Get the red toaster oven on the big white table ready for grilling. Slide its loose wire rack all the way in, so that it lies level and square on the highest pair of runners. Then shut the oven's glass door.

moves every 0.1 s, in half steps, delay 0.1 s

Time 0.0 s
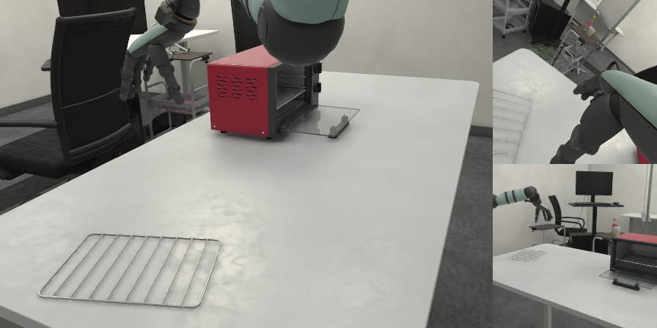C523 R459551453500600500411500545096t515488623i526605624m505606625r484606622l460602603e520514387

hold
B499498502
B496493507
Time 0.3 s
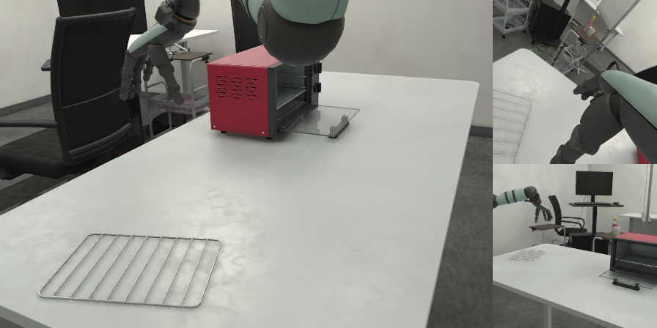C523 R459551453500600500411500545096t515488623i526605624m505606625r484606622l460602603e520514387

B492486513
B488479520
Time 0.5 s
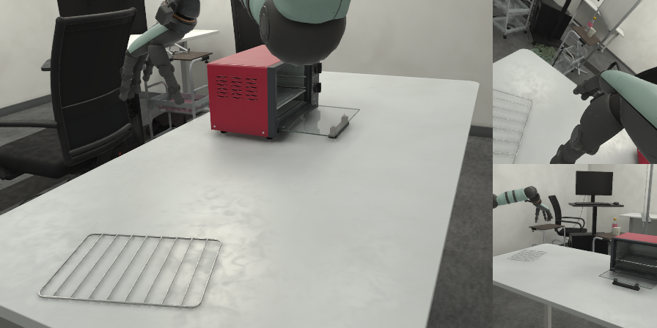C523 R459551454500600500410500544096t515488623i526605624m505606625r484606622l460602603e520514388

B485472527
B482466533
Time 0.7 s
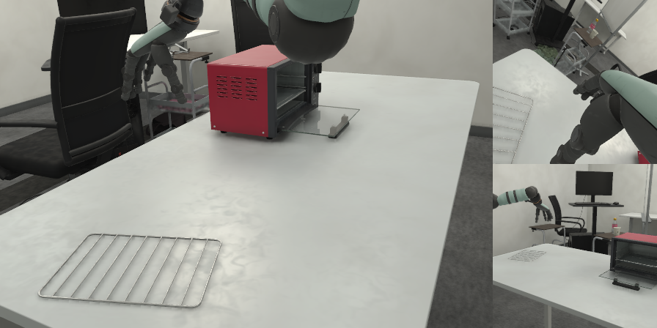C523 R460551454500600500409500542096t515488623i526605624m505606625r484606622l460602603e523514390

B479460538
B477454542
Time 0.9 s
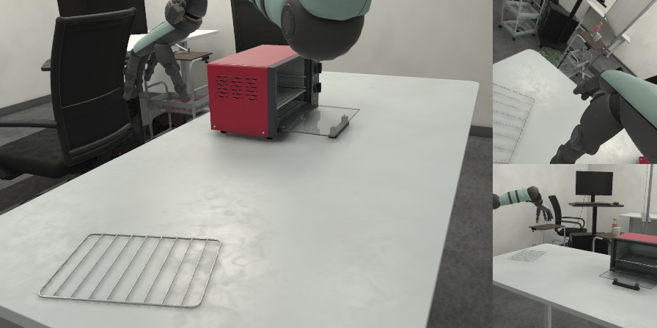C523 R461551455500600500407500536096t515488623i526605624m505606625r484606622l460602603e527514395

B475450547
B473446551
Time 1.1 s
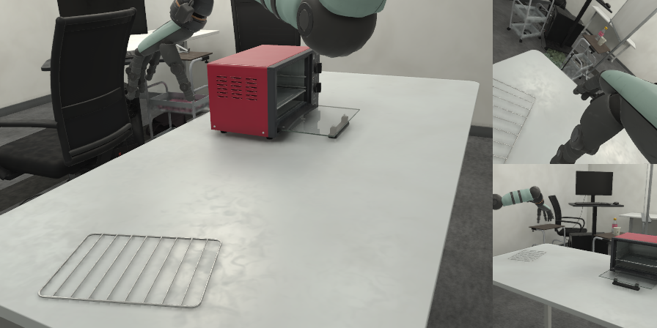C523 R463551457500600500404500529096t515488623i526605624m505606625r484606622l460602603e532514401

B471443554
B470441556
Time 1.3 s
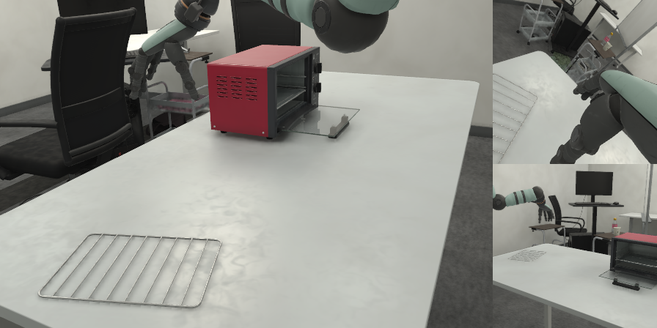C523 R464551459500600500402500522096t515488623i526605624m505606625r484606622l460602603e538514408

B470439557
B469438558
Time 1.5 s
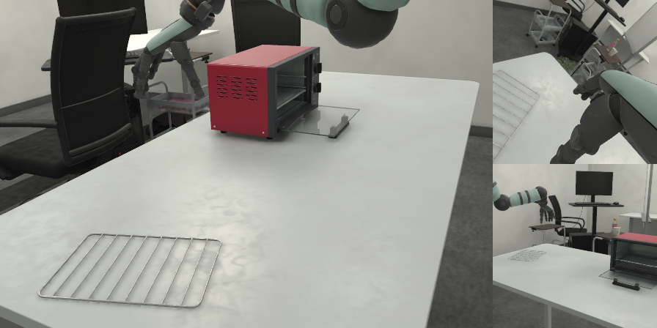C523 R466551462500600500401500513096t515488623i526605624m505606625r484606622l460602603e544514417

B469438559
B470439558
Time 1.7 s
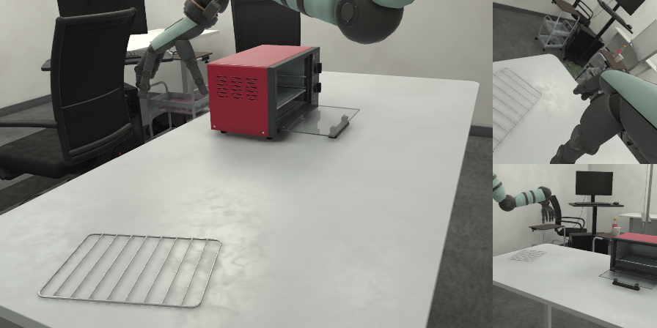C523 R467551465500600500400500504096t515488623i526605624m505606625r484606622l460602603e549514427

B471441556
B472444553
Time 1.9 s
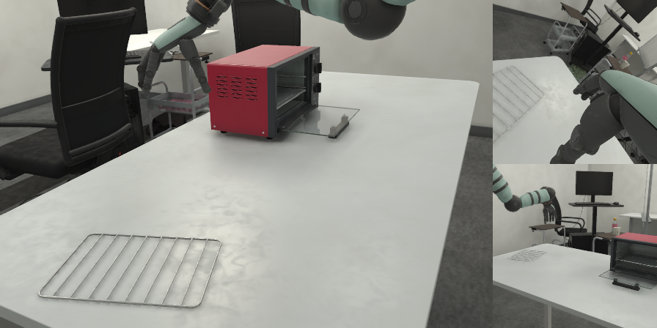C523 R468551467500600500400500495096t515488623i526605624m505606625r484606622l460602603e553514437

B473447550
B475451547
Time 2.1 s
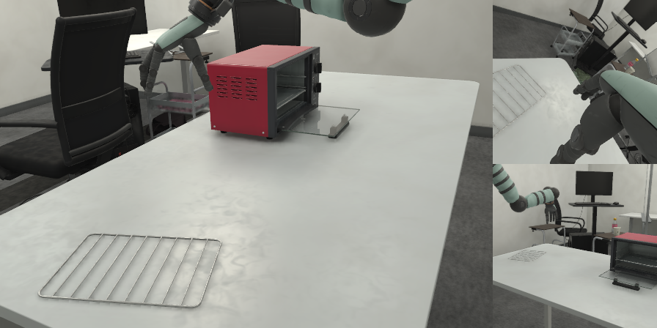C523 R469551470500600500401500487096t515488623i526605624m505606625r484606622l460602603e556514447

B477455543
B479461537
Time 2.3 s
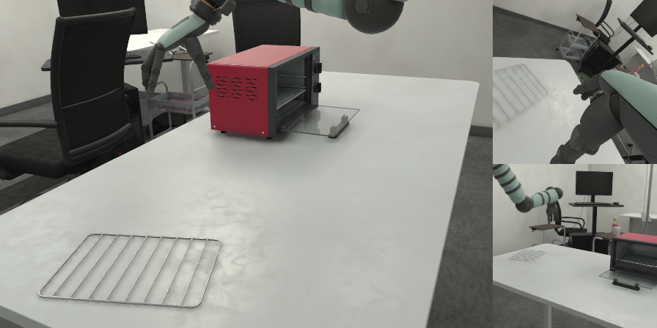C523 R469551471500600500402500481096t515488623i526605624m505606625r484606622l460602603e558514456

B482467531
B486473526
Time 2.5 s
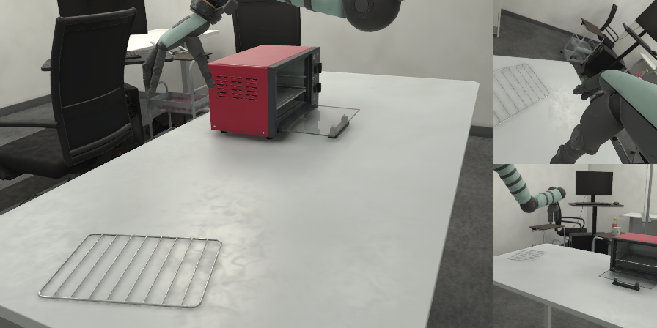C523 R470551473500600500403500475096t515488623i526605624m505606625r484606622l460602603e559514463

B489479520
B492486513
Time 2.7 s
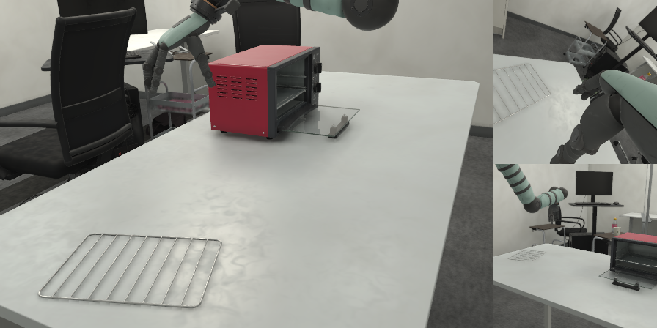C523 R470551475500600500404500470096t515488623i526605624m505606625r484606622l460602603e559514468

B496494506
hold
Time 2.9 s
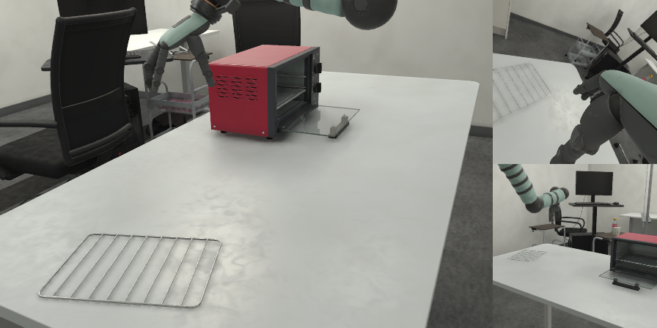C523 R470551475500600500405500469096t515488623i526605624m505606625r484606622l460602603e560514471

hold
hold
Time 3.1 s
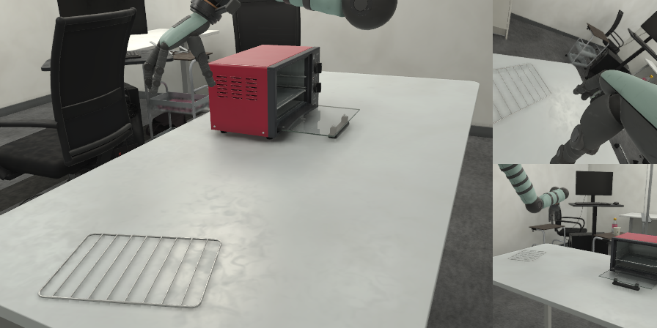C523 R470551475500600500405500469096t515488623i526605624m505606625r484606622l460602603e560514471

hold
R500502500
R500510500e500510500
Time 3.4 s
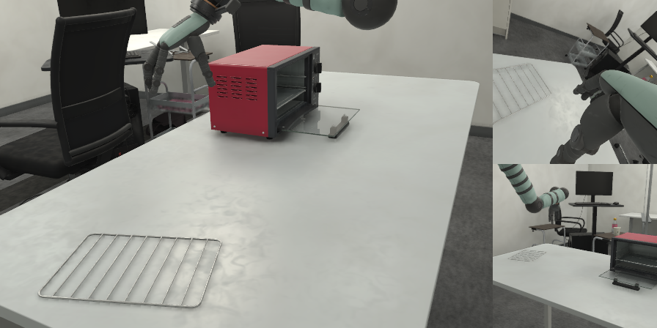C523 R470551475500600500405500469096t515488623i526605624m505606625r484606622l460602603e560514471

R500526500e500526500
R500542500e501540498
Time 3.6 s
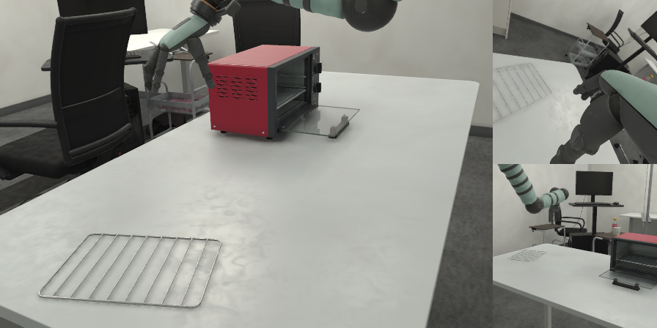C523 R470552475500600500405500469096t515488623i526605624m505606625r484606622l460602603e560515471

R500550500e504546498
R500550500e504546498
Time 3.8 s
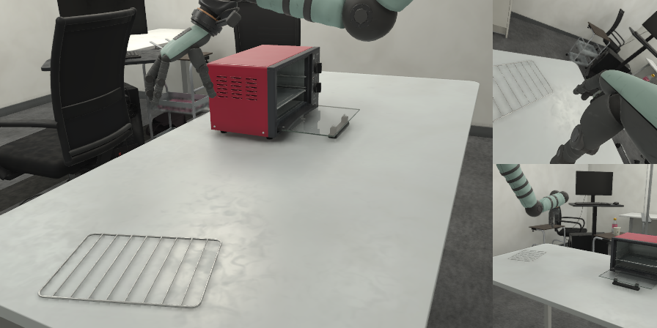C523 R470558475500600500405500469096t515488623i526605624m505606625r484606622l460602603e560519471

R500542500e501542498
R500538500e500540500
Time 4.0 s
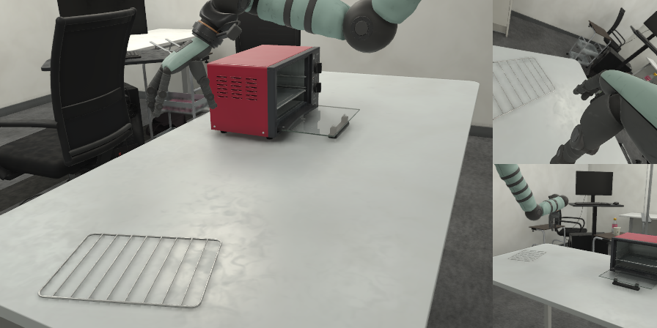C523 R470563475500600500405500469096t515488623i526605624m505606625r484606622l460602603e560525471

R500538500e500540500
R500532500e496536502
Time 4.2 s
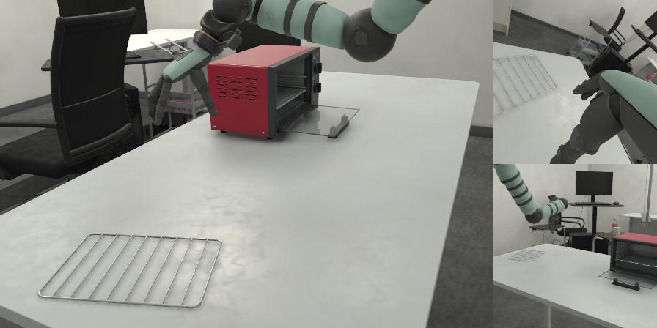C523 R470568475500600500405500469096t515488623i526605624m505606625r484606622l460602603e560529471

R500516500e492524505
hold
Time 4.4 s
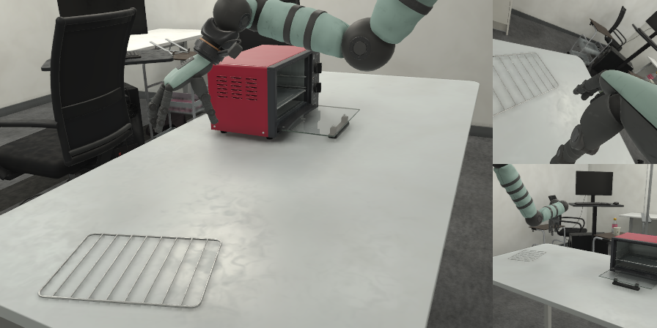C523 R470571475500600500405500469096t515488623i526605624m505606625r484606622l460602603e560533471

hold
hold
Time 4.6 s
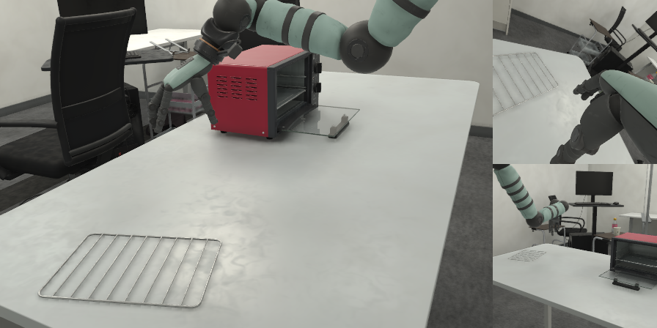C523 R470571475500600500405500469096t515488623i526605624m505606625r484606622l460602603e559535472

hold
hold
Rm500497500
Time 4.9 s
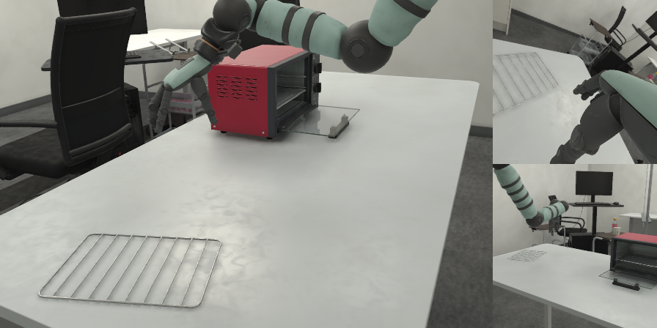C523 R470571475500600500405500469096t515488623i526605624m505606625r484606622l460602603e560535471

Rm500480498r501487501l501497502
Rm500453483r503461494l505476506
Ri500499500m500445459r505440468l511445493
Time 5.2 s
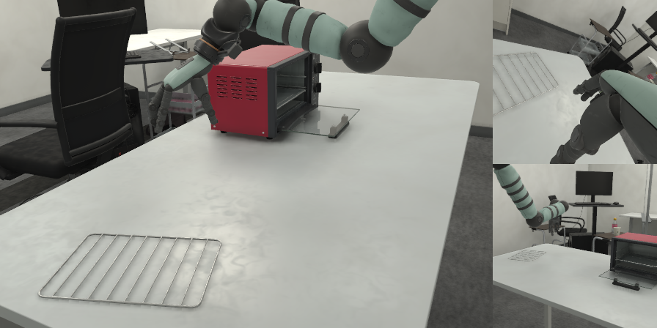C523 R470571475500600500405500469096t515488623i526605624m505599625r484603622l460601604e560535471

Rm500463455r503451451l512442464
Rm500487469r501478454l506466452
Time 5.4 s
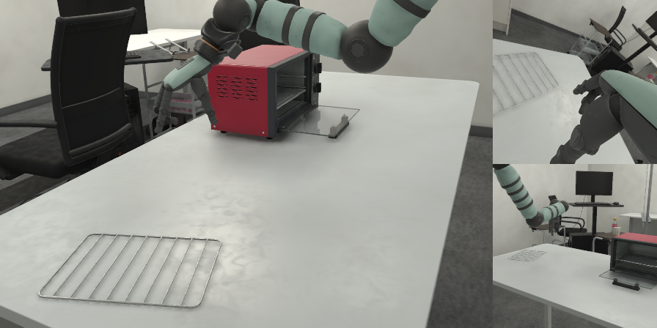C523 R470571475500600500405500469078t515488623i526605625m505557606r488562612l467571609e560535471

Ri500501500
Rr500500492l500500490
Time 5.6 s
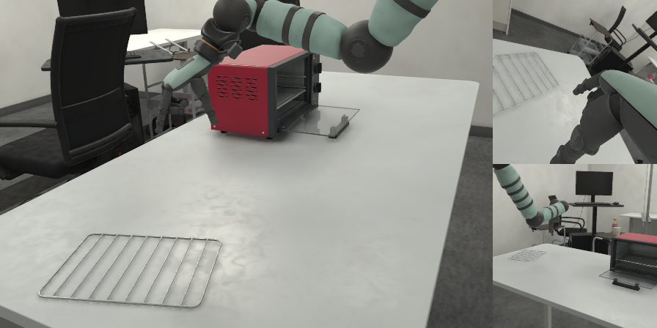C523 R470571475500600500405500469071t515488623i526604625m505544578r489540575l473536573e560535471

Rt500501500i500497501r500500498l500501497
R497506493498502499500t500504501i499491501
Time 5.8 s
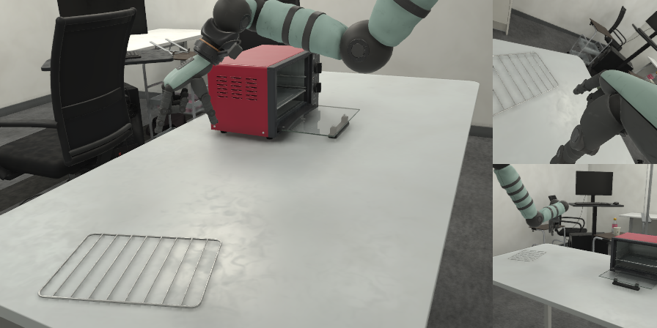C523 R470571475500600500405500469072t515488623i526605624m505544575r489540567l473537562e560535471

R492514486496506500500t500507501i499489501
R487526471489512498500t500509501i499489500l500500499
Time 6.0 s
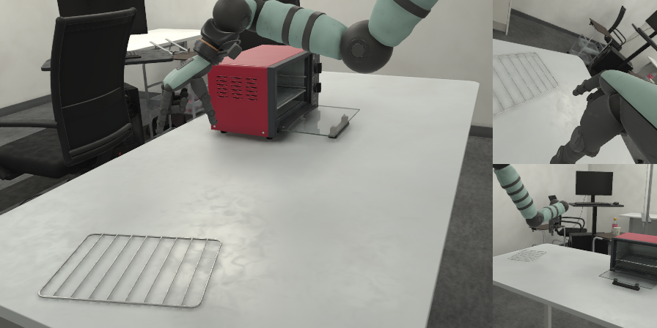C523 R470571475500600499405500470068t515490623i525600626m505544575r489540566l473538560e560535471

R480538455485518498500t500510501i499490496
R473548444482524499500t500510498i499490491
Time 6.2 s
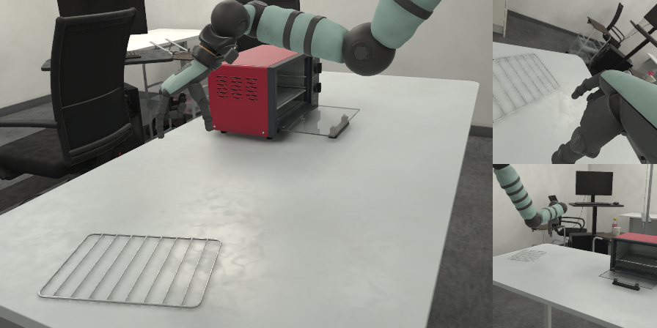C523 R469573473501600497404500472061t515494624i525594626m505544575r489540566l473538560e561536469

R472554438480526498500t500511492i499491487
R471556436479528496500t500511488i500497493
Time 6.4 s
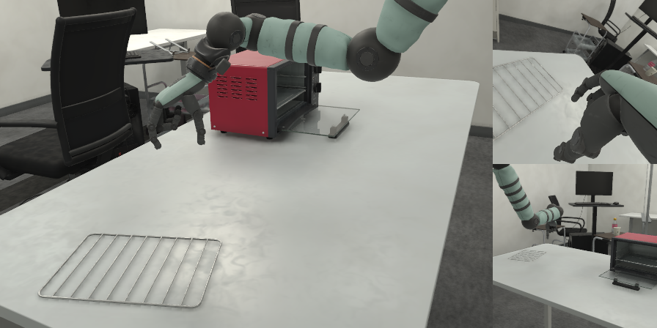C523 R465579465502599488402499482047t515502624i524585621m505544575r489540566l473538560e562538465

R469558435478528498500t500509486i500496493
R470558433478528498500t500503493
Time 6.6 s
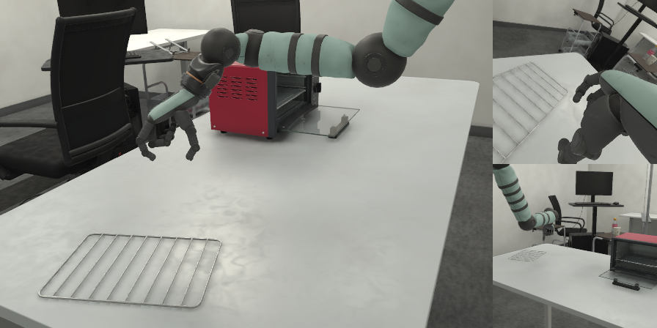C523 R462585458502598480400500493037t515510617i524580614m505544575r489540566l473538560e564540461

R469558435478530498500t500501500i500498499
R469560435479528496500t500500499i500501500
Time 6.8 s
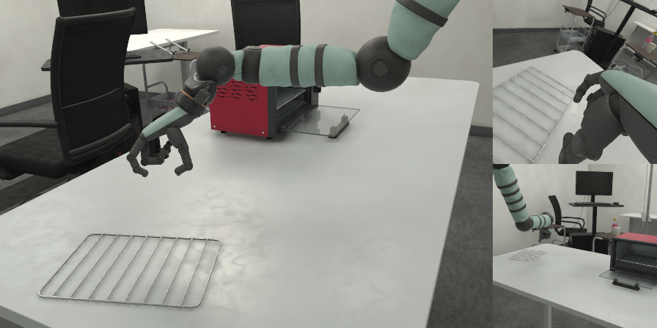C523 R459592450501596471400502503032t515514610i524578610m505544575r489540566l473538560e564541457

R473562437480528498500t500502498i500500499
R476568448484524500500
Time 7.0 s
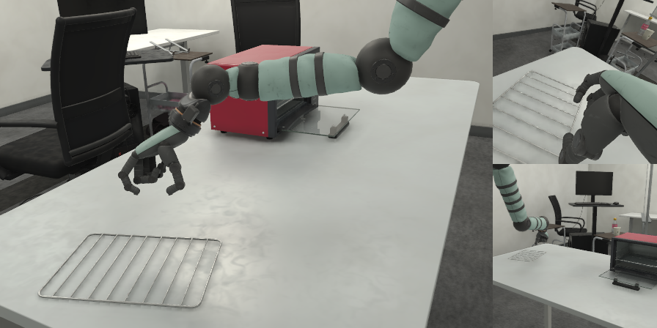C523 R456599443499593464401504513032t515514611i524578611m505544575r489540566l473538560e563541454

R485578463488516500500
R490566482493510500500
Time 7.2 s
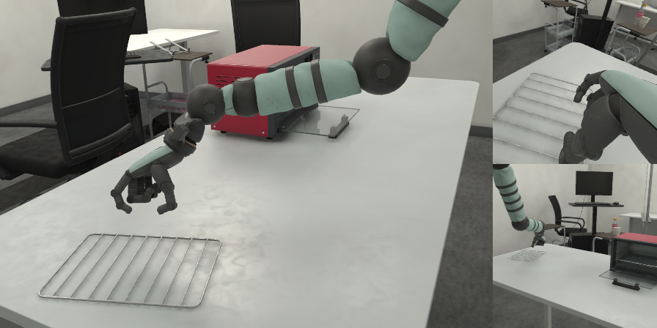C523 R453606436496591458403506522030t515516609i524578610m505544575r489540566l473538560e561540451

R495546492
R499526497
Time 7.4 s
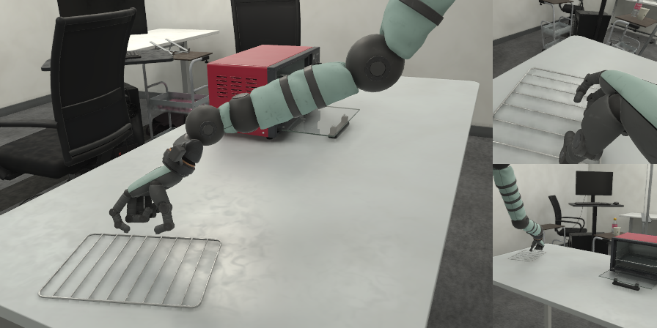C523 R452614434495589455404507526030t515516609i524577609m505544575r489540566l473538560e558538450

hold
hold
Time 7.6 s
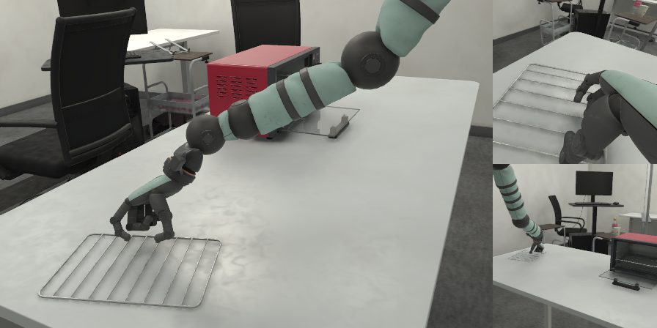C523 R452617434494589455404507526030t515516609i524577609m505544575r489540566l473538560e556537450

R500500500
R500504500
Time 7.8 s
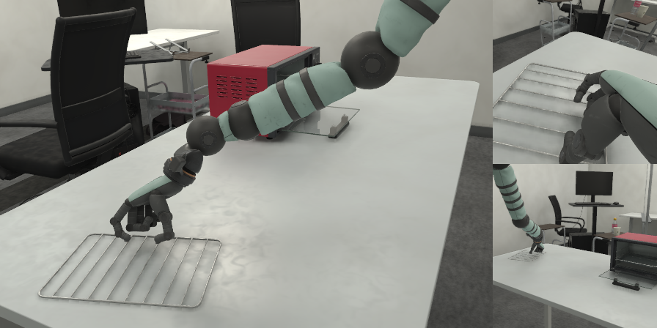C523 R451617434494589455404507526030t515516609i524577609m505544575r489540566l473538560e556537450

R500508500
R500510500
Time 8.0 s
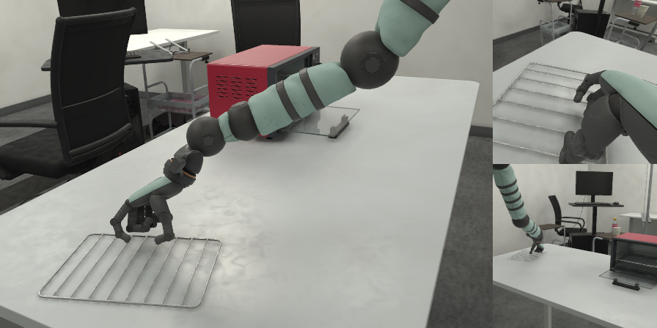C523 R452617434494589455404507526030t515516609i524577609m505544575r489540566l473538560e556537450

R497510501
R497510501
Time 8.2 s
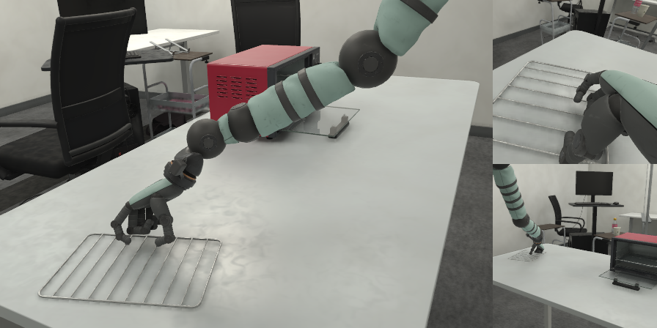C523 R452619434494589455404507526030t515516609i524577609m505544575r489540566l473538560e555537450

R500512500
R503514499
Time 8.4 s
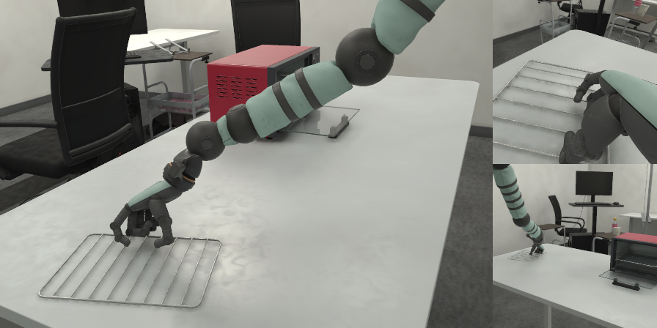C523 R451620434494589455404507526030t515516609i524577609m505544575r489540566l473538560e554536450

R500510500
R497508501
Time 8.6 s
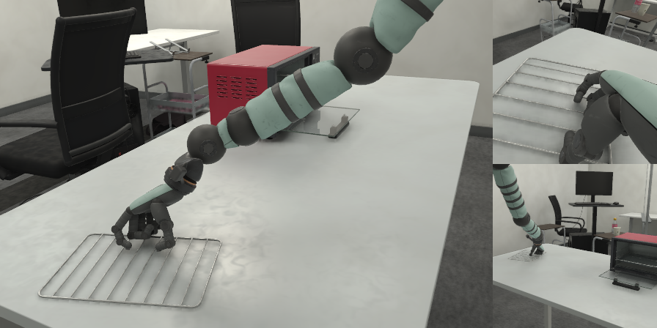C523 R451621434494589455404507526030t515516609i524577609m505544575r489540566l473538560e553535450

R499510502
R500510500
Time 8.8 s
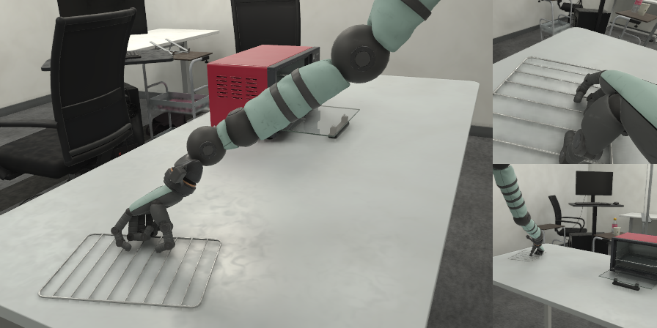C523 R451622434494589455404507526030t515516609i524577609m505544575r489540566l473538560e552534450

R500510500
R500510500
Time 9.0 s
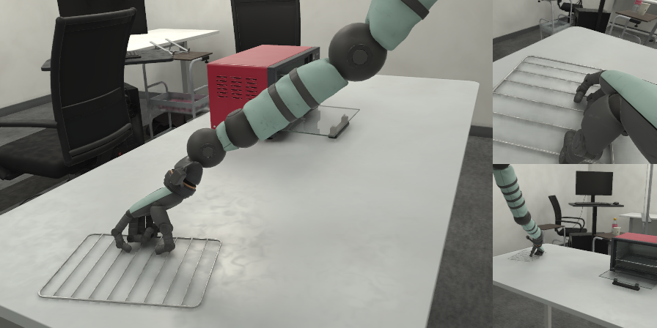C523 R451623434494589455404507526030t516516608i524577609m505544575r489540566l473538560e551534450

R503500499i500501501
Ri500502502
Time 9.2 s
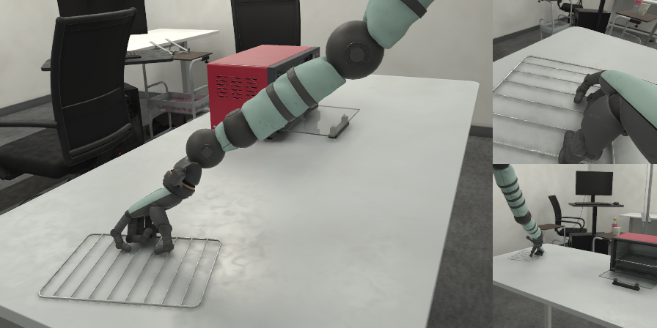C523 R451623434494589455404507526029t516516608i524576608m505544575r489540566l473538560e550533451

Rt500499500
Ri500501501
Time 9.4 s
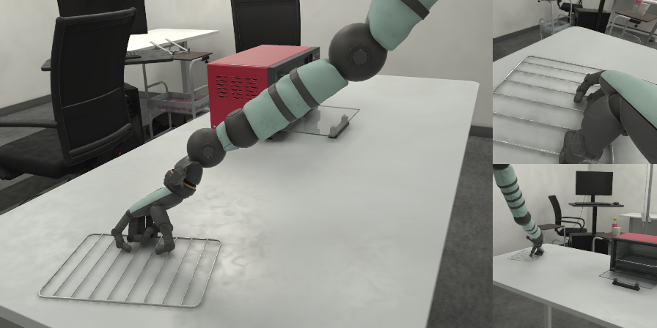C523 R451623434494589455404507526030t515516609i524577609m505544575r489540566l473538560e551534450

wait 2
Rt500502500i500499501
R501504498t500505500i500495500
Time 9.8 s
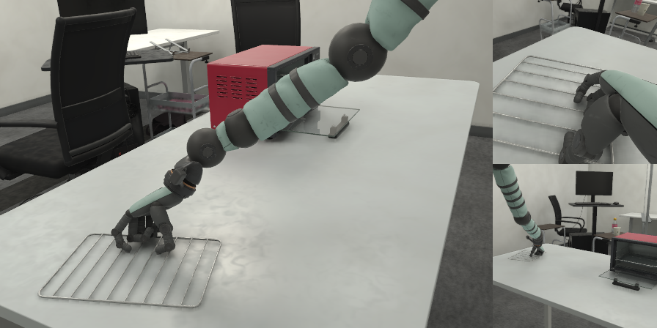C523 R451623434494589455404507526031t516515608i524577609m505544575r489540566l473538560e551534450

Rt500505500
Rt500504500i500495500
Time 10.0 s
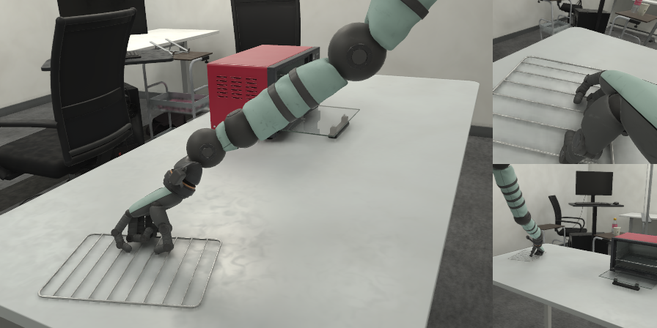C523 R451623434494589455404507526026t516518608i523574609m505544575r489540566l473538560e551533450

Rt500504500i500495500
hold
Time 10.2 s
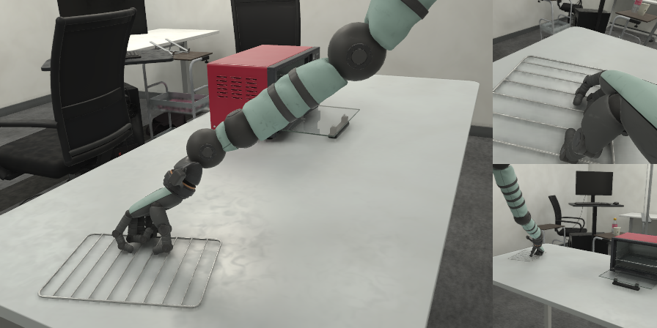C523 R451623434494589455404507526023t516520608i523571609m505544575r489540566l473538560e551533450

Rt500503500i500496500
Rt499498500i499496500
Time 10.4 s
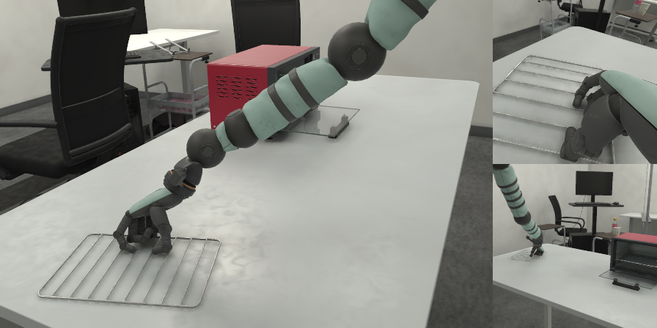C523 R451623434494589455404507526020t516521608i523569609m505544575r489540566l473538560e551533450

Ri499496500
Rt500502500i500499500
Rt500505499i500499499m500500497r500500498l500500498
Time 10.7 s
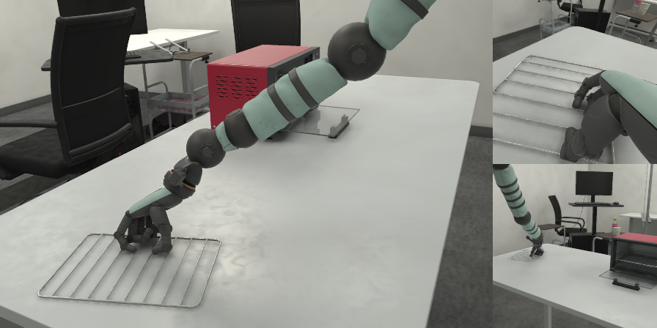C523 R451623434494589455404507526020t516520608i523566609m505544575r489540566l473538560e550533450

Rt500506499i500498499r500500497
Ri500496499m500500497l500500498
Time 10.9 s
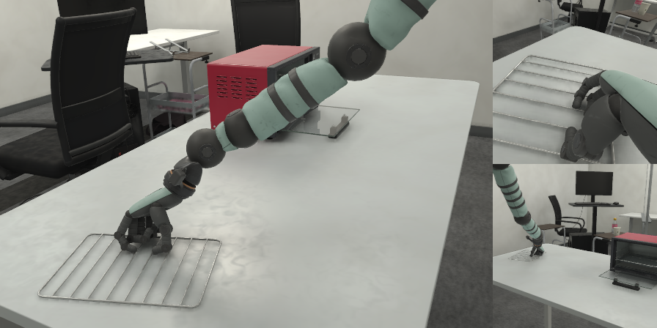C523 R451623434494589455404507526018t516522608i523566609m505544574r489540566l473538559e550533450

Rm500500497r500501498l500501498
R502500501r500501498
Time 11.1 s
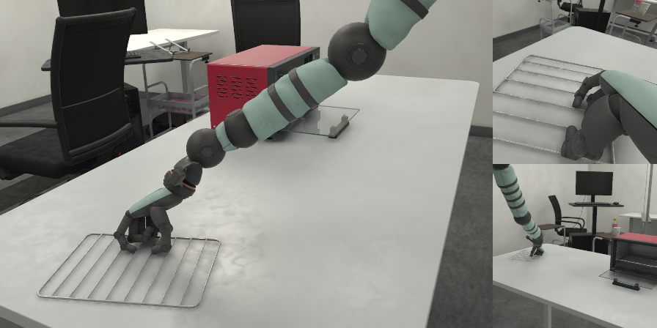C523 R451623434494589455404507526018t516523608i523567609m505544572r489540564l473538558e551533450

R502492501496500500500
R502482501492500502500
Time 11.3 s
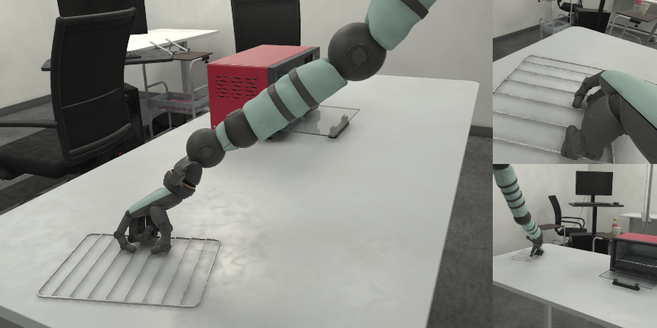C523 R451623434494589455404507526017t516523608i523567609m505544570r489541562l473538556e551534450

R502466504488502504500i499495498m500500499r500500499l500500499
R509454508486502503500t501505498i500493497m500500498r500500498l500500498
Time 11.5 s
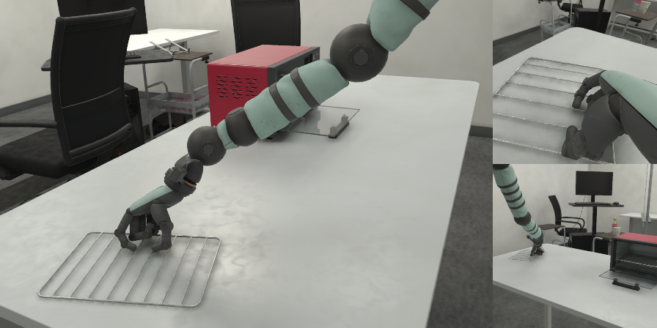C523 R451622434494588453404508526017t516523608i523567610m505544569r489541562l473539556e552534451

R523448523490506501500t501506498i500492497m500500497
R536448533495510501500t500506499i499495499r500501498l500501498
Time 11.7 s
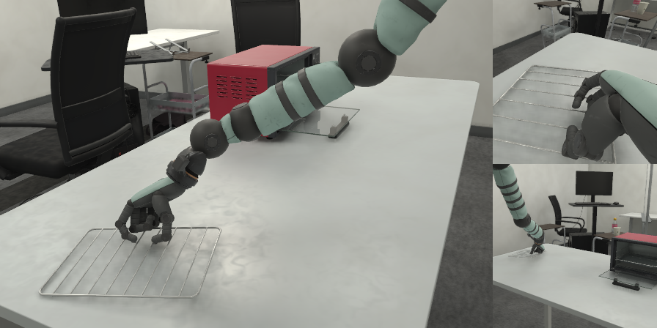C523 R452616434492585448404507527013t516526608i522563608m505544568r488541561l473539555e557537452

R551448543497514501500t500505499i500496499
R545454541497514501500t499498502i500501503m500499508r500499506l500499506
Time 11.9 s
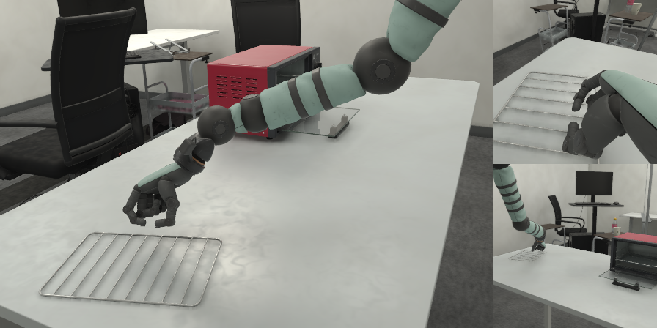C523 R456610438490584447405507530008t516529607i522559607m505544567r488541560l473539554e565541453

R524478522t500500502i500499503
R505496503500500500500t500503502i500498502m500500506
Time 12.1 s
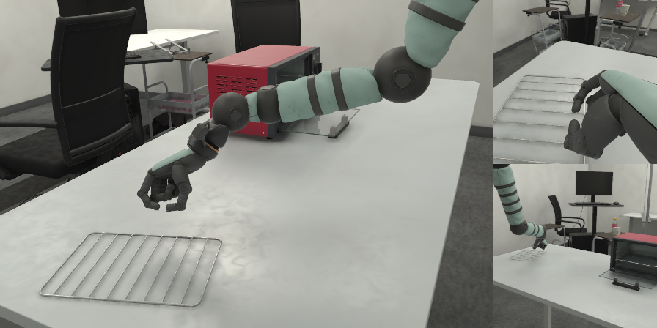C523 R461605443486584447407507536005t516531607i522558608m505543568r488541561l473539555e573545452

Rt500505500i500495500
Rt500506500i500495500r500500501
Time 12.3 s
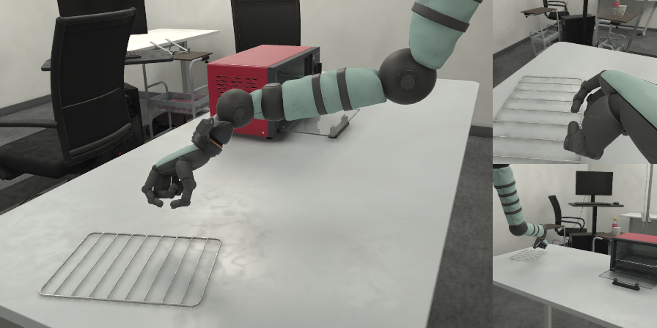C523 R462604443486584447407507536005t516531609i522558610m505543574r489540565l473538560e574545452

R500500500i500495500
Rt500504500i500495500
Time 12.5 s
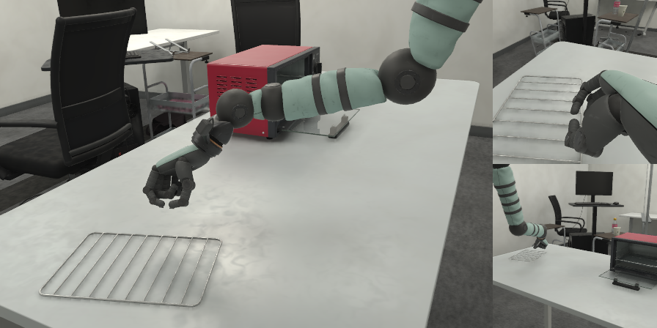C523 R462604443486584447407507536000t516534608i522554610m505543574r489540566l473538560e574545452

R498502499t500498500i501506500
R492508493505498499500t500494500i501511500
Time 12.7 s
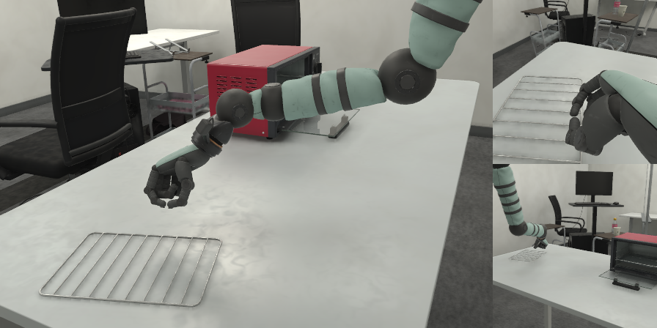C523 R462604443486584447407507536000t516537609i521551610m505543574r489540566l473538560e574545452

R487514487511496497500t499490500i501513500
R484518483513496498500t499489501i501512500
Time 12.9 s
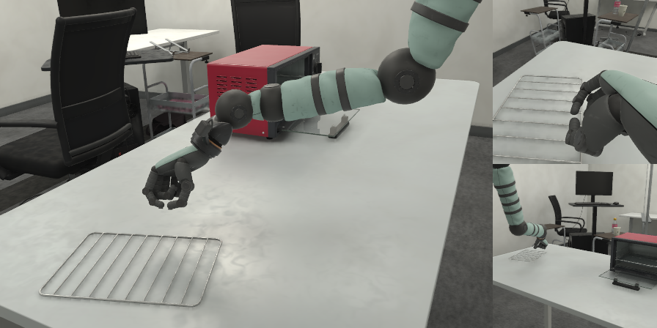C523 R462605443487584447407507536000t516536609i522555610m505543574r489540566l473538560e573545452

R483520482513496498500t500489500i501511500
R481520481514496497500t501491500i501511500
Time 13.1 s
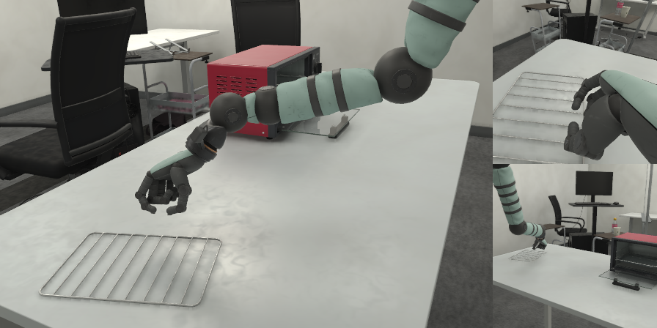C523 R460607442488586451406507534009t515529609i522563610m505543574r489540566l473538560e571544451

R481520481514496497500t500491500i501508500
R483522482514496497500t500494500
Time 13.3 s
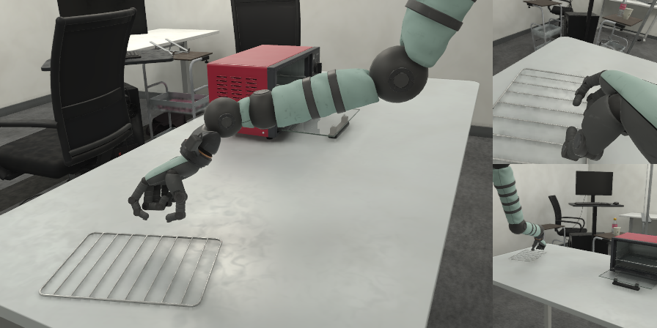C523 R458609440490589455406506533020t515522609i523571610m505543574r489540566l473538560e568543450

R483522482514496497500
R481520481515496498500
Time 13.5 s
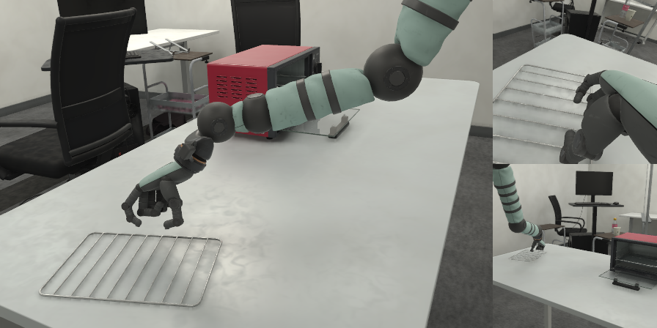C523 R456612438492592461405505531029t515516609i524577610m505543574r489540566l473538560e565542448

R483522482514496497500
R484520483512496496500
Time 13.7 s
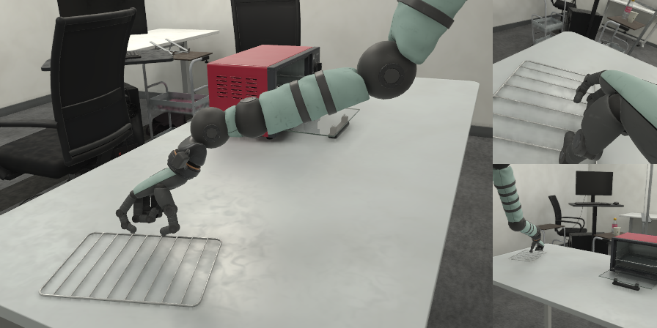C523 R454614436494593465405505530030t515515609i524577610m505543574r489540566l473538560e562541446

R487514487511496497500
hold
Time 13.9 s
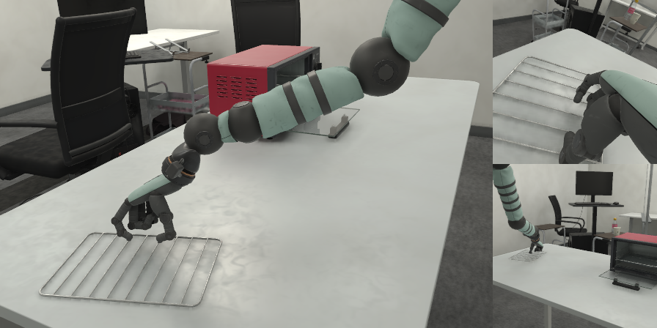C523 R452617434496595470404505529030t515515609i524577610m505543574r489540566l473538560e558539445

hold
hold
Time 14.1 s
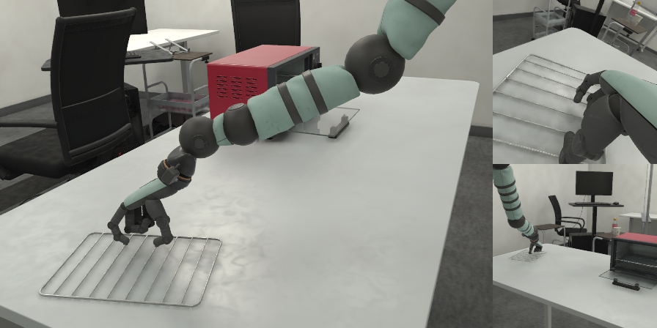C523 R451618433497596473404505528030t515515609i524577610m505543574r489540566l473538560e557538444

hold
R500502500
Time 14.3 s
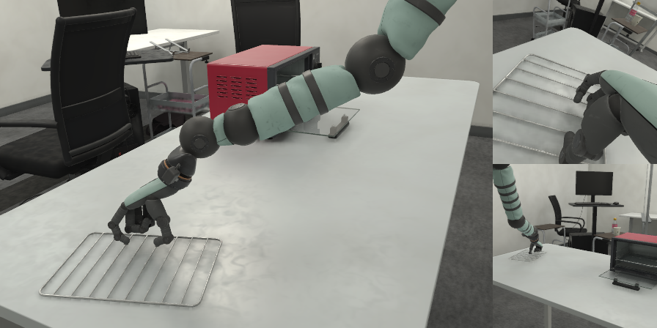C523 R451618433497596473404505528030t515515609i524577610m505543574r489540566l473538560e557538444

R500506500
R500510500
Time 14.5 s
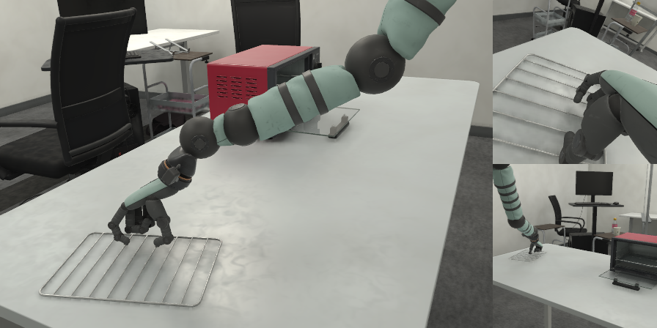C523 R451618433497596473404504528030t515515609i524577610m505543574r489540566l473538560e557538444

R500512500
R500512500
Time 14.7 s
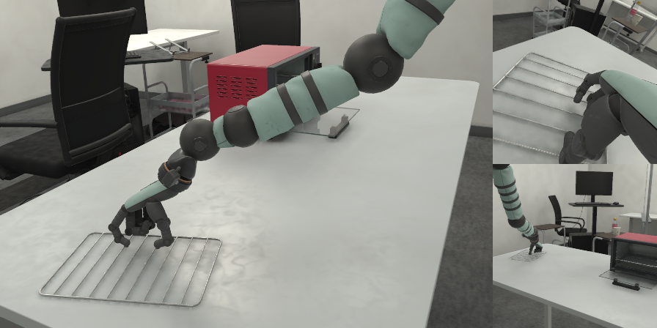C523 R451619433497596473404505528030t515515609i524577610m505543574r489540566l473538560e556537444

R500510500
R500510500
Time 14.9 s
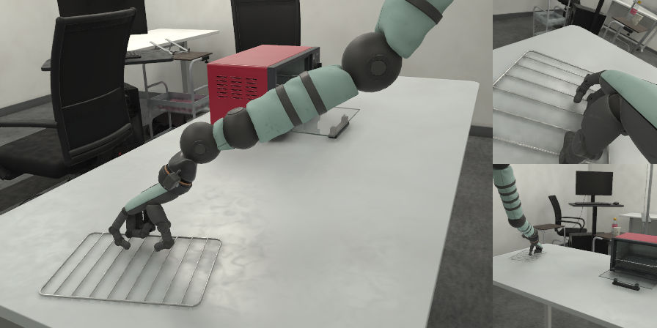C523 R451621433497596473404505528030t515515609i524577610m505543574r489540566l473538560e556537444

R498510499
R498510499
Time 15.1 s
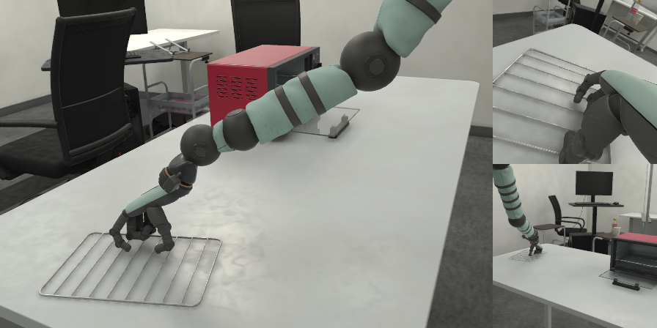C523 R451622433497596473404505528030t515515609i524577610m505543574r489540566l473538560e555537444

R500510500
R502510501
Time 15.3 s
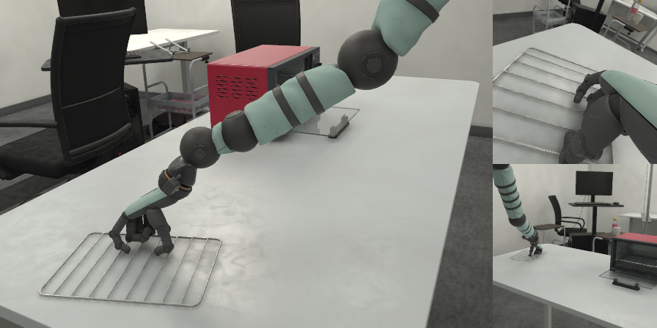C523 R451623433497596473404505528030t515515609i524577610m505543574r489540566l473538560e554536444

R502510501
R502500501i500501501
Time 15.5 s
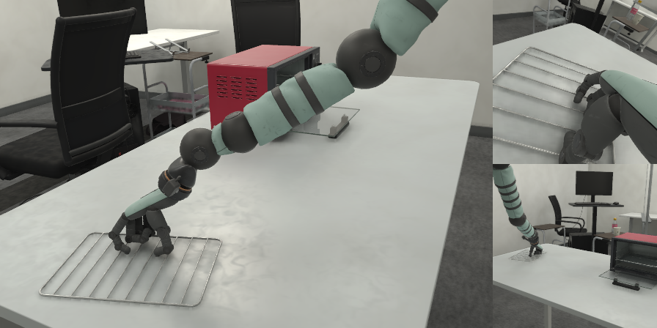C523 R451623433496596473404504528030t516515608i524576609m505543574r489540566l473538560e553535444

Ri500502501
Ri500502501
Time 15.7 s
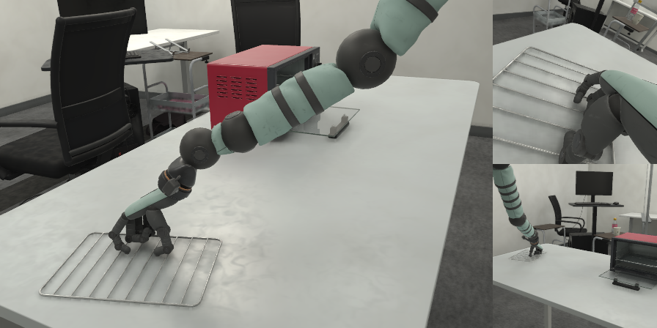C523 R451623433496596473404504528030t516515609i524576609m505543574r489540566l473538560e553536444

hold
Ri500502501
hold
Rt500502500i500499501
R501502498t500505500i500495500
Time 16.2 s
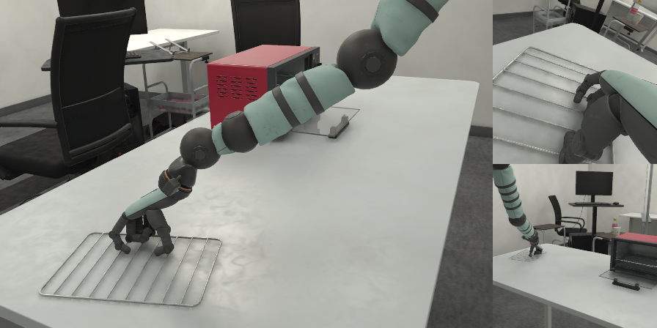C523 R451623433496596473404504528030t516515609i524577609m505543574r489540566l473538560e553536444

R501504498
R503504499t500504500i500495500
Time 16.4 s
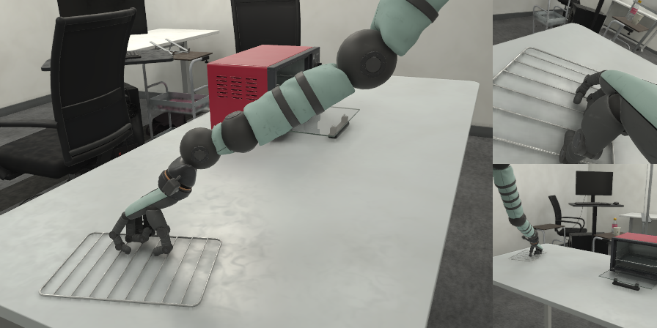C523 R451623433496596473404504528026t516518609i523574609m505543574r489540566l473538560e553536444

Rt500504500i500495501
hold
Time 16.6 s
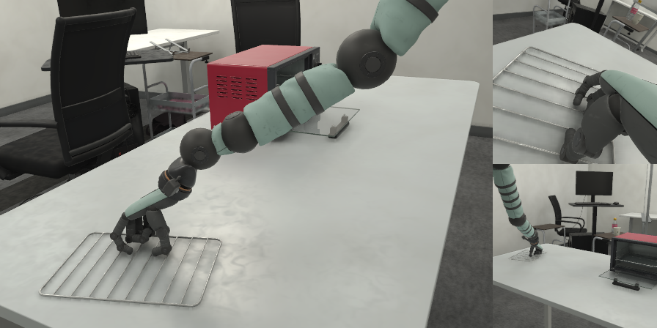C523 R451623433496596473404504528022t516520609i523571609m505543574r489540566l473538560e553536444

Rt500503500i500495500
Rt500503500i500495500
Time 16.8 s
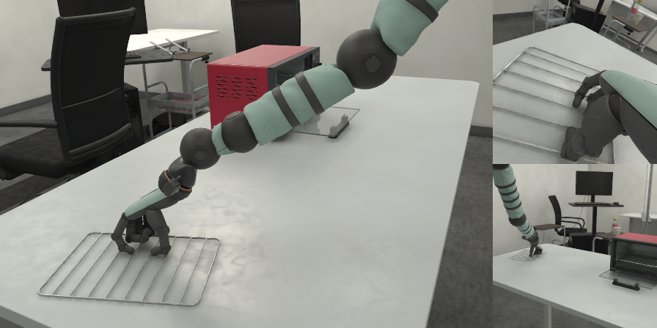C523 R451623433496596473404504528018t516522609i523568610m505543574r489540566l473538560e553536444

Rt500499500i500499500
Rt500502499i500497499m500500498r500500498l500500498
Rm500500497r500500497
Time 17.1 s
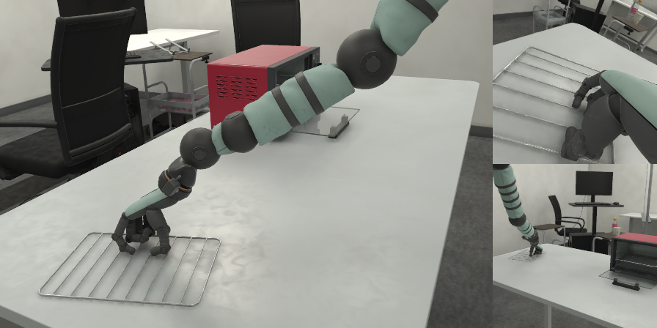C523 R451623433496596473404504528018t516522609i523567610m505543574r489540566l473538560e553536444

Rt500505499i500495499m500500497r500500497l500500497
Rm500500497r500500498
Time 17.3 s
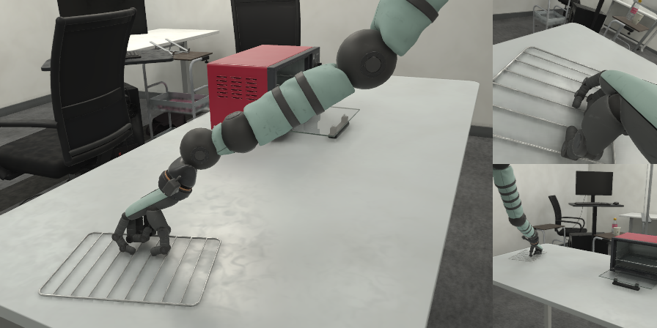C523 R451623433496596473404504528017t516523608i523567609m505543572r489540564l473538558e553536444

hold
Rr500500499l500500499
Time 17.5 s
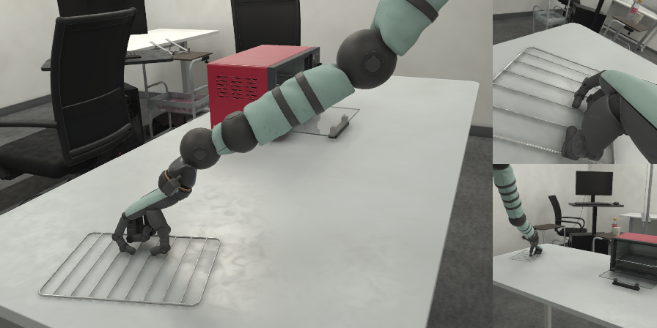C523 R451623433496596473404504528017t516523608i523567610m505543570r489540563l473538557e553536444

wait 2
R503502499
R503500499
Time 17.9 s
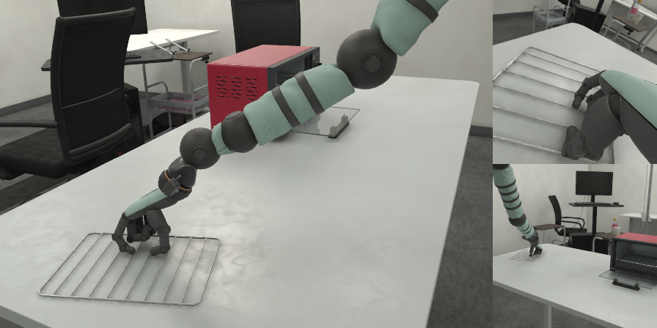C523 R451623433496596473404504528017t515523609i523567610m505543570r489540562l473538556e553536444

hold
R500500500
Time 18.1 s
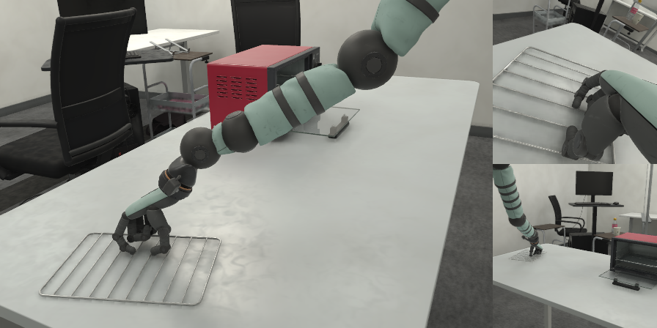C523 R451623433497596473404505528017t515523609i523567610m505543570r489540562l473538556e554536444

R500498500
R500496500
R500494500i500495497m500500499r500501499
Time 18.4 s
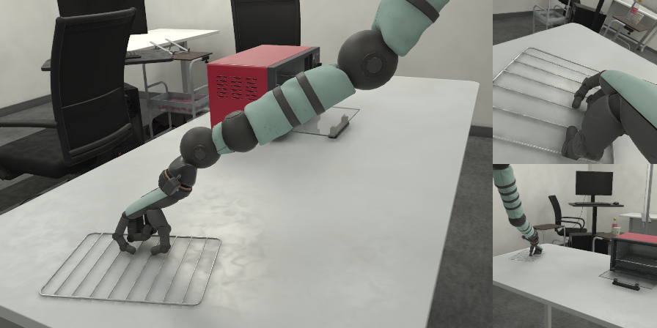C523 R451623433497596473404505528017t515523609i523567610m505543570r489540562l473538556e554536444

Rt501506498i500493497m500500497r500501498l500501498
Rr500500497
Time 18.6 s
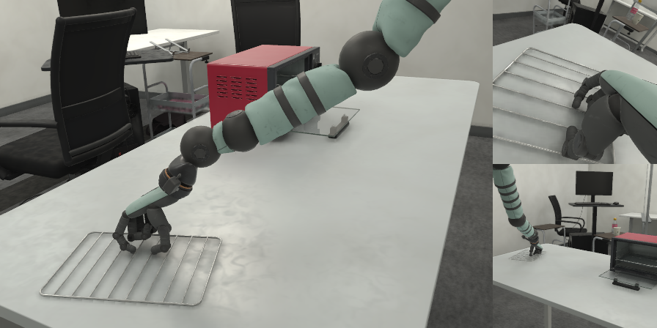C523 R451622433497596473404505528017t515523609i523567610m505543569r489541561l473538556e554536444

Rm500500497r500501497l500501498
Rm500500497r500501497l500501498
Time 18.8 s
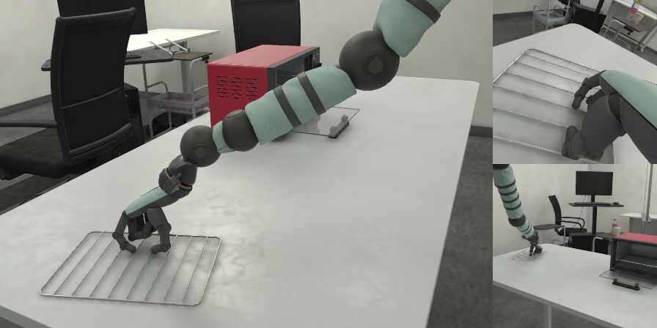C523 R451622433497596473404505528017t515523609i523567610m505543567r488541560l473539554e554536444

R500498500499502502500
R500496500497500501500m500501498r500501498l500501498
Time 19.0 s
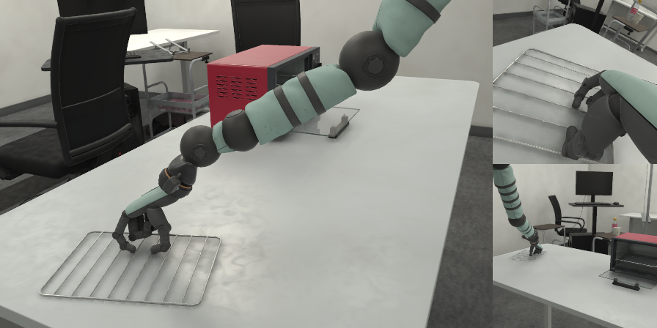C523 R451622433496596473404504528017t515523609i523567610m505544565r488542558l472540553e554536444

R500494500495500501500
R496488502489500503500
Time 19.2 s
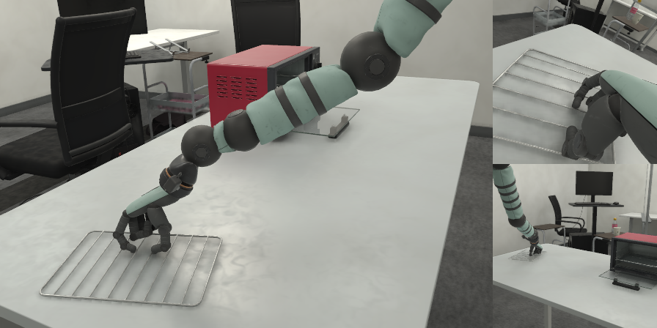C523 R451622433496596471404505528017t515523609i523567610m505544564r488543556l472540552e555537444

R501486503487500502500
R501484503485500502500
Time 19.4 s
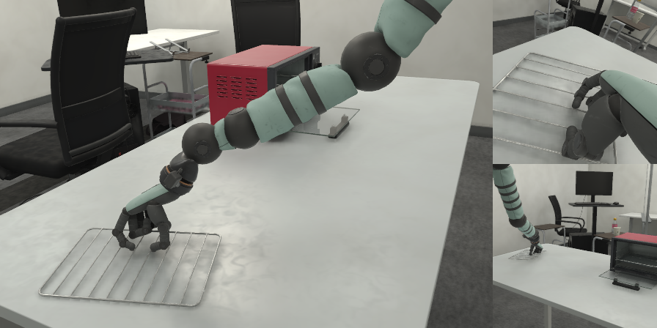C523 R451621433495595468404505528017t515523609i523567610m505544564r488543556l472540551e555537445

R500484500485500502500
R501482503485500502500
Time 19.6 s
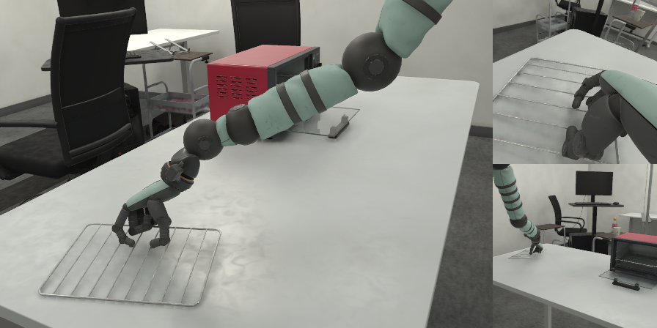C523 R451618433494592462404506528017t515523609i523567610m505545564r488543556l472540551e556537447

R500482500485498502500
R501484503485498502500t501507498i499492497m500501499
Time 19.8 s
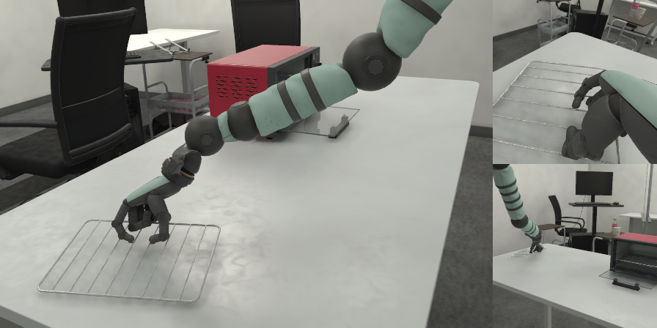C523 R451616433494590456404506527017t515523609i523567610m505545564r488543556l472540551e557538448

R499484502485500502500t501508497i499490496
R500488500490500501500t501510497i499489495
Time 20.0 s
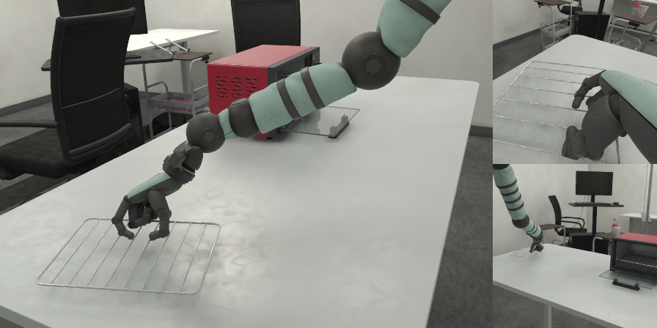C523 R451614433493587451404507526018t515523609i523566610m505545563r488543556l472540551e557537450

R500494500493500500500t502511496i499488494
R500496500t502512496
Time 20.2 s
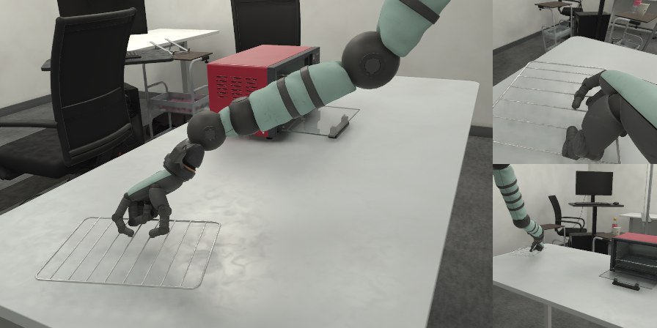C523 R451613433493585449404508526018t515523609i523566610m505545563r488543556l472540551e557537451

Rt502513495i499487493
hold
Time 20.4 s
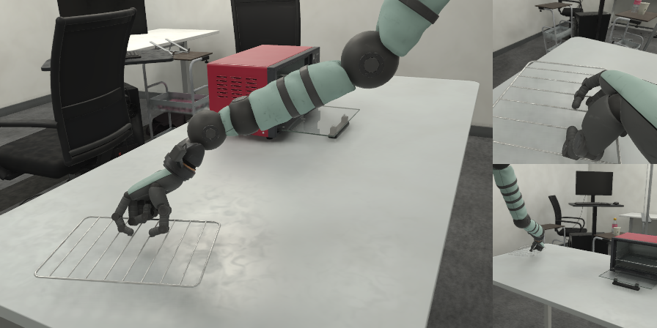C523 R451613433493585447404508526018t515523609i523566610m505545563r488543556l472540551e557537452

hold
R508492507500502500500
R516482517499504502500
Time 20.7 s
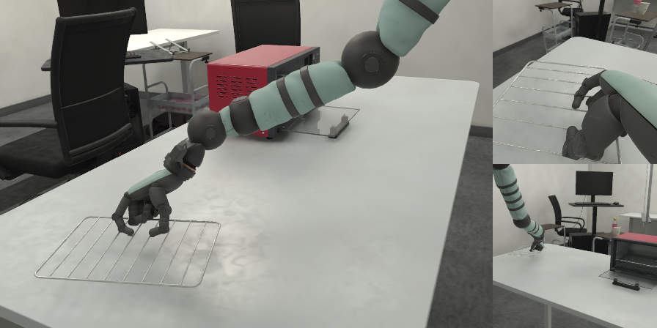C523 R451613433493585447404508526018t515523609i523566610m505545563r488543556l472540551e557537452

R532472529499508502500
R542460539498512499500
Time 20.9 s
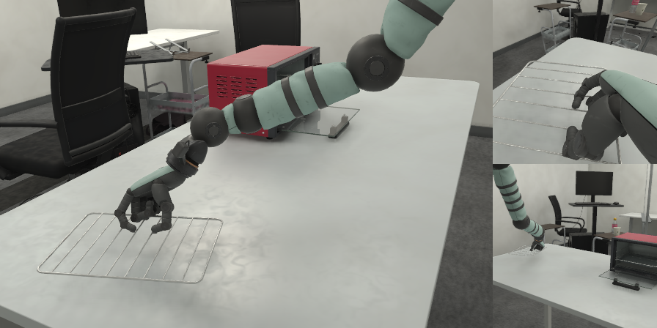C523 R452612434492585448404508527018t515523609i523566610m505545563r488543556l472540551e560539452

R554450549498516499500
R561442558499518502500
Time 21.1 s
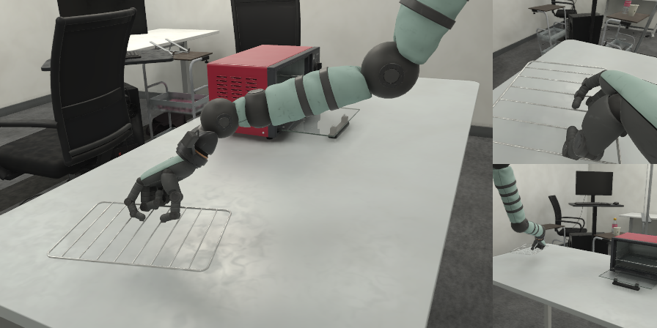C523 R457607439489585448406508532018t515523609i523566610m505545563r488543556l472540551e568543452

R568446562499520502500
R569450563497520501500
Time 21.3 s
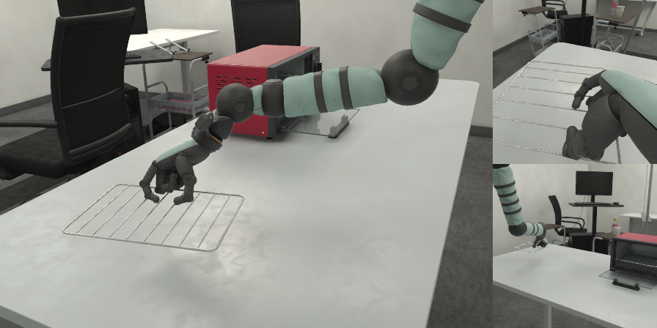C523 R462602444486584448407508537018t515523609i523566610m505545563r488543556l472540551e577546452

R572458567497522501500
R575464569498522499500
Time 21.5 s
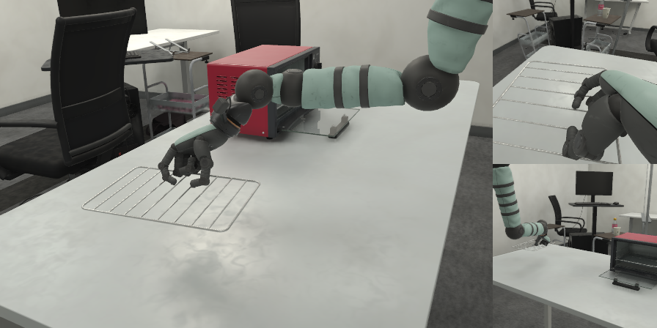C523 R472595452481584449412507546018t515523609i523566610m505545563r488543556l472540551e585549451

R578472568500522500500
R576478572500522500500
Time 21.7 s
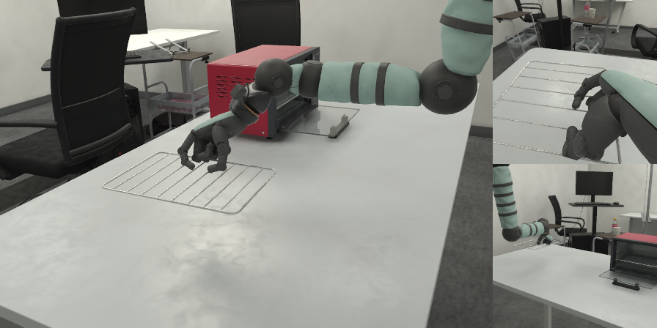C523 R480591460476584451416508554018t515523609i523566610m505545563r488543556l472540551e593550450

R579486571498522499500
R578490573500524500500
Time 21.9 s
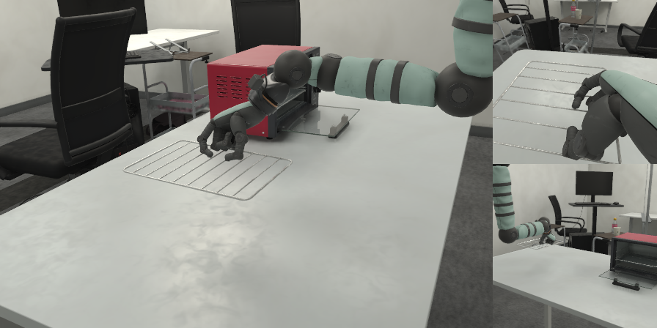C523 R489588468472584453421508561018t515523609i523566610m505545563r488543556l472540551e599551447

R580496572500524500500
R580498569500524500500
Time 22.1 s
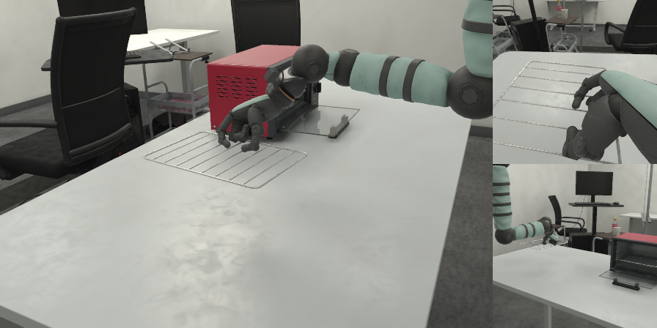C523 R497587476468584456427507568018t515523609i523566610m505545563r488543556l472540551e604551444

R578498573500524500500
R579498571498524499500
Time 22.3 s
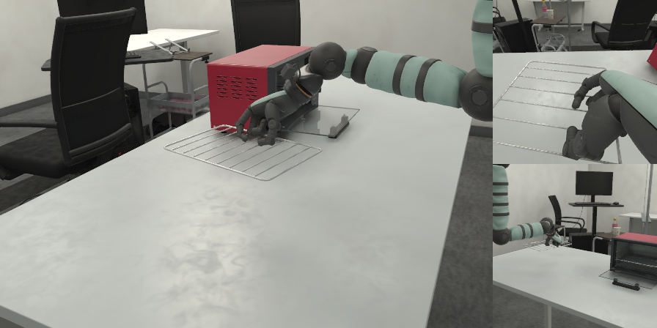C523 R506586484463584459434507575018t515523609i523566610m505545563r488543556l472540551e607551441

R579496571500524500500t504513495
R578498568500524500500
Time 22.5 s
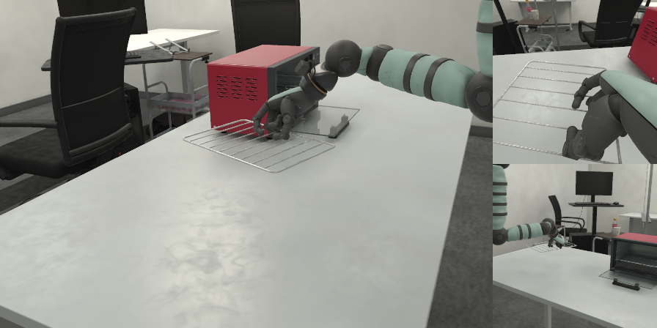C523 R515586492460584462441508580018t515523609i523566610m505545563r488543556l472540551e609551438

R577496570500524500500
R576496572500524500500
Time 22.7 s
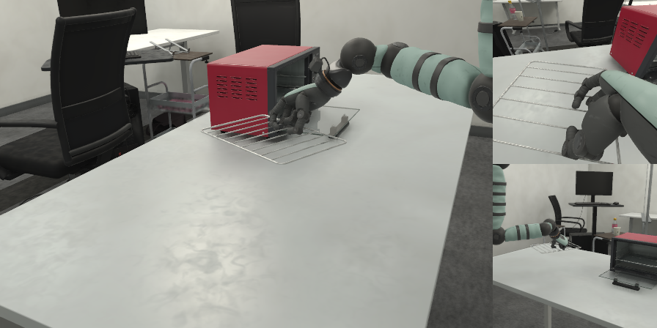C523 R523586500456583466449508586018t515523609i523566610m505545563r488543556l472540551e609551436

R577498570501524498500
R576498567499522497500
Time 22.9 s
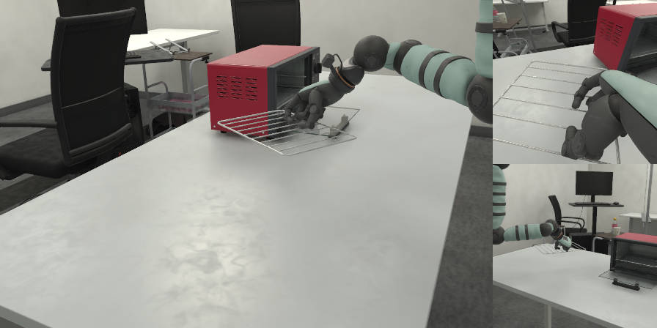C523 R530585506454583470455507589018t516523609i523566610m505545563r488543556l472540551e607551436

R575496569498524499500
R576496572500524500500
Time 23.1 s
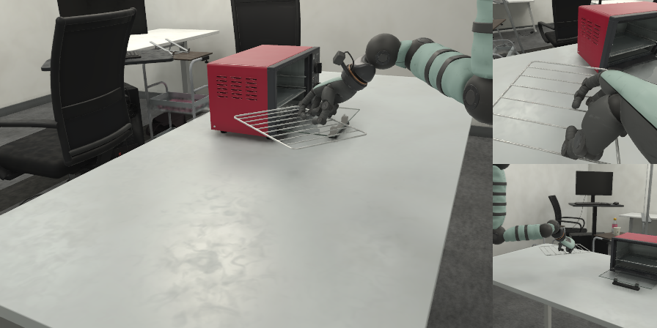C523 R538585514452584474463507593018t516523609i523566610m505545563r488543556l472540551e606551437

R574496566500524500500
R572496570501524498500
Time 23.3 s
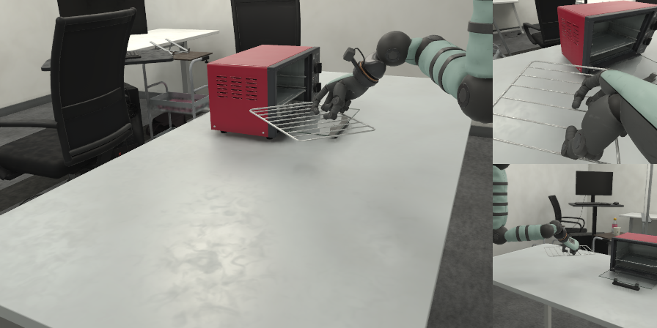C523 R549585524449583479474508596018t516523609i523566610m505545563r488543556l472540551e605551440

R569498572501524498500
R564496576500524500500
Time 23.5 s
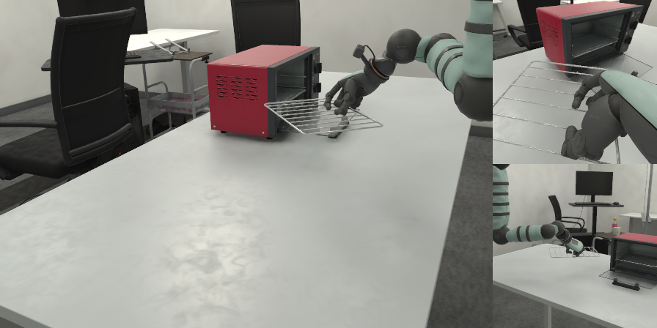C523 R555584530447583483481508598018t516523609i523566610m505545563r488543556l472540551e605551443

R556496581500526500500
R547496585501526498500
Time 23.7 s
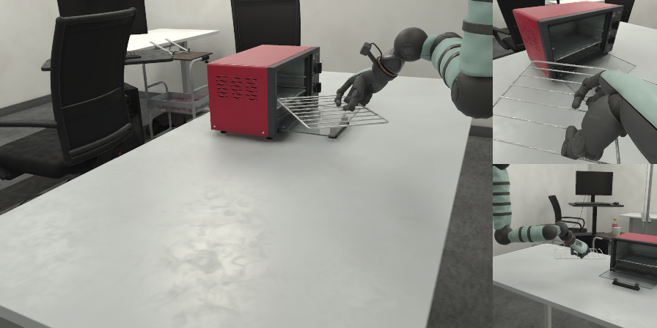C523 R564584541446583489493508599018t516523609i523566610m505545563r488543556l472540551e605551447

R539498587501526498500
R531498591500526500500
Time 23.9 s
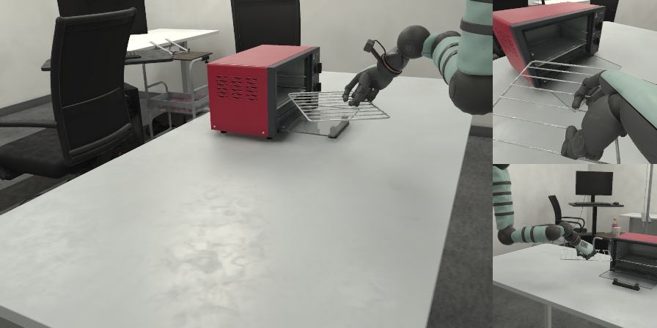C523 R570584550445584495503508600018t516523609i523566610m505545563r488543556l472540551e606551452

R521498592500526500500
R514498593501524498500
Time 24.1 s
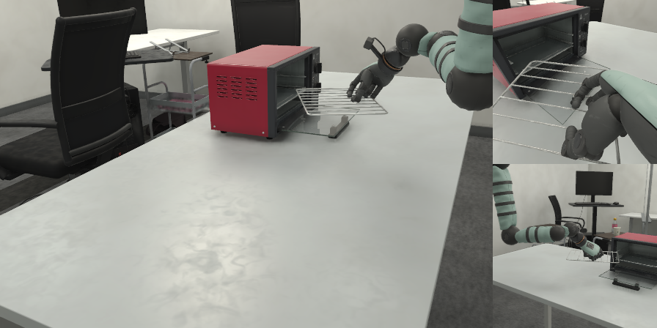C523 R573584558445584499510508599018t516523609i523566610m505545563r488543556l472540551e607550457

R507498593501524498500
R505498596500526500500
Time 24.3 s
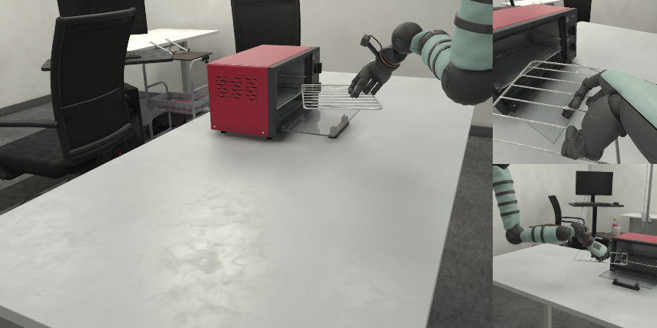C523 R575584571445584505521508597018t516523609i523566610m505545563r488543556l472540551e607549463

R503500595500526500500
R502500593501524498500
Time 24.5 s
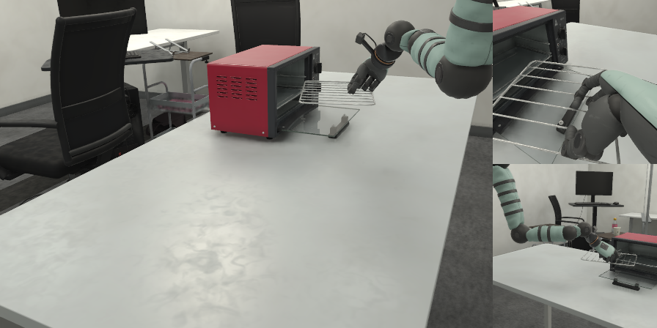C523 R576584582446584510531509595018t516523609i523566610m505545563r488543556l472540551e606547470

R501500580501520498500
R499498567503518499500
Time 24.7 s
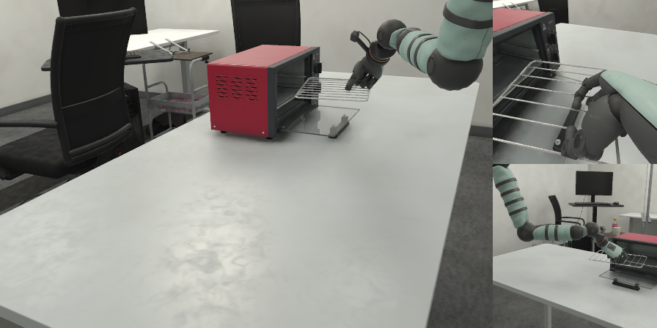C523 R577584593447584514539509592018t516523609i523566610m505545563r488543556l472540551e604545478

R500500547503514499500
R497498528501508498500
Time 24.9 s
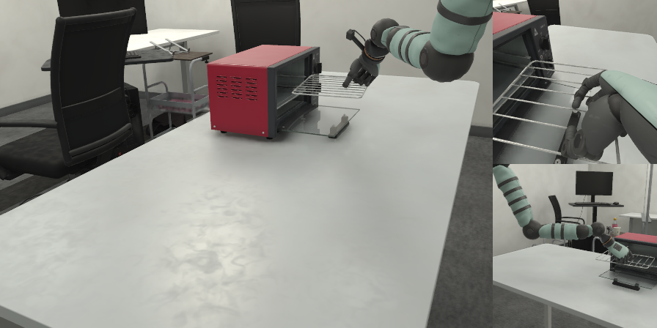C523 R577584601448584518545508589018t516523609i523566610m505545563r488543556l472540551e602542483

R499500513
hold
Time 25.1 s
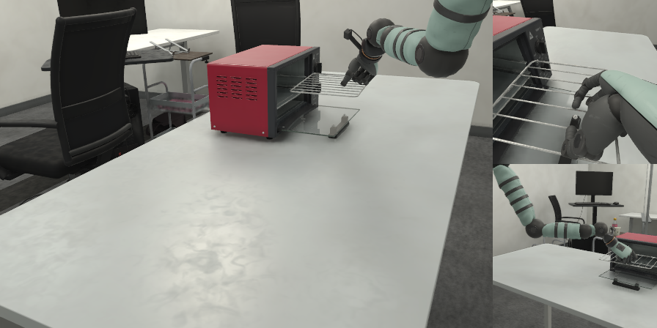C523 R577584604449584520548508587018t516523609i523566610m505545563r488543556l472540551e601541486

R498500499
hold
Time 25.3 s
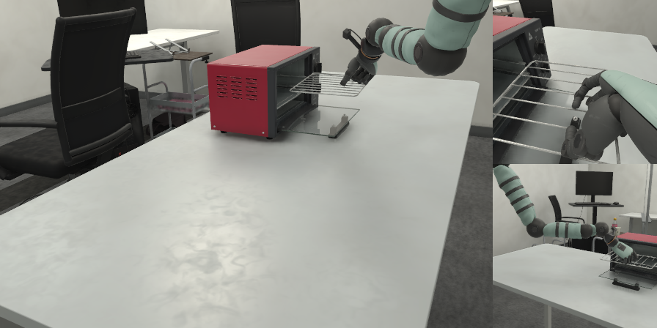C523 R577584605450584520548508587018t516523609i523566610m505545563r488543556l472540551e601540487

hold
hold
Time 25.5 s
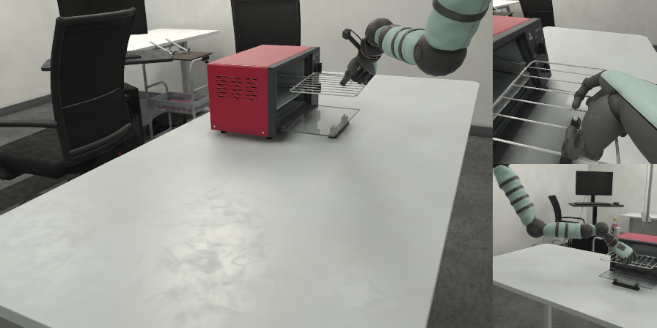C523 R577584605450584520548508587018t516523609i523566610m505545563r488543556l472540551e601541487

R492498502
R484498504501498498500
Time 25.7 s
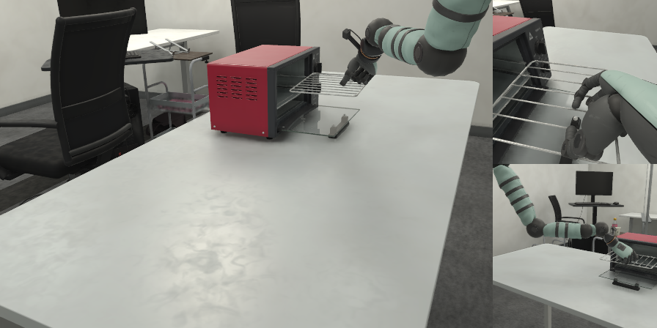C523 R577584605450584520548508587018t516523609i523566610m505545563r488543556l472540551e601541487

R479498508
R479500511
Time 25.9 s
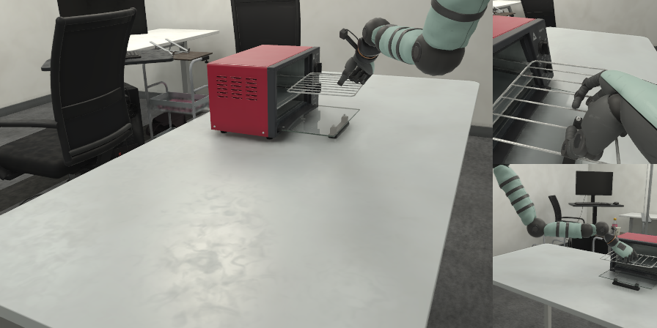C523 R574584605450584520548507588018t516523609i523566610m505545563r488543556l472540551e600540487

R478498513
R478498513
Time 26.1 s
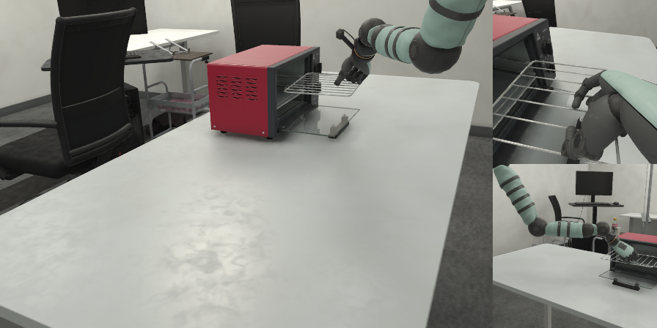C523 R572584606450584520548507588018t516523609i523566610m505545563r488543556l472540551e599540488

R486500512
R492498514
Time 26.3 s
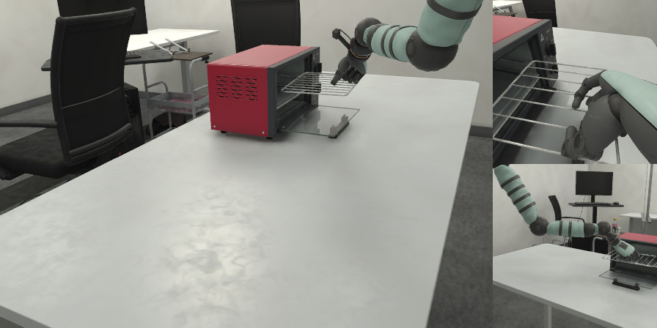C523 R570584608450584520548507588018t516523609i523566610m505545563r488543556l472540551e598539490

R494498513t502513496
R493500512
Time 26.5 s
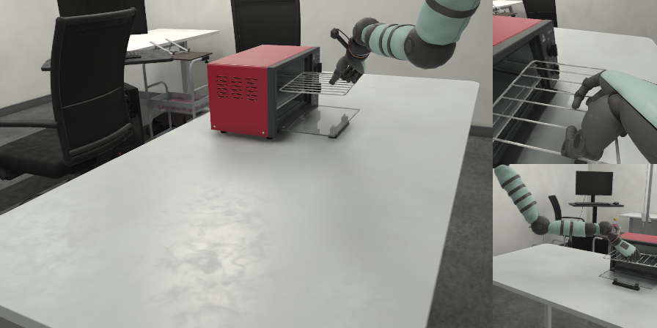C523 R569583609450584520548507588018t516523609i523566610m505545563r488543556l472540551e597538492

R487500511
R477498512500502500500
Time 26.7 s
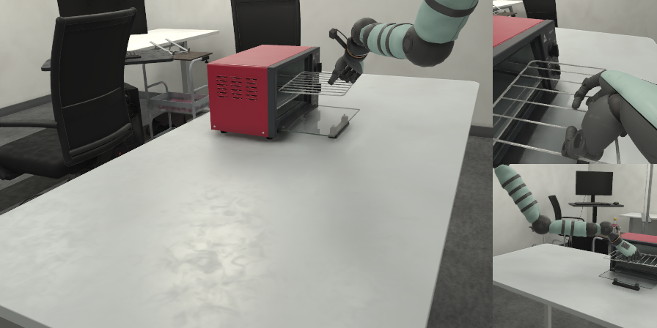C523 R568584610450584520548507588018t515523609i523566610m505545563r488543556l472540551e597537493

R469500509500506500500
R464502506500508500500
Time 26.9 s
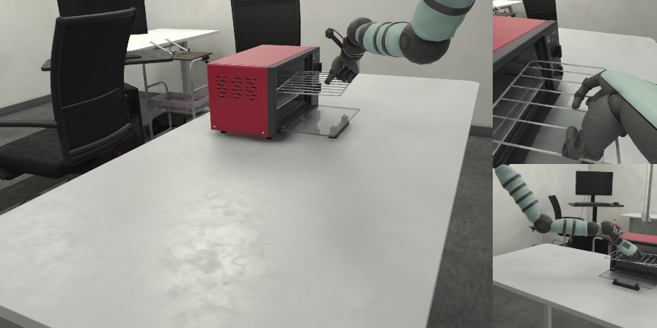C523 R565584612451584521549507587018t515523610i523566610m505545563r488543556l472540551e595536494

R458504507500508500500
R453504511500506500500
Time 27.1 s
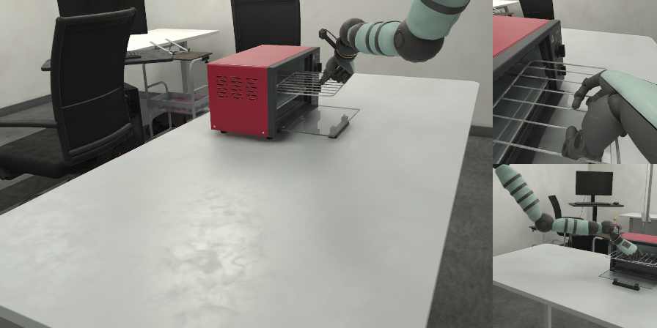C523 R561584612451584522551507586018t515523610i523566610m505545563r488543556l472540551e592535495

R448504516500506500500
R448504520
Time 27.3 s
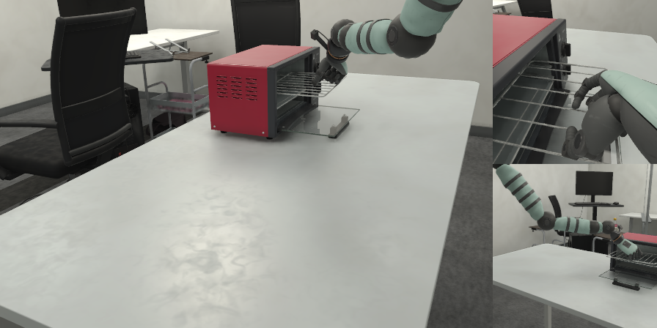C523 R555585614452584523553507584018t515523610i523566610m505545563r488543556l472540551e589533497

R449504523
R453504523
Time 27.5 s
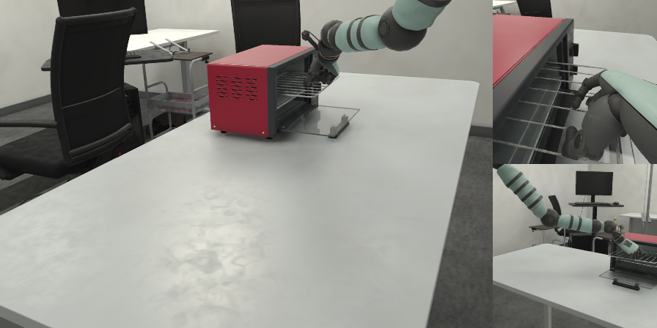C523 R549585616452584524554507584018t515523610i523566610m505545563r488543556l472540551e585529500

R460502520
R471502513
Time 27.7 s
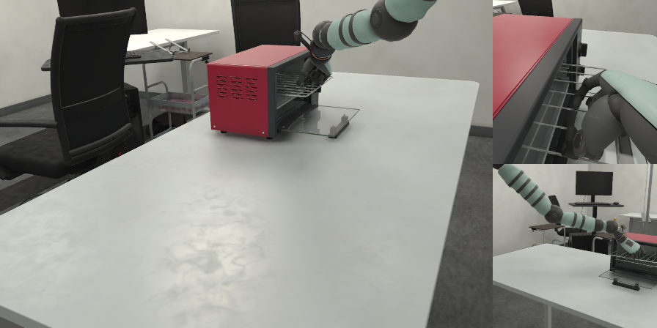C523 R544586619452584524554507584018t515523610i523566610m505545563r488543556l472540551e581525505

R483502508
R490502505t501510497i499490495
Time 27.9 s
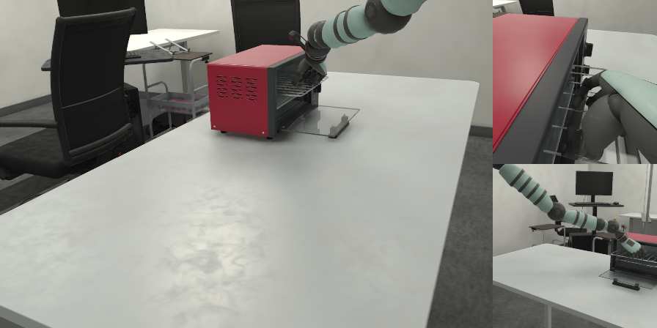C523 R542586620452584524554507584018t516523609i523566610m505545563r488543556l472540551e579521508

Rt501504499i500496498
Rt500499500i500501500
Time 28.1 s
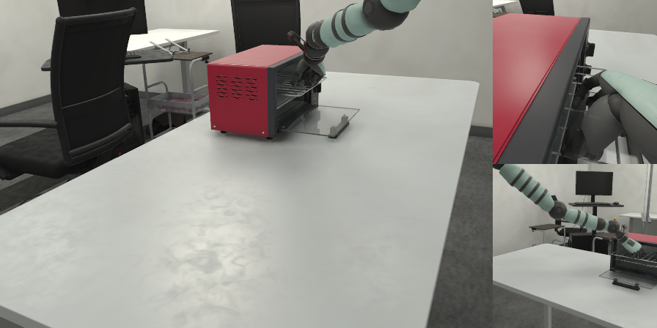C523 R541586620452584524554507584018t516523609i523566610m505545563r488543556l472540551e578519509

hold
Rt500498500
Ri500502500
Rt500497500i500504500
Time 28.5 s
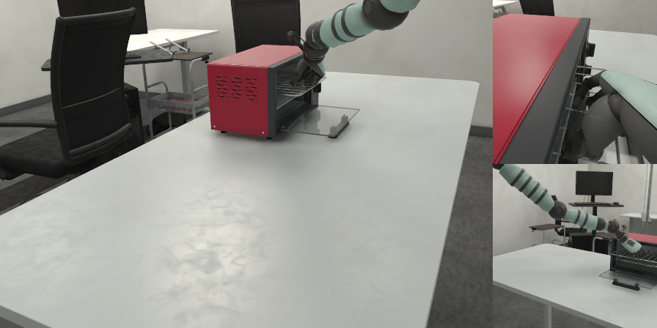C523 R541586620452584524554507584019t516522609i523567610m505545563r488543556l472540551e578519509

Rt500494500i501508500m500499503r500499503l500499502
Rt500497499i501506499m500498507r500499505l500499504
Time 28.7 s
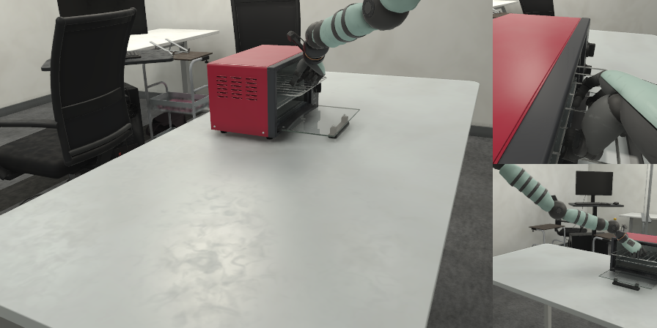C523 R541586620452584524554507584022t516521609i523569610m505545563r488543556l472540551e578519509

Rt500500499m500498507r500499504l500499504
Rm500499507r500497506l500499504
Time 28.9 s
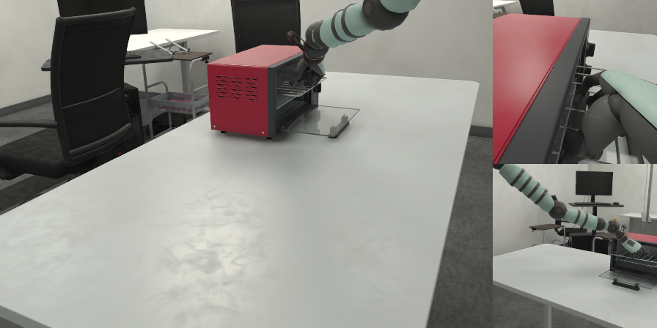C523 R541586620452584524554507584027t515517609i523574610m505544566r488542559l472539553e578519509

Rm500500505r500498506l500499504
Rr500499508l500499503
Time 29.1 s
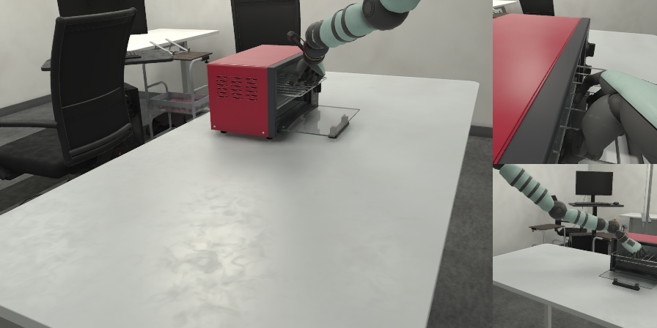C523 R541586620452584524554507584026t516518608i523575609m505543571r489541562l473539556e578519509

Rl500499502
Rr500501504
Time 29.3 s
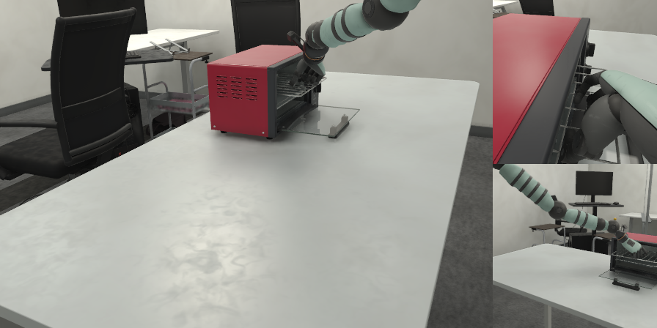C523 R541586620452584524554507584026t516518608i523575609m505543573r489539566l473538558e578519509

R503500499r500501499
R513496494499502502500r500500497
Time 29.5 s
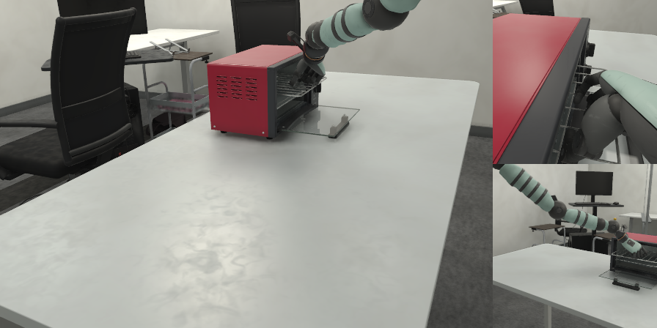C523 R541586620452584524554507584026t516518608i523575609m505543574r489540569l473538559e578519509

R527494486500504504500
R551496475501502505500
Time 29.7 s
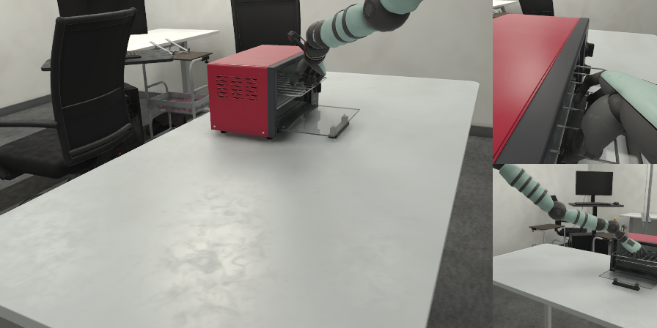C523 R542586620452584524555508583026t516518608i523575609m505543574r489540568l473537559e579521508

R565498467503500507500r500500499
R567504466504500509500
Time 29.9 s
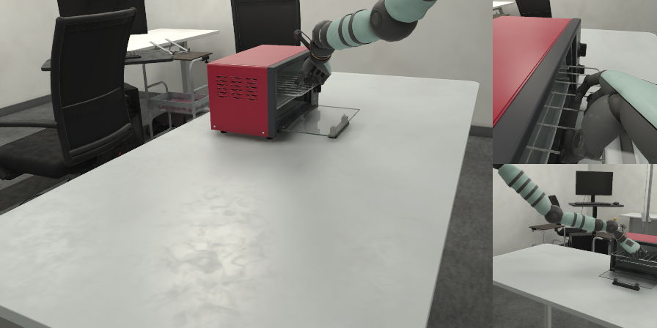C523 R545585618451583525555508583026t516518608i523575609m505543574r489540567l473537559e583527503

R552510473504500512500
R518516490504500512500
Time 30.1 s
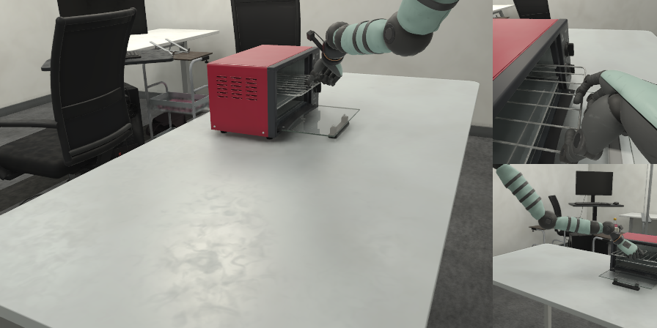C523 R553585614449582526555509583026t516518608i523575609m505543574r489540566l473537559e589533497

R483518508505500510500
R461508521
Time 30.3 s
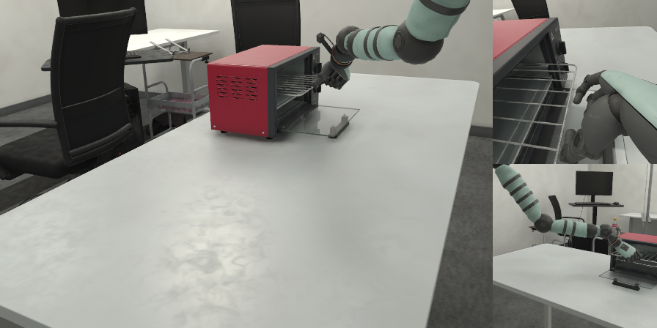C523 R558587612445579527555510583026t516518608i523575609m505543574r489540566l473537559e592535494

R452502525
R448500527
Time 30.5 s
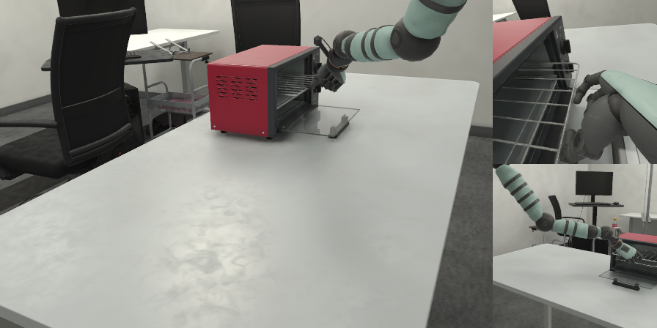C523 R553588614442576528554510583026t515518608i523575609m505543574r489540566l473537559e590533496

R449498525
R458500519
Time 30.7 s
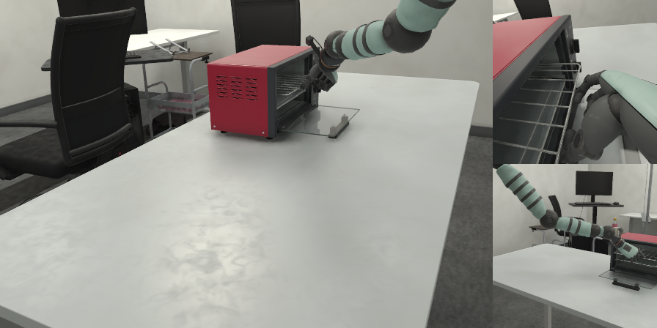C523 R547588617442576528554510583026t515519608i523575609m505543574r489540566l473537559e586529501

R467500515
R483500508
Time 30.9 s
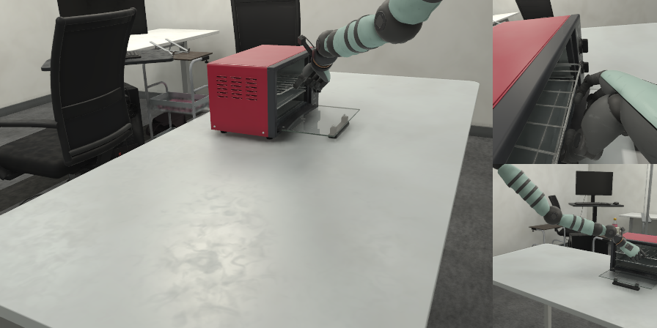C523 R542588619442576528555510583026t515519608i523575609m505543574r489540566l473537559e583525505

hold
hold
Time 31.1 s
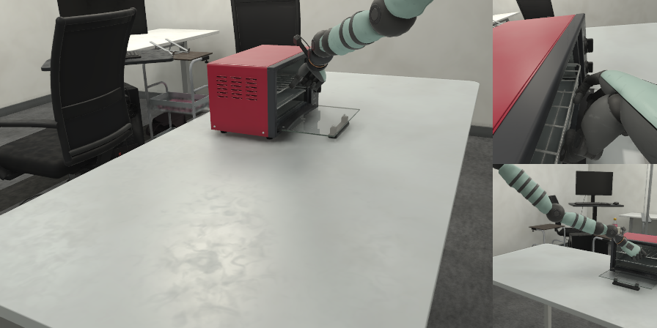C523 R540588621442576529554510583026t515519608i523575609m505543574r489540566l473537559e581522507

hold
R499500502
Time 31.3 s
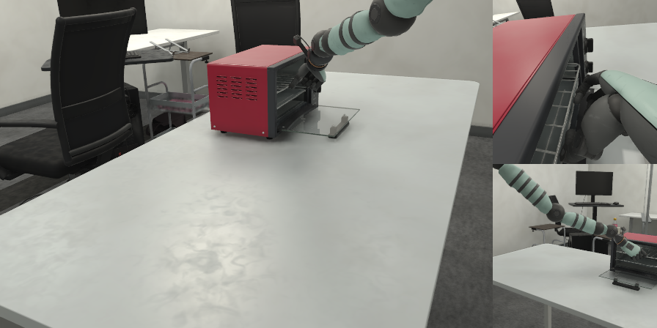C523 R540588620442577528555510583026t515519608i523575609m505543574r489540566l473537559e581522507

R496500502
R493498503
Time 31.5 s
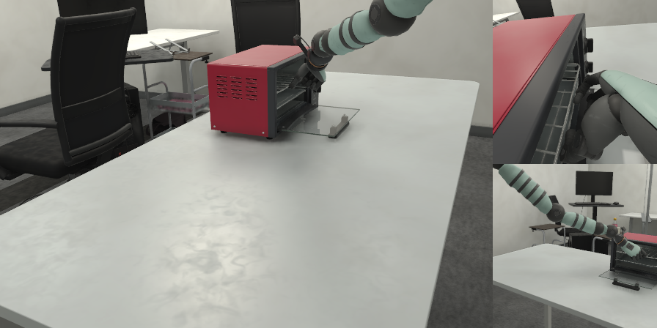C523 R540588620442577528555510583026t515519608i523575609m505543574r489540566l473537559e581522507

R492500505
R492500505
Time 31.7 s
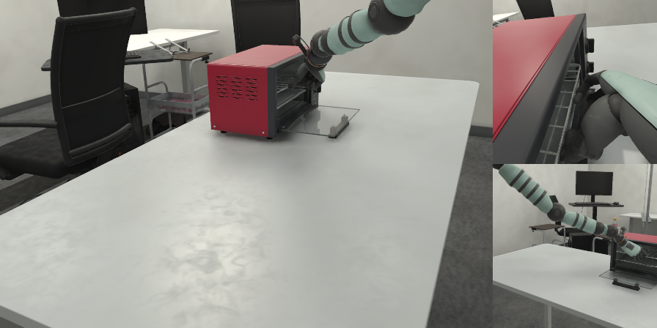C523 R540588621442577529555510583026t515519608i523575609m505543574r489540566l473537559e581521508

R490498505
R490500505
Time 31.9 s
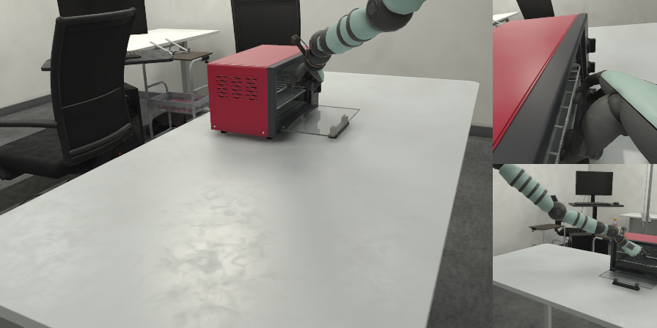C523 R539588621442577528555510583026t515519608i523575609m505543574r489540566l473537559e580520509

R490498505
R498498499i500500501
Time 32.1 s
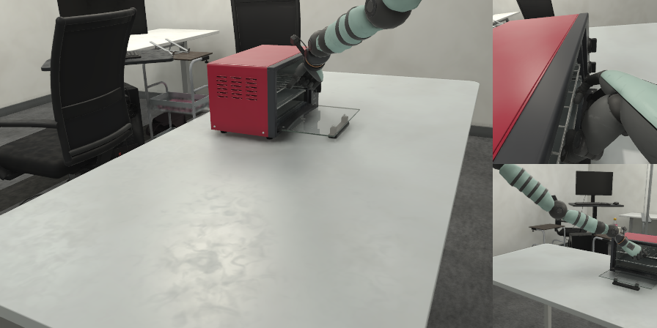C523 R538588622442577528555510583025t514518608i523574609m505543574r489540566l473537559e579518510

Rt502500501
hold
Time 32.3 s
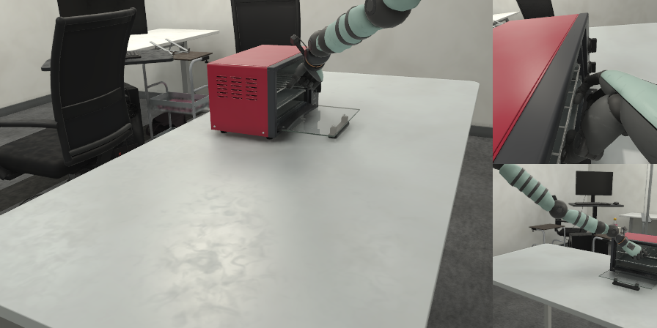C523 R538588622442577529555510583025t514519608i523574609m505543574r489540566l473537559e579519510

hold
hold
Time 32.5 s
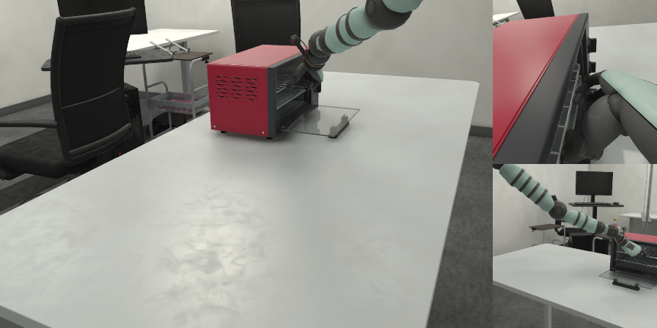C523 R538588622442577528555510583025t515519608i523574610m505543574r489540566l473537559e579519510

Rt502500500
R501500498t502498500i500503500
R511498493t502493503i500507503
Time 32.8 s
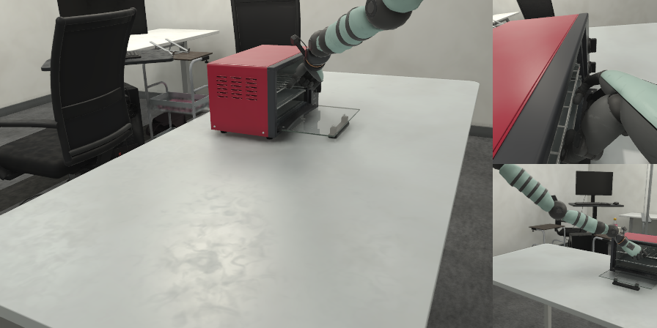C523 R538588622442577528554510583025t515519608i523574610m505543574r489540566l473537559e579519510

R528500484t502488509i501510508
R547506472t499488512i500509511
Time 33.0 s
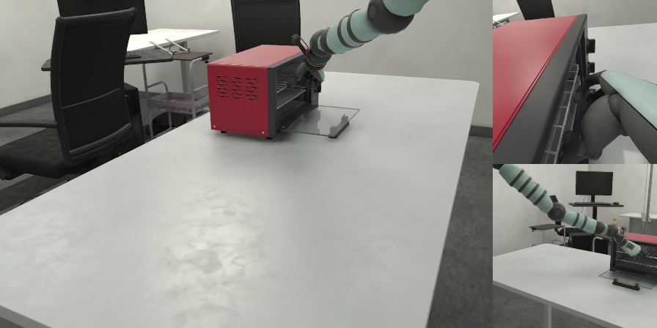C523 R540588621442576529554510583032t517514610i524579612m505543574r489540566l473537559e580521508

R562508460t498491512i500505511
R568510450
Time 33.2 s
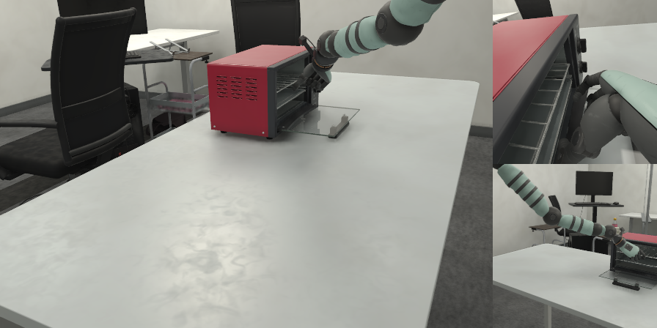C523 R546589617443577528555510583044t516506619i524586620m505543574r489540566l473537559e584527503

R572514448i500503503
R571518445501500503500
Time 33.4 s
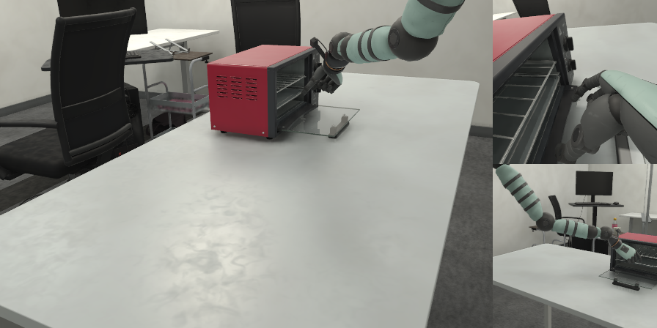C523 R552589613443577528555510583048t515503624i524587624m505543574r489540566l473537559e589534496

R565518446
R560516447
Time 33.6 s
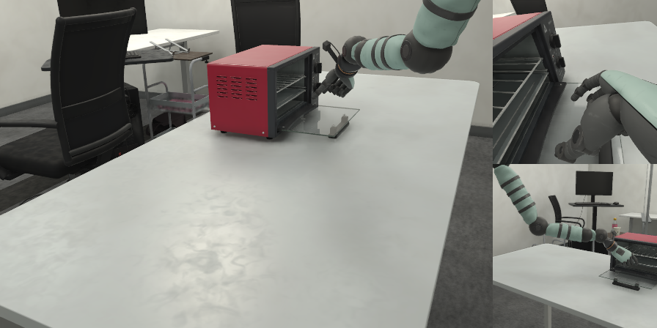C523 R560591607442576529555510583048t515503625i524589625m505543574r489540566l473537559e594539488

R551512458502500501500
R537510471
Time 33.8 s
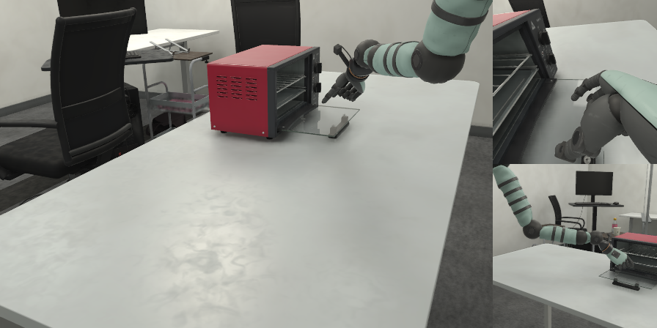C523 R568593600442576529555510583049t515503625i524590625m505543574r489540566l473537559e598543481

R519506484
R508502495
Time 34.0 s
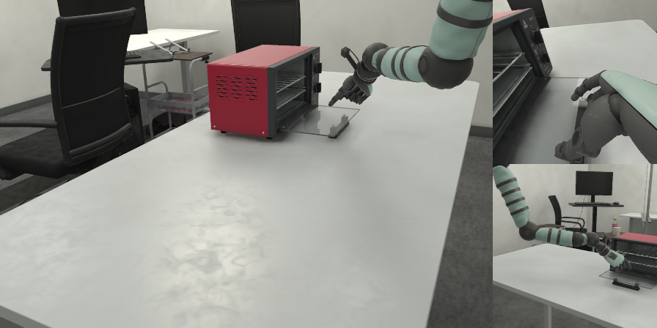C523 R572594597442576529555510583049t515503625i524590625m505543574r489540566l473537559e600545477

hold
hold
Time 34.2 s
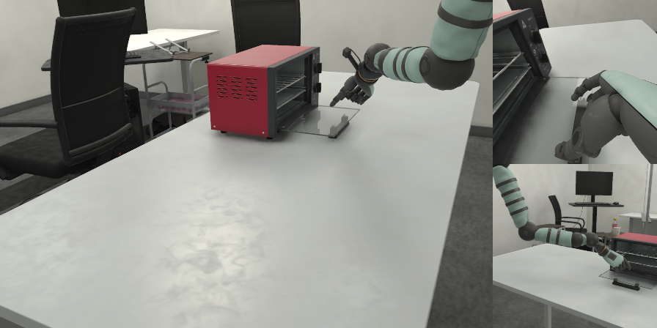C523 R572594597441576529555510583049t515503625i524590625m505543574r489540566l473537559e601545476

hold
R500504484
R498512464
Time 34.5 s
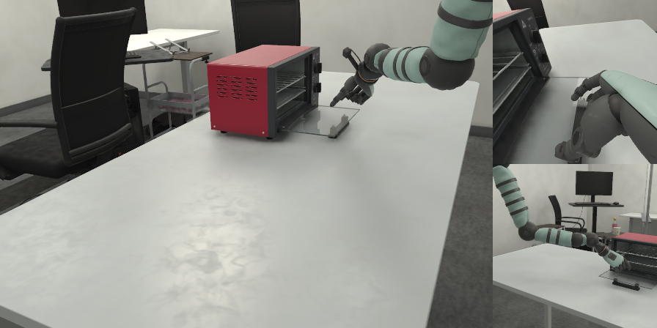C523 R572594597441576529555510583049t515503625i524590625m505543574r489540566l473537559e601545476

R496522437
R497526421501500503500
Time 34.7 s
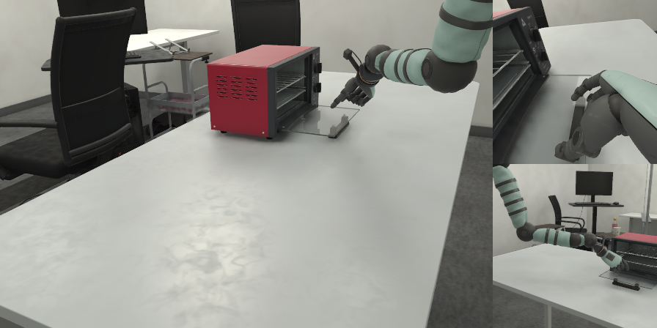C523 R572596593442576529555510583049t515503625i524590625m505543574r489540566l473537559e601546472

R497532405
R496534402
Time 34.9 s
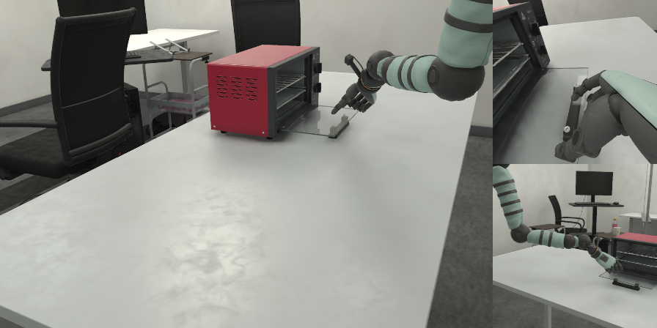C523 R572598584441575529555510583049t515503625i524590625m505543574r489540566l473537559e602549464

R495538413501498503500
R492544432
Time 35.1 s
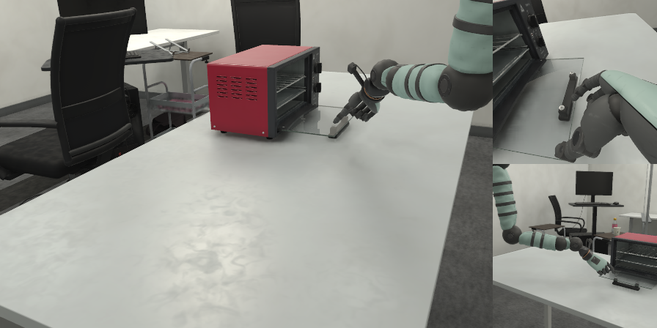C523 R571602573441575529555511583049t515503625i524590625m505543574r489540566l473537559e603550453

R491550457
R487552478
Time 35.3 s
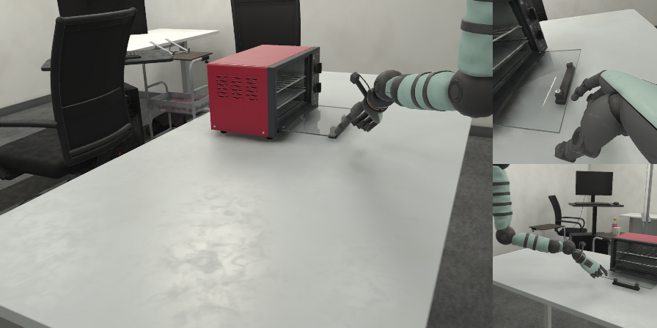C523 R571607565440574529554511583049t515503625i524590625m505543574r489540566l473537559e604551446

R485544493
R481532500
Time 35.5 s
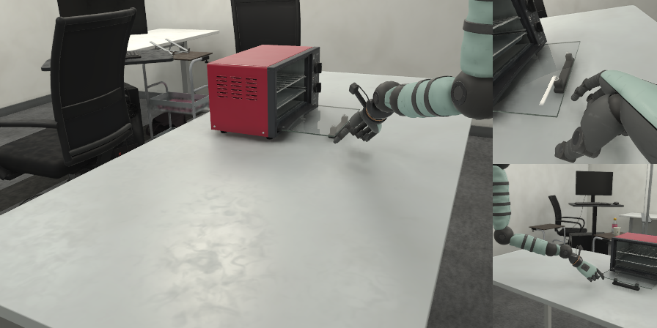C523 R570613562440574529554511584049t515503625i524590625m505543574r489540566l473537559e605551445

R480518506
R477506512
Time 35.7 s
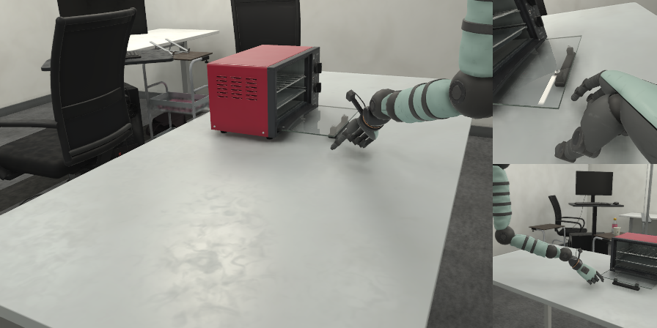C523 R567617562440574529554511584049t515503625i524590625m505543574r489540566l473537559e604551447

R477498512
R479492511
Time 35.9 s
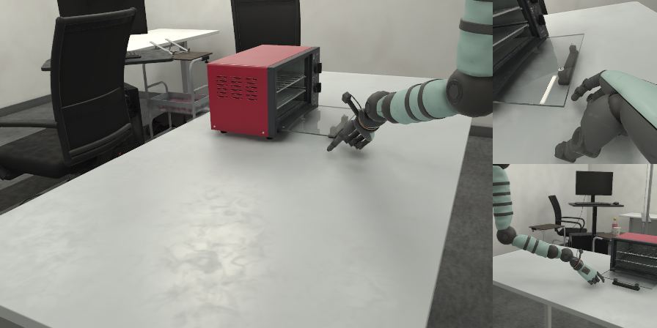C523 R565618563440574529554511584049t515503625i524590625m505543574r489540566l473537559e603551449

R490482505
R496468500
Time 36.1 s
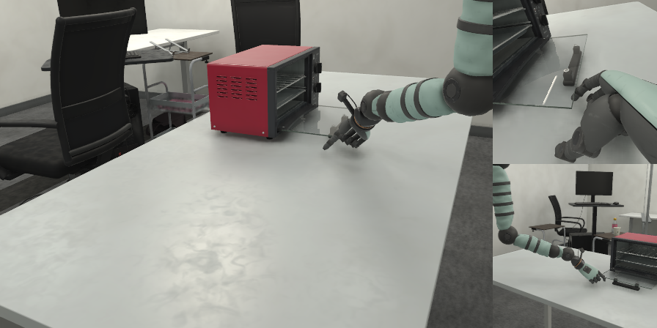C523 R563617564440574529554511584049t515503625i524590625m505543574r489540566l473537559e603551450

R495452501
R492440505i500499501
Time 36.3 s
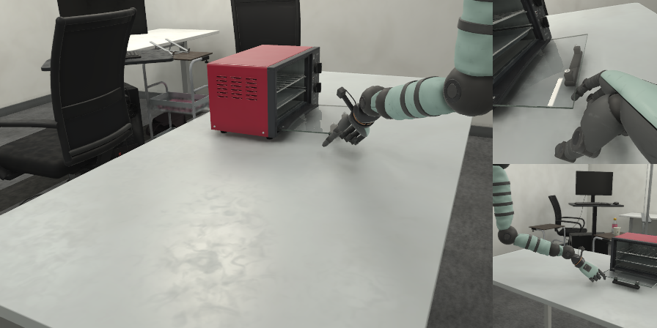C523 R562614564440574529554511583049t515503625i524590625m505543574r489540566l473537559e603551449

R488436509
R483436508
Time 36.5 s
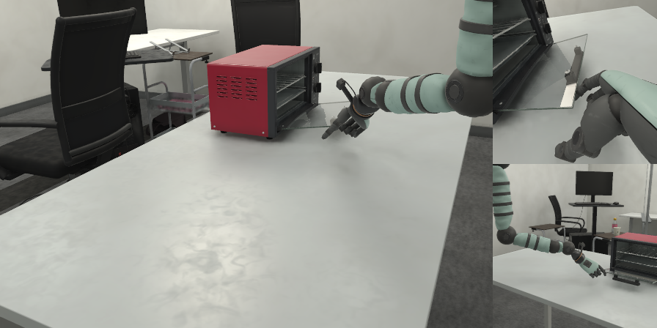C523 R562607565440574529554511583049t515503625i524591625m505543574r489540566l473537559e603551448

R478436510
R474438512i500499500
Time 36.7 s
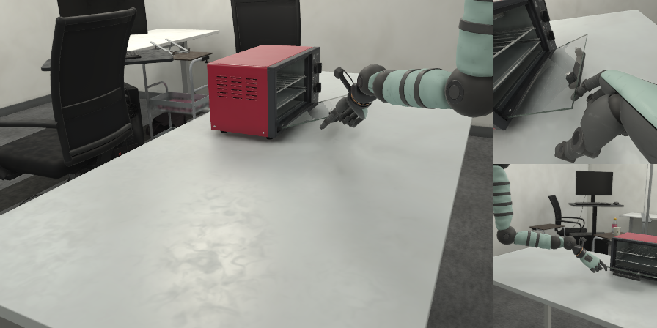C523 R560600566440574529554511583049t515503625i524590626m505543574r489540566l473537559e603551448

R472444516
R470450515
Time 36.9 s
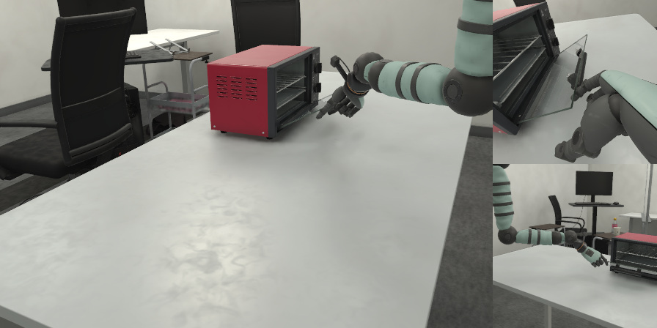C523 R557593567440574529554511584049t515503625i524590626m505543574r489540566l473537559e602551450

R467456515
R466460517i500501500
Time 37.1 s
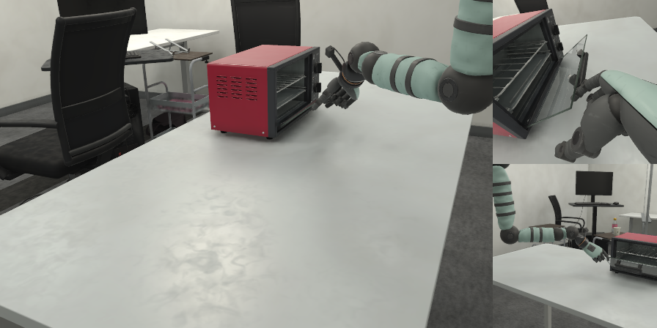C523 R554587569440574529554511584048t515503625i524589626m505543574r489540566l473537559e601550452

R465462519
R465466519
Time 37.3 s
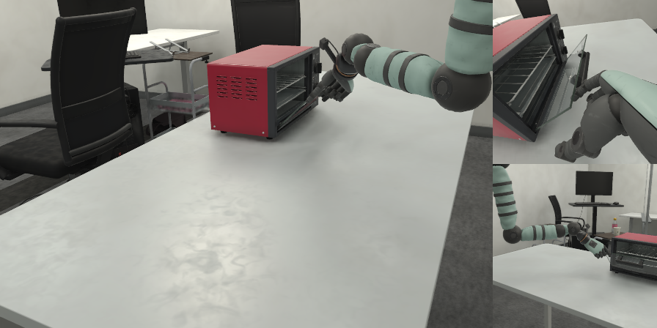C523 R550583570440574529554511584049t515503625i524589626m505543574r489540566l473537559e599550456

R469472516
R476480513
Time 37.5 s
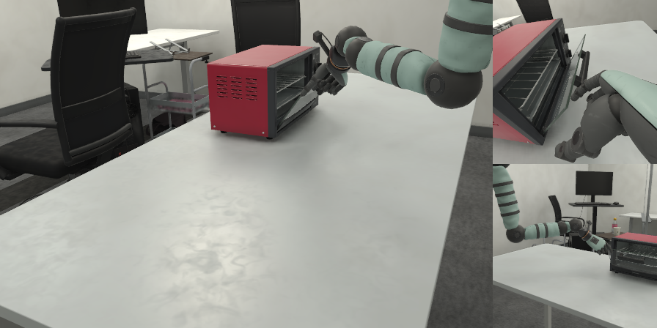C523 R546579573440574529554511584049t515503625i524590626m505543574r489540566l473537559e596549459

R487488506
R495496501
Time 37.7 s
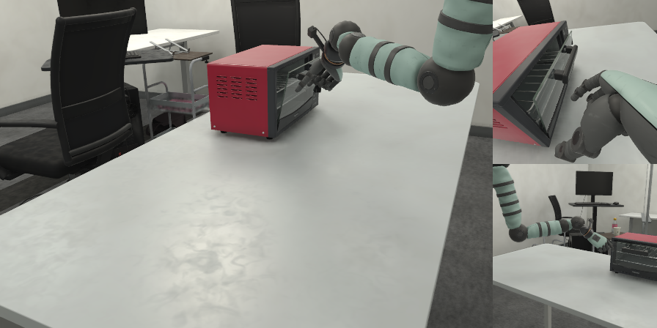C523 R543576574440574529554511584049t515503625i524590626m505543574r489540566l473537559e595549461

hold
hold
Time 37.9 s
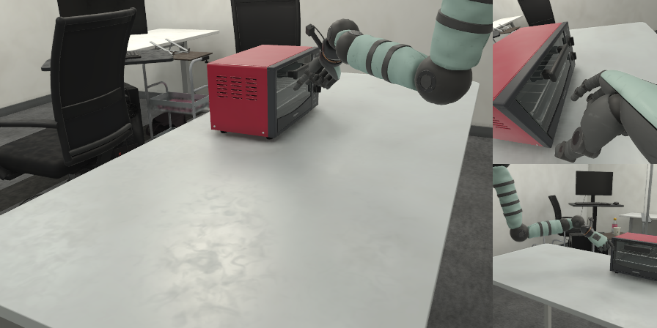C523 R542576574440574529554511584049t515503625i524590626m505543574r489540566l473537559e594549462

R509496494t500497500i500503500
R518490485t500493500i501507500
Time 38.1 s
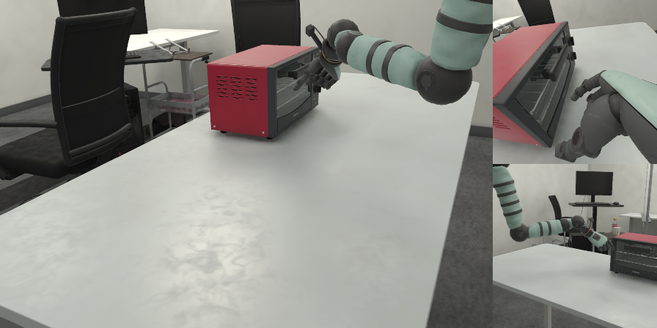C523 R542576574440574529554511584049t515503625i524590626m505543574r489540566l473537559e594549462

R531482476t500490500i501509500
R539474470t500490499i501510499
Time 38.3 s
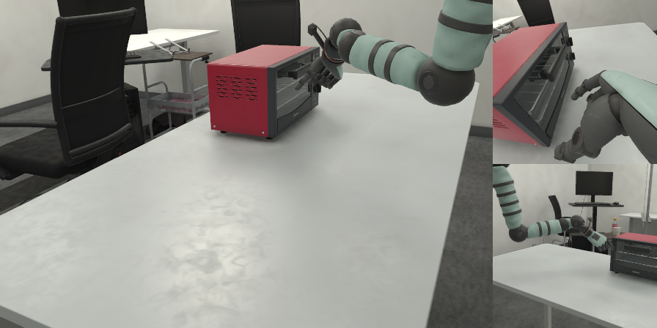C523 R544575573440574529554511584054t515500625i525594626m505543574r489540566l473537559e595549460

R545474464t501492498i501507498
R542474465t500496499
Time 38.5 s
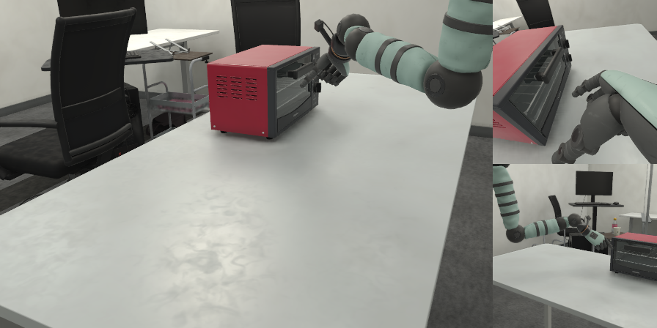C523 R549572569440574529554511584065t515492624i525601626m505543574r489540566l473537559e598550457

R533478473
R522486483t500499500
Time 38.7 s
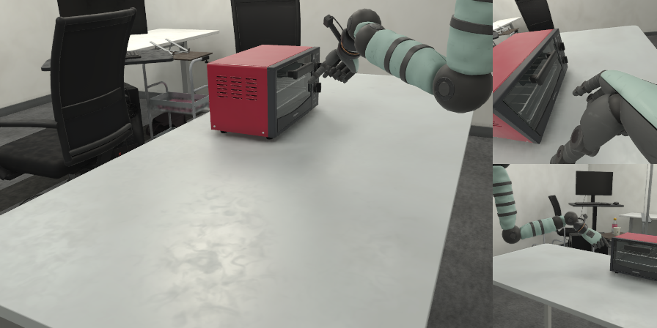C523 R554569565440574529554511584069t515489623i526601626m505543574r489540566l473537559e600550453

R510494492
hold
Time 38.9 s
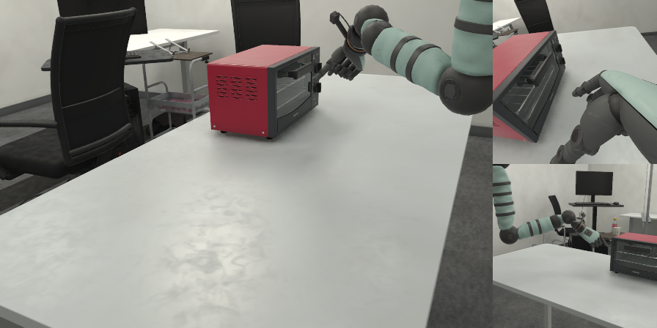C523 R556567563440574529554511584069t515488623i525600626m505543574r489540566l473537559e602551451

hold
hold
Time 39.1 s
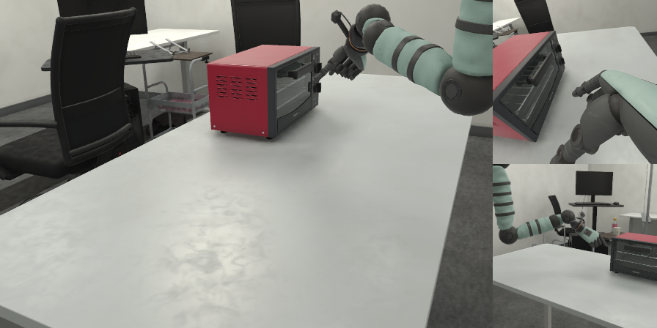C523 R557567563440574529554511584069t515488623i525600626m505543574r489540566l473537559e602551450

hold
hold
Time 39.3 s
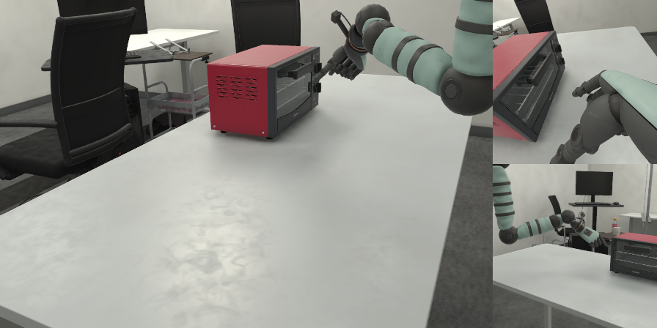C523 R557567563440574529554511584069t515488623i525600626m505543574r489540566l473537559e602551450

hold
hold
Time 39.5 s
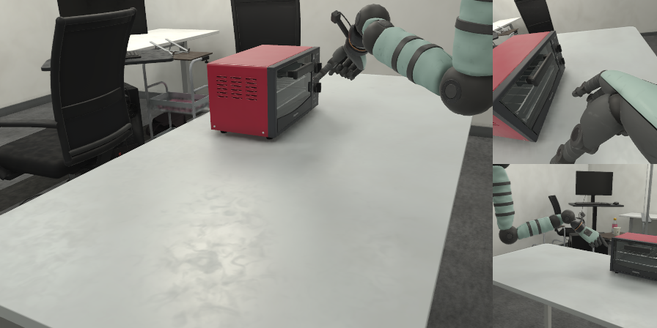C523 R556567563440574529554511584069t515488623i525600626m505543574r489540566l473537559e602551450

hold
hold
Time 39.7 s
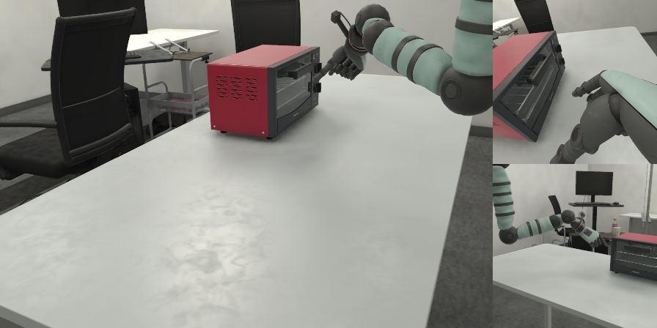C523 R556567563440574529554511584069t515488623i525600626m505543574r489540566l473537559e602551450

done
